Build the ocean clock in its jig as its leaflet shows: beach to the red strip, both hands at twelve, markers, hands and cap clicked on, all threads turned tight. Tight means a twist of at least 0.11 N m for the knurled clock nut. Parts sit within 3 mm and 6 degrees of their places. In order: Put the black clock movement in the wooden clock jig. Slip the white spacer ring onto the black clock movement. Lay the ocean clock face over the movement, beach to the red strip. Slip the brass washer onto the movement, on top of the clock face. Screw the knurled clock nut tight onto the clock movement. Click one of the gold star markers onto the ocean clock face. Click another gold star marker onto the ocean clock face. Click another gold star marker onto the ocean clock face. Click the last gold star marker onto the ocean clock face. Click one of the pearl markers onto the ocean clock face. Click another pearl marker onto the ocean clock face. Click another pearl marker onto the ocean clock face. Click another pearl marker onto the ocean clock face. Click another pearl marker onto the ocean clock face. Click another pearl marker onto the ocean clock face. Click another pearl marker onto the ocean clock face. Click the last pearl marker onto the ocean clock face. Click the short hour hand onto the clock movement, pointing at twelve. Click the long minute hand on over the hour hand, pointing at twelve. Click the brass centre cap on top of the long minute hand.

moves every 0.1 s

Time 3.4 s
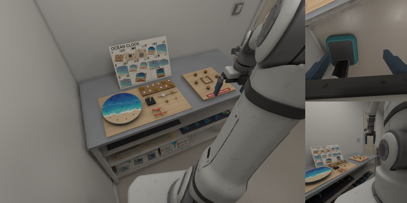C548 R583617362499600500599501512110e546517288 E493549

hold
E508502
E527506
E557513
E589521
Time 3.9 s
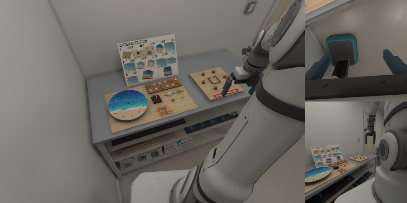C549 R595617355499600500600501503110e551517284 E498550

E619529
E642534
E657537
E662538
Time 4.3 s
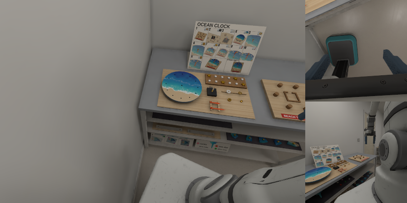C557 R647614290500600501587501451110e573514252 E530557

E658538
E644535
E622529
E592522
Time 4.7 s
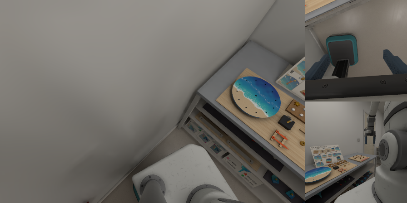C566 R654611195500600501541501409110e572511208 E566566

E558514
hold
hold
hold
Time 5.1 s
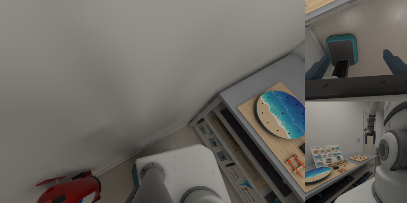C568 R644610166500600501523501403110e566510196 E577569

hold
hold
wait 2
E488497
E464492
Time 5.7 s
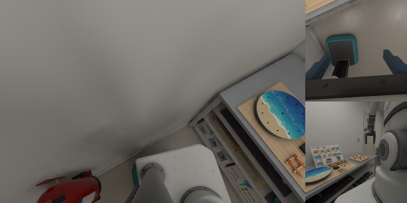C568 R645610169500600501524501403110e567510197 E576569

E431486
E397479
E370474
E353470
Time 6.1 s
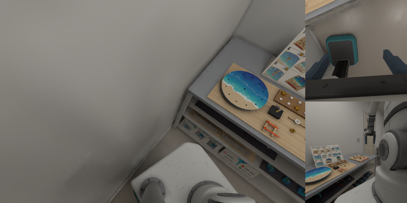C563 R659612232500600501562501422110e576512225 E552564

E348470
E355471
E374475
E404480
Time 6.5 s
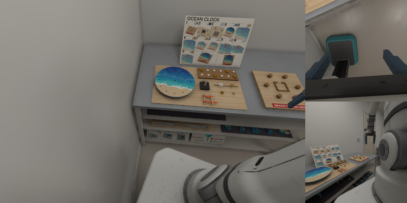C556 R632614318500600501595501470110e567514266 E518557

E440488
hold
hold
hold
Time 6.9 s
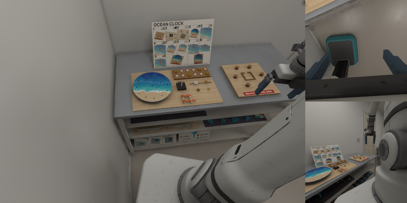C555 R617615336499600500599501484110e560515275 E509555

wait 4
B500500497
B501500491
B502500482
B503500471
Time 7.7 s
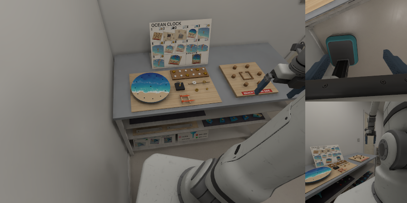C555 R617615336499600500599501485110e560515275 E509555

R501500500 B504500461
B505499451
B505499441
B506499433
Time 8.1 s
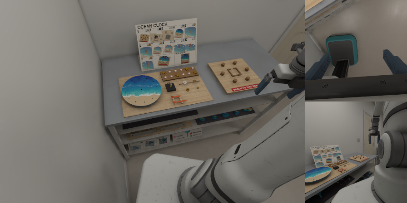C555 R617615336499600500599501485110e560515275 E509555

R500500499 B507498426
B508497417
R501500500 B508497408
B509496402
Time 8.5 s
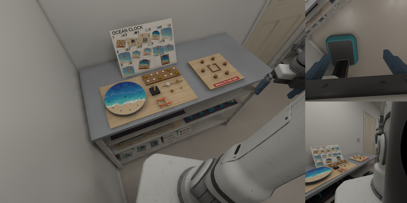C555 R617614336499600500599501485110e560515275 E509555

R501500499 B510495398
B510494393
R501500500500501500500 B509494389
B511491386
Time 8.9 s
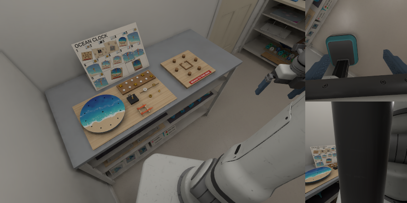C555 R617614336499600500599501484110e561515276 E509555

B513489390
B511492393
R496499498 B510492392
B514486402
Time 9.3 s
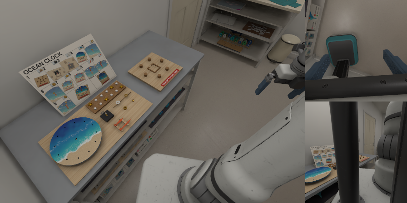C554 R618613336500600501599500484110e561515277 E509555

B513486407
B508491413
B508488412
B510481426
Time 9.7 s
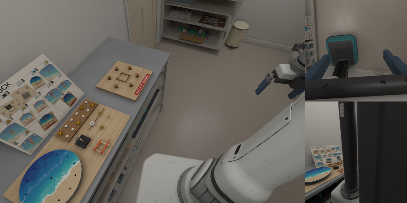C554 R618614336500600501599500484110e560515276 E509555

R508505506 B507484429
B506486427
B506481435
R505503503 B505479442
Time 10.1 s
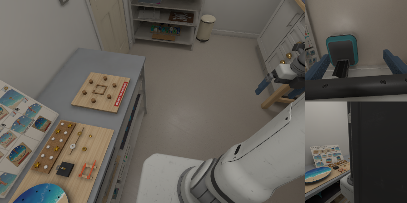C555 R617615336499600501599501484110e559515274 E509555

B502481441
B504478443
B506474459
R506504505 B504477470
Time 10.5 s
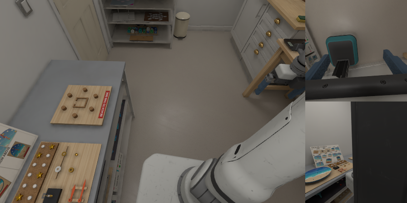C555 R617616336499600500599501484110e558515274 E509555

R496499500500499500500 B501478472
B501476476
B501476478
B501476482
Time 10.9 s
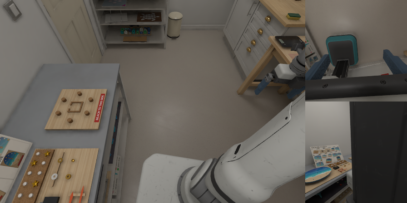C555 R617615336499600500599501485110e560515275 E509555

B504476490
B512475501
B521476517
B531478541
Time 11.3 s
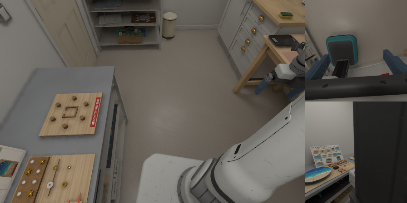C555 R617615336499600501599501485110e560515274 E509555

R497500502 B538479559
B544481575
R500500502 B549483587
R499500502 B553485596
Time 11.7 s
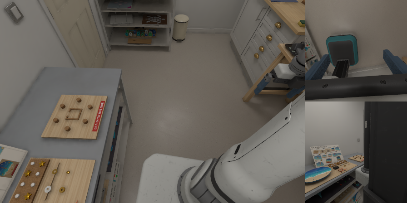C555 R617614337499600501599501485110e561515273 E509555

B554487600
B552489602
R500500499500499500500 B550491601
B545493596
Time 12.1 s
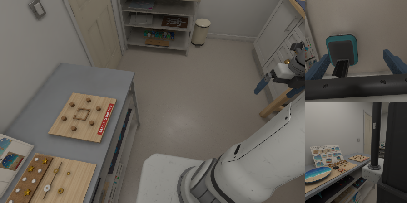C555 R616615337499600500599501485110e561515273 E509555

R499500500 B538495591
B529496580
B520498565
B511500545
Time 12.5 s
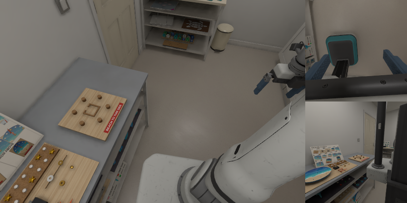C555 R616615337499600500599501485110e561515274 E509555

R501499498500501500500 B504501531
B501502526
B500503530
B501503540
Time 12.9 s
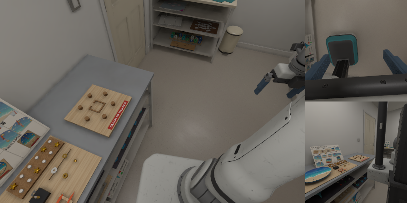C555 R617614337499600500599501484110e560515276 E509555

B500503551
B500503562
R499500500 B500504574
B501504584
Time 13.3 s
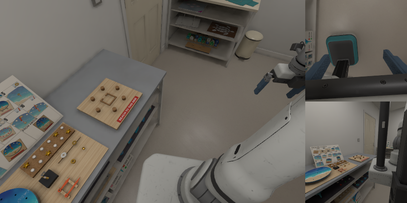C555 R616614337499600500599501485110e561515275 E509555

B501504595
B500504605
R500500499 B500506612
B501508615
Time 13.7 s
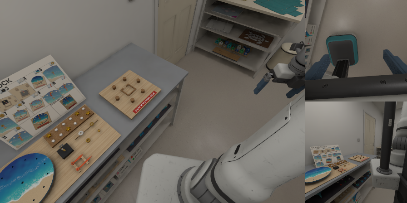C554 R616615337499600500599501485110e561515275 E509555

B500507617
B499506620
B502510616
B503511610
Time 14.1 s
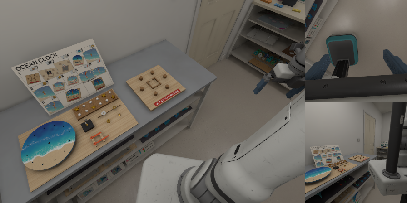C555 R616614337499600500599501485110e562515275 E509555

B500507605
B500509601
B503514584
B500512572
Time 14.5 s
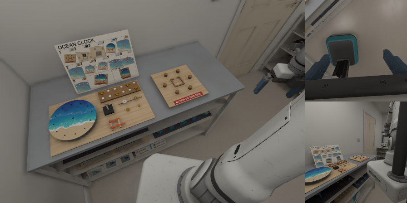C555 R616615337499600500599501485110e561515275 E509555

B498510567
R505498493 B500514553
B499515539
R499501503 B498514529
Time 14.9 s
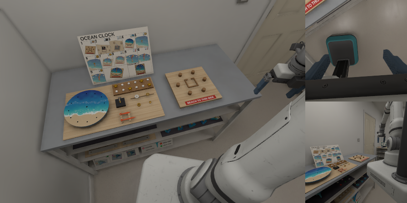C555 R617615336500600500599500485110e561515274 E509555

B498515520
R501500499
R498500502
R501500499
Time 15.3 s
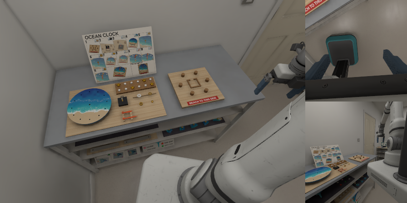C555 R617615336499600500599501485110e560515275 E509555

hold
hold
hold
hold
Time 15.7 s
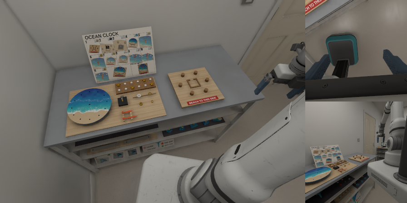C555 R617615336499600500599501485110e560515275 E509555

hold
hold
hold
R489503504500499500460 B500500500
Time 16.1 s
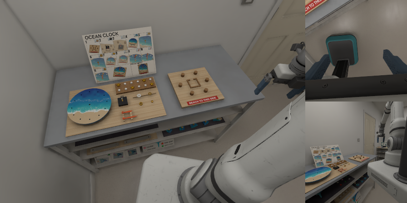C555 R616615336499600500599501485110e560515275 E509555

R475505508500498500500
R463508513500497500500
R457510513500497500500
R453511513500497500500
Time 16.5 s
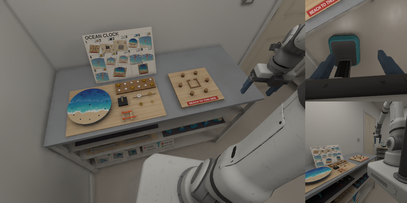C554 R601618342500600500599500489083e556514275 E509555

R449512516500497500500
R448513517500496500500
R448513515501496501500
R448513515501496501500
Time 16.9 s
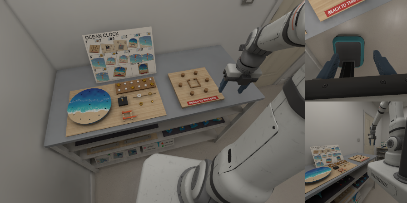C555 R582623347500600500600500493070e551514276 E509555

R448513515500496501500
R448513515500496501500
R449514515500496501500
R448514514500496501500
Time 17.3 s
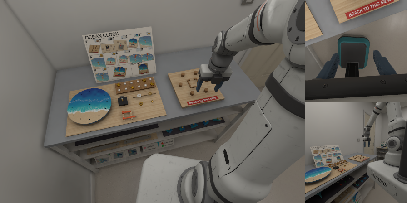C555 R558629354500600500600500500070e547514280 E509555

R447515514500497500500
R447515514501497500500
R448515514501496501500
R448515513500496501500
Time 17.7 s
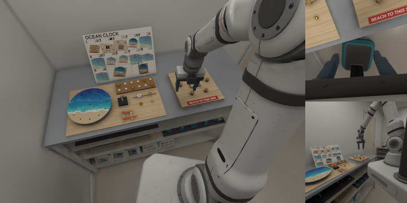C555 R536636359500600500600500505070e542516287 E509555

R448515513500496501500
R448516513500496501500
R448516513500496501500
R448516512500496501500
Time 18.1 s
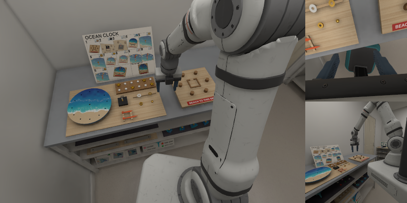C555 R514642364500600499599500510070e533520297 E509555

R447516512501496501500
R447516511501496501500
R448517511500496500500
R448517511500496500500
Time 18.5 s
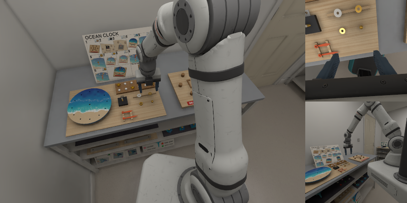C555 R492649368501600500599499516070e522527305 E509555

R448518511500496501500
R448517510500496501500
R448518509500497501500
R448518509501497500500
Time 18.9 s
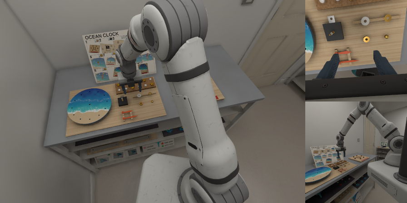C555 R473655371500600499598500521070e510535312 E509555

R450520508501496500500
R459525506
R471531504500498501500
R485529503
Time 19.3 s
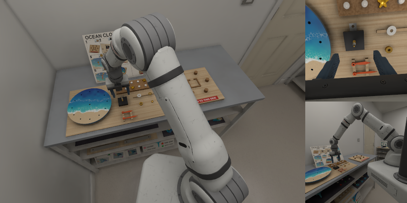C555 R455667374501600500597499525070e498546318 E509555

R493523501500499501500
R498512500
R500505500
R501500500
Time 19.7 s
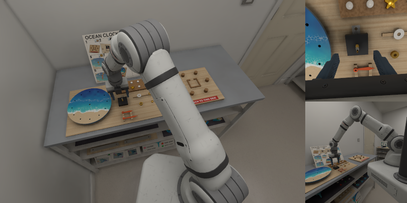C555 R454672374500600500597500525070e495550320 E509555

hold
hold
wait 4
R501507502
R501515504500501500500
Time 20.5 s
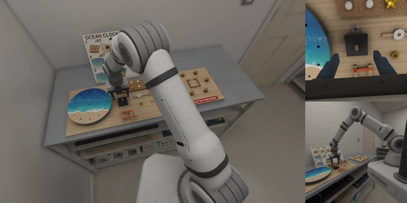C555 R455674375500600500597500525070e495551321 E509555

R500523505
R500525504500501500500
R500522503
R500516501
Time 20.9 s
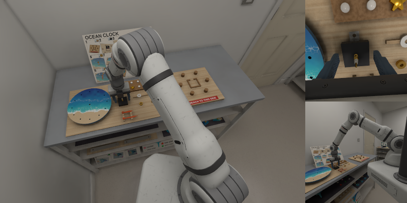C555 R455682376500600500597500524070e493557324 E509555

R500508500
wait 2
R500500500500500500460
R500500500500500500460
R500500500500500500460
hold
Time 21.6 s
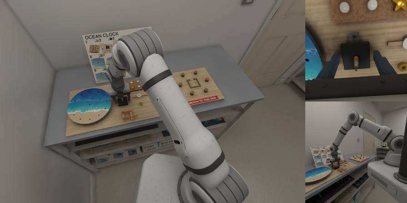C555 R455685376500600500597500524070e493559325 E509555

hold
hold
R500500499500500500460
R500500499500500500460
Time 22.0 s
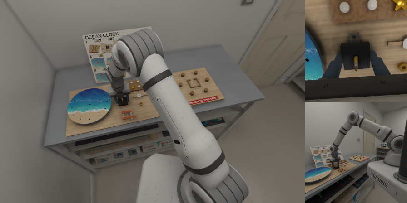C555 R455685376500600500597500524055e493559325 E509555

R500498500500500500490
R500488500500500500490
R501477501500500500490
R507467502
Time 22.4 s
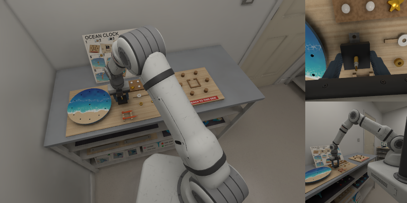C555 R455678376500600500597500524055e494556324 E509555

R516464505
R530474510
R544488513
R551498516
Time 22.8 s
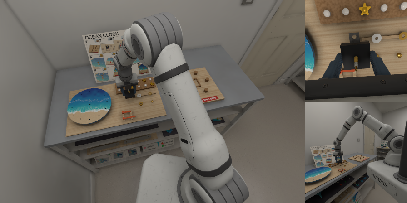C555 R469670381500600500597500524055e502548323 E509555

R552500517
R552500516
R552501516
R552500517
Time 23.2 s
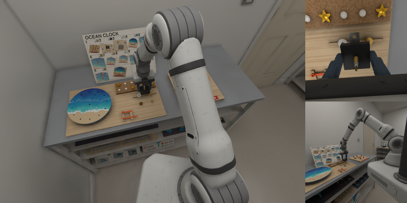C555 R491670388500600500597501524055e514546327 E509555

R552500516
R552500516
R552500516
R552500516
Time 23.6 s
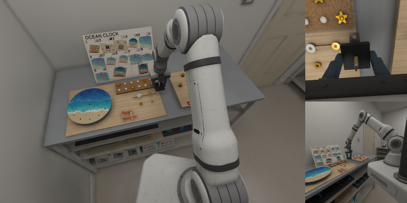C555 R512670395499600500597501524055e525546330 E509555

R552500516
R552500516
R552500516500499499500
R552501516
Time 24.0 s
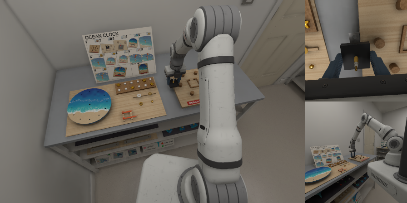C555 R534670402500600500597500525055e537548334 E509555

R552500517
R552500516
R551500516
R549501515
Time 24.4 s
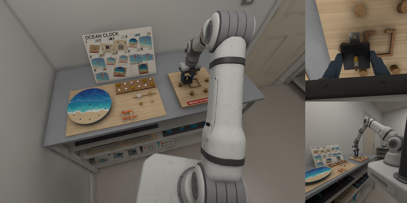C555 R555670409500600500597500525055e548552337 E509555

R544503514
R533507510
R521509506
R509506502
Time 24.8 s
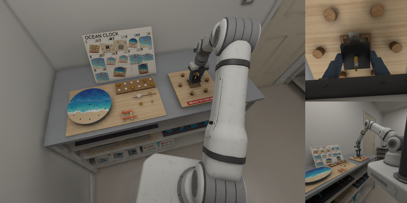C555 R568674413500600500597500525055e556558340 E509555

R503502501500500500500
hold
hold
R499507499
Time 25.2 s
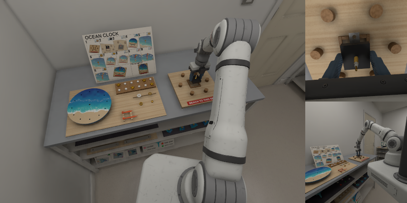C555 R568674413500600500597500525055e557558341 E509555

R498514500
R498515500
R499512500
R500509499
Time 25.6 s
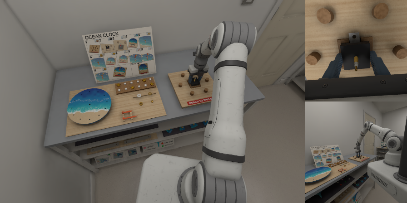C555 R567680413500600500597500525055e557561343 E509555

R500507500
R500504500
hold
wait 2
R500501500500500500511
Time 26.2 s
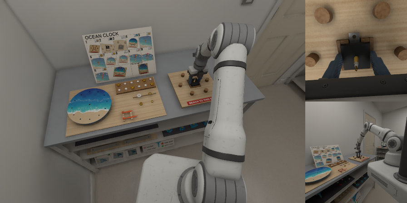C555 R568681413500600500597500525055e557562343 E509555

hold
hold
hold
R500497500
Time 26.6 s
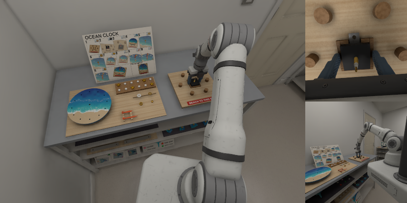C555 R568682413500600500597500525066e557563343 E509555

R499487500
R498476499500501500500
R492465497500504500500
R484460495500508500500
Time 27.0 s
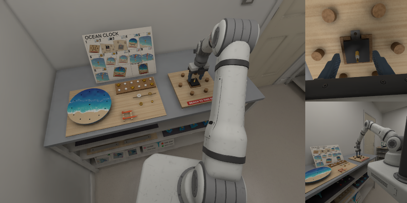C555 R566673413500600500597500523066e555557340 E509555

R471465493500514500500
R461476489500520500470
R452489487500524500500
R449499486500526500500
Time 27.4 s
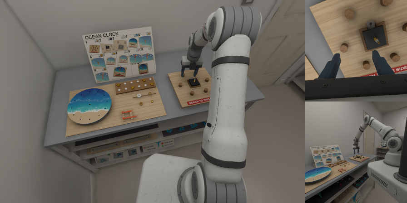C555 R554662409500600500600500501065e547548334 E509555

R447505485500527500500
R447508485500527500500
R446508485500527501500
R447508485500527501500
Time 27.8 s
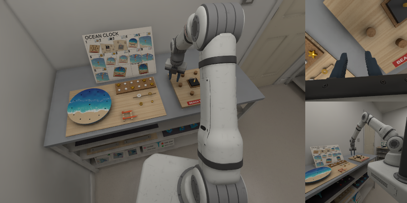C555 R532665403501600500593499463036e536546332 E509555

R447508485500527501500
R447509484500527500500
R447508485500527500500
R447508485500527500500
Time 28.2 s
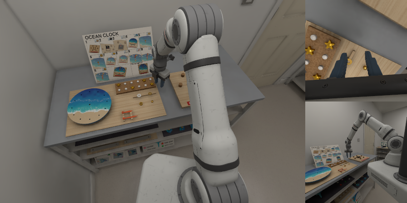C555 R507669396501600500568499427036e524546330 E509555

R447509485500527501500
R448510486501526501500
R454512487501523501500
R462515489500519500500
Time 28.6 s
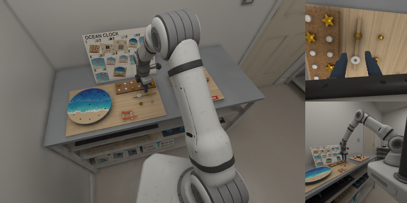C555 R486673390500600500537500407036e512549329 E509555

R475517493500513500500
R487517496500507501500
R496511498500503501500
hold
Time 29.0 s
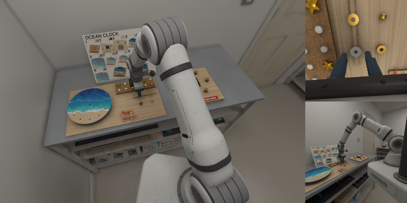C555 R479679387500600500525500403036e507554330 E509555

hold
hold
R500506500
R500512500
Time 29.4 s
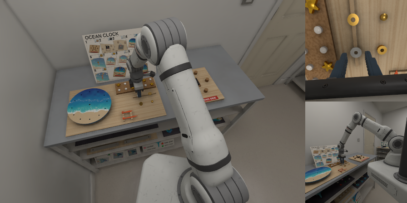C555 R479681387500600500525500403036e507554331 E509555

R500514500
R500511500
R500506500
hold
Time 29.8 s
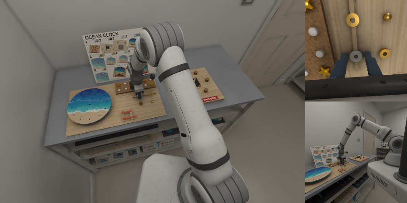C555 R479685387500600500525500403036e506557332 E509555

hold
R500500500
R500500500500500500464
hold
hold
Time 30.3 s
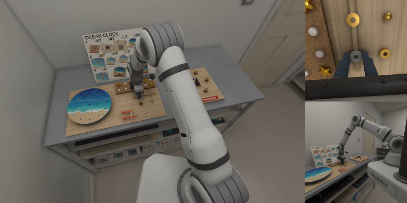C555 R479685387500600500525500403025e506557332 E509555

hold
R500498500
R501489500
R505479501
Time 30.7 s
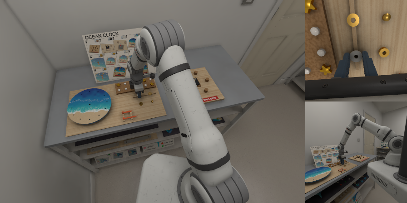C555 R479682387500600500525500403025e507556332 E509555

R521477506
R537482510
R548488513
R551491514
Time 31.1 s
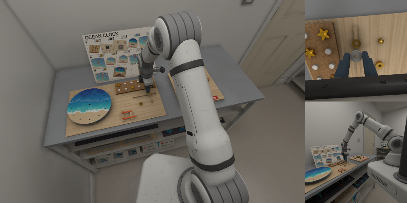C555 R494675392499600500525500403025e515550331 E509555

R552492515
R552493514
R552493514
R552493514
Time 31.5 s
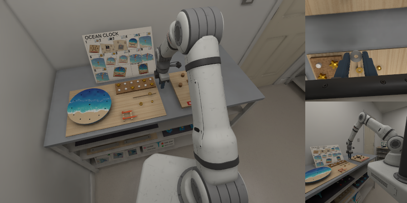C555 R516672398499600500525500403025e527549333 E509555

R552492515
R552493515
R552493514
R552493514
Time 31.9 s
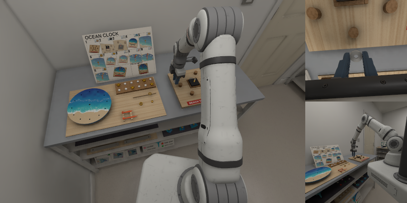C555 R535670404499600500525500403025e539549335 E509555

R552492514
R552493514
R549494513
R545495512
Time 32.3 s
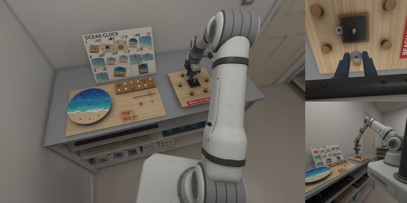C555 R559667410499600500525500403025e550551337 E509555

R535497510
R524500507
R512500503
hold
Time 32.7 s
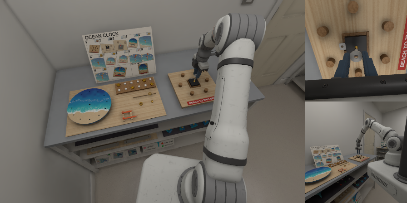C555 R568666413500600500525500403025e556554338 E509555

hold
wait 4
R499500500
hold
hold
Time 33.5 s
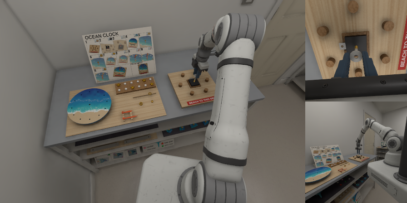C555 R567666413500600500525500403025e556554338 E509555

hold
R500501500
R500503500
R499505500
R499506499
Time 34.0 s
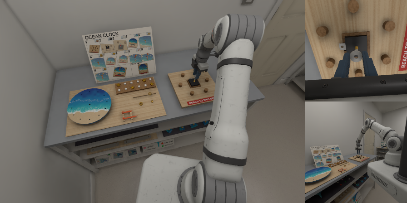C555 R567668413500600500525500403025e556555339 E509555

R500506499
R500506500
R500505500
R500505500
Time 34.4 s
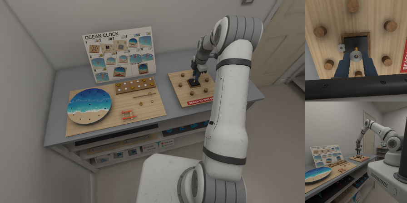C555 R567670413500600500525500403025e556556339 E509555

R500505500
R500506500
R500506500
R500506499
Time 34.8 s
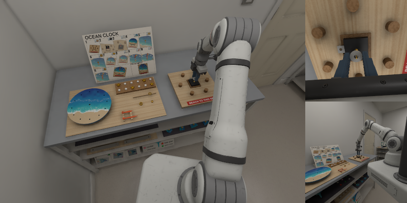C555 R567673413500600500525500403025e556557340 E509555

R500506499
R500506500
R500500500
hold
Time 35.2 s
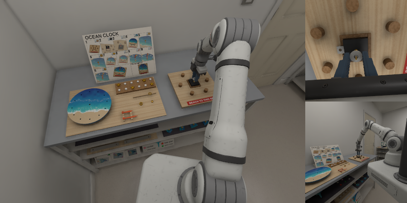C555 R567674413500600500525500403025e556558341 E509555

hold
hold
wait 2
R500498500
R500497500
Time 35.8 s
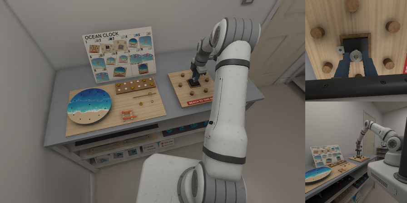C555 R567673413500600500525500403025e556558341 E509555

hold
hold
hold
R501501500
R501503500
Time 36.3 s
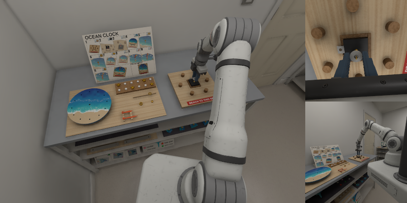C555 R567673413500600500525500403025e556558340 E509555

R501505499
R500506499
R500506500
R500505500
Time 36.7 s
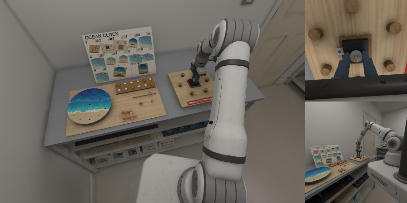C555 R567676413500600500525500403025e556559341 E509555

R500505500
R500506500
R500506500
R500506500
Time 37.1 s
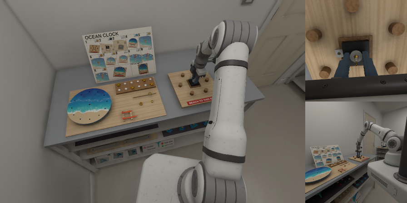C555 R567678413500600500525500403025e557560342 E509555

R500505499
hold
hold
hold
R500499500500500500510
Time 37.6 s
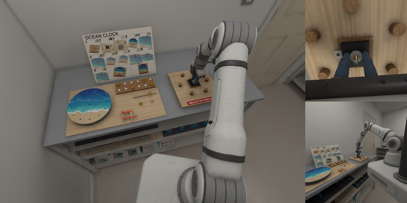C555 R567679413500600500525500403025e557561343 E509555

R500500500500500500509
hold
R500500500
R500495500
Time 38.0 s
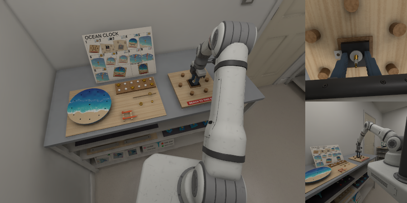C555 R567679413500600500525500403034e557561343 E509555

R500484500
R499471499
R496461498500501500500
R487462496502501501483
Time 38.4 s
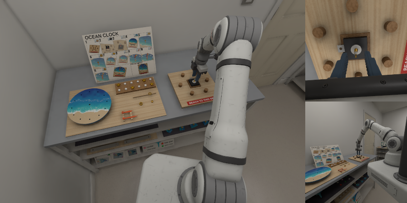C555 R567669413500600500525500403034e556555339 E509555

R469475491506502504500
R454489485510504506500
R447496482512505506500
R446499482512504505500
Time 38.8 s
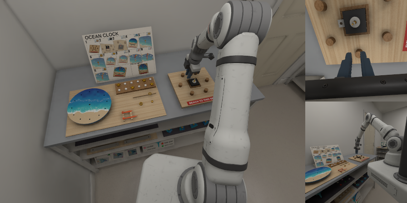C555 R550662407494599513519514403017e549543330 E509555

R446501481511504504500
R447501480511504504500
R447501479511504504500
R448500478511503504500
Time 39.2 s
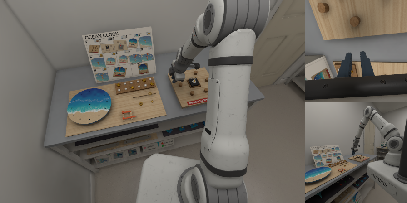C555 R528663399490595529512531406017e539536322 E509555

R448500478511503503500
R449500478511502502500
R451501478511501501500
R452500478511501501500
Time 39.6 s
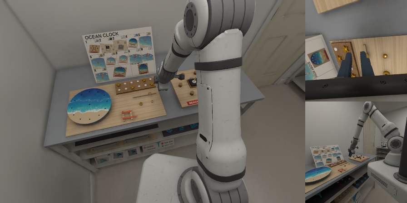C555 R508663390489589545509546411017e527532316 E509555

R451499476511500501500
R450499474512499500500
R450500473513499500500
R451501473513498500500
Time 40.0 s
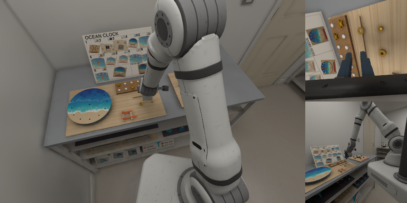C555 R490663380489581557509558419017e513532310 E509555

R451500472513497500500
R451500471514497500500
R452500470515497500500
R453500470515496499500
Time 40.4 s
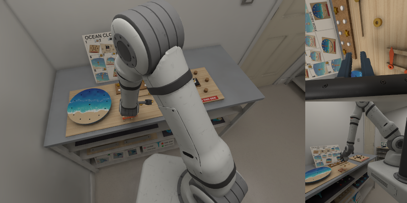C555 R467663367487566574512575435017e496536303 E509555

R453500469515496500500
R453499468516496501500
R454499467517496502500
R454499466518496502500
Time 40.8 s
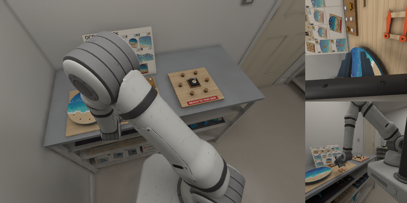C555 R451663355483550585514586451017e478545293 E509555

R455499466519497503500
R456499466519497505500
R459501466518498506500
R462505468517499506500
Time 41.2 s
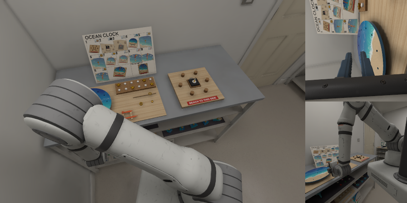C555 R432663341477525594511597477017e461559279 E509555

R468513474515499506500
R474521481512500506500
R483527490508500505500
R489529495505500504500
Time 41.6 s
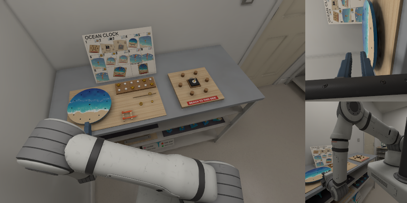C555 R419670331476503597502600497017e450577271 E509555

R494526499
R497521501501499501500
R499511502
R501504501500500500500
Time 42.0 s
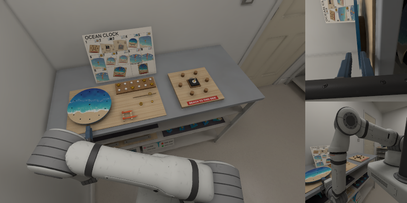C555 R417679331475500597500600500017e447588271 E509555

hold
hold
R499502507
R499504514
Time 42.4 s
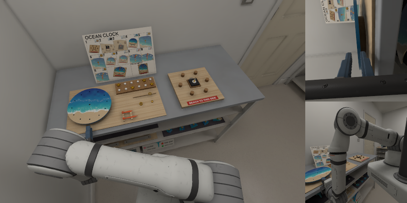C555 R417679332475500597500600500017e447588272 E509555

R499504517
R499503515
R498501513
R497500513
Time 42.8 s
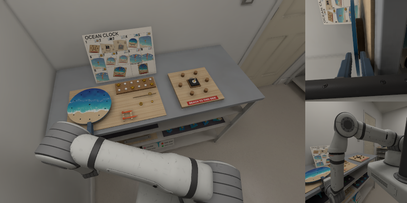C555 R416681338475500597500600500017e448590277 E509555

R497500513
R498500511
R498500506
R499499502
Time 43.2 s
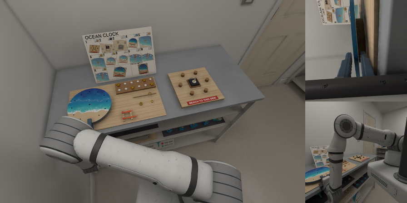C555 R415681342475500597500600500017e448590281 E509555

hold
hold
R500500500500500500483
hold
hold
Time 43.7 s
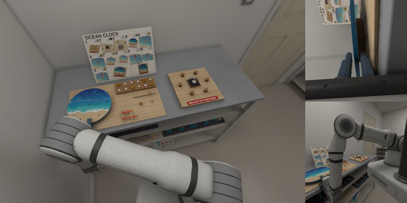C555 R415681342475500597500600500012e448590281 E509555

hold
hold
hold
R500498500
R500490500
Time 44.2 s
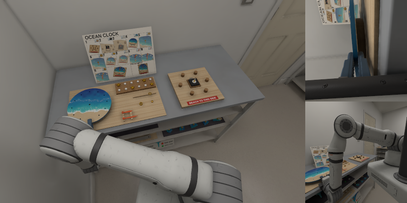C555 R415681342475500597500600500008e448590281 E509555

R500481500
R501471500
R502466501
R510464506
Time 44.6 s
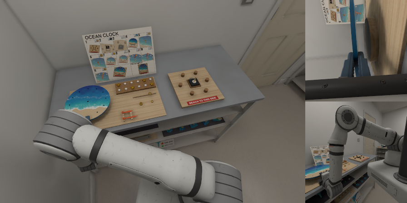C555 R416671342475502597500600498008e451579280 E509555

R521468511
R535479517
R545490522
R550497524
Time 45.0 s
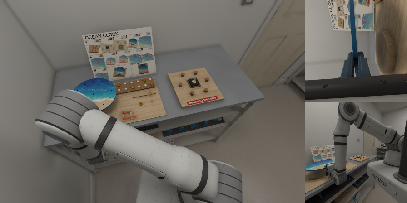C555 R426662348475502597500600498008e458569287 E509555

R552498524
R552498523
R552498523
R553498522
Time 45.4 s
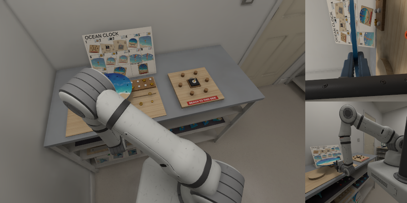C555 R450661359475501597500600499008e465568302 E509555

R553498522
R553498521
R554499520
R554499519
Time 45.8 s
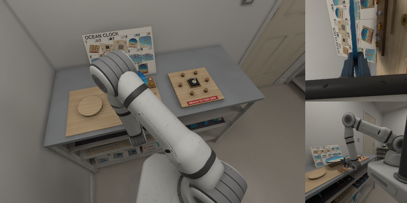C555 R469661367474501597500600499008e478568319 E509555

R554499519
R554498518
R555498517
R555498517502502501500
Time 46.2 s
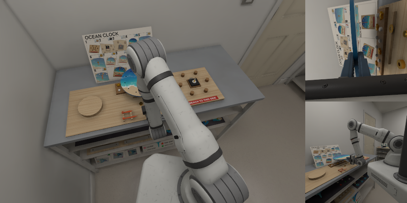C555 R494661375474501597501600499008e499570337 E509555

R555499516
R555499514
R556499513
R557499512
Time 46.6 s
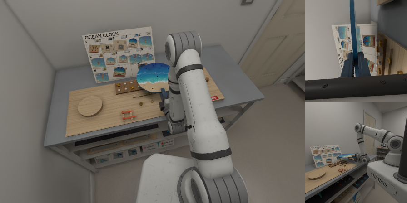C555 R517661381475501597500600499008e528571347 E509555

R556500511
R556499510
R556500508
R557500506
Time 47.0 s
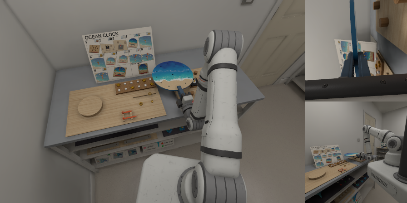C555 R537661385475501597500600499008e558570347 E509555

R556500505502501500500
R554500504
R551500502
R544501501
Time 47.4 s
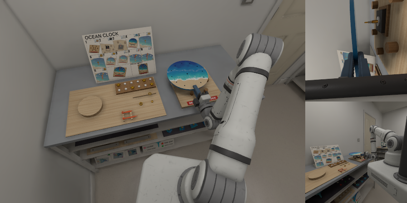C555 R563662388475501597500600499008e581570340 E509555

R536502500
R523506500
R513508500
R505506500
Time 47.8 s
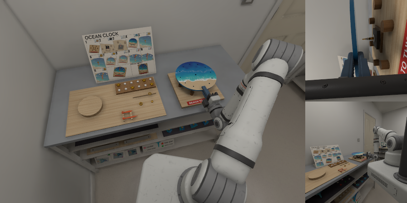C555 R574665388476501597500600499008e591572336 E509555

hold
R500499499
hold
hold
R501503500502499500500
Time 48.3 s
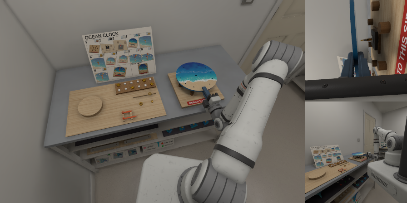C555 R574666388476501597500600499008e591573336 E509555

R501508499
R501511499
R500510500
R500505500
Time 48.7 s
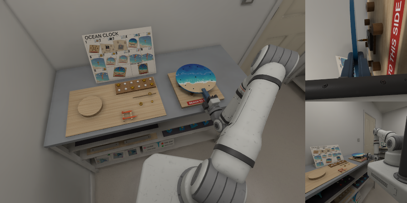C555 R575670388475500597500600500008e593577337 E509555

hold
hold
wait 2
R500499500
R500501500
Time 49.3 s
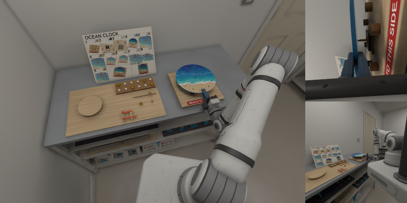C555 R575670388475500597500600500008e593578337 E509555

R500503500
R500504500
R500504500
R500505500
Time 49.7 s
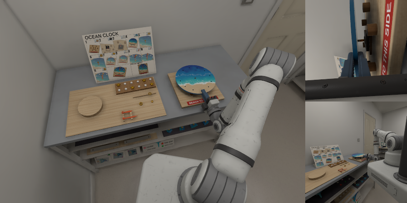C555 R575672388475500597500600500008e593580338 E509555

R500505500500500500500
R500505500498500500500
R500503499497500499500
R500501499
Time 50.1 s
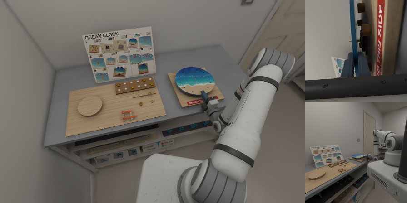C555 R575675388475504597501600496008e593580338 E509555

hold
hold
hold
R500499500500500500526
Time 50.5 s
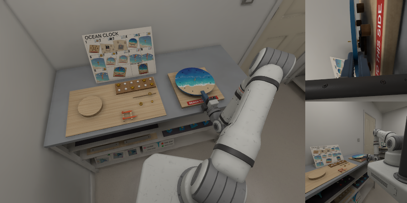C555 R575675388475505597502600495008e593580338 E509555

hold
hold
hold
hold
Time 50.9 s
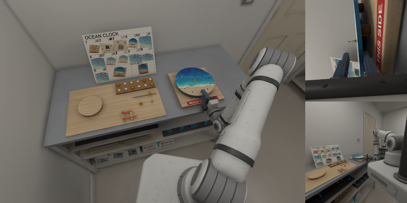C555 R575675388475505597502600495032e593579338 E509555

hold
hold
hold
R501500496
R503500488
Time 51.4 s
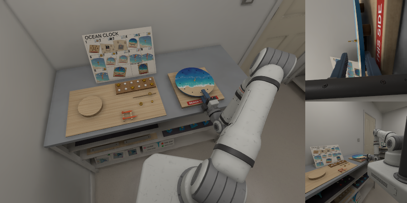C555 R575675387475505597502600495034e594580338 E509555

R505500481
R505499478
R505495479
R504486484
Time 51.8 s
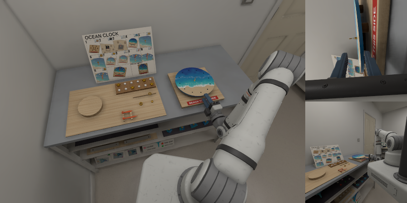C555 R577674379475505597502600495034e600580334 E509555

R499476492498499500497
R490468502494498498500
R481471508489498495500
R475482509485497493500
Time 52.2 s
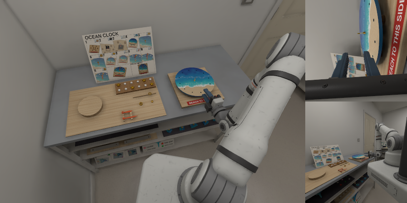C555 R572662379474517595506599484031e593563329 E509555

R472494508483496492500
R471501507483496491500
R470504506483496491500
R469504506483496491500
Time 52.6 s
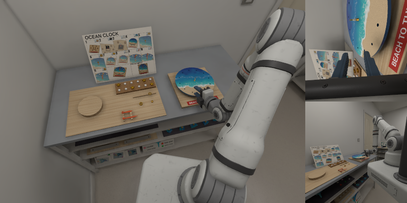C555 R561663382472539588518592464031e576547326 E509555

R468504506483497490500
R466504506483497490500
R465504506483497490500
R465503507483498490500
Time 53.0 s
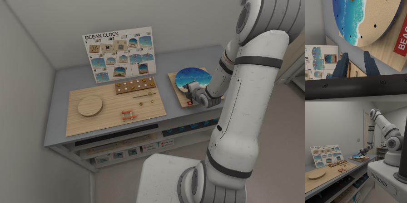C555 R546665384476565572534575443031e558537322 E509555

R464503507483499490500
R462503507482501491500
R461503507482502492500
R461502507482503493500
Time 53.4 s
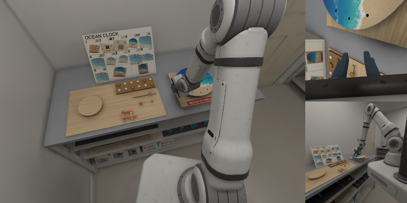C555 R529666387486584553540554426031e541532318 E509555

R464502505483503494500
R477501503489503496500
hold
hold
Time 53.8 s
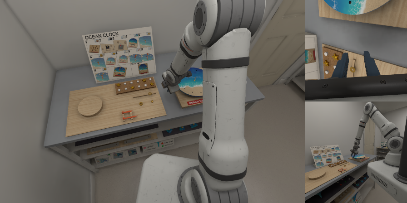C555 R522666389492590542540541418031e533533318 E509555

R500500499
hold
hold
hold
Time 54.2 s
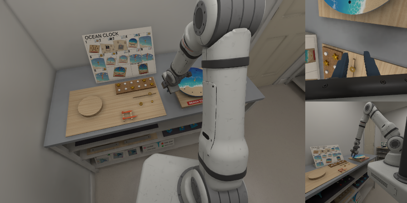C555 R521666388492590542540542418031e533533318 E509555

R493500501498499498500
R486502503495498495500
R477503505492499493500
R471504505490502493500
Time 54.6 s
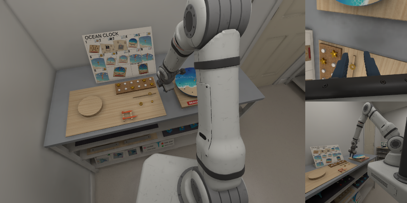C555 R516667390497593536543534417031e529534319 E509555

R468505505488506496500
R468506505486509499500
R470509504485510502500
R474512502486510503500
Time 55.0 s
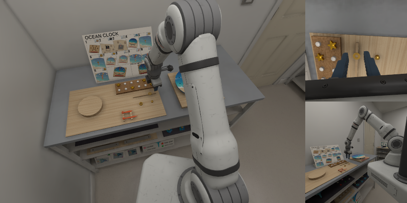C555 R503670391502598518535516407031e521541324 E509555

R480516501487508503500
R486518500489507503500
R492519500492504502500
R496517500
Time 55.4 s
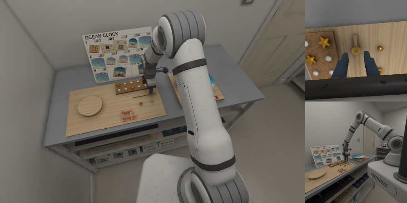C555 R496678392500600501525501403031e517550331 E509555

R499511500499500500500
hold
R500500500
hold
R500501499
R500506499
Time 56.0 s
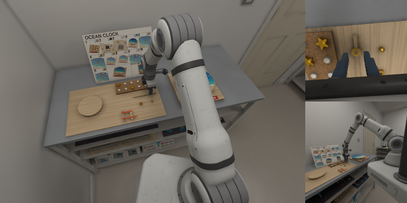C555 R496680392500600500525500403031e517552333 E509555

R500511500
R500513500
R500511500
R500507500
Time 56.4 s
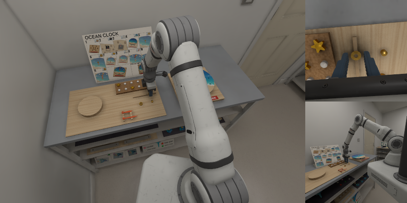C555 R496684392500600500525500403031e516555335 E509555

hold
hold
R500499499
R500499499500500500469
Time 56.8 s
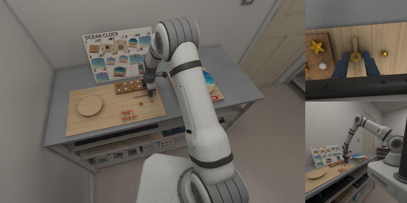C555 R496685392500600500525501403031e516555335 E509555

hold
hold
hold
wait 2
R500498500
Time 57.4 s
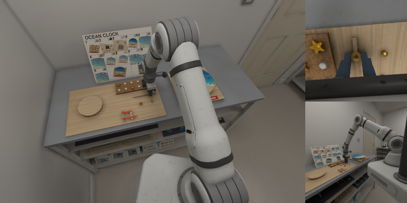C555 R496685392500600500525500403021e516555335 E509555

R502488501500498500500
R507478502500495500500
R523476506500486500500
R541480511499476500500
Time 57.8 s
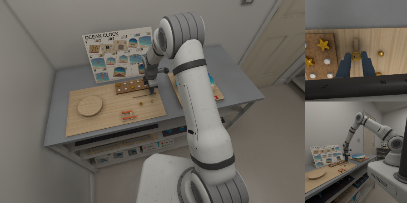C555 R498679392500600501530501405021e519551333 E509555

R552486515499469500500
R554488516500466499500
R554490515500465499500
R555490516500465499500
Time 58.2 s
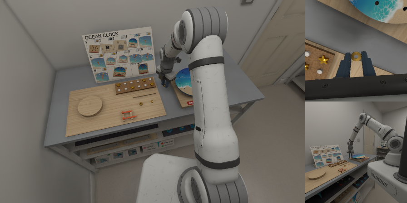C555 R522673399500600500573500432021e532549334 E509555

R556490516500466500500
R555490516500466500500
R555490515500465499500
R554490515500465499500
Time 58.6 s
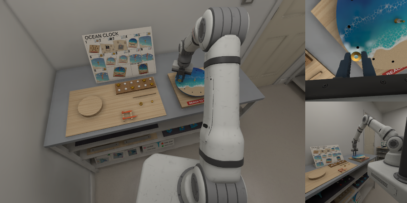C555 R542669405499600500595501469021e544550336 E509555

R553491515499467499500
R549493514499470499500
R538497511500476499500
R525501507500484500500
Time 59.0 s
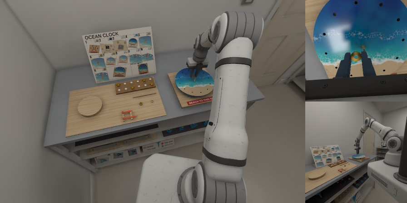C555 R563666412500600499599500514021e554553338 E509555

R512502503500492500500
hold
hold
hold
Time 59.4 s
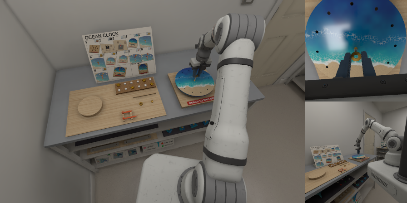C555 R567667413500600500597500524021e556554338 E509555

hold
hold
R500501500
R500503500
R501505500
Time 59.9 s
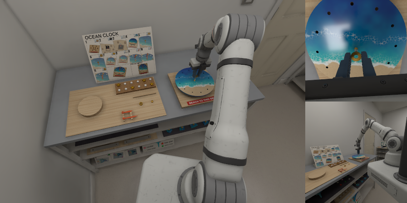C555 R567667413500600500597500524021e556555339 E509555

R500506500
R500506500
R500505499
R500505499
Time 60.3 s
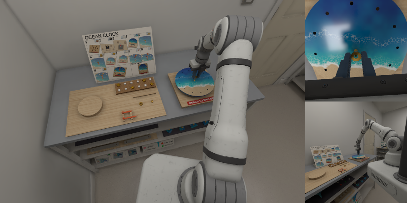C555 R568670413500600500597500524021e556556339 E509555

R500506500
R500506500
R500506500
R500506500
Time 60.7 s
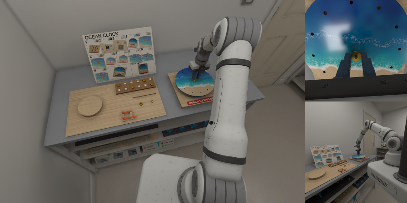C555 R568672413500600500597500524021e556557340 E509555

R500506500
R500505500
R500505499
R500505499
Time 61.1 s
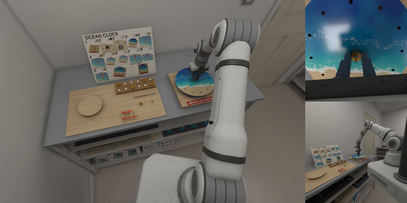C555 R568675413500600500597500524021e556559341 E509555

R500506500
R500505500
hold
hold
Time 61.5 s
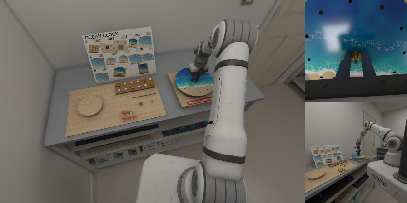C555 R568677413500600500597500524021e556560342 E509555

hold
R500500500500499500510
R500499500500499500509
hold
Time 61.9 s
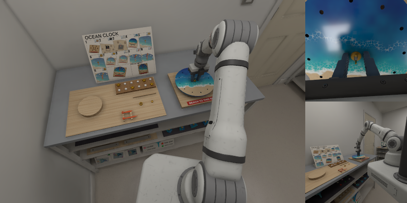C555 R568676413500600500597500525030e556560342 E509555

hold
R499494499
R497482499500499500500
R488473495501495500500
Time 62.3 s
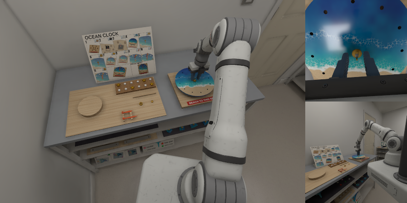C555 R567672413500600500597500526030e556558340 E509555

R474472488500489500500
R460482481500483500500
R452494478500479500500
R448503476500477500500
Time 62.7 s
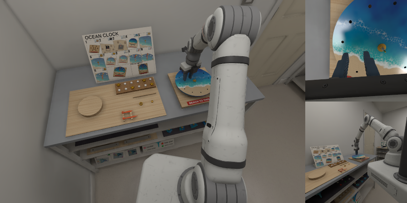C555 R552666406500600501589500546030e548548334 E509555

R447506475499476500500
R447507475499476500500
R447506476500477500500
R447506476500477501500
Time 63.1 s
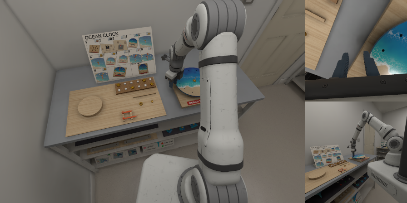C555 R528669394501600500565499576030e536544331 E509555

R447506475500477501500
R448506475500477500500
R447506476500477500500
R447507476499477500500
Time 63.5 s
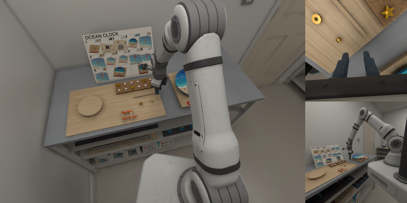C555 R509671385501600501540499592030e524542327 E509555

R447507476499477501500
R451508477500478501500
R456511479500480500500
R467515484500485500500
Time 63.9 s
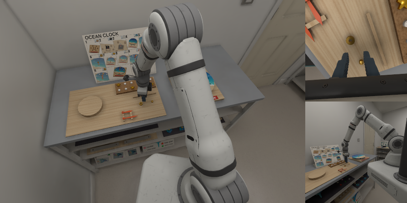C555 R488675376501600500509499600030e512543324 E509555

R480519491500491501500
R491516496500496501500
hold
R499501499
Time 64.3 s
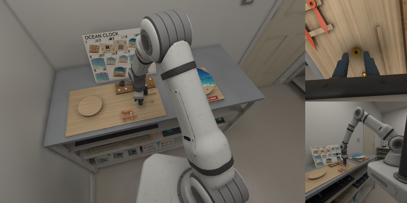C555 R483681373500600500501500600030e508547325 E509555

hold
hold
R500506500
R500512500499501500500
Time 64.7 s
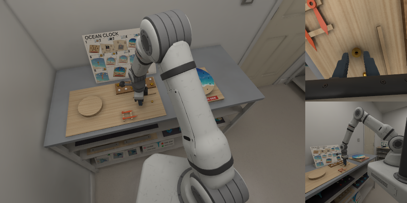C555 R482683373500600500501500600030e507547325 E509555

R501514500
R501511501500501500500
R500506500
hold
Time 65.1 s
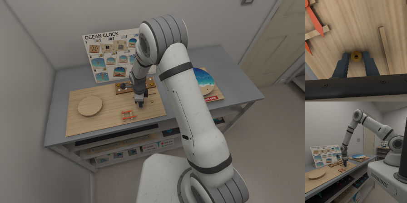C555 R483687373500600500502500600030e506551327 E509555

hold
hold
R500500500500500500470
hold
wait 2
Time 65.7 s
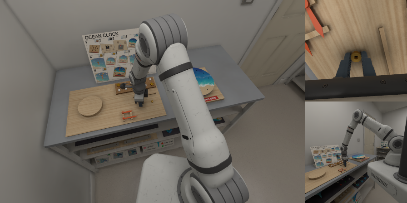C555 R482687373500600500502500600021e506551327 E509555

hold
hold
R501493500
R503482501500499500500
R513476505500495500500
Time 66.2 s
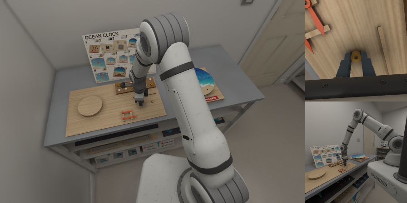C555 R483683373500600500501500600020e508549326 E509555

R529479513500489500500
R542485520500484500500
R548489523500481500500
R549491522500481499500
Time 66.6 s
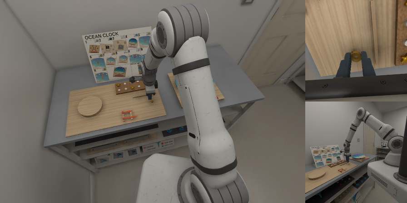C555 R498676380499600500481500598020e518544327 E509555

R550492522500481499500
R550492523500481500500
R550492523500480500500
R549492523500480499500
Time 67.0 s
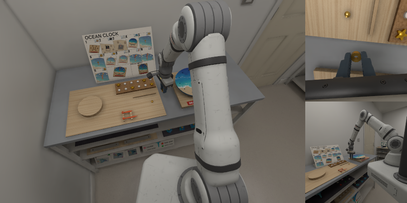C555 R519673390499600500454500589020e530544330 E509555

R549492522500481499500
R549492523500481500500
R549491523500481500500
R549491523500481499500
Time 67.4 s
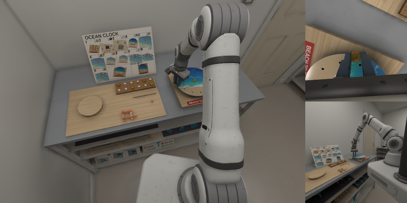C555 R539670400499600499431500573020e541547333 E509555

R549492522500481499500
R548492522500481500500
R546492521500482500500
R539495518501484500500
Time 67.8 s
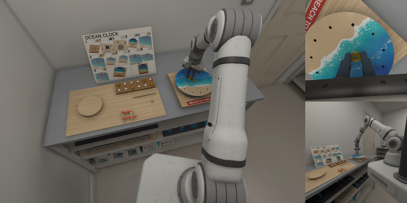C555 R557667408500600499416500554020e552551336 E509555

R529498513501488500500
R517500508500493499500
R507500503
R501500501
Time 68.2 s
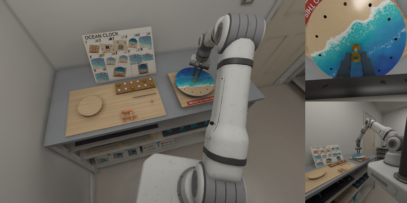C555 R567666413500600500409500541020e556554338 E509555

hold
hold
R500505500
R500510499
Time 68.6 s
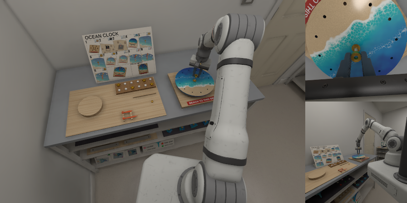C555 R567667413500600500409500541020e556554338 E509555

R500514499
R500514500
R499513500
R499511500
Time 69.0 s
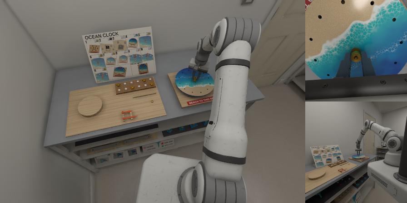C555 R567673413500600500409501541020e556557340 E509555

R500508499
R500505500500504500500
R500503500501523500500
R500501500501543500500
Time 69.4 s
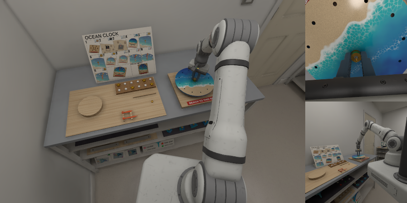C555 R567675413500600501420500560019e556559341 E509555

R500501500500555500500
R500500500500557501500
R500500500500557500500
R500500500500557500500
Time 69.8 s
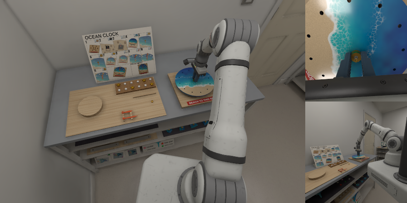C555 R567675413500600500489500599019e556559341 E509555

R500500500500557500500
R500500500501557500500
R500500500501558500500
R500500500501558500500
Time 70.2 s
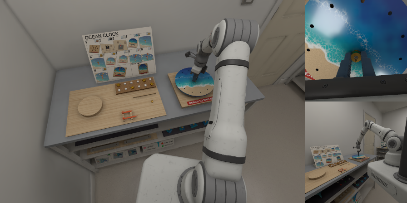C555 R567675413500600500566500575019e556559341 E509555

R500500500501557500500
R500501500501557500500
R500500500501557500500
R500500500501557500500
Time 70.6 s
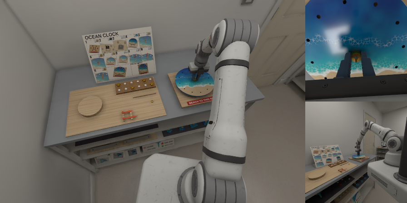C555 R567675413500600500599500513019e556559341 E509555

R500500500501557500500
R500500500501558500500
R500500500500558500500
R500500500500557500500
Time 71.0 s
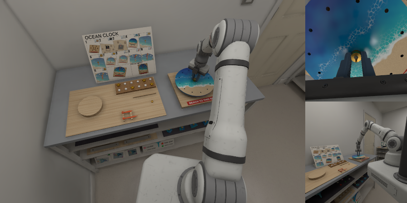C555 R567675413500600500570500428019e556559341 E509555

R500500500501557500500
R500500500501557500500
R500500500501557500500
R499500500501557500500
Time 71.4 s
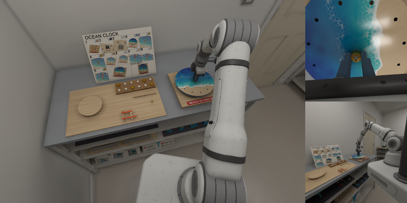C555 R567675413500600500495500400019e556559341 E509555

R499500500501557500500
R500500500500557500500
R500500500500558500500
R500500500501558499500
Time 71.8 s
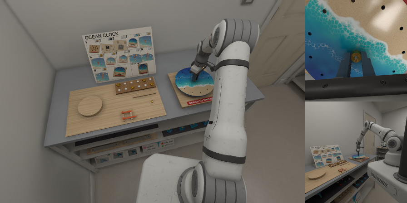C555 R567675413499600500423499436019e556559341 E509555

R500500500501557499500
R500500500500553499500
R500501500500534500500
R500500500500514500500
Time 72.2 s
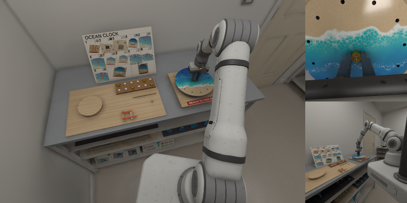C555 R567675413500600500400500492019e556559341 E509555

hold
hold
R500500500500500500510
R500500500500500500507
hold
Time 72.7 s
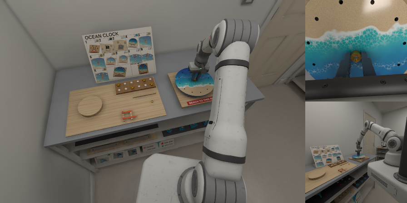C555 R567675413500600500400500493025e556559341 E509555

hold
R500500500500496500500
R500500500500477500500
R500500500500456500500
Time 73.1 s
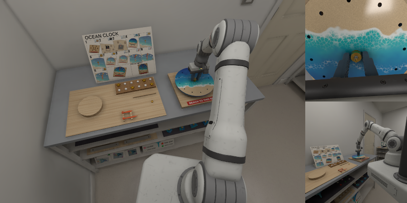C555 R567675413500600500404500472026e556559341 E509555

R500500500500445500500
R500500500500443500500
R500500500500443500500
R500500499500443500500
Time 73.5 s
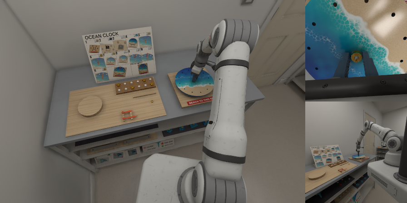C555 R567676413500600500455500411026e556559341 E509555

R500499499500443500500
R500499500499443500500
R500499500499443500500
R500500500500443500500
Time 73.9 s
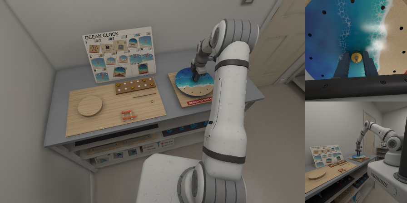C555 R567675413500600500535500406026e556559341 E509555

R500500500500443500500
R500500500500443500500
R500500500499443500500
R500500499499443500500
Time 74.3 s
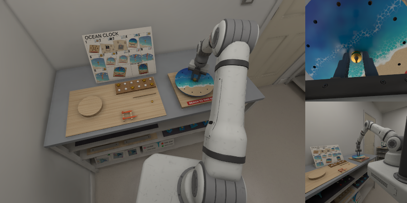C555 R567676413500600500593500462026e556559341 E509555

R500499500500443500500
R500500500500443500500
R500500500500443500500
R500500500500443500500
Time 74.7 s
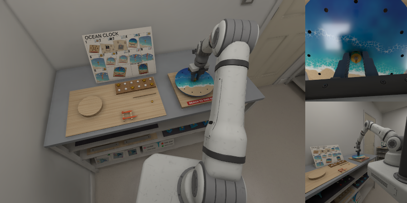C555 R567676413500600500591500542026e556559341 E509555

R500499500500443500500
R500499499499443500500
R500500499499443500500
R500500500500443500500
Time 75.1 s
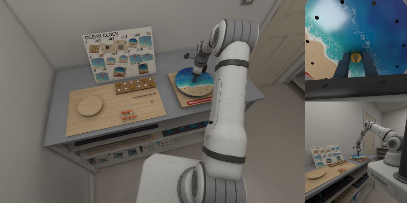C555 R567675413500600500540501591026e556559341 E509555

R500500500500444500500
R500499500500444500500
R500500500500443500500
R500500500500443500500
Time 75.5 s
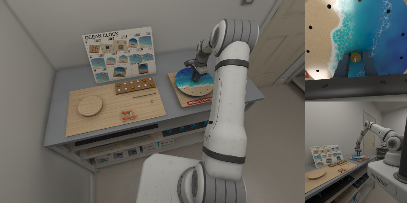C555 R567675413500600500461500592026e556559341 E509555

R500500499500443500500
R500499500500446500500
R500499500500466500500
R500500500500487500500
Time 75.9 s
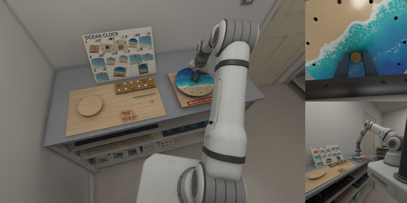C555 R567675413500600500410500544026e556559341 E509555

hold
hold
R500499499500492500500
R500498499500486500474
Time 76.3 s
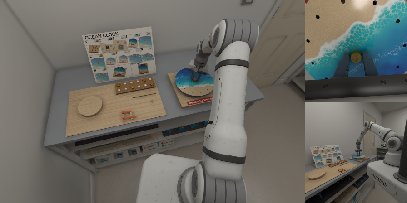C555 R567675413500600500407500537026e556559341 E509555

R500498500500489500500
R500499500
hold
R500500500500504500500
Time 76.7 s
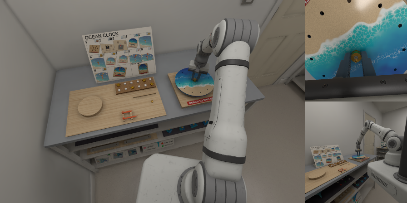C555 R567675413500600500405500531021e556559341 E509555

R500500500500522500500
R500500500500542500500
R500500500500552500500
R500500500501554500500
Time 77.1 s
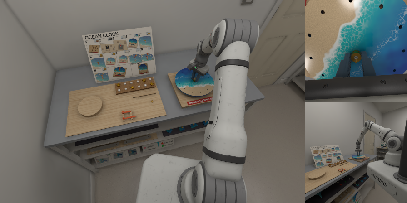C555 R567675413500600500431500572021e556559341 E509555

R500500500501554500500
R500500500500555500500
R500500500500555500500
R500500500500554500500
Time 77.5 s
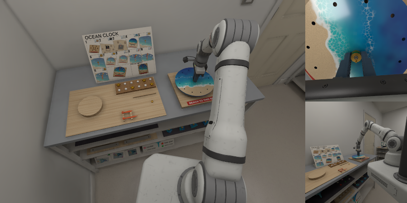C555 R567675413500600500512500599021e556559341 E509555

R500500500501554500500
R500500500501555499500
R500500500500555499500
R500500500500554500500
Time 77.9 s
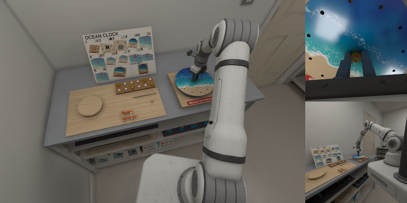C555 R567675413500600500573500569021e556559341 E509555

R500500500501554500500
R500500500501555500500
R500500500501555500500
R500500500500554500500
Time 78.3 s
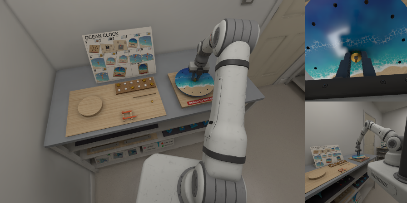C555 R567675413500600500600500497021e556559341 E509555

R500500500500554500500
R500500500500555499500
R500500500500555499500
R500500500500554500500
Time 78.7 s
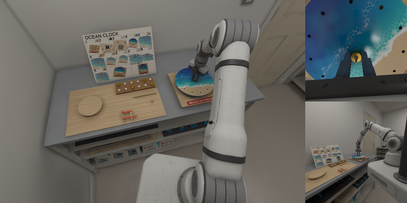C555 R567675413500600500569500427021e556559341 E509555

R500500500501554500500
R500500500501555499500
R499500500500555499500
R499500500500555500500
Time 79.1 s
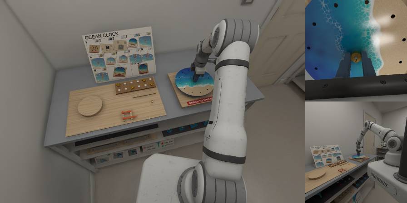C555 R567675413500600500497500400021e556559341 E509555

R499500500500554500500
R499500500501554500500
R499500500501555500500
R500500500501555500500
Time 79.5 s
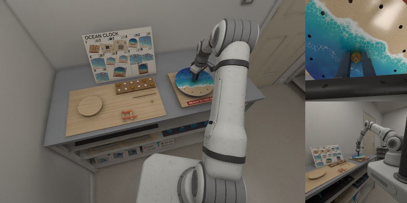C555 R567675413500600500427500432021e556559341 E509555

R500500500501554500500
R500500500501551500500
R500500500500533500500
R500500500500513500500
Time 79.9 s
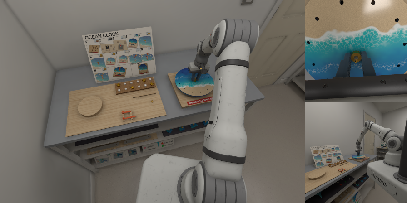C555 R567675413500600500400500493021e556559341 E509555

hold
hold
R500500500500500500510
R500500500500500500507
hold
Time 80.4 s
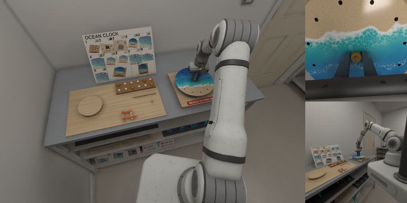C555 R567676413500600500400500494029e556559341 E509555

hold
R500499500500496500500
R500499500500477500500
R500499500500456500500
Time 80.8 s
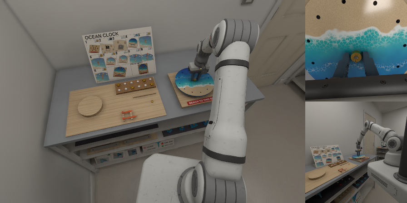C555 R567675413500600500402500481028e556559341 E509555

R500500499500445500500
R500500499500443500500
R500500500500443500500
R500499500500443500500
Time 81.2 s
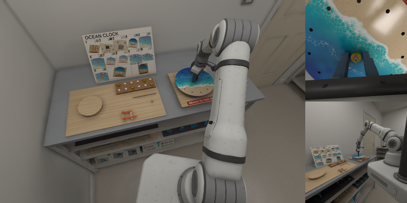C555 R567675413500600500446500416028e556559341 E509555

R500500500499443500500
R500500500499443500500
R500500500500443500500
R500499500500443500500
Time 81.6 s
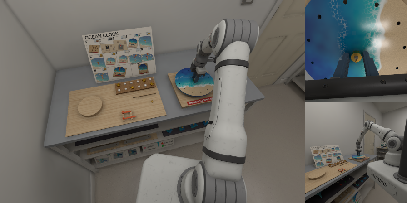C555 R567676413500600500515500401028e556559341 E509555

R500499499500443500500
R500500500499443500500
R500500500499443500500
R500500500500443500500
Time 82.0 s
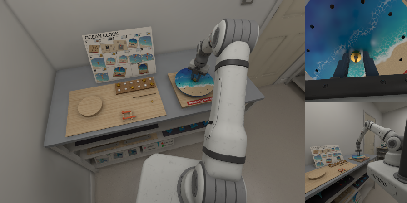C555 R567675413500600500588500452028e556559341 E509555

R500500500500443500500
R500499500500443500500
R500499500499443500500
R500500499499443500500
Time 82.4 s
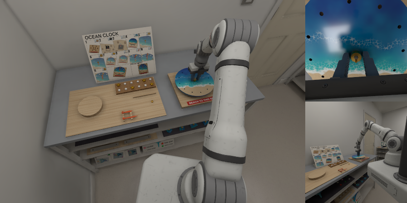C555 R567675413500600500595500532028e556559341 E509555

R500500499500443500500
R500500500500443500500
R500499500500443500500
R500500500500443500500
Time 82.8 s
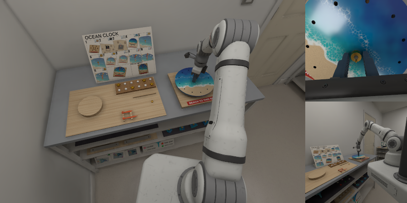C555 R567675413500600500550500587028e556559341 E509555

R500500500500443500500
R500500500500443500500
R500500500500443500500
R500500500500444500500
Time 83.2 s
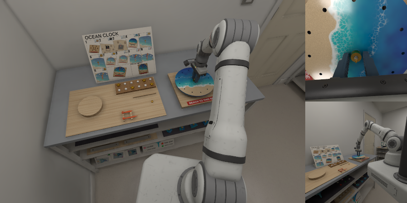C555 R567676413500600500461500592028e556559341 E509555

R500499499499444500500
R500499500499447500500
R500500500500465500500
hold
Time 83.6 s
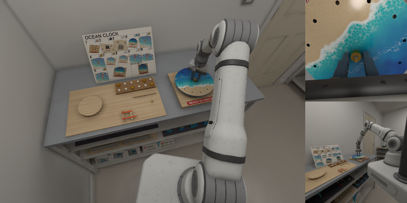C555 R567675413500600500411500546028e556559341 E509555

hold
hold
R500499500500500500472
hold
hold
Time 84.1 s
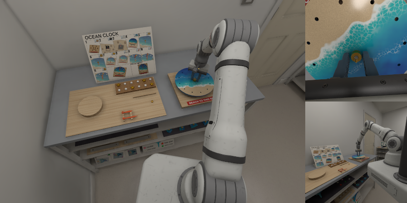C555 R567675413500600500410500544023e556559341 E509555

hold
hold
hold
R500500500500504500500
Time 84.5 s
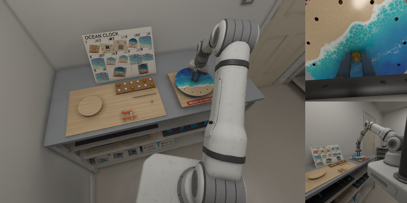C555 R567675413500600500410500544020e556559341 E509555

R500500500500523500500
R500500500500544500500
R500500500501554500500
R500500500501556500500
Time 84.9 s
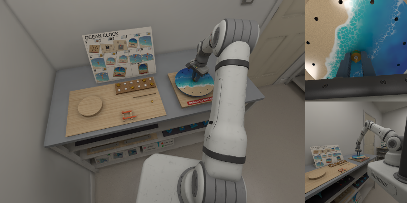C555 R567675413500600500452500588020e556559341 E509555

R500500500500557500500
R500500500500557500500
R500500500500557500500
R500500500500557500500
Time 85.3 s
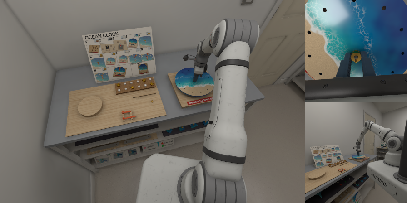C555 R567675413500600500532500595020e556559341 E509555

R500500500500557500500
R500500500500557500500
R500500500500557500500
R500500500501557499500
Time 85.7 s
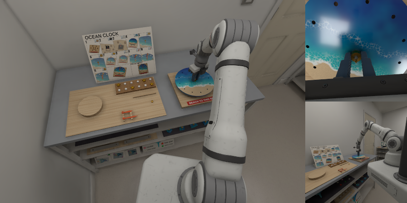C555 R567675413500600500591500541020e556559341 E509555

R500500500501557499500
R500500500500557500500
R500500500500557501500
R500500500500557500500
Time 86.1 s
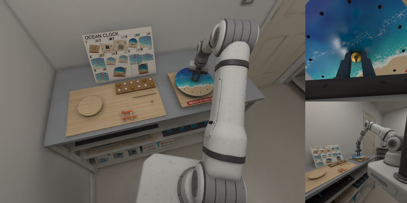C555 R567676413500600500592500461020e556559341 E509555

R500500500501557500500
R500500500501557500500
R500500500501557500500
R500500500500557500500
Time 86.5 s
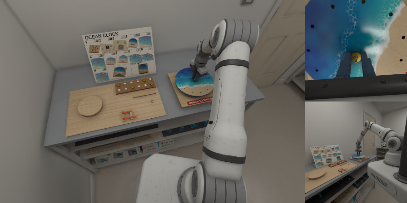C555 R567676413500600500534500406020e556559341 E509555

R500500500500557500500
R500500500501558500500
R500500500501558500500
R500500500501557500500
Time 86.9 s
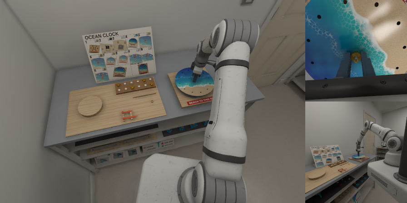C555 R567676413500600500454500411019e556559341 E509555

R500500500501557500500
R500500500501557499500
R500500500500557499500
R500500500500553500500
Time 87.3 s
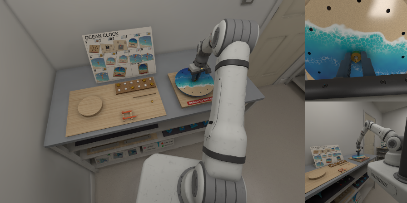C555 R567676413500600500404500473019e556559341 E509555

R500500500500534500500
hold
R500500500500502500500
hold
R500500500500500500510
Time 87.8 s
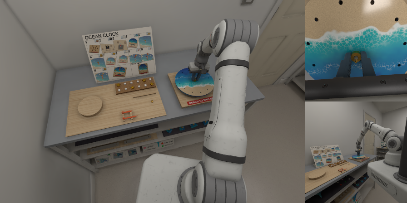C555 R567676413500600500400500493019e556559341 E509555

R500500500500500500507
hold
hold
R500500500500497500500
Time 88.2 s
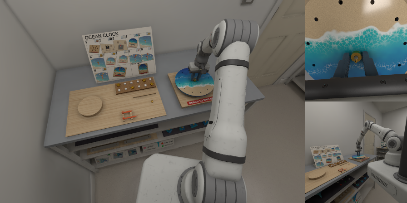C555 R567676413500600500400500493026e556559341 E509555

R500500500500479500500
R500500500500460500500
R500499499500450500500
R500499499500449500500
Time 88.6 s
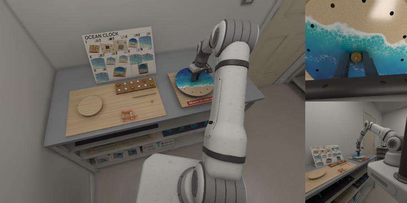C555 R567676413500600500414500449026e556559341 E509555

R500499500500448500500
R500500500500448500500
R500500500500448500500
R500500500500449500500
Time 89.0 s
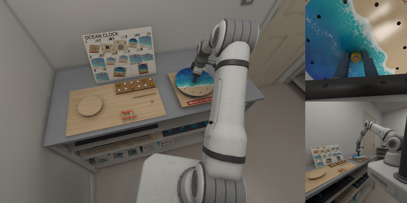C555 R567676413500600500472500404026e556559341 E509555

R500499500500449500500
R500499500499448500500
R500500500499448500500
R500500500500448500500
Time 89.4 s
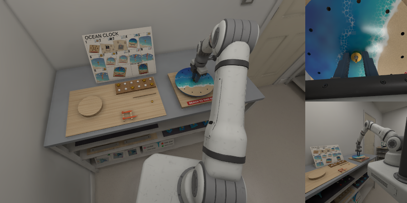C555 R567676413500600500545500410026e556559341 E509555

R500500499500448500500
R500499499500452500500
R500500500499469500500
hold
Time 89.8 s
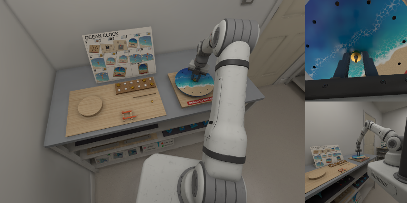C555 R567676413500600500588500452026e556559341 E509555

R500500500500498500500
hold
hold
R500500500500506500500
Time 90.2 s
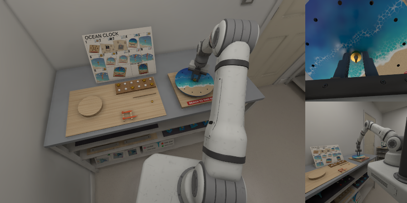C555 R567676413500600500590500456026e556559341 E509555

R500500500500510500473
R500499500500507500500
R500499500500503500500
hold
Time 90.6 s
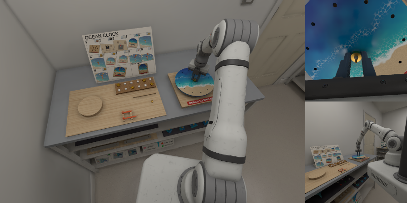C555 R567676413500600500585500448021e556559341 E509555

hold
hold
R500500500500503500500
R500500500500519500500
R500500499500537500500
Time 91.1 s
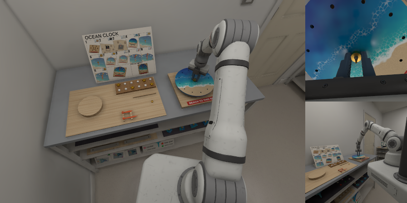C555 R567676413500600500579500439020e556559341 E509555

R500500499500546500500
R500500500501547500500
R499500500501548500500
R499500500500548500500
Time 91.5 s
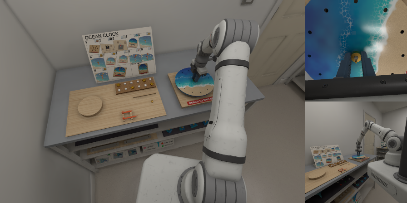C555 R568676413500600500532500405019e556559341 E509555

R499500500500548500500
R500500500500547500500
R500500500500543500500
R500500500501537500500
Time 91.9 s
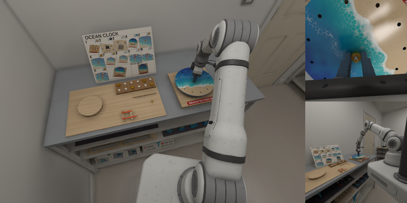C555 R567676413500600500465500406019e556559342 E509555

R500500500501530500500
R500500500500523500500
R500500500500513500500
hold
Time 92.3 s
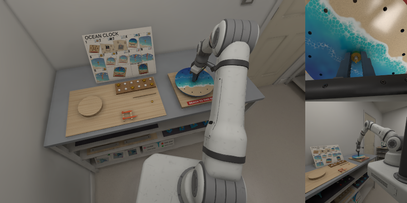C555 R567676413500600500432500427019e556559341 E509555

hold
R500500500500501500510
R500500500500501500509
hold
hold
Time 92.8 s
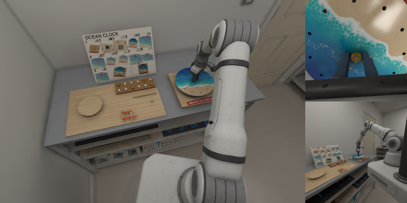C555 R567676413500600500431500428028e556559341 E509555

R499498500
R498488500500498500500
R494478500500495500504
R483476499500484500500
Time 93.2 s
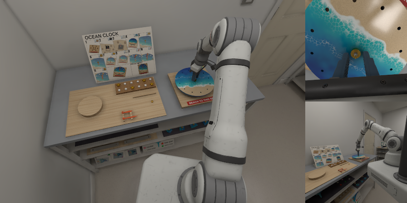C555 R566671413500600500433500426030e556557340 E509555

R471482498500473500500
R464491499500466500500
R462500499500465500500
R462504499500464500500
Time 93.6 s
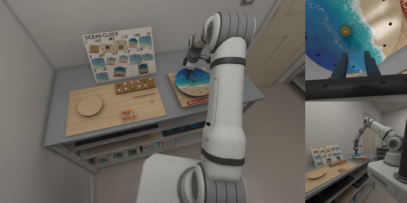C555 R553667412500600500471500404032e548553338 E509555

R462504499499464500500
R462504499499464500500
R462505499500464500500
R462505499500464500500
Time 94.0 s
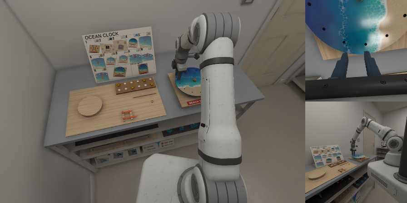C555 R539669412500600500517500401032e540554339 E509555

R462505498500464500500
R462504499500464501500
R462505499499464501500
R462505499499464500500
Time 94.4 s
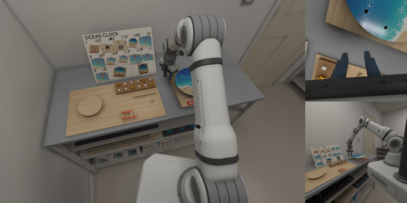C555 R523671411500600500564500423032e532555339 E509555

R462505499500464500500
R462506499500464500500
R463510499500465500500
R469517499500471500500
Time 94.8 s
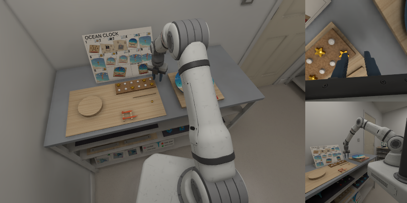C555 R505674411500600500596500472032e523559340 E509555

R476521499500477500500
R486522499500486501500
R494519500500494501500
R498512500500498500500
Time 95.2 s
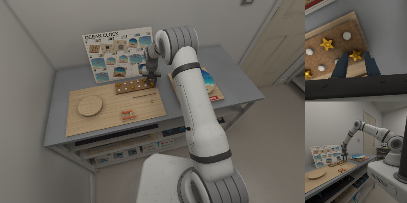C555 R499683411500600500600500494032e519565342 E509555

hold
hold
hold
R501499500500500500468
hold
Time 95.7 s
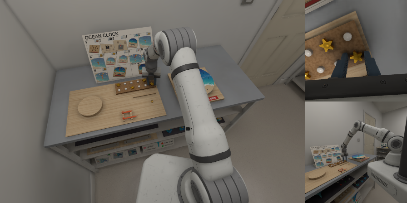C555 R498684411500600500600500495032e518566342 E509555

R500500499
hold
hold
R500500500
R500498500
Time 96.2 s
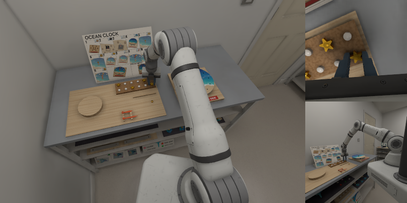C555 R498684411500600500600500495024e518566342 E509555

R500488500
R503477501
R514471505
R527473511500501500500
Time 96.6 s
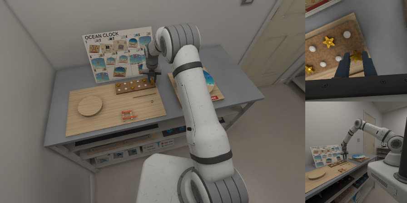C555 R500676412500600500600500495024e520561341 E509555

R541482517
R548490520
R552495521
R552496521500501500500
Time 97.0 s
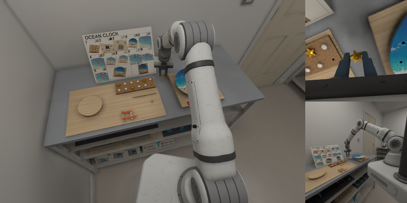C555 R519671419500600500600500494024e530561343 E509555

R551495521
R551495521
R551495521
R551496521
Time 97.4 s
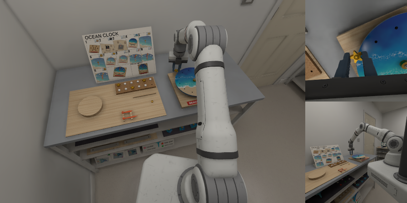C555 R540669428500600500600500493024e542567347 E509555

R549497520500501500500
R545498518
R534501513
R522504509
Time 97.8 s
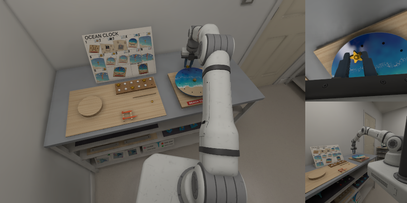C555 R558668436499600499600501493024e551575350 E509555

R511503504
hold
hold
hold
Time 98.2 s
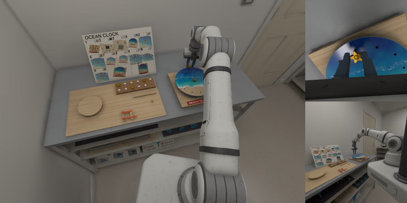C555 R561669437500600500600500493024e553577351 E509555

hold
R500500500
R500503500
R499508500
R498512500
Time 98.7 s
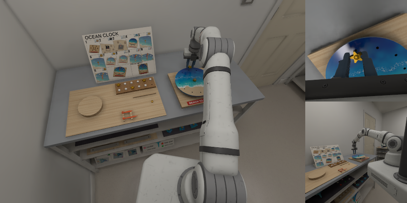C555 R561671437500600500600500493024e553578351 E509555

R499512500
R500510500
R500509500
R500508500
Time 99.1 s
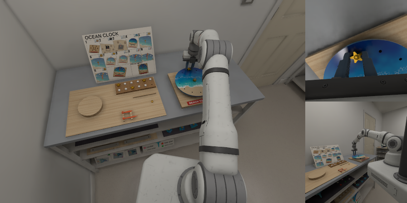C555 R561675437500600500600500493024e553581352 E509555

R500508500
R500509500
R500512500
R500513500
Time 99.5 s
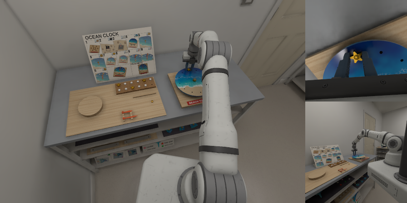C554 R561676438500600500600500492024e553582353 E509555

hold
R500512500500500500500
hold
hold
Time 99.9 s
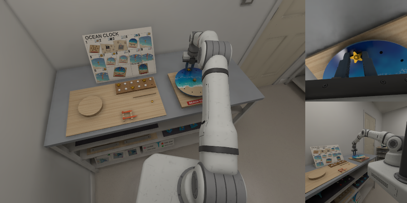C554 R561676438500600501600500492024e553582353 E509555

hold
R500506500
R500501500499500500510
R500500500499500500508
hold
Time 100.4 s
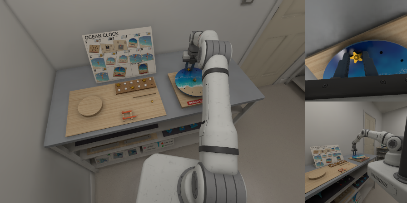C555 R561676437500600500600500492031e553581352 E509555

hold
R499497499
R497488499
R491479498
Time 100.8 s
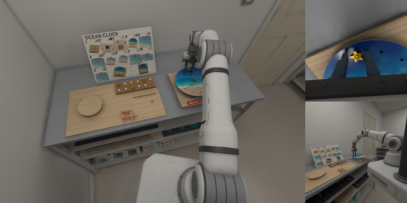C555 R560675437500600500600500492032e552580352 E509555

R474482494
R456491489
R446499487
R445501487
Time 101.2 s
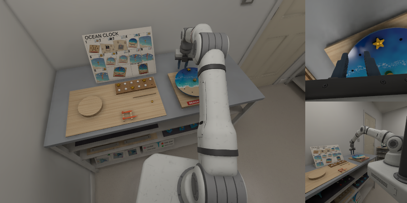C555 R545670433500600500600500492032e544572349 E509555

R445503487
R444504487500499500500
R444504487
R445503487
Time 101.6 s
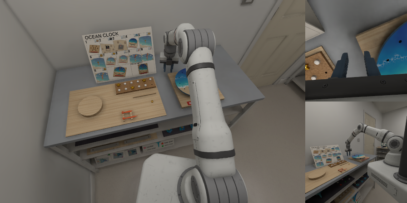C555 R522671428501600500600499493032e532569347 E509555

R445503487
R444504487
R446506487500499501500
R450508488
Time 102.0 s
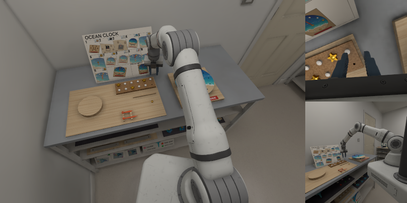C555 R499673422500600500600500494032e520569344 E509555

R459514490
R470521493
R483523496
R493520498
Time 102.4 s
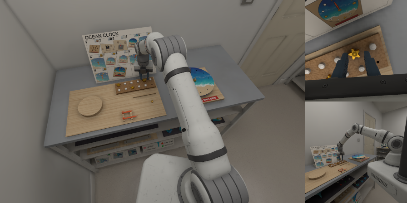C555 R486681419500600500600500494032e512574344 E509555

R498512499
hold
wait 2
R500500500500500500468
hold
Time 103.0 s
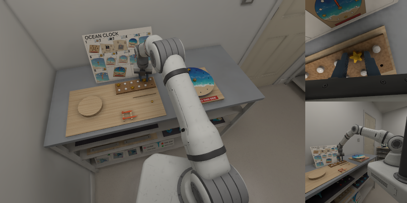C555 R485684419500600500600500494032e512576345 E509555

hold
hold
hold
hold
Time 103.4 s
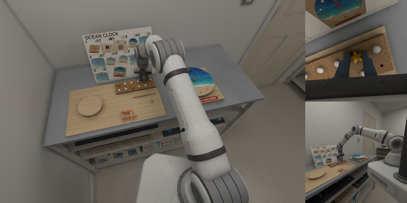C555 R485684419500600500600500494024e512576345 E509555

R500493499
R500480499
R509471500
R526471500
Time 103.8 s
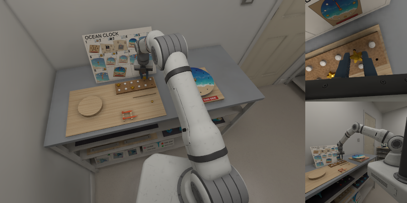C555 R486677419500600500600500494024e513571344 E509555

R542477500
R553486500
R557492499
R559495499
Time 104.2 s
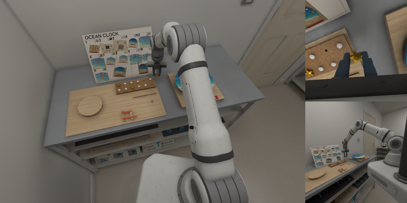C555 R509670419499600500600501494024e524563342 E509555

R559494499
R558494499500501499500
R558494500
R558494500
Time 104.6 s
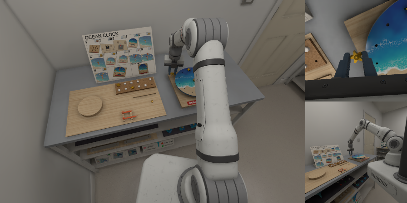C555 R534668419500600500600500493024e537558342 E509555

R559494499
R559494499
R558494499
R558494499
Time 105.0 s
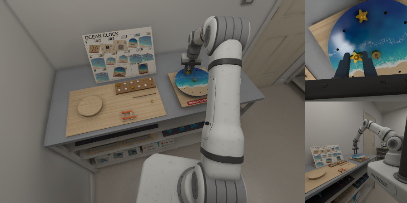C555 R558666419500600500600500493024e550557341 E509555

R558494499
R558494499
R556497500500501500500
R552502500
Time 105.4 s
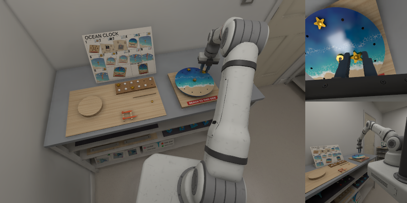C555 R582664419499600500600501493024e562559340 E509555

R540509499
R524516499
R510515500500500499500
R503508500
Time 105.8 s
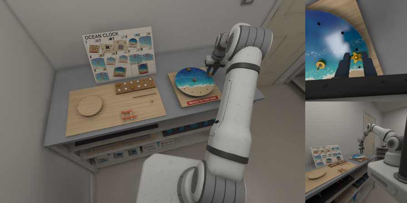C555 R591669419500600500600500492024e568564342 E509555

hold
hold
hold
R500505500
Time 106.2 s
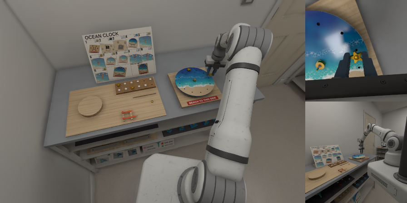C555 R591669419500600500600500492024e568564342 E509555

R500510500
R500512500
R500511500
R500509500
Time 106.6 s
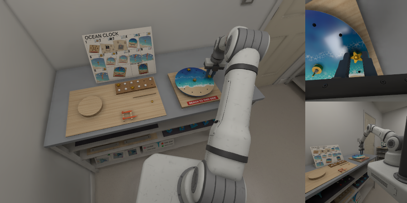C555 R591674419500600500600500492024e569567343 E509555

R500508500
R500508500
R500508500
R500509500
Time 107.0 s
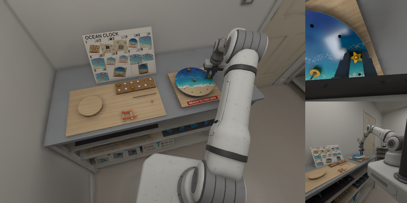C554 R591676419500600500600500492024e569568344 E509555

R500511500
R500512500
hold
hold
R500505500
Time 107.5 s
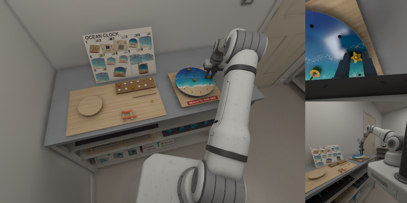C554 R591676420500600501600500492024e569569345 E509555

R500500499499500500510
R500499499500500500508
R500499499500500500500
R500499500
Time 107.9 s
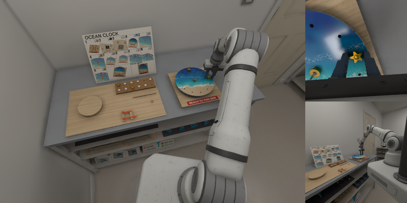C555 R591676419500600500600500492032e569568344 E509555

R500498500
R498488500
R493476499
R478473497
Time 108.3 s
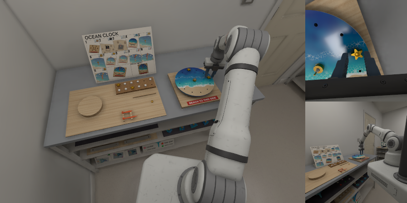C555 R591673419500600500600500492032e568565342 E509555

R462478495
R450489494
R445498494
R443503493
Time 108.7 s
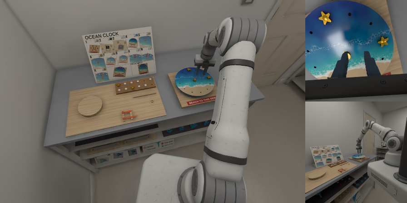C555 R571666416500600500600500492032e558557340 E509555

R442504493
R442504492
R443504493
R443504493500499501500
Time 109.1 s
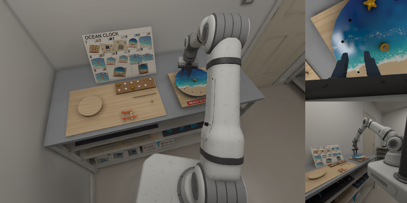C555 R550668414501600500600499492032e545554339 E509555

R442504493
R442504493
R442504492500500500500
R443504492
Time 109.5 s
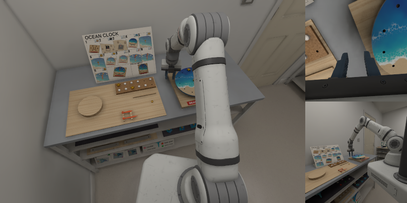C555 R523670410500600500600500493032e533554338 E509555

R443504493
R442504493
R442504493
R443504493
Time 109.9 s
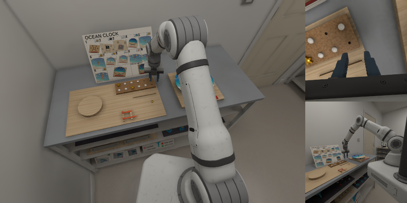C555 R502671407501600500600499493032e520556337 E509555

R443504493
R444506493
R447508493500499501500
R458515494
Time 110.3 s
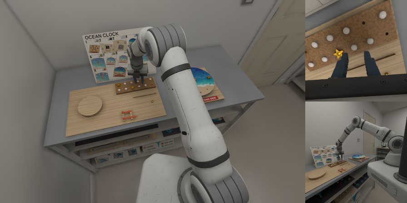C555 R479673404500600500600499493032e507561336 E509555

R469521496
R482523498
R492520499
R498512499
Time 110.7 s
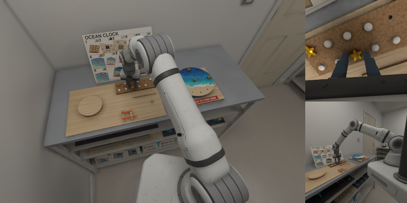C555 R467683403500600499600500494032e502568337 E509555

hold
R500500500
hold
R500500500500500500468
hold
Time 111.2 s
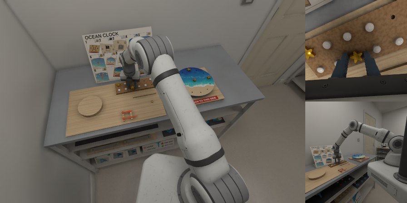C555 R467684402500600499600500494032e501569337 E509555

hold
hold
hold
hold
R500497500
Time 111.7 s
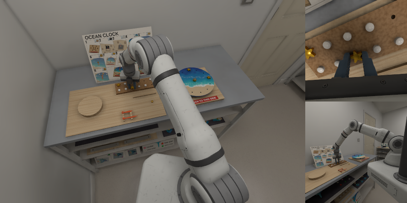C555 R467684402500600499600500494024e501569337 E509555

R501487500
R503476500
R516472498
R532474495
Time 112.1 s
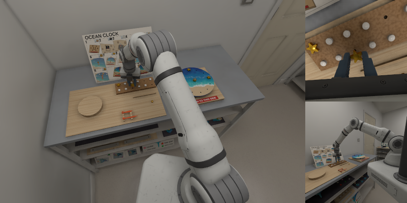C555 R468677403500600500600500494024e504563335 E509555

R546483493
R553491493
R556497492
R557497492500501499500
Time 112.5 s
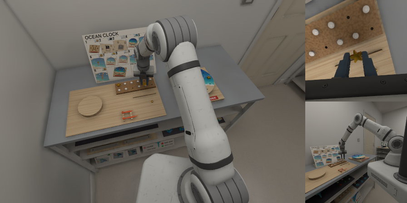C555 R487671400499600500600501494024e515553333 E509555

R557496492
R557496492
R556497492
R556497492
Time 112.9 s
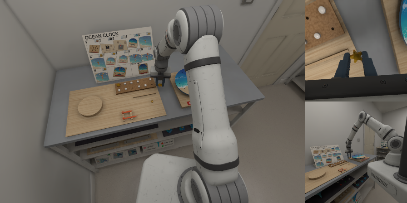C555 R514670396500600500600500493024e528547331 E509555

R556497492
R557497492
R557497492
R557496492
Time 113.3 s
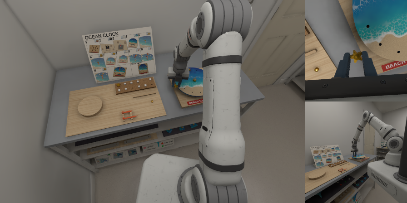C555 R538669393500600500600500493024e540543330 E509555

R556496492
R556497492
R554498492500501500500
R550499493
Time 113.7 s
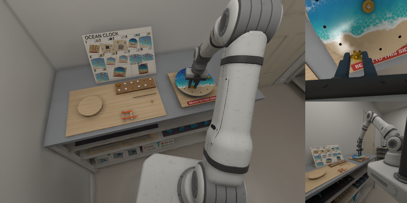C555 R561668390500600500600501493024e553541328 E509555

R538502495
R525504496
R512504498
hold
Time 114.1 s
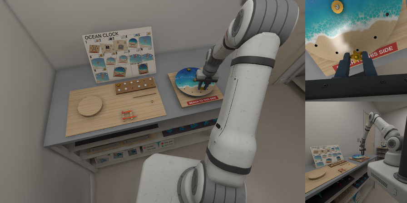C555 R573669389500600500600500492024e559542327 E509555

R500500500
hold
R500500500
R500505499
R501510498
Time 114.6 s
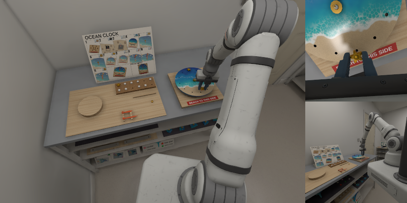C555 R573670389500600500600500492024e559542328 E509555

R501513499
R500512500
R500510500
R500509500
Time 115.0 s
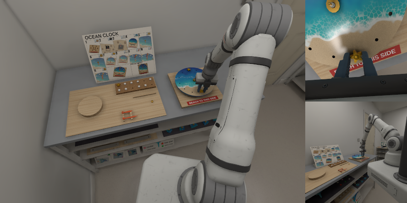C555 R573675388500600500600500492024e560545330 E509555

R500508499
R500508500
R500509500
R500512500
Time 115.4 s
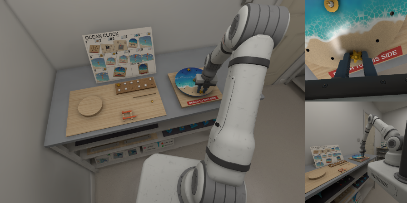C554 R573676389500600501600500492024e560546332 E509555

hold
hold
R500505500
R500501500499500500510
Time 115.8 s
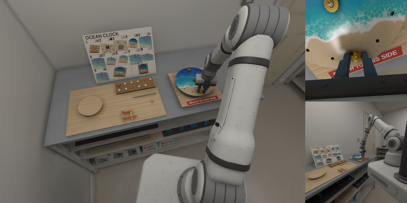C554 R573676389500600501600500492024e560546332 E509555

R500499500499500500508
hold
hold
R499498499
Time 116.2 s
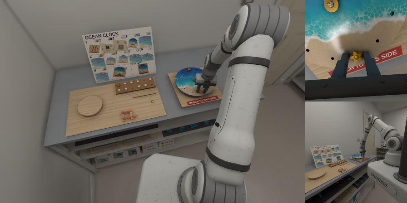C555 R573676389500600500600500492032e560546331 E509555

R497489500
R492480501
R476481504
R459489506
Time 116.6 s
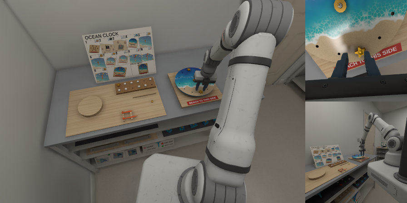C555 R568670389500600500600500492032e557543329 E509555

R449496509
R446500509
R446502508
R446503508
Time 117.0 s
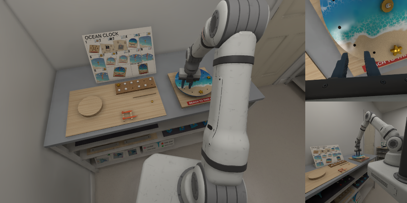C555 R547670392500600499600500492032e545543330 E509555

R446502509501499500500
R446502509
R446502508
R446502508
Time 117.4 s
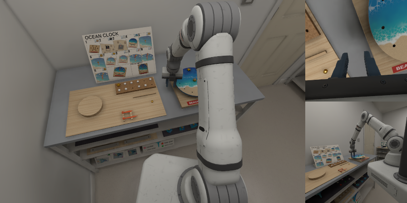C555 R524671396501600500600499493032e533546332 E509555

R446502509
R446502509
R446502509
R446502508
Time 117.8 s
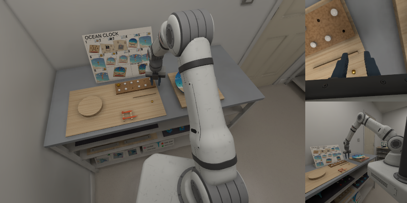C555 R502671399501600500600499493032e521551333 E509555

R446502508
R446502508
R446502509
R445502509
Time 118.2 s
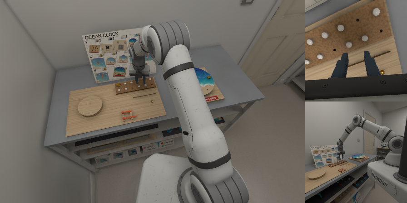C555 R479672403501600500600499493032e509559335 E509555

R445503508
R446503508
R449504508
R453507508
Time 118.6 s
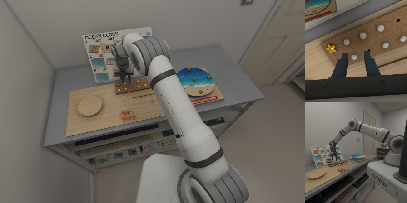C555 R459673406501600500600499493032e497570336 E509555

R462514506
R472520504
R484522502500499501500
R493519501
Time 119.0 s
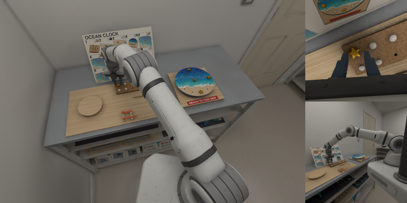C555 R444681408500600499600500494032e490584337 E509555

R498512501
hold
hold
hold
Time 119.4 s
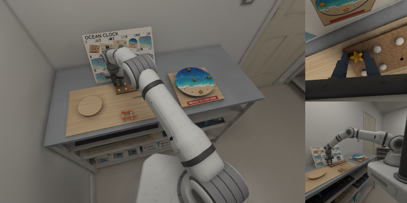C555 R443684408500600500600500494032e490586338 E509555

R501499500500500500468
hold
hold
hold
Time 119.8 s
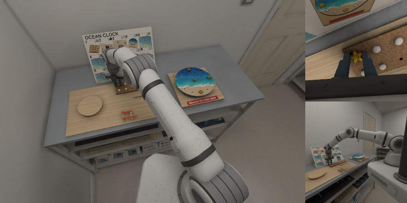C555 R443684408500600500600500494024e490586338 E509555

hold
hold
R500494499
R500483500
R507474500
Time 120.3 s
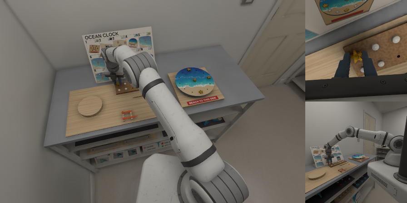C555 R443681408500600500600500494024e490584337 E509555

R520471500
R535477499
R546487499
R553495499
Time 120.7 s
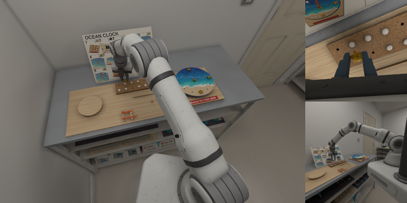C555 R456672408499600500600501494024e498571337 E509555

R554497499
R554496498500501499500
R554496498
R554496499
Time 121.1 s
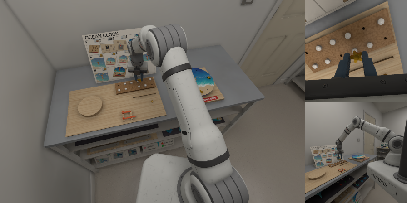C555 R482671408500600500600500493024e509561337 E509555

R554497499
R554497499
R554496499
R554496499
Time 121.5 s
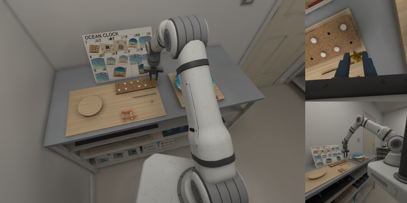C555 R504669408500600500600500493024e521555336 E509555

R554497498
R554497498
R554496499500501500500
R552497499
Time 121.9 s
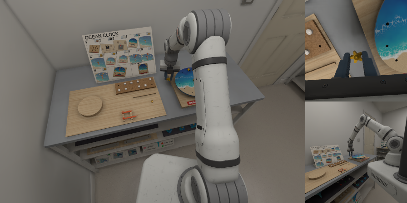C555 R527668407500600500600500492024e533551336 E509555

R549498499
R541501499
R529503499
R517504499
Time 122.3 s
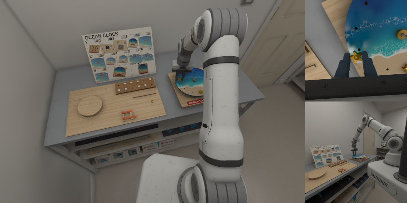C555 R542669407500600500600500492024e542550336 E509555

R507502500
hold
hold
hold
R500500500
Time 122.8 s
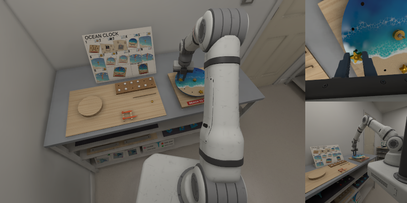C555 R543669407500600500600500492024e543550336 E509555

R500501500
R499505500
R499510500
R499512499
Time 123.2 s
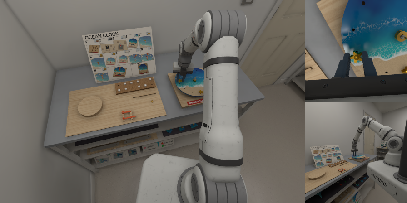C555 R543671407500600500600500492024e543551337 E509555

R500511499
R500510499
R500509500
R500508500
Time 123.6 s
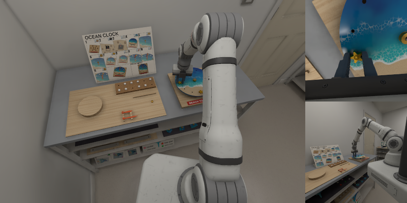C555 R543676407500600500600500492024e543554339 E509555

R500508500
R500510500
R500512500
R500512500
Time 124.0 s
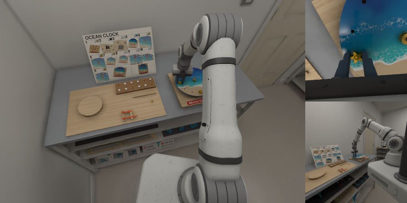C554 R543676408500600501600500492024e543555340 E509555

hold
hold
R500506500
R500501500499500500510
R500500500499500500508
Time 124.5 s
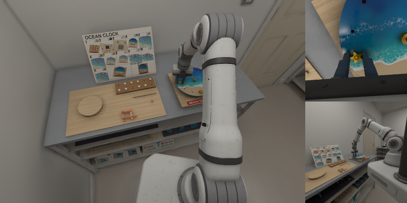C555 R543676407500600500600500492030e543554339 E509555

hold
hold
R499498500
R497489501
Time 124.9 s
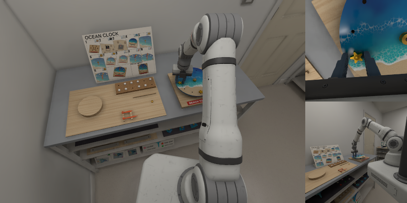C555 R543676407500600500600500492032e543554339 E509555

R492481502500499500491
R477482507501495500500
R461491512500492500500
R451500515500490500500
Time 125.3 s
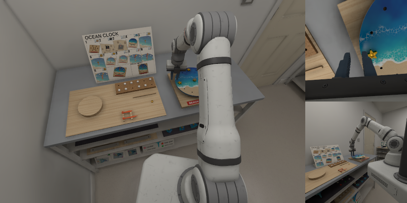C555 R531670411500600500600500500023e538553338 E509555

R449505516500490500500
R450506516500490500500
R450506516500490500500
R451508516500490500500
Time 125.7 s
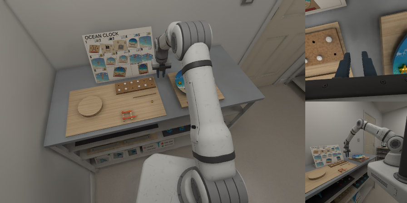C555 R510672417500600500599500515023e527561342 E509555

R455511514500491500500
R465517511500493501500
R475522507500495501500
R486522504501497500500
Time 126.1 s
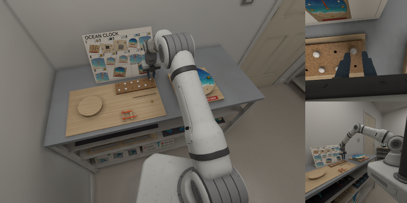C555 R496680421500600499597500524023e518571345 E509555

R494519502501498500500
R498511501
hold
hold
hold
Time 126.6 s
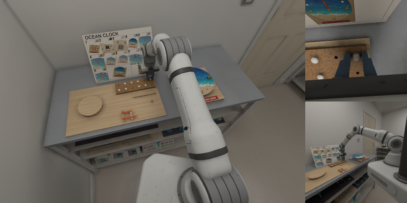C555 R495684422500600500597500525023e517575347 E509555

R500499500500500500477
hold
hold
R501500499
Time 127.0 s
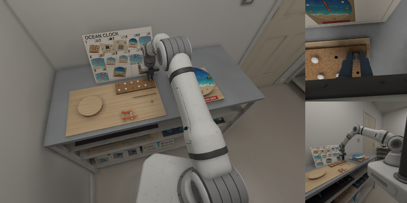C555 R495684422500600500597500525013e517575347 E509555

hold
hold
R500494500
R500483500
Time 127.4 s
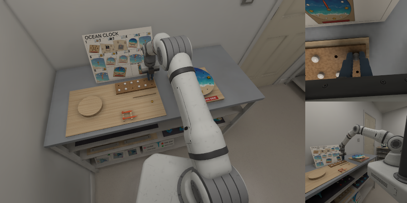C555 R496682422500600500597500525013e517574346 E509555

R508473501
R522471503
R537477507500501500500
R548487509
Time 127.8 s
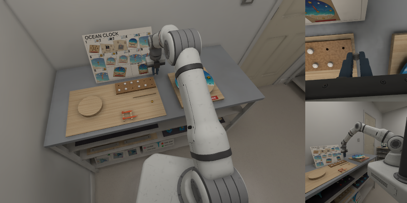C555 R506672424500600500597500525013e522568345 E509555

R553494509
R555496510
R555496510
R555496510
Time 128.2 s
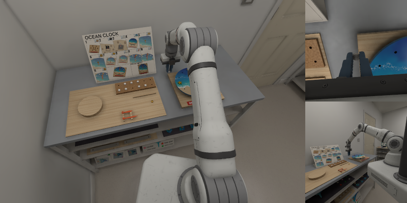C555 R529670428500600500597500525013e534567346 E509555

R555497509500501500500
R555496509
R555496509
R555496510
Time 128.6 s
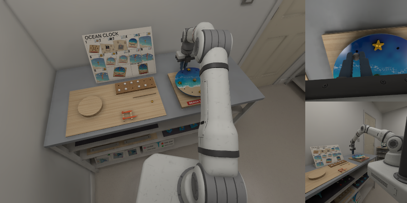C555 R552669432499600500597501524013e546570348 E509555

R553497510
R551498509
R542500507500501499500
R530503505
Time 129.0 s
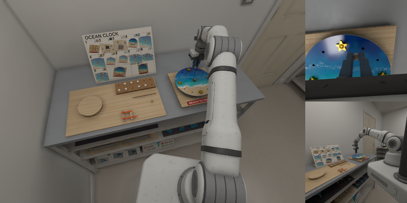C555 R570668436500600500597500524013e557576350 E509555

R517504503
R507502501
R502500500
hold
hold
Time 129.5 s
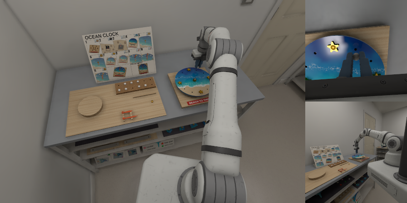C555 R574669437500600500597500523013e559579351 E509555

R499505501
R498510502
R498513502
R500512501
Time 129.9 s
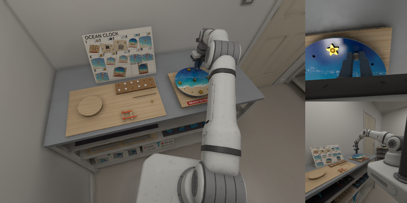C555 R574672437500600500597500523013e559581351 E509555

R500509500
R500508500
R500508500
R500508500
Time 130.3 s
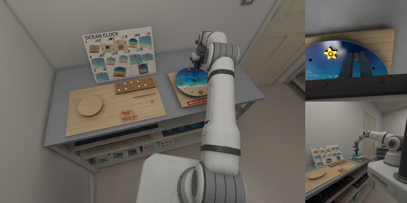C555 R574676438500600500597500523013e559583352 E509555

R500511500
R500513500
hold
hold
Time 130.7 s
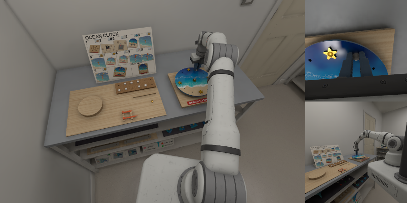C554 R574676438501600501597499523012e559584353 E509555

R500507500
R500502500499500501510
R500501500499500501508
R500501500500500500500
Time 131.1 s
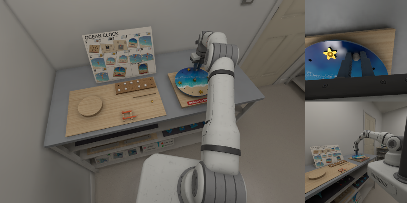C555 R574676437500600499597500523020e559584352 E509555

hold
R499497499
R496487498
R491479497
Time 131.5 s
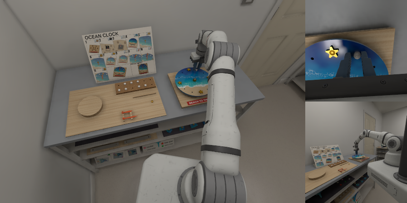C555 R573673437500600500597500523020e559582351 E509555

R474481492
R458490486500499500503
R447498483
R445501482
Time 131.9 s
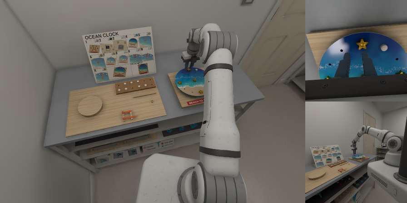C555 R555670431500600500597500524023e551571349 E509555

R446503481
R446503481
R445503482
R445502482
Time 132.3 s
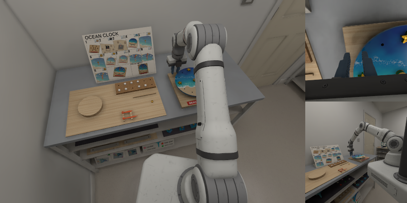C555 R533671423500600500597500524023e539564345 E509555

R445503482500499501500
R445503481
R446503482
R446503482
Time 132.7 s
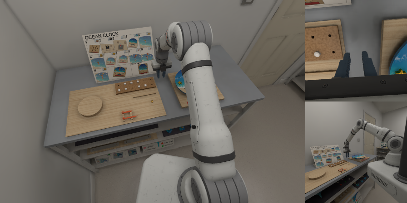C555 R510672416500600500597500525023e527561342 E509555

R447504483
R450507483
R460514486
R471521490
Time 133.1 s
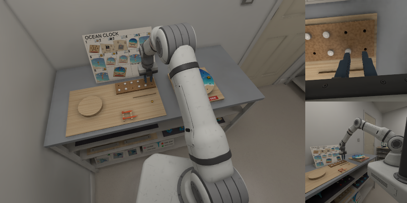C555 R491677409500600500597500525023e516561339 E509555

R483523494
R492520497
R497511499
R500504500
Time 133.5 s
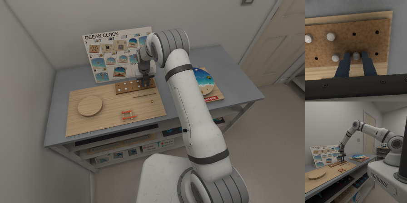C555 R488684408500600500597500525023e513566341 E509555

R500500500
hold
R500500500500499500476
hold
hold
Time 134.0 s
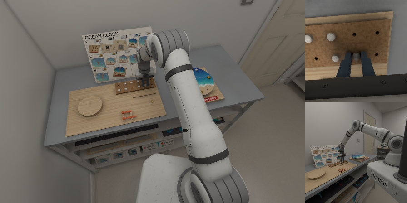C555 R488684408500600500597500525015e513566341 E509555

hold
hold
hold
R500498500
R500488500
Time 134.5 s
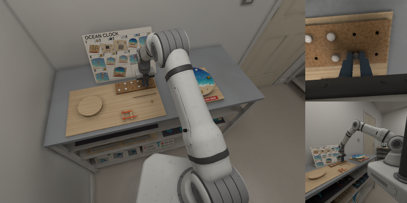C555 R488683408500600500597500525013e513566341 E509555

R502478500
R513472502
R527473506
R541482509
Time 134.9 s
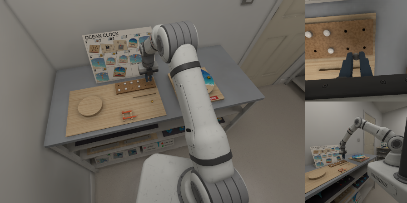C555 R495672410500600500597500525013e517560339 E509555

R549492511
R553497511500501499500
R553497512
R553496511
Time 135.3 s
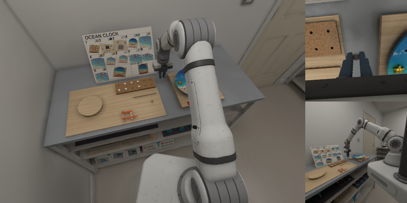C555 R514671414500600500597500525013e528558340 E509555

R553497511500500500500
R553497511
R553497512
R552497512
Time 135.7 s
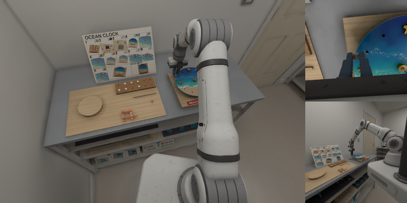C555 R539670420500600500597500525013e540559342 E509555

R552497511
R553497511
R553497512
R553497512
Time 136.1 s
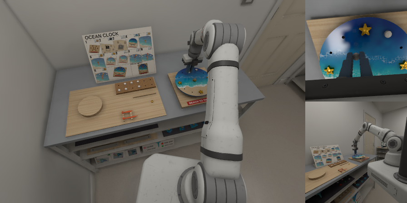C555 R561669425500600500597500525013e551563344 E509555

R552497511500501499500
R550498511
R545500509
R534502507500500500500
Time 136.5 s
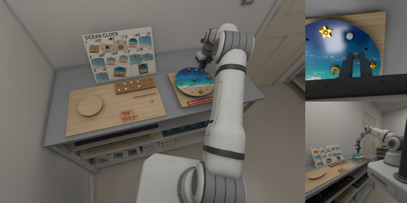C555 R581668429500600500597500524013e562570346 E509555

R523504505
R511504502
hold
hold
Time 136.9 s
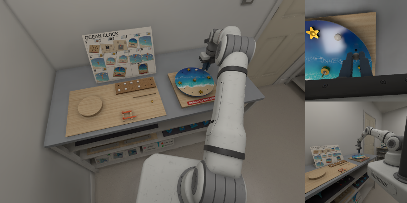C555 R585669430500600500597500524013e565574347 E509555

hold
R500505501
R500509501
R500512500
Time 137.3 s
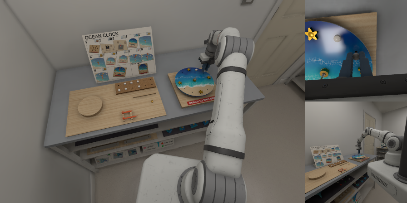C555 R585672430500600500597500524013e565575348 E509555

R500510500
R500509500
R500508500
R500509499
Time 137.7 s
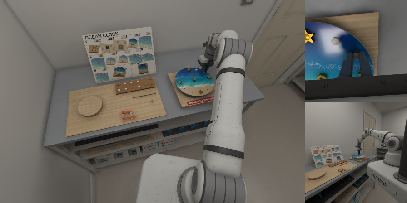C555 R585675431500600500597500524013e565577349 E509555

R500508499
R500509500
R500511500
R500511500
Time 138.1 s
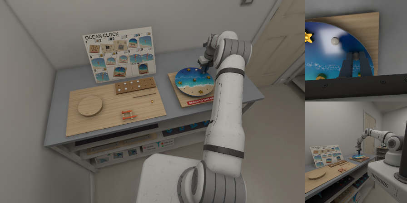C554 R585676431500600500597500524013e566578350 E509555

R500511500
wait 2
R500505500
R500500500499500500510
R500499500500500500508
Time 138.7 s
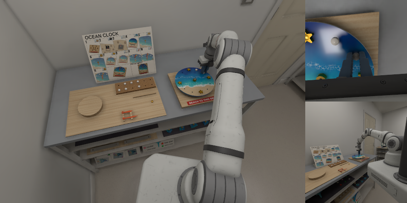C555 R585676430500600499597500524013e565578349 E509555

hold
hold
R500497500
R497489499
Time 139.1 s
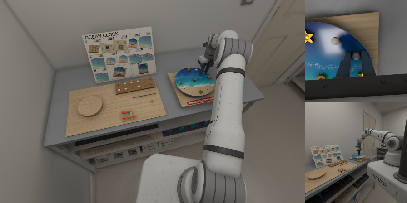C555 R585676430500600500597500524021e565577349 E509555

R491480498
R475481494
R459489490499500500503
R448497488
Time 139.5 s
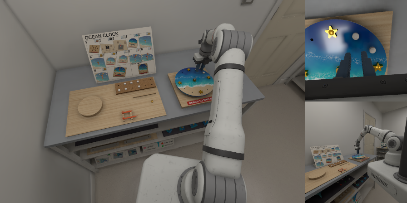C555 R573669428500600500597500524021e560569347 E509555

R446501488
R446502488
R445502488
R445502488
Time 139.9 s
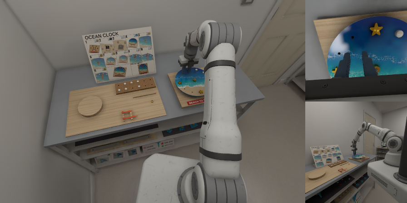C555 R550670422500600500597500524024e548563344 E509555

R445502487501499500500
R446503487
R446502488
R446503488
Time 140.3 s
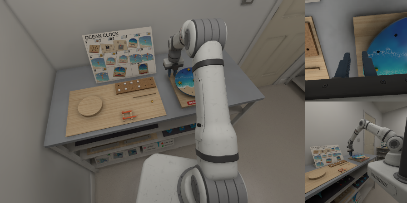C555 R530671418501600500597499525024e536559342 E509555

R445502488
R445502487
R446502487
R446503488
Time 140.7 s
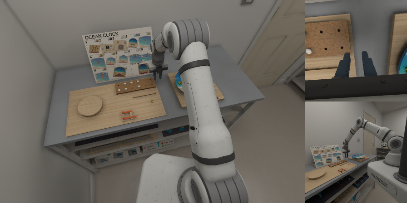C555 R508672412501600500597499525024e524558340 E509555

R446503488
R447504488
R451507489
R461515491500499501500
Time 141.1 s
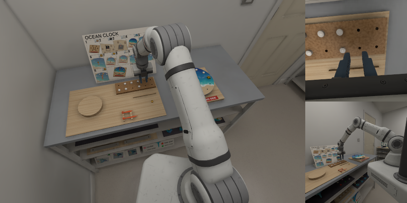C555 R486674407501600500597499525024e512561338 E509555

R472521494
R485522496
R493519498
R498511499
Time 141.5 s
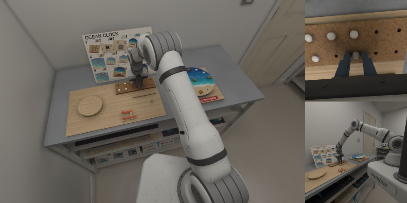C555 R478684405500600500597500525024e507566339 E509555

R499504500
hold
hold
R501500500500500500476
hold
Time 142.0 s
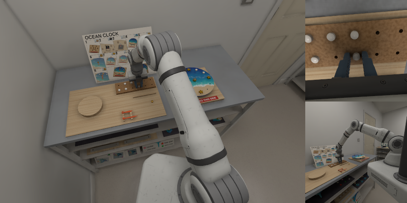C555 R478684405500600500597500525020e507567339 E509555

hold
hold
hold
hold
R500493500
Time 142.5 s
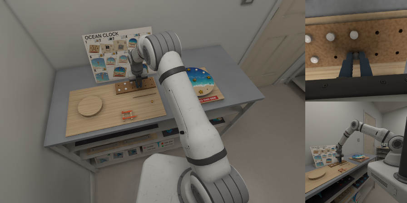C555 R478684405500600500597500525013e507567339 E509555

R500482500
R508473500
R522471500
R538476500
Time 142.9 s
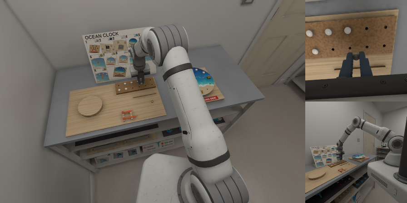C555 R484673406500600500597500525013e510561337 E509555

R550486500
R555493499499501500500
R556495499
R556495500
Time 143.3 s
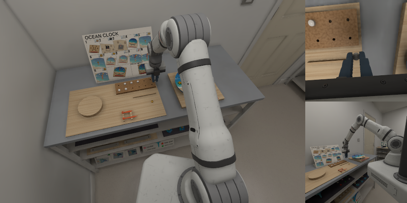C555 R506670405499600500597501525013e522553336 E509555

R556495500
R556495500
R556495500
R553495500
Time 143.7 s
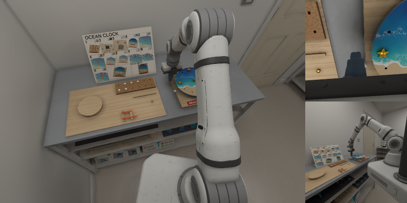C555 R530668406499600500597501525000e535550335 E509555

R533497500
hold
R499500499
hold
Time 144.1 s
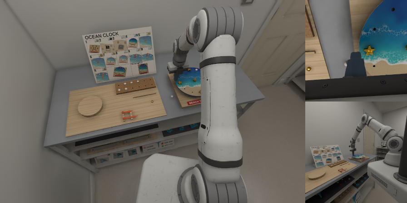C555 R535668406500600500597500525000e539549335 E509555

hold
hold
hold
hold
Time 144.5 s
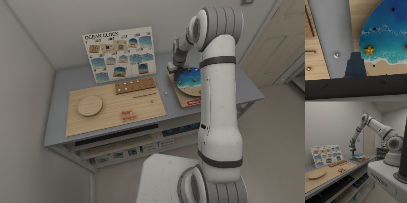C555 R535668406500600500597500525000e539549335 E509555

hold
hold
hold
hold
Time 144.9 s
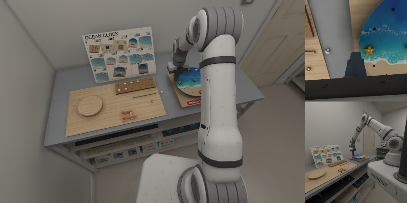C555 R535668406500600500597500525000e539549335 E509555

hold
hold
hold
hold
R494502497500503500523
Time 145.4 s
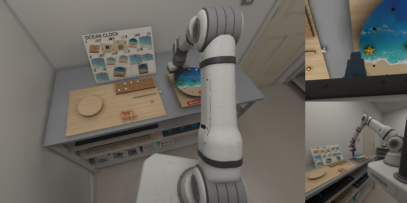C555 R535668406500600500597500524000e539549335 E509555

R487506494500507500500
R478509492500512500500
R473511490500515500500
R470513488500516500500
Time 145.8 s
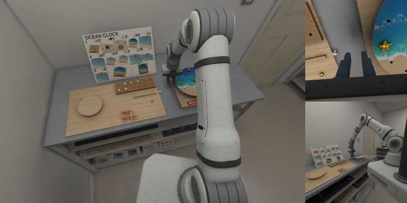C555 R527671403500600500600500509021e535549335 E509555

R469514487500517500500
R470516488500516500500
R473517490500514500500
R480516493501511500500
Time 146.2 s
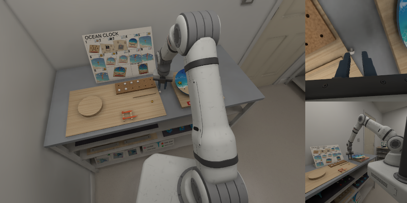C555 R514679397500600500599500484023e527552336 E509555

R488514495501507500500
R495509497500503501500
hold
hold
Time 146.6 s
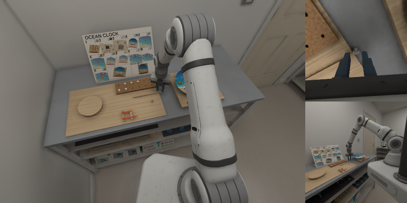C555 R512682396500600500598500480023e525554337 E509555

hold
R500504500
R500510501
R500512501
R500511501
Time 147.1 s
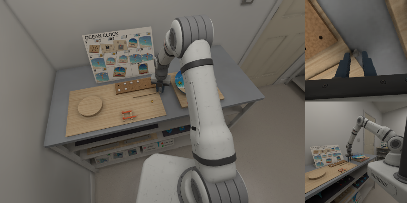C555 R512685396500600500598500480023e525556338 E509555

hold
R500502500
hold
hold
R500501500501500504500
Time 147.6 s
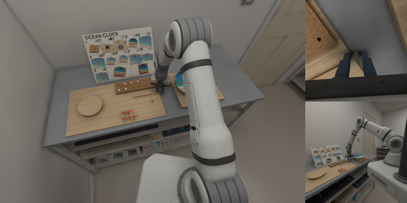C555 R512687397500600500598500480023e525557339 E509555

R500501500502500508477
hold
R501500500
hold
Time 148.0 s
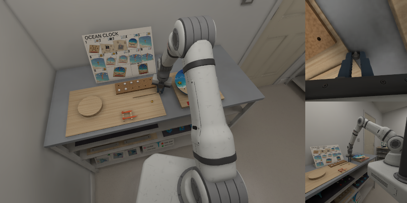C555 R512687397493600502598508480014e527556339 E509555

hold
hold
R500498500
R500489499
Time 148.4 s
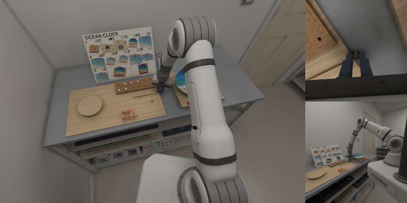C555 R512687397493600502598508480013e527556339 E509555

R500480500500499500500
R502477502500495499500
R504481504500489498500
R505487507499485497500
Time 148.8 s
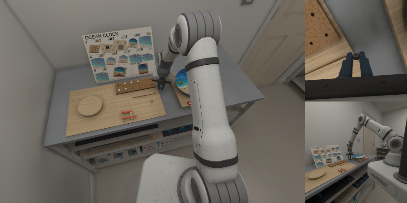C555 R513679398494600501599506488013e528551336 E509555

R505493508499483497500
R506497508498482496500
R507498507496483495500
R506498505492485495500
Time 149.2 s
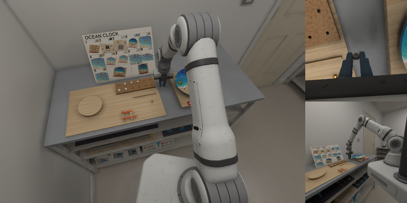C555 R515677401499600497599501513013e528553337 E509555

R506499503489487495500
R505500502487489494500
R505500502485490494500
R505500501484492493500
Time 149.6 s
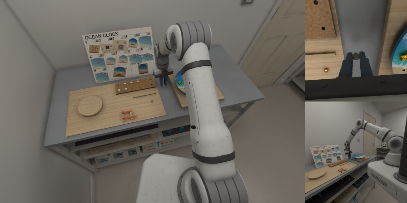C555 R517676402509598480595497530013e526562342 E509555

R505501500484493493500
R505501500484493493500
R505500500484492494500
R505501501484492494500
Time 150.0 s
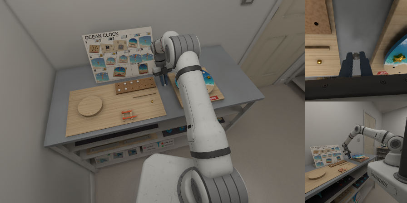C555 R519676402521589460591497541013e524576349 E509555

R505502501484493494500
R504503501485494494500
R504504501487494495500
R503507500491495496500
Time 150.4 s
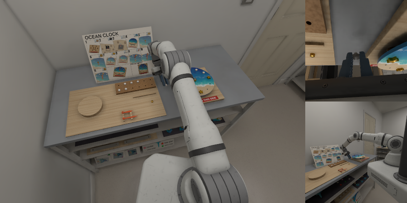C555 R521677403532577445587500550013e521594353 E509555

R502510499495497497500
R501512499
R500513500
R500513500
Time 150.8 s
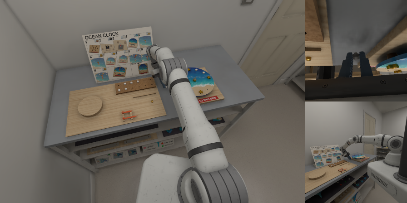C555 R521681403536573442585500552013e520602354 E509555

R500512500
R500507500
R500503500
hold
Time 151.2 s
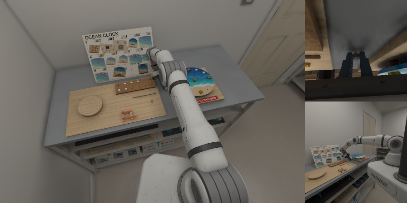C555 R521686403536573442585500552013e520604355 E509555

hold
R500501500
R500503500500500500510
R500503500
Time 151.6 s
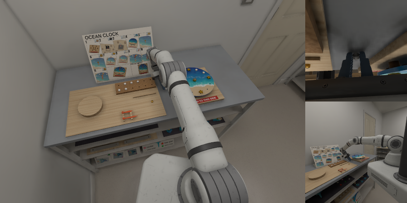C555 R521686403536573442585500552014e520605355 E509555

hold
hold
hold
hold
R499490502500500501500
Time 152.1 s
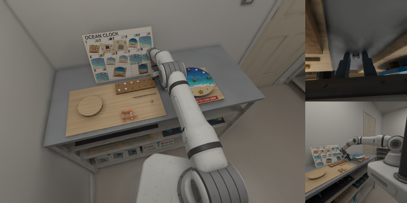C555 R521687403536573442585500552023e520606355 E509555

R497482504502500502500
R498482504507500504500
R499490502511500507500
R500495501514500509500
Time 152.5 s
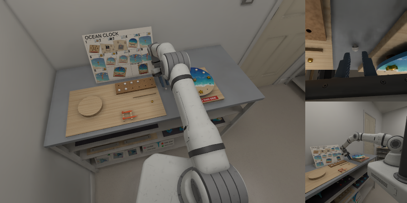C555 R521681404531580449585500552023e521593353 E509555

R500497500516499510500
R499498500516499510500
R499498500516500510500
R500499500516500510500
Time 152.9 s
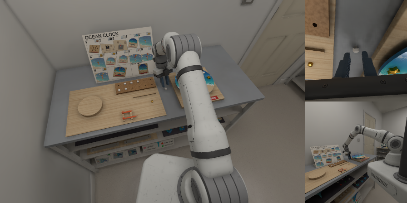C555 R520680405519593468585500553023e525574348 E509555

R500499500516500510500
R500499499516500510500
R500500499516499510500
R501500498516500510500
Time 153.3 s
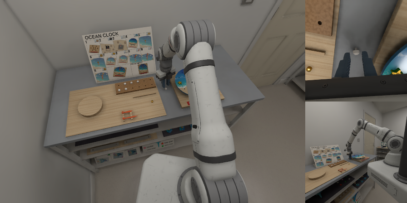C555 R521680404504600494585500553023e529560342 E509555

R502501497515500509500
R503503496513501508500
R503505495512501507500
R503505494509501506500
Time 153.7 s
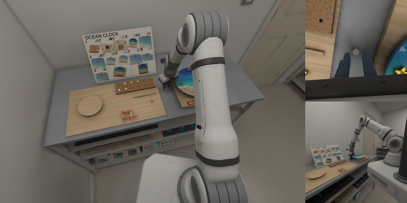C555 R522682403494599511585500552023e533552337 E509555

R503503495507500504500
R502501497504500502500
hold
hold
hold
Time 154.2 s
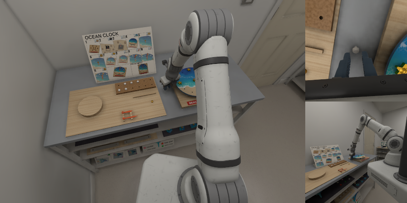C555 R523682401490598517586499552023e535551336 E509555

R499505501500502500500
R499510502500503501500
R498513502500503500500
R499511502500503500500
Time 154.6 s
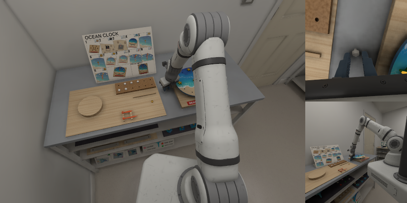C555 R522686402490598517587500549023e534553338 E509555

R499506500
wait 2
R500500500
hold
R501498499
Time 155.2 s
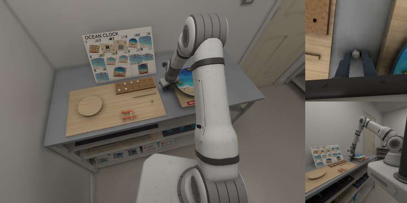C555 R522687402491598518588500548023e534554339 E509555

R501497499
R501497499
hold
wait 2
R499501501
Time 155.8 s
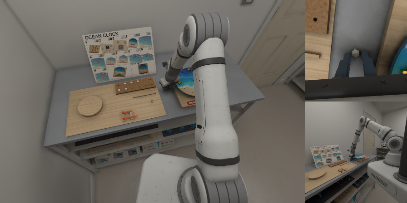C555 R522687402491598518588500548023e534554338 E509555

R498502501500500500477
hold
hold
hold
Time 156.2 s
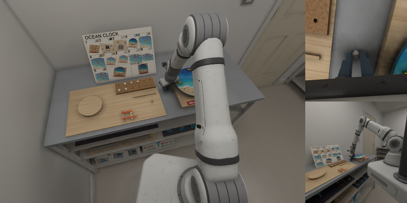C555 R522687402491598518588500548014e534554338 E509555

hold
hold
R500498500
R500488500
R502477500499501500500
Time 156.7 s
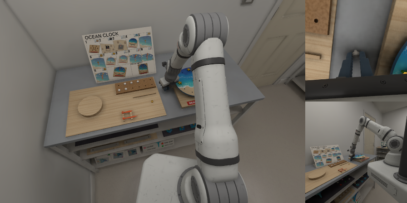C555 R522686402491598518588500548013e534553337 E509555

R508466500499504500500
R516462501498508500500
R525468501496513499500
R531479502495516499500
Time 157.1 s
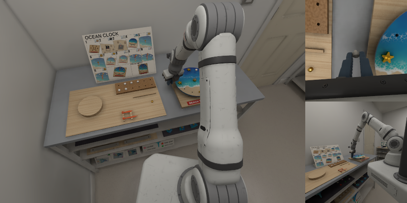C555 R526673403492598516591501540013e537545332 E509555

R534489502494518499500
R534494501494518499500
R534495501494518499500
R534495501495518499500
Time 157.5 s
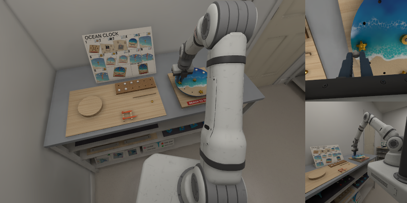C555 R540668403496599509599502516013e544545332 E509555

R534495501495518498500
R534495501495518499500
R530495501494518500500
R527495500493518502500
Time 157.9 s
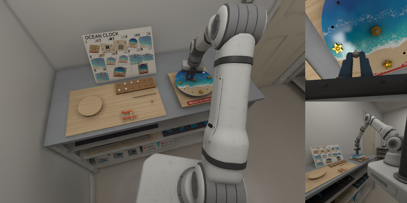C555 R556666404499600501599501486013e550547333 E509555

R522496500493517504500
R519497500493516506500
R517497500493516506500
R517497499493516507500
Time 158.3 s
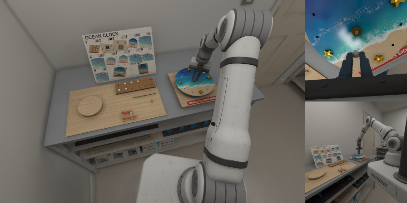C555 R564664404491599492592506462013e557551335 E509555

R516497500493516507500
R516497500492516507500
R516497500492516507500
R515497500493516507500
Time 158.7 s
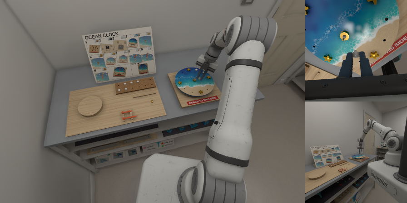C555 R571663404478596484580509441013e564556338 E509555

R515496500493516507500
R515496500493516507500
R516496501493516507500
R516497501493516507500
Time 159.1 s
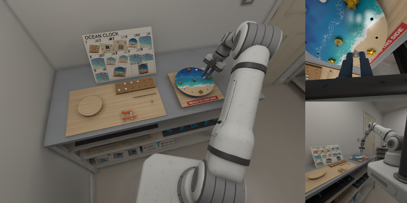C555 R577661404464592481564509423013e572562339 E509555

R516497501493516507500
R515498501493516507500
R515500501493516507500
R515503501493516507500
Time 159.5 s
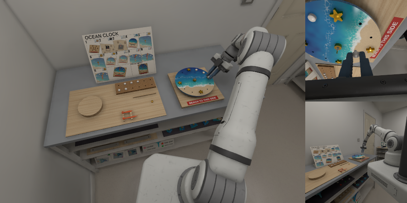C555 R583660405453586482546506411013e579568340 E509555

R515508501493515507500
R514512501494514506500
R509517501496510504500
R505517501498506503500
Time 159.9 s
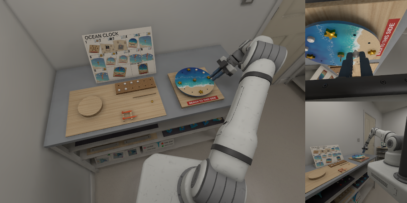C555 R589665406441579485525500403013e586577341 E509555

R501512500
R501504500
hold
hold
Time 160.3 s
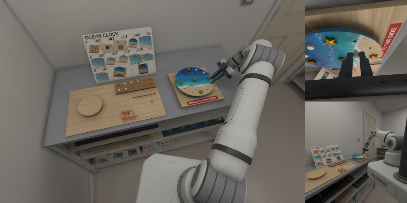C555 R590668406439578486523500403013e587579341 E509555

R500505500
R500510501
R500513501
R500511501
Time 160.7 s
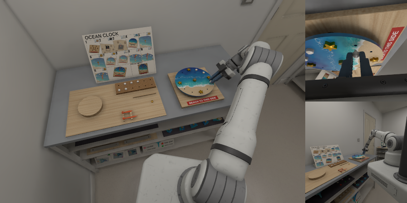C555 R590672406439578486523500403013e588582342 E509555

R500509500
R500507500
hold
hold
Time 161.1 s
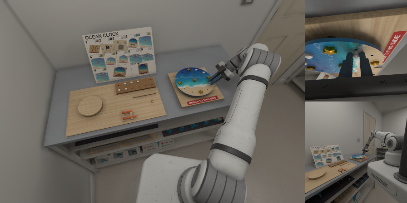C555 R590674407439578486523501403013e588583343 E509555

R500501500
R501499499
hold
hold
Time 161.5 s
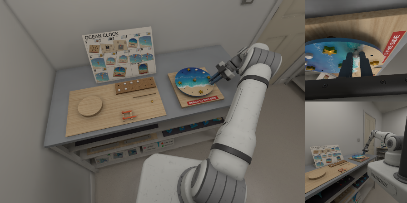C555 R590674406439578486523500403013e588583342 E509555

R500500500
R500502500
R500503500
R500502499
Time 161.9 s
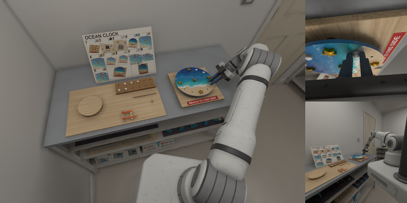C555 R590674406439578486523500403013e588583342 E509555

R500501500
hold
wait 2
R500499500500500500510
R500500500499500500509
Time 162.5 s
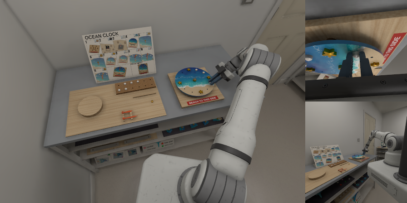C555 R590675406439578486523500403013e588584342 E509555

hold
R500500499500500500500
R500499499
hold
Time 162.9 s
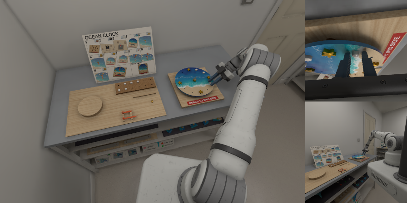C555 R590675406439578486523500403022e588584343 E509555

R500500500501500498500
R500500500501500494500
R500498500502500489500
R500497500504500485500
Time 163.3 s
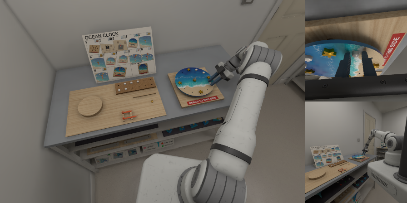C555 R590675406444582486523500403022e586579342 E509555

R500497501505500483500
R501497501504500481500
R501497501504500481500
R501497501504499481500
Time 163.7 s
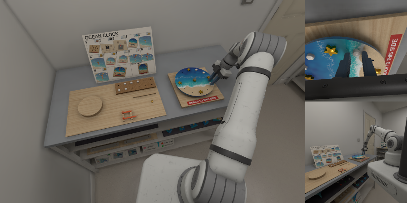C555 R590674406466594492523500403022e578567340 E509555

R501496500504499481500
R501496500504500482500
R501497501504500485500
R501497501503500489500
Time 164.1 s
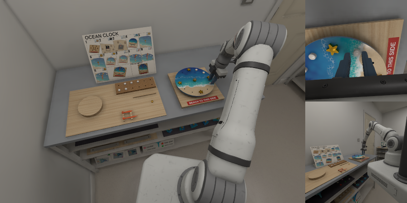C555 R591673406491600498523500403022e571558337 E509555

R501498500502500493500
hold
R499500500500500499500
hold
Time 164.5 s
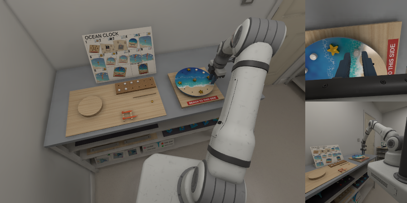C555 R591672407500600500523500403022e569556337 E509555

R500500500
R500500499500500500478
hold
R500499500
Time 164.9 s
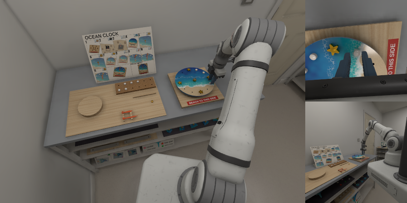C555 R591672406500600500523500403022e569556337 E509555

hold
hold
hold
R500502499
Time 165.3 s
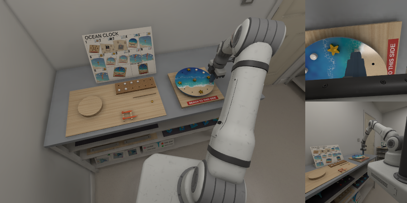C555 R591672407500600500523500403000e569556337 E509555

R500505498
R500507498
R500507499
R500506500
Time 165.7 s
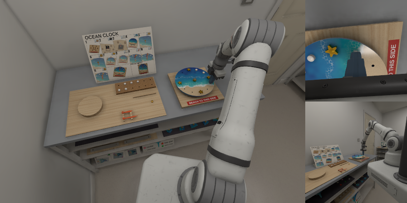C555 R591674406500600500523500403000e569557337 E509555

R500507500
R500508500
hold
hold
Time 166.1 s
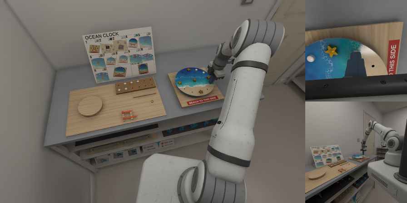C554 R591674407500600500523500403000e569558338 E509555

R500503500
R499497500
R497486500500499500500
R491476501500496500523
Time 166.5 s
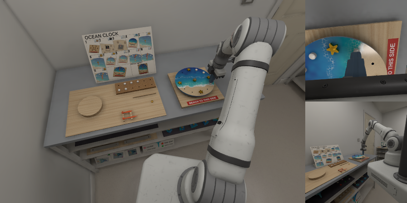C555 R590671406500600500524500403000e568556336 E509555

R473478502500489500500
R456488504500483500500
R445497506500479500500
R442502506499477500500
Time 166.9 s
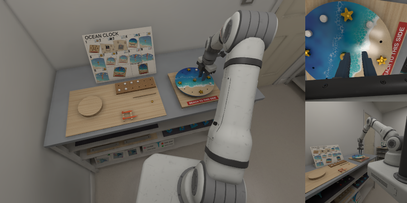C555 R572666408500600500547500412023e560551335 E509555

R442504506499477500500
R442505505500477500500
R441504505500477501500
R441504505500477501500
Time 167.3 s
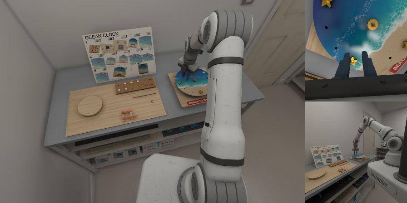C555 R547668410500600500574500433023e547552337 E509555

R442504506500477501500
R442505505500477500500
R442504505500478500500
R442504505500478500500
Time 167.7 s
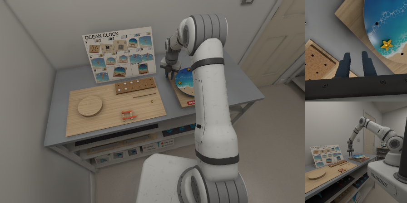C555 R526670412501600500590499457023e534555339 E509555

R442504506500477501500
R442504506500477501500
R442505505500477501500
R442505505500477500500
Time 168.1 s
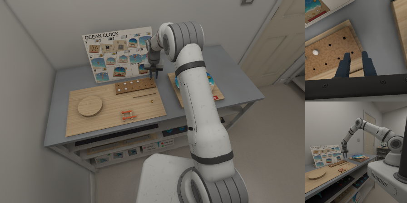C555 R502672414500600500599500489023e521561340 E509555

R443506505500478500500
R446507505500480500500
R457514504500483501500
R468521503500487501500
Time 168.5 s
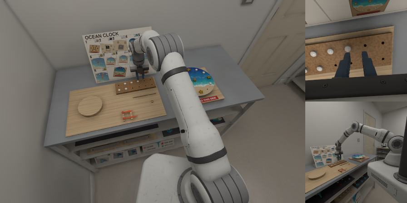C555 R479677416500600499598500520023e510570342 E509555

R482524502500493501500
R492521501501497500500
R498512500
hold
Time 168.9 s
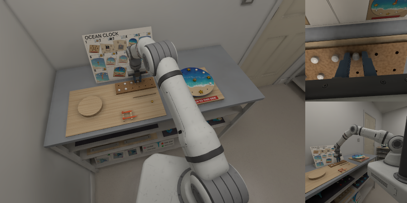C555 R475684416500600500597500525023e506577343 E509555

hold
hold
R500500500500500500477
hold
hold
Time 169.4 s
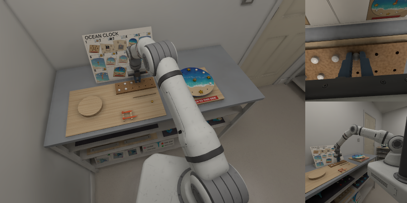C555 R475684416500600500597500525014e506577343 E509555

hold
R500498500
R500489500
R503478499
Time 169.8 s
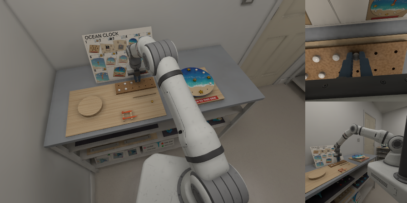C555 R475681416500600500597500525013e506576343 E509555

R514472497
R528473494
R541482492
R549491490499500500500
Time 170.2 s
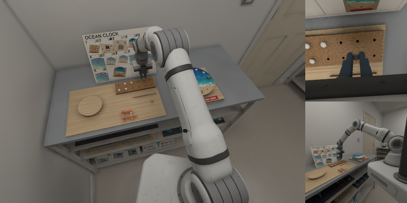C555 R488672414500600500597500525013e512565340 E509555

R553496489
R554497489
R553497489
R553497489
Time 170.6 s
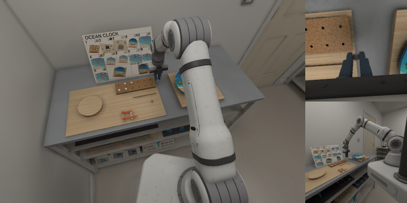C555 R510671410500600500597500525013e524556338 E509555

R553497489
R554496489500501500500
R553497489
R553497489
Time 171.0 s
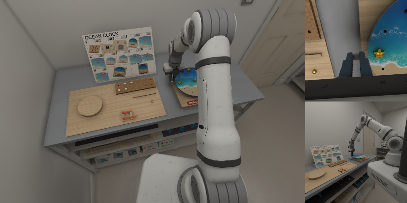C555 R532670405499600500597500524013e536550336 E509555

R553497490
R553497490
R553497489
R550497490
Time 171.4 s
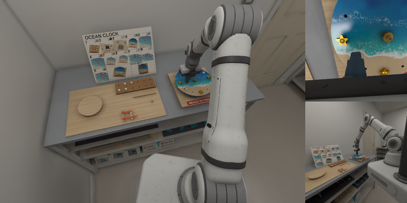C555 R554669401500600500597500524000e548547333 E509555

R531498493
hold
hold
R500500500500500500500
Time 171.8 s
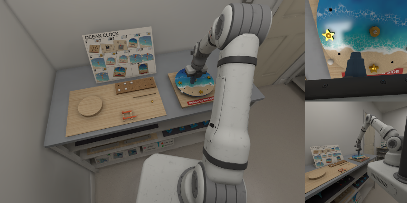C555 R560668400500600500597500524000e552546333 E509555

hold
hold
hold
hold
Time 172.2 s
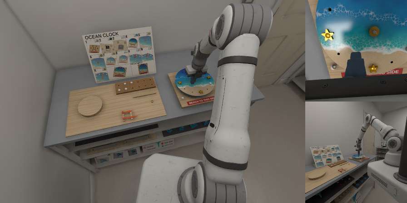C555 R560668400500600500597500524000e552546333 E509555

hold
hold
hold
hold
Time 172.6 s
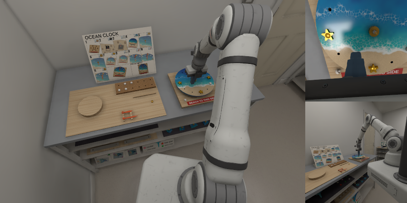C555 R560668400500600500597500524000e552546333 E509555

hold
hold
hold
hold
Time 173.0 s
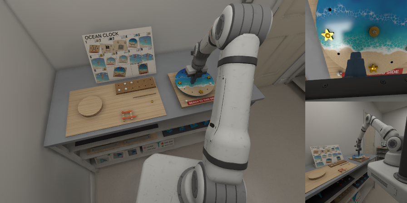C555 R560668400500600500597500524000e552546333 E509555

hold
hold
R497500494501507500523
R495501488501516500500
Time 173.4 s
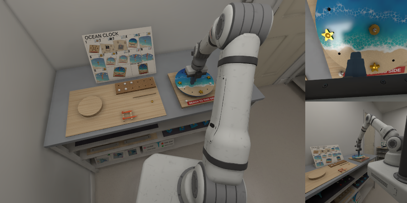C555 R559669398500600501598500517001e552546332 E509555

R492501482502525499500
R491501478503530499500
R490502475503534499500
R490502474503535499500
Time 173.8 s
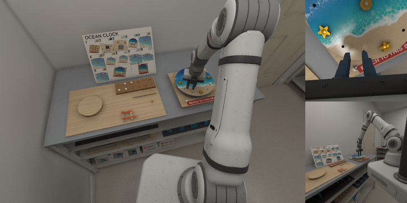C555 R555670389502600504596499473023e550541328 E509555

R489503474503536499500
R489504474503535499500
R490508475503534499500
R491512477502530499500
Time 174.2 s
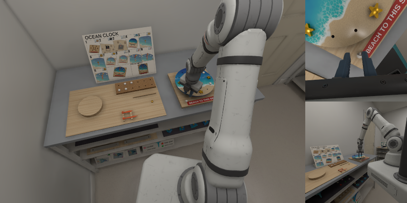C555 R552671380506600506576499435023e546537324 E509555

R494515484501522500500
R496516491501513500500
R498511496501506500500
hold
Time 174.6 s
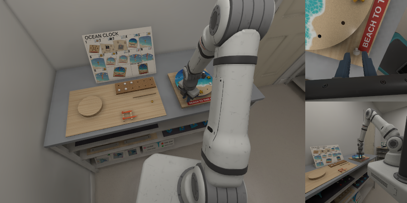C555 R550677375508599506559501419023e544538325 E509555

hold
hold
R501505500500501500500
R501510500499502500500
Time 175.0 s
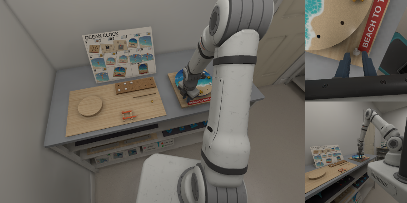C555 R550679375508600506558500419023e545539326 E509555

R502513499499502500500
R501511500500502500500
R501506500
R500502500
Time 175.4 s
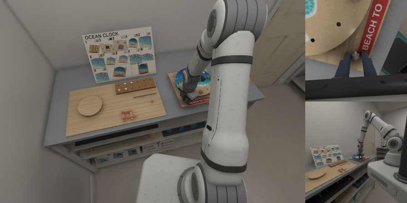C555 R550682375508600506557500418023e545542329 E509555

hold
hold
R500499500500500500493
hold
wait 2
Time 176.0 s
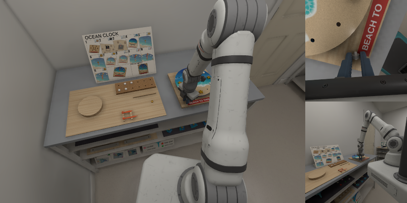C555 R550682375508600506557500418016e545542329 E509555

R500500500500500500494
hold
R500500500500500500495
hold
R500500500500501500495
R500499499499503502500
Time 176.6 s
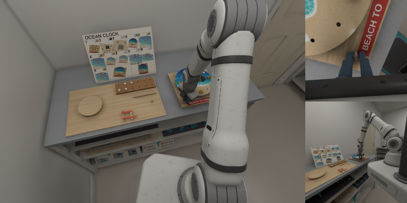C555 R550682375508600506556500417014e545542329 E509555

R499497499499505506500
R499497500498508509500
R499497500497510511500
R499498500497511513500
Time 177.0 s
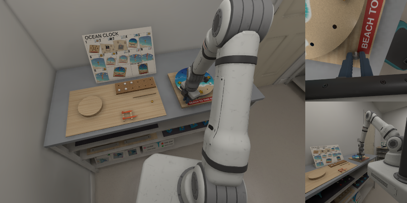C555 R550682375499600503548503413014e548542329 E509555

R499498499497511513500
R499499499497512513500
R499499499496512513500
R499499500496512514500
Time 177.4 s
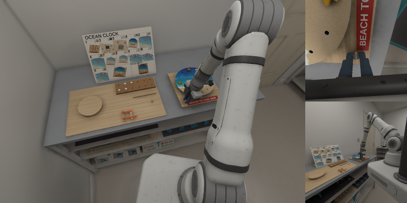C555 R550681375479598500530506405014e555543329 E509555

R499499500497512514500
R499499500497512514500
R499499499497512513500
R499500500497512513500
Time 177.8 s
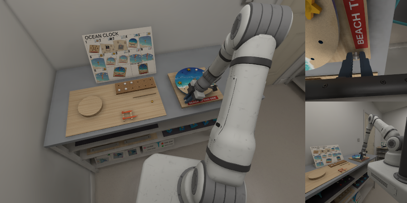C555 R549680375460592500512506401014e562546330 E509555

R499500500497512513500
R499501500497511513500
R499501500497510512500
R499501500498508509500
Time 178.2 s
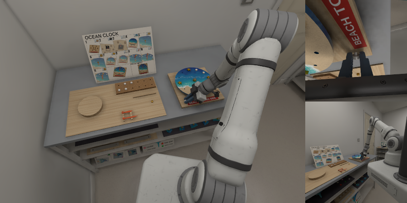C555 R549681375446584504497503400014e568550332 E509555

R499500499499506506500
R500500499499503503500
hold
hold
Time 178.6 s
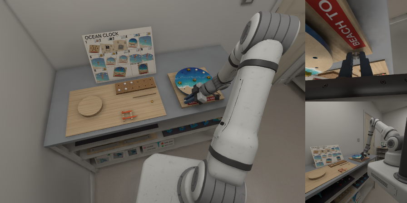C555 R549681375440580506490500401014e570551332 E509555

hold
R499501500
R499503500500500500510
R500503500
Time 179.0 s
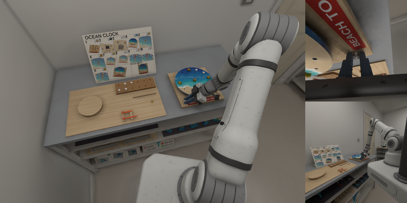C555 R548682375440580506490500401014e570552333 E509555

hold
hold
hold
hold
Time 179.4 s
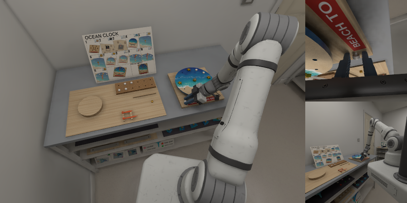C555 R549682375440580506490500401024e570552333 E509555

R500499500500500496500
R501498500499500491500
R501496499498500487500
R502495500498500484500
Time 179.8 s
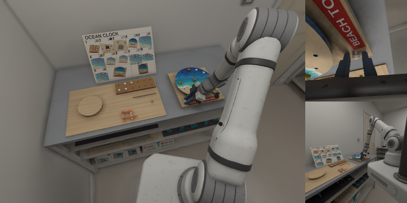C555 R549681375452587505489499401024e566548331 E509555

R502495500498500481500
R501495500498500480500
R500494501498500480500
R500495501498500481500
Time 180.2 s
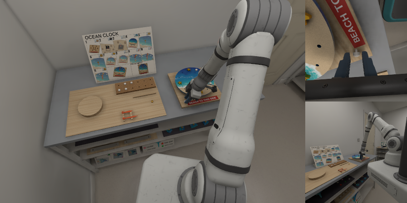C555 R549679375478597502489500401024e556542328 E509555

R499497501498500481500
R498499500498500481500
R498500500498500480500
R498500500498500480500
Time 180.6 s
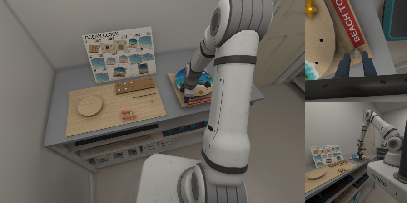C555 R549679375505600499490500401024e546540327 E509555

R498500501498501480500
R499500501498501481500
R499500501498500481500
R499500501498500480500
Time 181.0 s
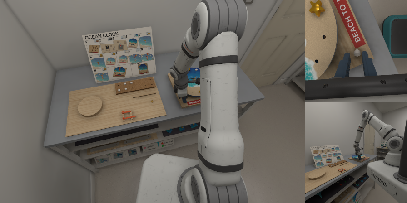C555 R548679375532595496489499401024e536543330 E509555

R498500501498500480500
R498500501498500480500
R498501500498500480500
R498501500498500481500
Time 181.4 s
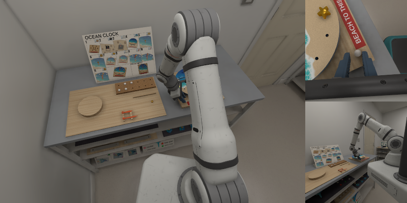C555 R547679375558582493489500401024e526550334 E509555

R498501500498500482500
R499501500499500483500
R499501500499500486500
R499500499499500490500
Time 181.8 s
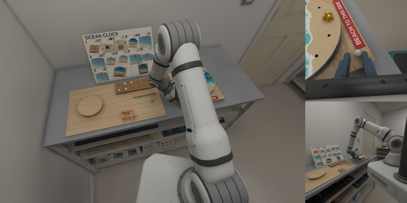C555 R547679375574567492489500401024e518558338 E509555

hold
hold
hold
R503502498500501500500
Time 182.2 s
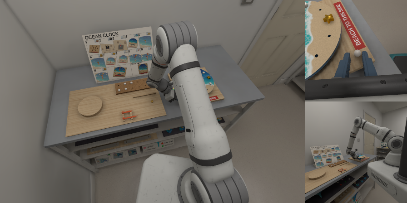C555 R547679375576565492489500401024e516560338 E509555

R506504497500502499500
R507505497
R506505498500501500500
R504503499
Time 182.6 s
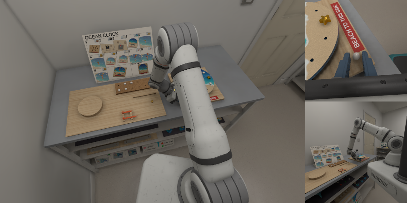C555 R549681374576564490487500401024e517561339 E509555

hold
hold
hold
R500500499500500500476
hold
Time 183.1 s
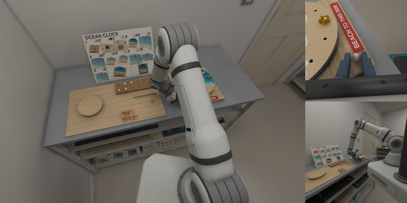C555 R550681374576565490487500401021e518561340 E509555

hold
hold
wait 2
R501494500
R501483500
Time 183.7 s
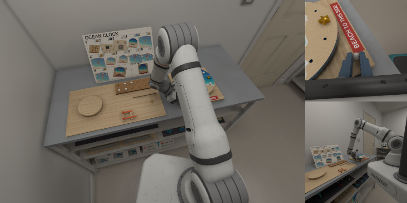C555 R550681374576564490487500401013e518561339 E509555

R502474502500500504500
R506472504501500509500
R510477506501499514500
R512487507501499517500
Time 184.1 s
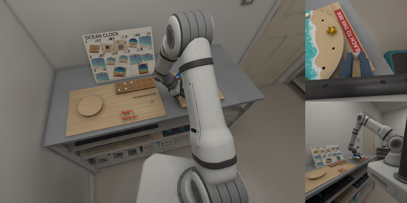C555 R552671376568573491487499401013e524549333 E509555

R511494508502499519500
R511499508502499519500
R512500508502498519500
R512500508502498519500
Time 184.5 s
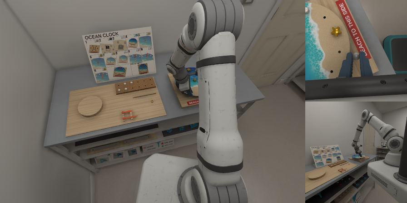C555 R557669379546589494489499401013e535542329 E509555

R511500508502498519500
R511500507502499519500
R511500507502499519500
R513499508502499519500
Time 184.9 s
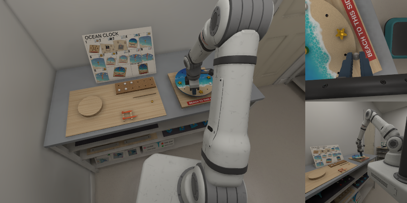C555 R561669382524597497491499400013e547539326 E509555

R520498512502501517500
R530497517502506513500
R538497520501509509500
R542498520500511504500
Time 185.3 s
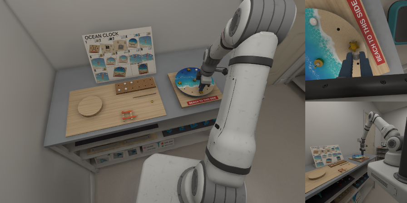C555 R572668389500600499485499401013e559542327 E509555

R537500517500511501500
R527503513500509499500
R516504507500505499500
R507502503
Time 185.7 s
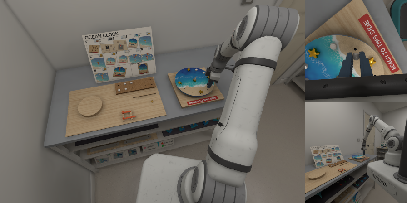C555 R584669395500600499473499404013e565547330 E509555

hold
hold
hold
R499505500
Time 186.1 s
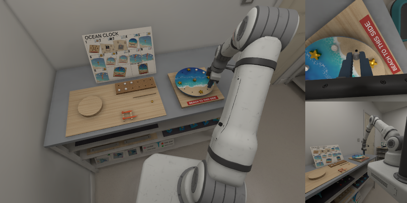C555 R585669395500600499473499404013e565547331 E509555

R499509499
R499512499
R500511500
R500509500
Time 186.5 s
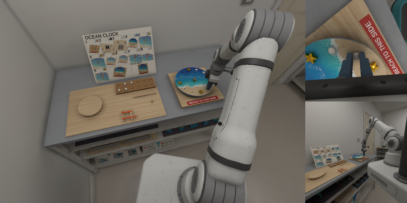C555 R585674395500600499473499404013e566550332 E509555

R500508500
R500508500
R500509500
R500510500
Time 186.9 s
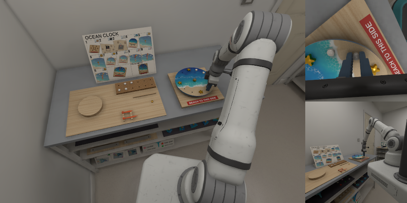C554 R585676395500600499473499404013e566551334 E509555

R500511500
R499511500
hold
hold
R499505500
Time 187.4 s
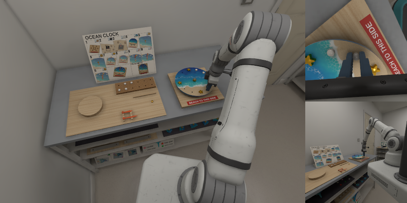C554 R585676396500600500473500404013e566551334 E509555

R499501500500500500510
R499499500500500500508
hold
hold
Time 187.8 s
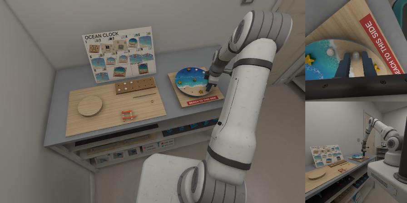C555 R585676395500600499473499404023e566551333 E509555

R500498500
R498489501500499500500
R492480501500496500500
R475481504500487500500
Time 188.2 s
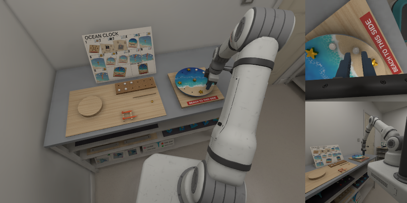C555 R582671395500600500477500403021e565548332 E509555

R458489506500479500500
R448497509500474500500
R446501509500473500500
R445502508499473501500
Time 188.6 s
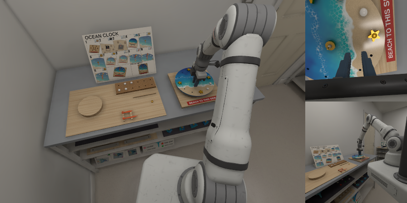C555 R561669399500600500514500401021e554546332 E509555

R445503509499473501500
R445503509500472501500
R445503508500472500500
R445502509500473500500
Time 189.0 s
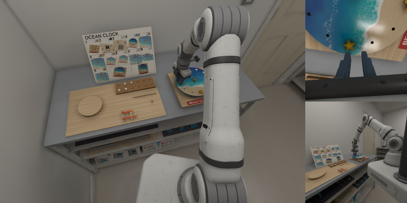C555 R541670402500600499547499412021e542548335 E509555

R445502509500473501500
R445502509500473501500
R445502508500472500500
R445502509500472500500
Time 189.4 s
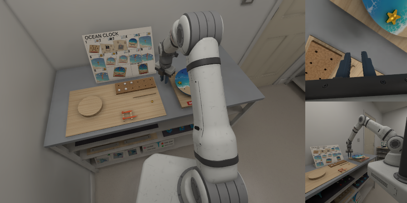C555 R515671406501600499581499442021e529552336 E509555

R446503509500473501500
R446503509500473501500
R445503509501473501500
R445502509501473500500
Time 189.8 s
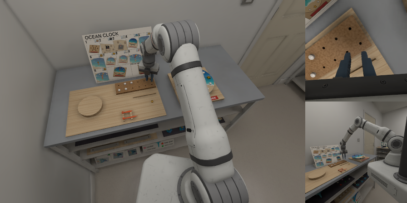C555 R492673409500600500597500477021e517559338 E509555

R446502509500473500500
R448504508500473500500
R451508507500475501500
R461514506500480501500
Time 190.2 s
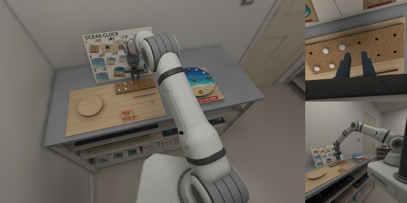C555 R473674412500600500599500511021e506569339 E509555

R472520505500486500500
R484522503500492500500
R492520501
R498512500
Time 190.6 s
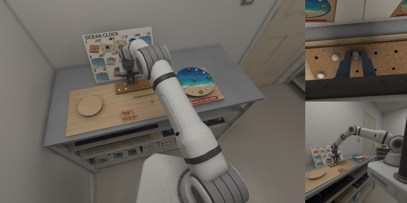C555 R465684413501600499597500525021e501579342 E509555

hold
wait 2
R500500500500500500493
hold
hold
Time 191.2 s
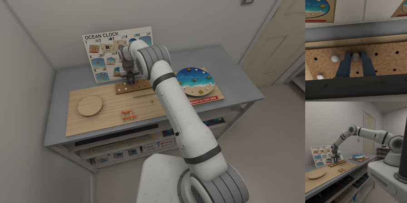C555 R465684414500600500597500525021e501579342 E509555

hold
R500499500500500500494
hold
R500498500500500500495
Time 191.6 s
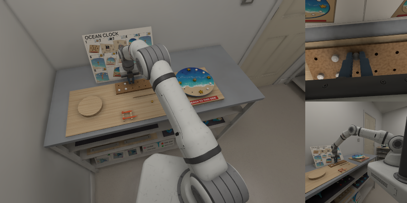C555 R464684414500600500597500525013e501579342 E509555

R500489499
R502478499
R513471496
R527473493
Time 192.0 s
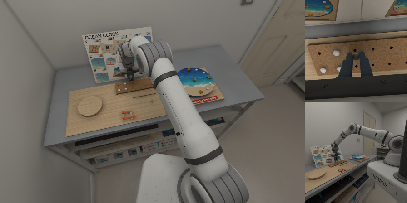C555 R465678413500600500597500525013e502573340 E509555

R540482490
R548491487
R552496486500500500500
R552496486
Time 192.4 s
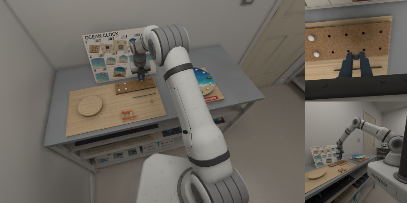C555 R485672408500600500597500525013e513560337 E509555

R552496486
R551497486
R552497486
R552497486
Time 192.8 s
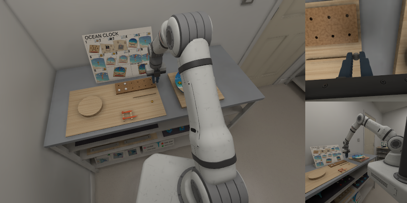C555 R504671403500600500597500525013e524551334 E509555

R552496486
R551496487
R552497486
R552497486
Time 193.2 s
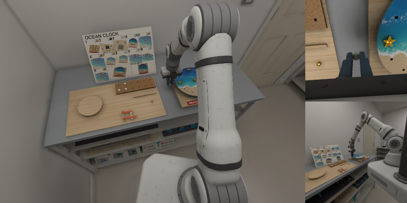C555 R529669397500600500597500525013e536545331 E509555

R552497486499501500500
R551497486
R549498487
R544499488
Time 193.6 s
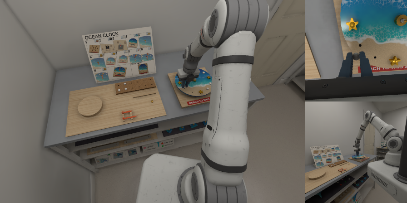C555 R547668392499600500597501524013e547542328 E509555

R533502491
R522504494
R511503497
R504501499
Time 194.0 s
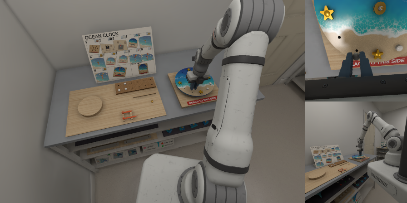C555 R560669389500600500597501524013e552541328 E509555

hold
hold
R500505500
R500510499
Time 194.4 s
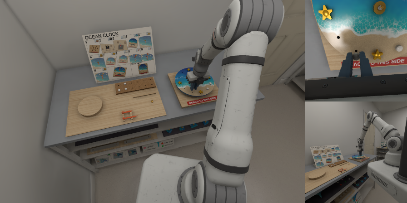C555 R560670389500600500597500524013e553542328 E509555

R500513499
R500512499
R500510499
R500508500
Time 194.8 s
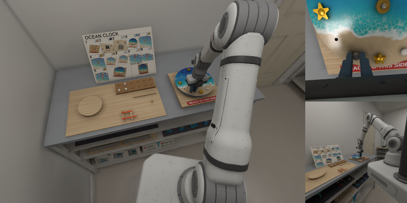C555 R560675389500600500597500524013e553544331 E509555

R500508500
R500509500
R500509500
R500511500500500500500
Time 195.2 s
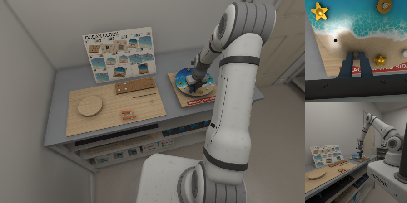C554 R560677389500600500597500524014e553546332 E509555

R500511499
hold
hold
R500504499
R500499499499500500510
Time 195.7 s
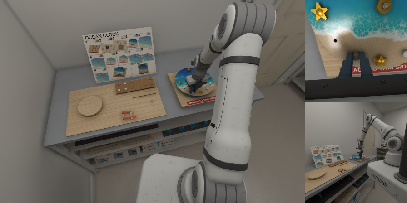C555 R560677389500600500597500524013e553546332 E509555

R500498499500500500508
hold
hold
R500498500
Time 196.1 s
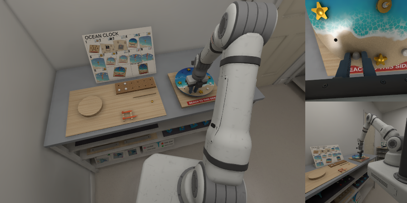C555 R560676389500600500597500524021e553545331 E509555

R497488501
R490479501
R472481503
R455490505
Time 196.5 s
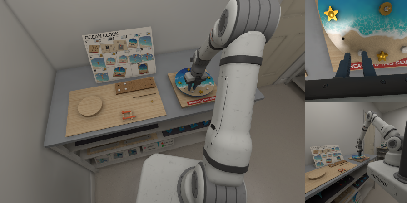C555 R555670389500600500597500524021e550542329 E509555

R445498507
R442502507
R442503506
R442503507500499500500
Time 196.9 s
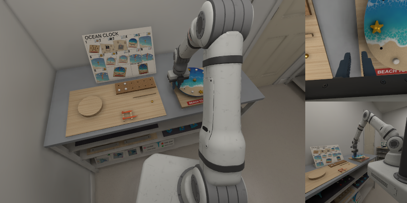C555 R532670392500600500597500524021e537543330 E509555

R442503507
R442503507
R443503506
R443502507
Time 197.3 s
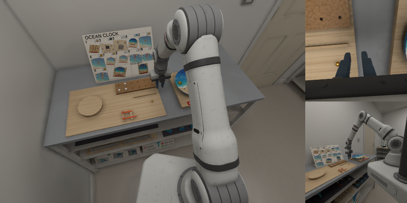C555 R508671394500600500597500524021e524547331 E509555

R443503506
R442503507
R442503506
R442503507
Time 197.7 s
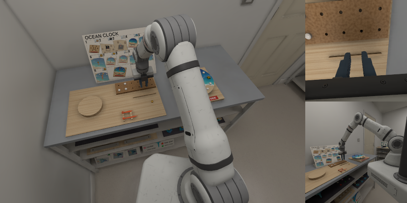C555 R483673397500600500597500524021e511554332 E509555

R444504506
R448507506
R457513505
R468520504
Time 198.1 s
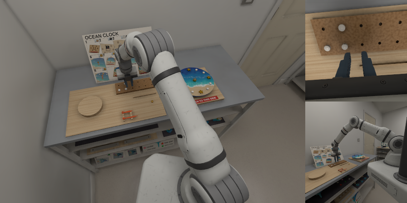C555 R462676399500600500597500525021e500564334 E509555

R482523502
R492521501
R498512500
hold
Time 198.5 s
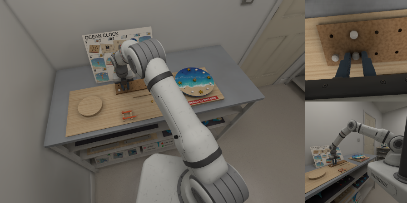C555 R457684400500600500597500525021e496571335 E509555

hold
hold
R500500500500499500493
hold
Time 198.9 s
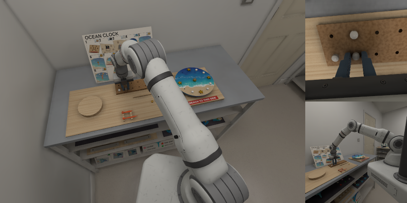C555 R457684400500600500597500525021e496571335 E509555

R500500500500500500500
hold
R500500500500500500494
hold
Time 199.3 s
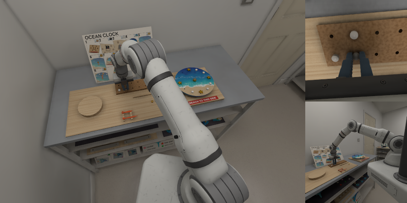C555 R457684400500600500597500525013e496571336 E509555

R500498499
R500488499
R503477500500500500495
R515471500
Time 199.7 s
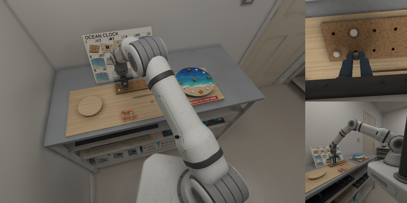C555 R458678400500600500597500525013e497568334 E509555

R531473499
R545482497
R552491497
R555496497
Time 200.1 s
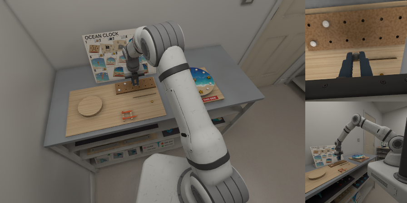C555 R474672399500600500597500525013e506557333 E509555

R556497497
R557497496500501500500
R556496496
R556496497
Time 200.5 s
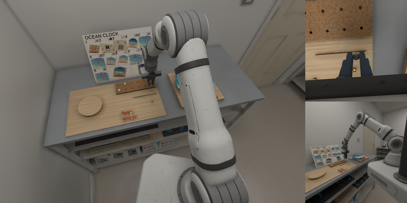C555 R500670398499600500597501524013e519550332 E509555

R556496497
R556497497
R556496497
R556497497
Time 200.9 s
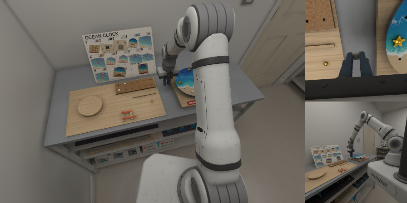C555 R521669397499600500597501524013e532546331 E509555

R555497497500501499500
R553498496
R549498497
R538501497
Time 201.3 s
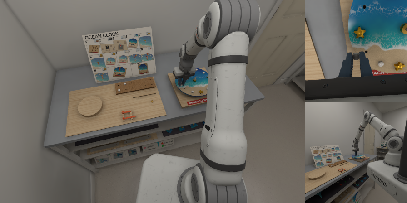C555 R543668396500600500597500524013e543544330 E509555

R525504498
R512504499
hold
hold
hold
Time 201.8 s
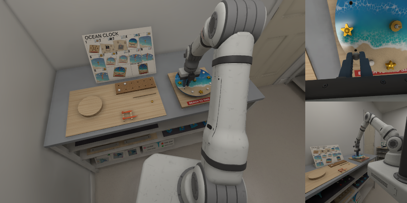C555 R549669395500600500597500523013e547544331 E509555

R499505500
R499510499
R500512499
R500511499
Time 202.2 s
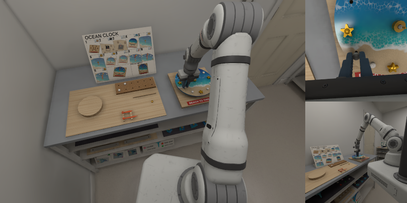C555 R549673395500600500597500523013e547546332 E509555

R500509500
R500508500
R500508500
R500509500
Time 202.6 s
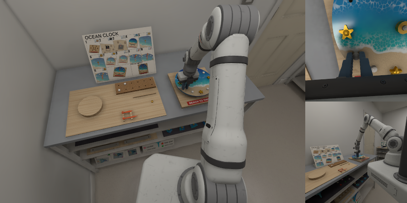C555 R549676395500600500597500523013e547548334 E509555

R500510500
R500512500
hold
hold
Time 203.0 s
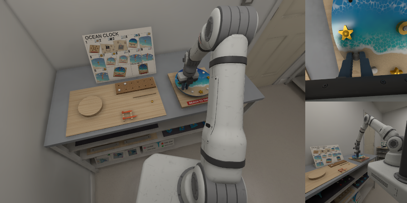C554 R549677396500600501597500523013e547548335 E509555

hold
R500503499
R500499499499500500510
R500497499499500500508
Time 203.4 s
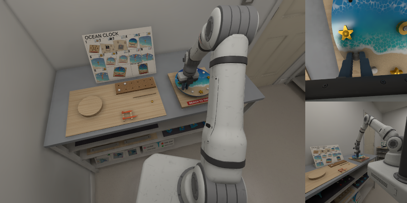C555 R549677395500600500597500523013e547548334 E509555

R500497499500500500500
hold
R499498500
R497489501
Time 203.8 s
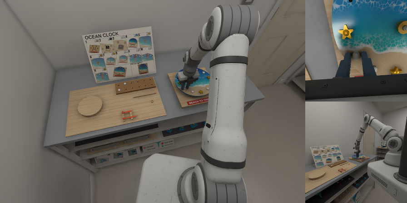C555 R549676395500600500597500523021e547548334 E509555

R492480502
R476482504
R459490507
R449498509
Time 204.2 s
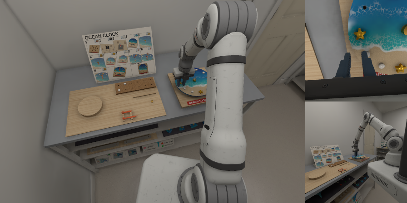C555 R540669397500600500597500523021e541545332 E509555

R447501509
R446503508
R445503509
R446503509500499500500
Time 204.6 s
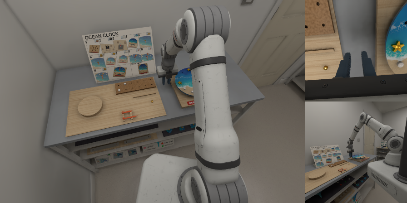C555 R517670400500600500597500523021e529549334 E509555

R447503509
R446503509
R446503509
R446503509
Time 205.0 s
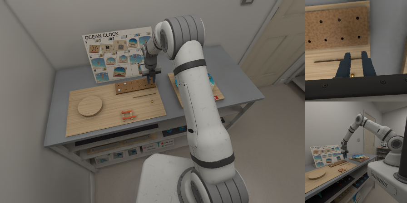C555 R495672404501600500597500524021e517555336 E509555

R446503509
R446503509
R447504509
R449505509
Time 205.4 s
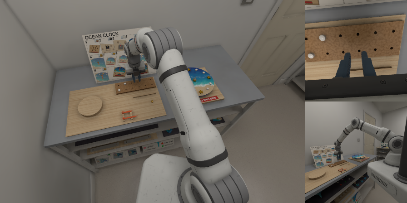C555 R472673408501600499597500524021e506565337 E509555

R452508508
R462515506
R473521504501499501500
R485522503
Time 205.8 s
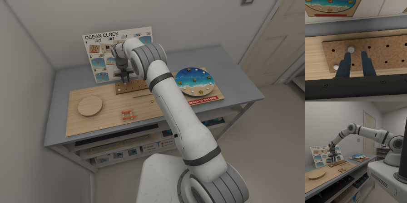C555 R456679410500600500597500525021e497577339 E509555

R493519502
R498511500
hold
R500499500500500500500
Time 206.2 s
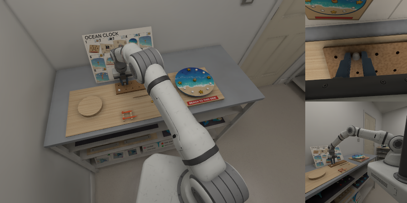C555 R454684411500600500597500525021e495582340 E509555

hold
hold
R500500500500500500493
hold
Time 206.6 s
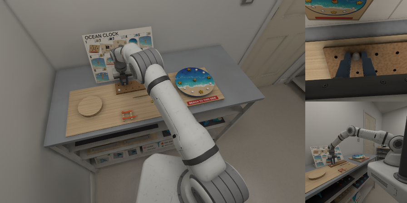C555 R454684411500600500597500525020e495582340 E509555

hold
R500500500500500500494
hold
hold
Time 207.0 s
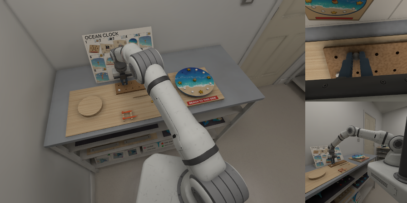C555 R454684411500600500597500525013e495582340 E509555

R501498499
R501489499500500500495
R502478500
R514471502
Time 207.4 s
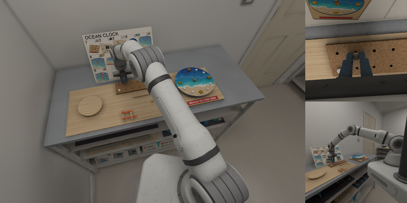C555 R455678411500600500597500525013e496579339 E509555

R529473503
R543481504
R550491504
R554496505500501500500
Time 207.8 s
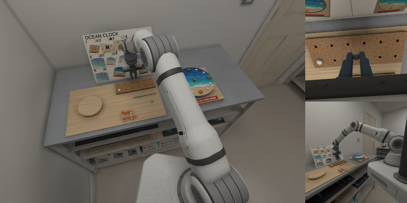C555 R470672413500600500597500525013e505568339 E509555

R555496505
R555496504
R554497504
R554496505
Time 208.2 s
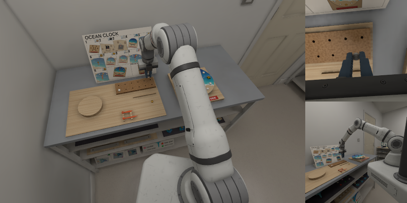C555 R496670415499600500597501524013e517562340 E509555

R555496505
R555496505
R554497505
R554497505499501499500
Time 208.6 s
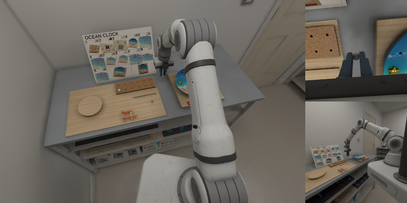C555 R518669417499600500597501524013e529559341 E509555

R554496505
R552497504
R547498504
R536502503
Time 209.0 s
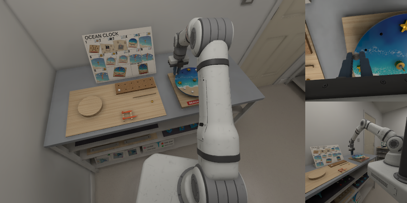C555 R539668419500600499597500524013e540558342 E509555

R524504502
R511504501
hold
R500500500
hold
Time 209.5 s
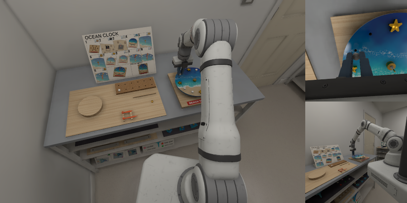C555 R544669420500600500597500524013e543559343 E509555

R500501500
R499505500
R498510500
R499512499
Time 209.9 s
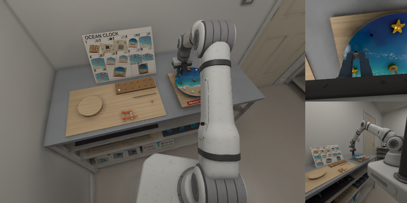C555 R543672420500600499597500524013e543561343 E509555

R500511499
R500509500
R500508500
R500508500
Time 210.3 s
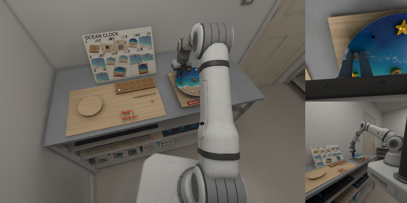C555 R543676420500600499597500524013e543563345 E509555

R500509500
R500510500
R500512500500500500500
R500512500
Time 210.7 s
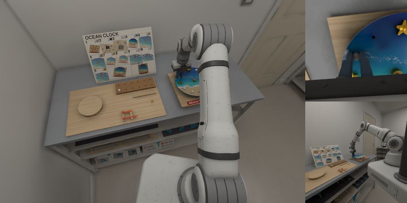C554 R543677421500600500597500524014e543564346 E509555

hold
hold
R500504500
R500499500500500500510
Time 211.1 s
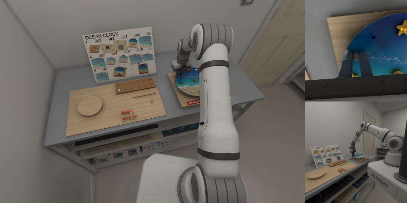C555 R543677420500600500597500524013e543564345 E509555

R500498499500500500508
hold
hold
R499498500
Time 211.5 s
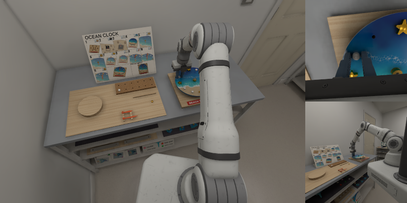C555 R543676420500600500597500523021e543563345 E509555

R497489500
R491480498
R475481494
R458489491
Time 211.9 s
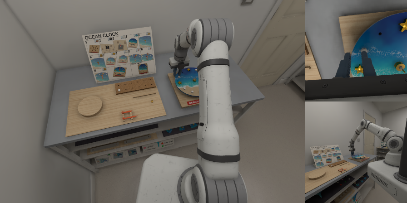C555 R536670418500600500597500524021e541559342 E509555

R448498489
R446501488
R446503487
R445502487
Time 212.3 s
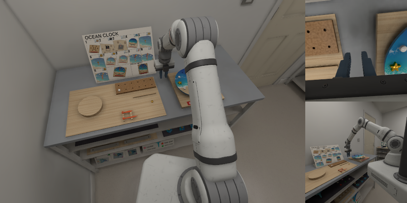C555 R516670414500600500597500523021e529557340 E509555

R445503488
R446503488500499500500
R446503488
R445503487
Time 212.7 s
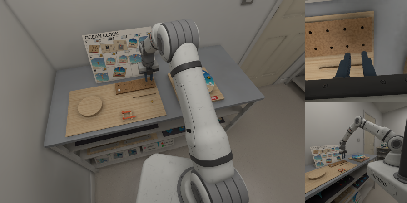C555 R494671408501600500597499524021e517558337 E509555

R445503487
R445502488
R446502488
R446503488
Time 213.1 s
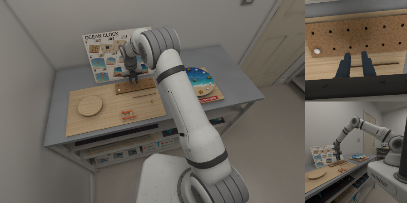C555 R468673402501600500597499524021e505561335 E509555

R448505488500499501500
R451508489
R460514491
R471520493
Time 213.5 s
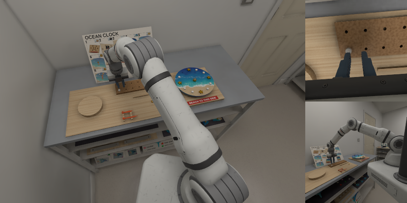C555 R449677398500600500597500525021e494568333 E509555

R484522496
R493520499
R498512500
hold
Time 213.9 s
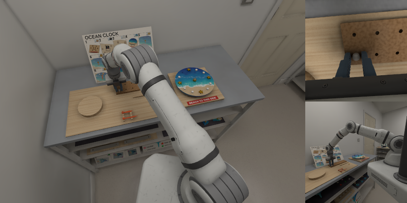C555 R446684397500600500597500525021e490574334 E509555

hold
hold
R500500500500500500493
hold
hold
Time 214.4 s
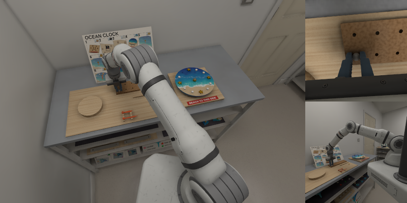C555 R446684397500600500597500525015e490575334 E509555

R500499499500500500494
hold
R500500500500500500495
R500494500
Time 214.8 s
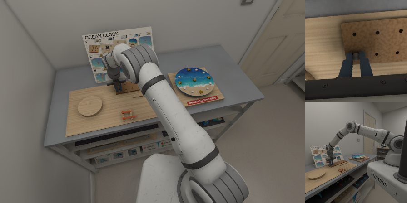C555 R446684397500600500597500525013e490574334 E509555

R501482500
R509472503
R524471507
R539479512
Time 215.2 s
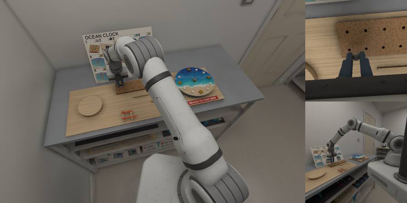C555 R453673399500600500597500525013e494568333 E509555

R550488516
R554495517
R556497517
R556497517
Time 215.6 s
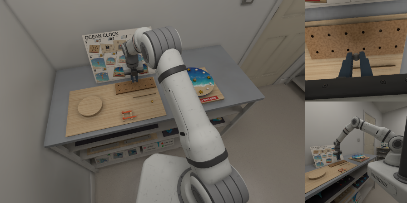C555 R475671407500600500597500525013e506562336 E509555

R556497517
R555497518
R555497517500501499500
R555497517
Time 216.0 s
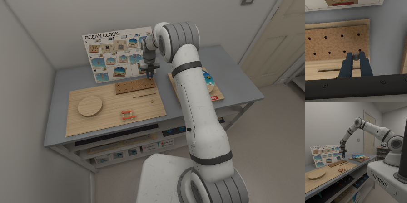C555 R498670414500600500597500524013e518560339 E509555

R555496517
R556497517
R556497517
R555497517
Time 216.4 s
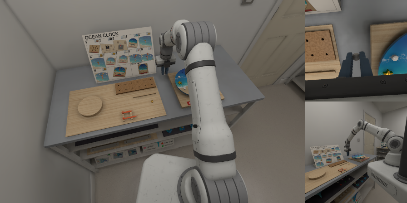C555 R518669421500600500597500524013e530561343 E509555

R555497517
R554497517500501500500
R552498516
R543500514
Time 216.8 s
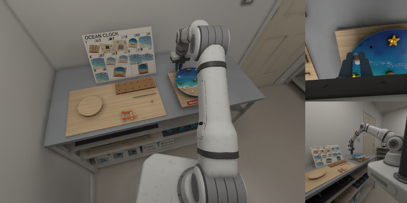C555 R543668429500600500597500524013e542566346 E509555

R531504509
R518504505
R507503502
hold
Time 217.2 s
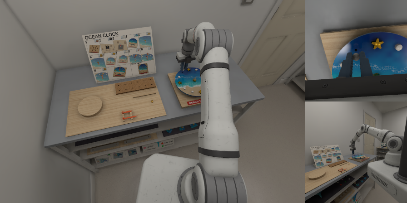C555 R550669431500600500597500523013e547569348 E509555

hold
R500499500
R500502500
R500507500
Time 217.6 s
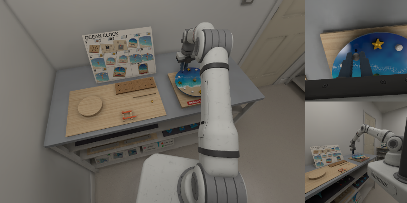C555 R550670431500600500597500524013e547569348 E509555

R499511500
R500512501
R500511500
R500509500
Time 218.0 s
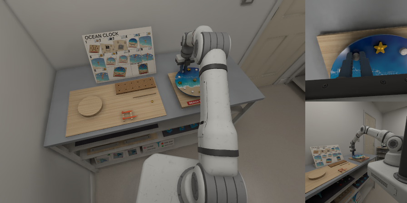C555 R550675431500600500597500524013e547572349 E509555

R500508500
R500508500
R500508500
R500511500
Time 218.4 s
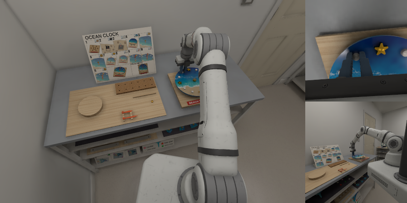C554 R550676432500600500597500523013e547574350 E509555

R500512500
hold
hold
R499505500
R499500500500500500510
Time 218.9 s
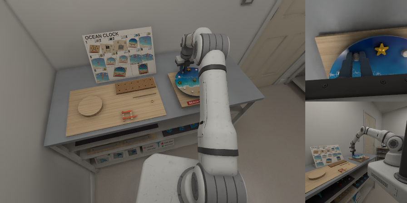C554 R550677432500600500597500523013e547574350 E509555

R499499500500500500508
hold
R500499499
R500497499
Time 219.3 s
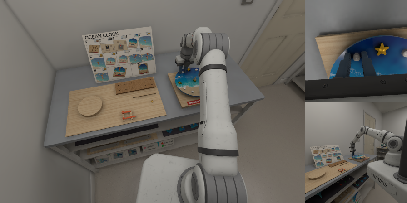C555 R549676431500600500597500523021e547573350 E509555

R498488498500501500500
R493479494500503500500
R481480484500509500500
R468489475500515500500
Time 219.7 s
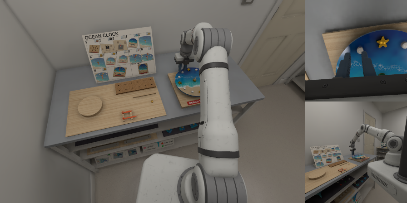C555 R546670428500600500598500518021e545567347 E509555

R461496470500518500500
R460500468500519500500
R460501468500519500500
R460501468500519500500
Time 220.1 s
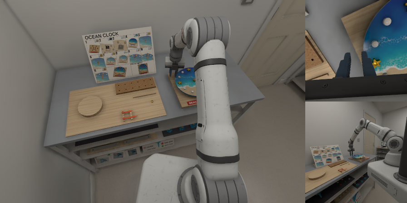C555 R532670417500600500600500494021e536556340 E509555

R460501468500520501500
R460501467500520501500
R460501468499519501500
R459502468499519500500
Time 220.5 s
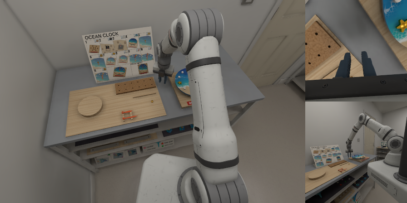C555 R513670401500600500593500463021e527549334 E509555

R460502468500519500500
R460502468500519500500
R460501468500519501500
R460501468500520501500
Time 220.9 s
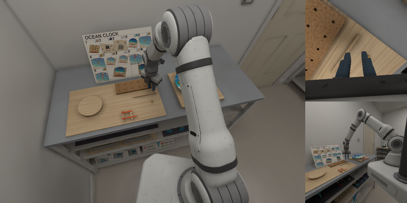C555 R496671388500600500579500439021e518545328 E509555

R460501468500520500500
R460502468500519500500
R459502468500519501500
R460501468500519501500
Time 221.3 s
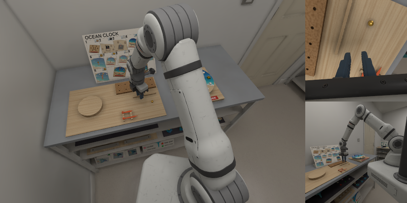C555 R480672374500600500559500419021e509543321 E509555

R460501468500519500500
R460502468500519500500
R463506470500518501500
R468510474500516501500
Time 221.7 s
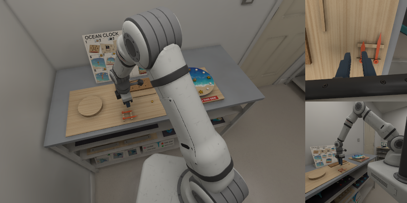C555 R464673361500600501535500406021e499543315 E509555

R478515483499511501500
R487517491499506500500
R495511496
R499504499
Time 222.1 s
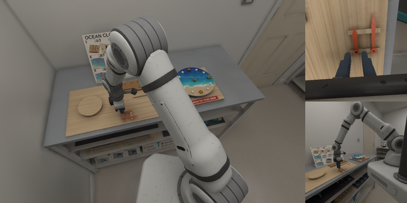C555 R457679356501600500524499403021e494546314 E509555

hold
hold
R500506500
R500512499
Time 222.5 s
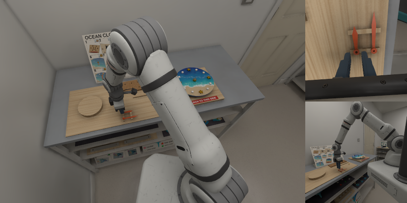C555 R457679356500600500525500403021e493547315 E509555

R500514500
R500511500
R500506500
hold
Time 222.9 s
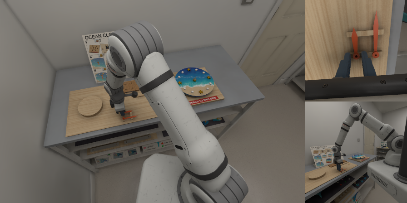C555 R457685356500600500525499403021e492550316 E509555

R500500500
hold
R501500500500500500492
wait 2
R500499500500500500493
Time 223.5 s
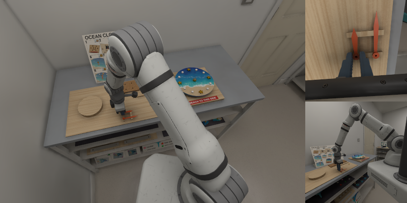C555 R457685356500600500525500403014e492550316 E509555

hold
R500500500500500500494
R500498500
R501489500
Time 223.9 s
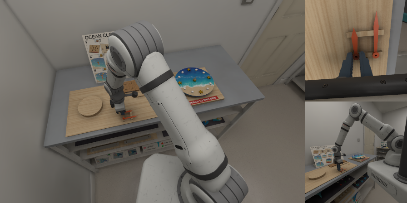C555 R457684356500600500525499403013e492550316 E509555

R505479502500498500500
R520478510500492500500
R535483518500486500500
R544489523500483500500
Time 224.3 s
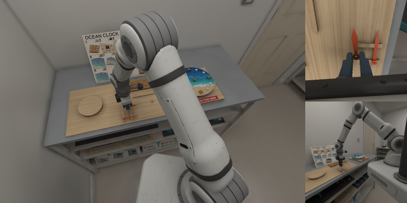C555 R467676361500600500538500407013e499544316 E509555

R547492523500481500500
R547493523500481500500
R547494524500481499500
R547494524500481499500
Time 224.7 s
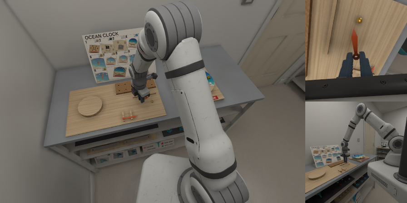C555 R486673371500600500562500421013e510541320 E509555

R547494524500481499500
R548494523500481500500
R547494523500481500500
R547494524500481499500
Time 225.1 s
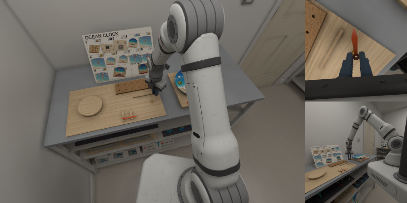C555 R506671381499600500581500441013e522541324 E509555

R547494524500481499500
R547494523500481499500
R547493524501481500500
R547494523500481500500
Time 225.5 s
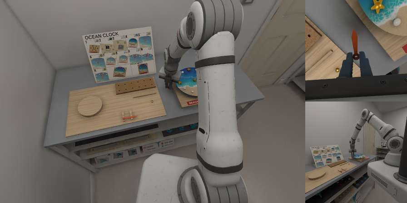C555 R526668392500600500594500466013e533542328 E509555

R547494524500481499500
R547494524500481499500
R547494524500481499500
R547494523500481500500
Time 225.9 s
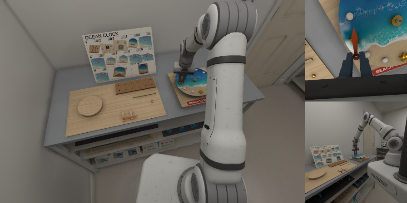C555 R543666400500600500599500489013e543545332 E509555

R547495523500481500500
R545494522501481499500
R542495520501483499500
R532497516500487500500
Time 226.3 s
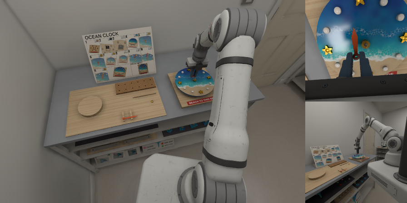C555 R561664410500600501599500516013e553550335 E509555

R522501511500491500500
R511501506
hold
hold
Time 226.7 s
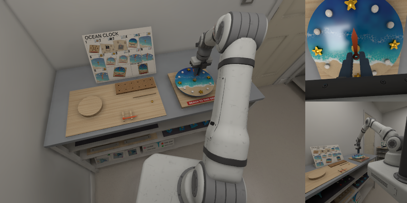C555 R568664413500600501597500524013e556553337 E509555

hold
R500505500
R500511500
R500517500
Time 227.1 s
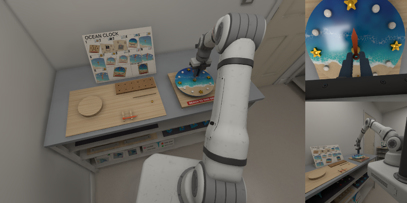C555 R568666413500600501597500524013e556554338 E509555

R499518500
R499514499
R500508500
hold
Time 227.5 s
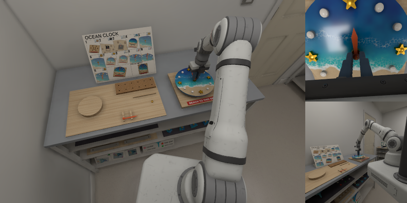C555 R567672413500600501597500524013e556557340 E509555

R500501500
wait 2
R500503499
R500506499
R500507500
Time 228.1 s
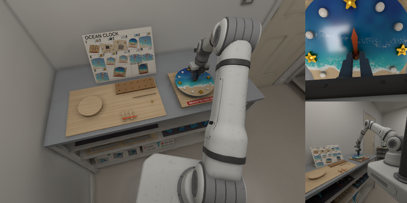C555 R567673413500600501597500524013e556557340 E509555

R500509500
R500510500
R500511500
hold
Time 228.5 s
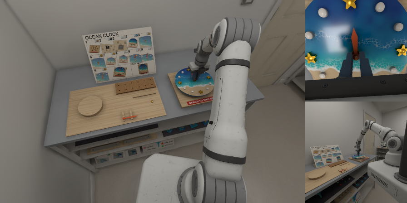C554 R567674414500600501597500524013e556558341 E509555

hold
hold
R500503500
R500499499499499500510
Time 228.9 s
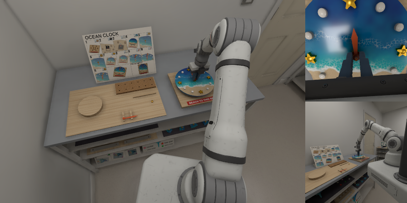C555 R567674413500600501597500524013e556558341 E509555

R500498499499499500508
R500497500500500500500
hold
R499498500
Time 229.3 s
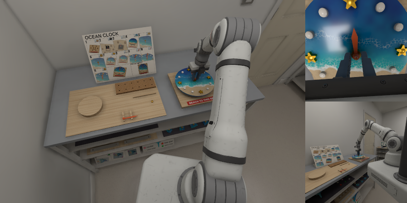C555 R567673413500600500597500524021e556557340 E509555

R497489498500501500500
R492479495500503500500
R478481486500509500500
R464490477500515500503
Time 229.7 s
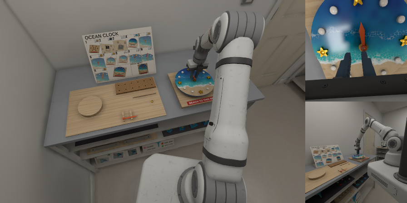C555 R563667410500600500598500518021e553552337 E509555

R455498473500519500500
R453501472500520500500
R453503471500519500500
R453503471500519500500
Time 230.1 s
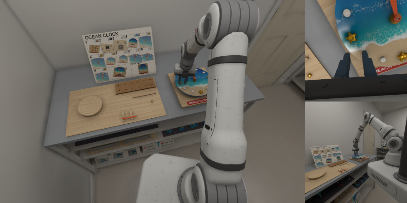C555 R542668397501600501599499487024e544544331 E509555

R453502472500519501500
R453502472500520501500
R453503471500520501500
R453503471500519501500
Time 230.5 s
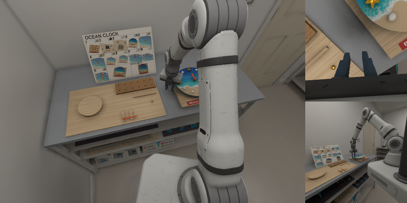C555 R522669385500600501592500460024e533540326 E509555

R453503471500519501500
R453503472500520500500
R453503472500520500500
R453503471499519501500
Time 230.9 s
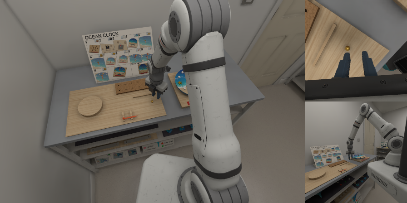C555 R503670373501600501577500436024e522537321 E509555

R453503471500519501500
R453503472500520501500
R453503471500520501500
R453502471500519501500
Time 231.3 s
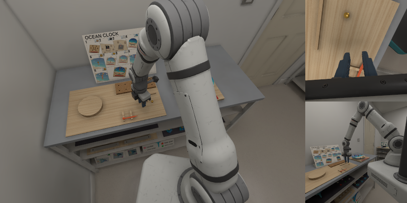C555 R483671361500600500556500417024e511537315 E509555

R453502472500519501500
R453504472500519500500
R457508475500518500500
R464511478499515501500
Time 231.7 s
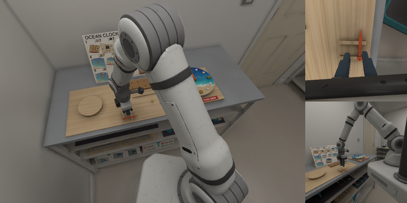C555 R467673351501600501535500406024e500538310 E509555

R476515485499511501500
R487516492500506501500
R495512497
hold
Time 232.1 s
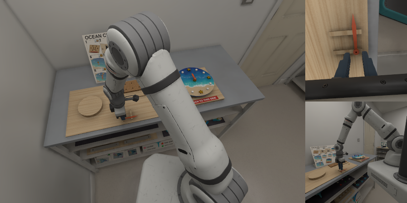C555 R460679346500600500525500403024e494542310 E509555

hold
hold
R500506500
R500512500
R500514500
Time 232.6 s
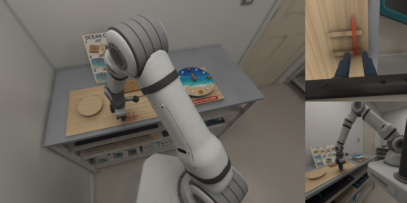C555 R460682346500600500525500403024e493544311 E509555

R500511500
R500506499
hold
R500500500
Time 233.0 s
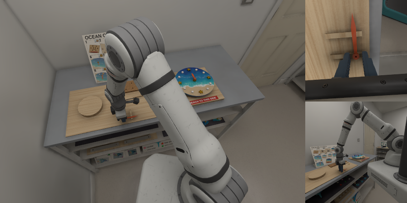C555 R460685346500600500525500403024e492546312 E509555

hold
R500500500500500500492
hold
hold
hold
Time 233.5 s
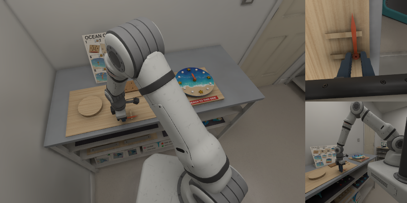C555 R460685346500600500525500403016e492546312 E509555

R500500500500500500493
hold
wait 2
R500498500500500500495
R502488501
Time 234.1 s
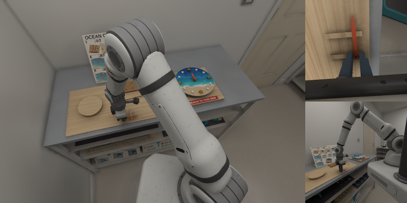C555 R460685346500600500525500403013e492546312 E509555

R506478503500498500500
R519477511500492500500
R534483521500486500500
R543490527499482500500
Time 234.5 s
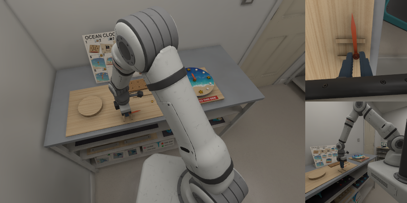C555 R467676351500600500535500406013e499540312 E509555

R546493528500481499500
R546494527500481499500
R546494528500481499500
R546494528500481500500
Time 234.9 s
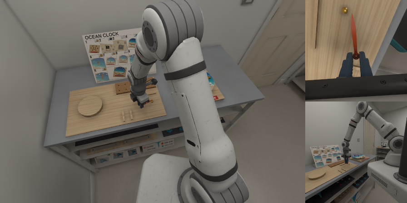C555 R486674363500600500559500420013e511538317 E509555

R546494528500481500500
R546494527501481499500
R547494528501481499500
R546494528500481500500
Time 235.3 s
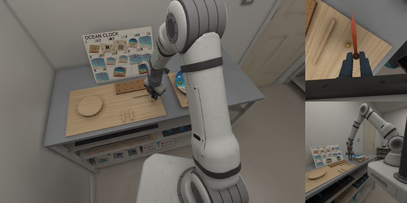C555 R503672373500600500577500436013e522538322 E509555

R546494528500481500500
R546494528500481499500
R546493527500481499500
R546494527500481499500
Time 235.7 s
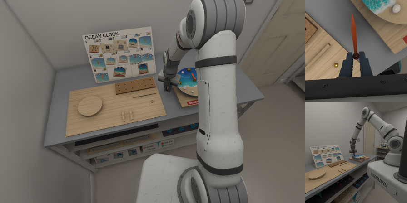C555 R524669386499600500593500463013e533540326 E509555

R546494527500481500500
R546494528500481500500
R546494528500481499500
R546494527500481499500
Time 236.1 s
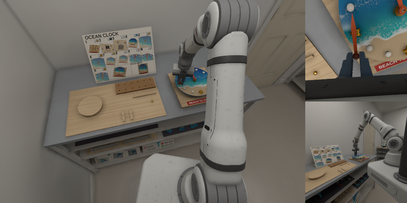C555 R541666397499600499599501486013e544544331 E509555

R546494527500481500500
R544495526500481500500
R541496525501483500500
R531498519501487499500
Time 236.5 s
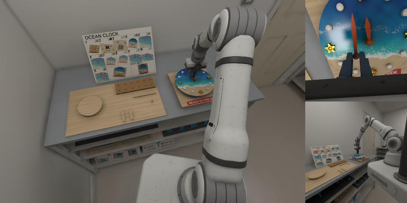C555 R562664409499600500599501516013e553550335 E509555

R522500512500491499500
R511500506
hold
hold
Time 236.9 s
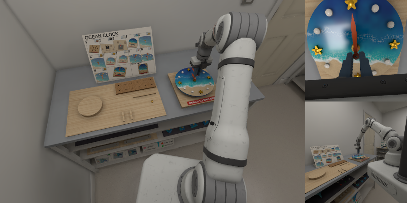C555 R568664413500600499597500524013e556553337 E509555

hold
hold
R500504500
R499508500
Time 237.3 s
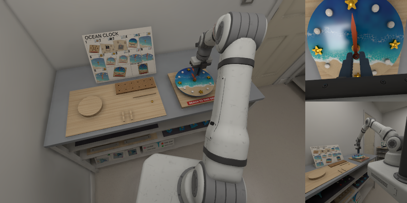C555 R567664413500600500597500524013e556553337 E509555

R499511500
R500511500
R500510500
R500508500
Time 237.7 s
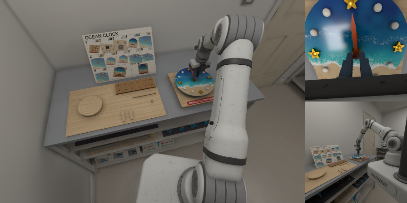C555 R567669413500600499597500524013e556556339 E509555

R500504500
hold
hold
hold
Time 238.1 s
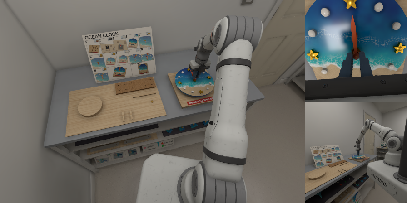C555 R567670413500600499597500524013e556556339 E509555

R500503500501499500500
R500508500
R499509500
R499508500
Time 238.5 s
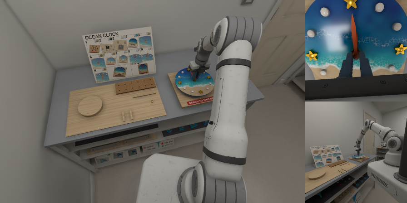C554 R567671413500600501597500525013e556557340 E509555

R499510500
R499510500
hold
hold
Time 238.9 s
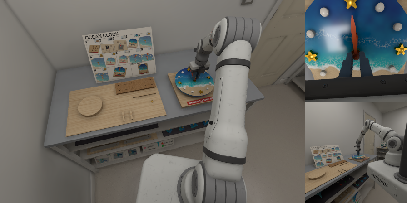C554 R567672413500600501597500525013e556557341 E509555

R499503500
R499499500499500501510
R499498500499500501508
hold
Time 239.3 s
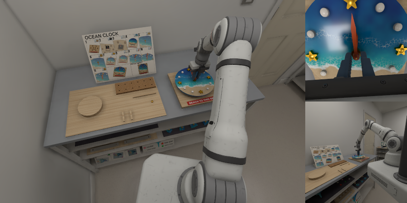C555 R567672413500600500597500525018e556557340 E509555

hold
R500498499
R498489498
R493481496
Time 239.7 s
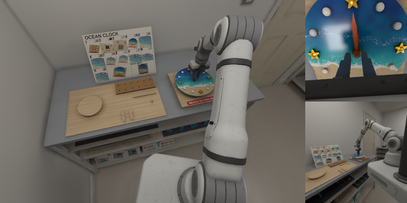C555 R567670412499600500597501525021e556556339 E509555

R478483489
R464493481500500500503
R455501477
R453505476
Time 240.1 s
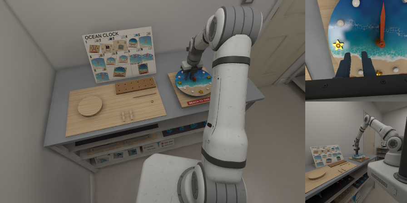C555 R552667405500600500597500525024e549549335 E509555

R452507476
R452507476500500500500
R452507475
R452506475
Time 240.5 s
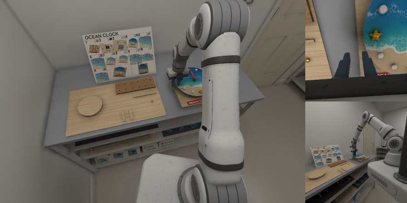C555 R534669396500600500597500525024e538544331 E509555

R453507475
R453507476
R453508476
R454508477
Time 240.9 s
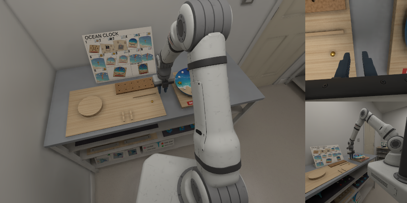C555 R514672385500600500597500525024e527542327 E509555

R459511479
R466515482
R478518488
R488516494
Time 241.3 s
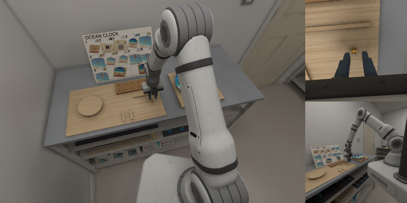C555 R500678378500600500597500525024e519544327 E509555

R496510498
hold
R500500500
hold
R500501500
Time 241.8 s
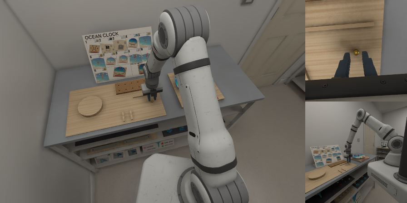C555 R499681377500600500597500525024e517546328 E509555

R500506500
R500511499
R500513499
R500511499
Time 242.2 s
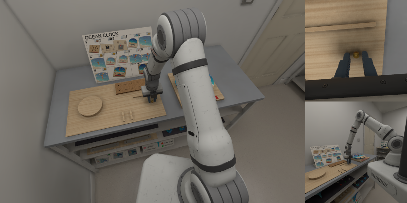C555 R499685377500600500597500525024e517548330 E509555

R500506500
hold
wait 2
R500500500500500500492
hold
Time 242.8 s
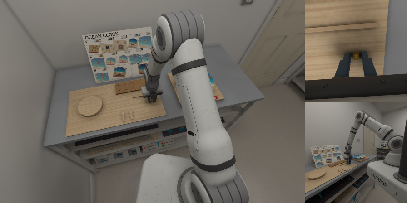C555 R499686377500600500597500525019e516549331 E509555

R500500500500500500492
R500500500500500500493
hold
R500500500500500500495
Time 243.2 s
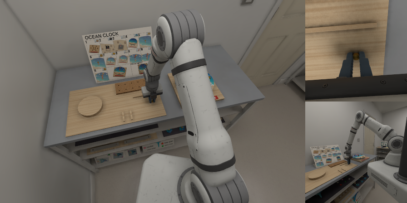C555 R499686377500600500597500525012e516549331 E509555

R501494500
R502484500500500500495
R510477505
R524477513
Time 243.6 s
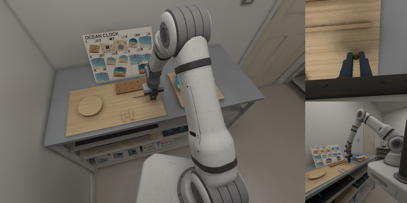C555 R502680379500600500597500525012e519546329 E509555

R537482519
R544486523
R546488523
R546489523
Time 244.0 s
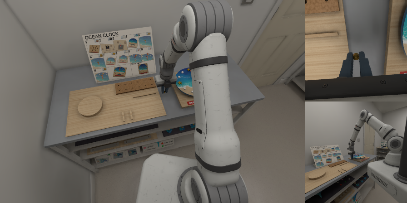C555 R520674388499600500597501525012e529544329 E509555

R546489524
R546489524
R546489523500501499500
R546490523
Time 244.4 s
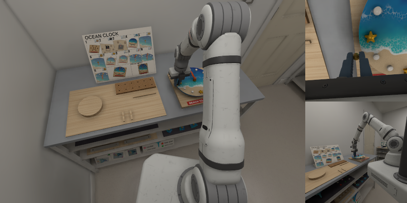C555 R537670397500600500597500524012e540545332 E509555

R546490523
R546489524
R544489523
R542490521
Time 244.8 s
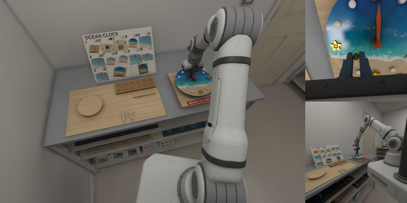C555 R556666407500600500597500524012e550549335 E509555

R535493518
R526497513
R515499508
hold
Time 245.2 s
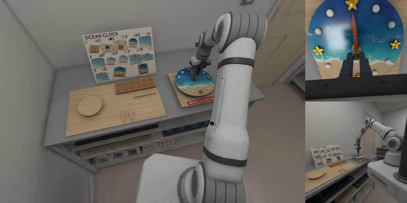C555 R567664413500600500597500524012e556553337 E509555

hold
hold
R500500500
hold
R500502500
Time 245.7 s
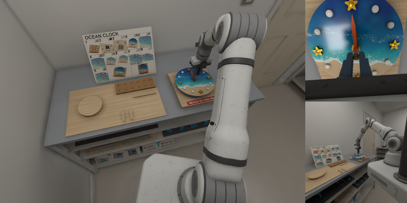C555 R567664413500600500597500524012e556553337 E509555

R500505500
R500510500
R500513500
R500512499
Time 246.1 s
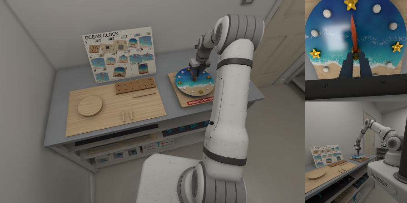C555 R567668413500600500597500524012e556555339 E509555

R499508499
R500503500
hold
R500500500
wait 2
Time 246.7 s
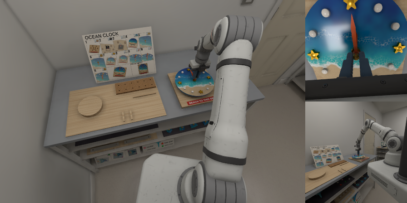C555 R567670413500600500597500524012e556556339 E509555

R500502500
R500504500
R500507500
R500509500
R499510500
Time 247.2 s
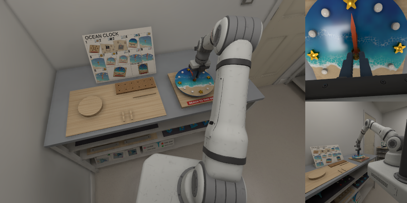C554 R567670413500600500597500524012e556556340 E509555

R499511500
hold
hold
hold
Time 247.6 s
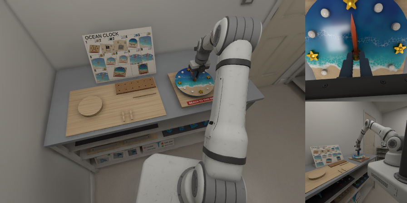C554 R567671414500600501597500524012e556557340 E509555

R500504500
R500499500499501500510
R500498500500501500508
R499498500500500500500
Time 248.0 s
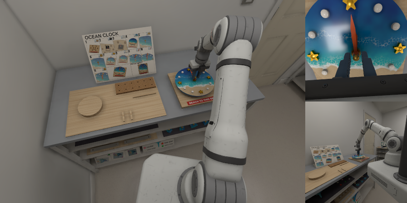C555 R567670413500600500597500523022e556556339 E509555

hold
R500499500
R501492500
R501482500500500500540
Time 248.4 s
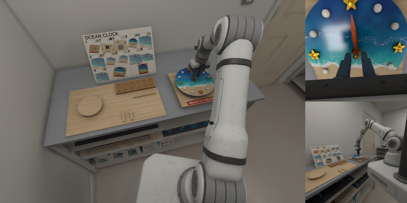C555 R567669413500600500597500524020e556556339 E509555

R500472500500500500540
R499466499500500500540
R500464499500500500540
R500466500500500500540
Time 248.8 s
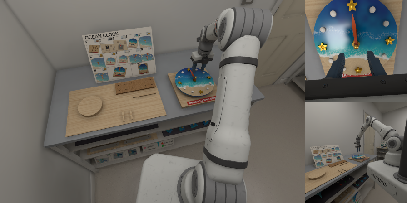C555 R567654413500600500597500524050e555549335 E509555

R500474500500500500534
R500482500
R500490500
hold
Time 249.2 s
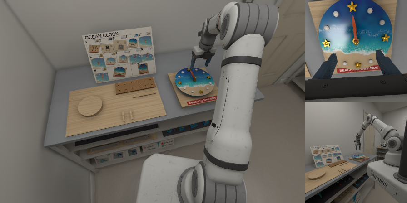C555 R567648413500600500597500524080e555546332 E509555

hold
hold
hold
hold
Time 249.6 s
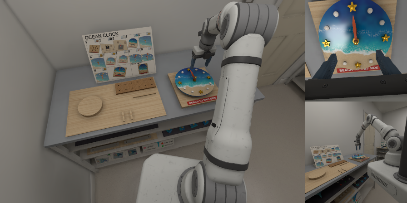C555 R567648413500600500597500524080e555546332 E509555

hold
hold
hold
hold
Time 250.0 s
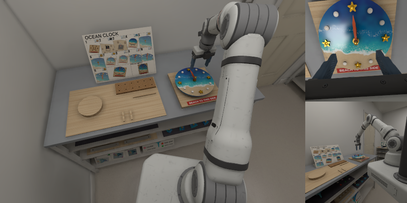C555 R567648413500600500597500524080e555546332 E509555

done
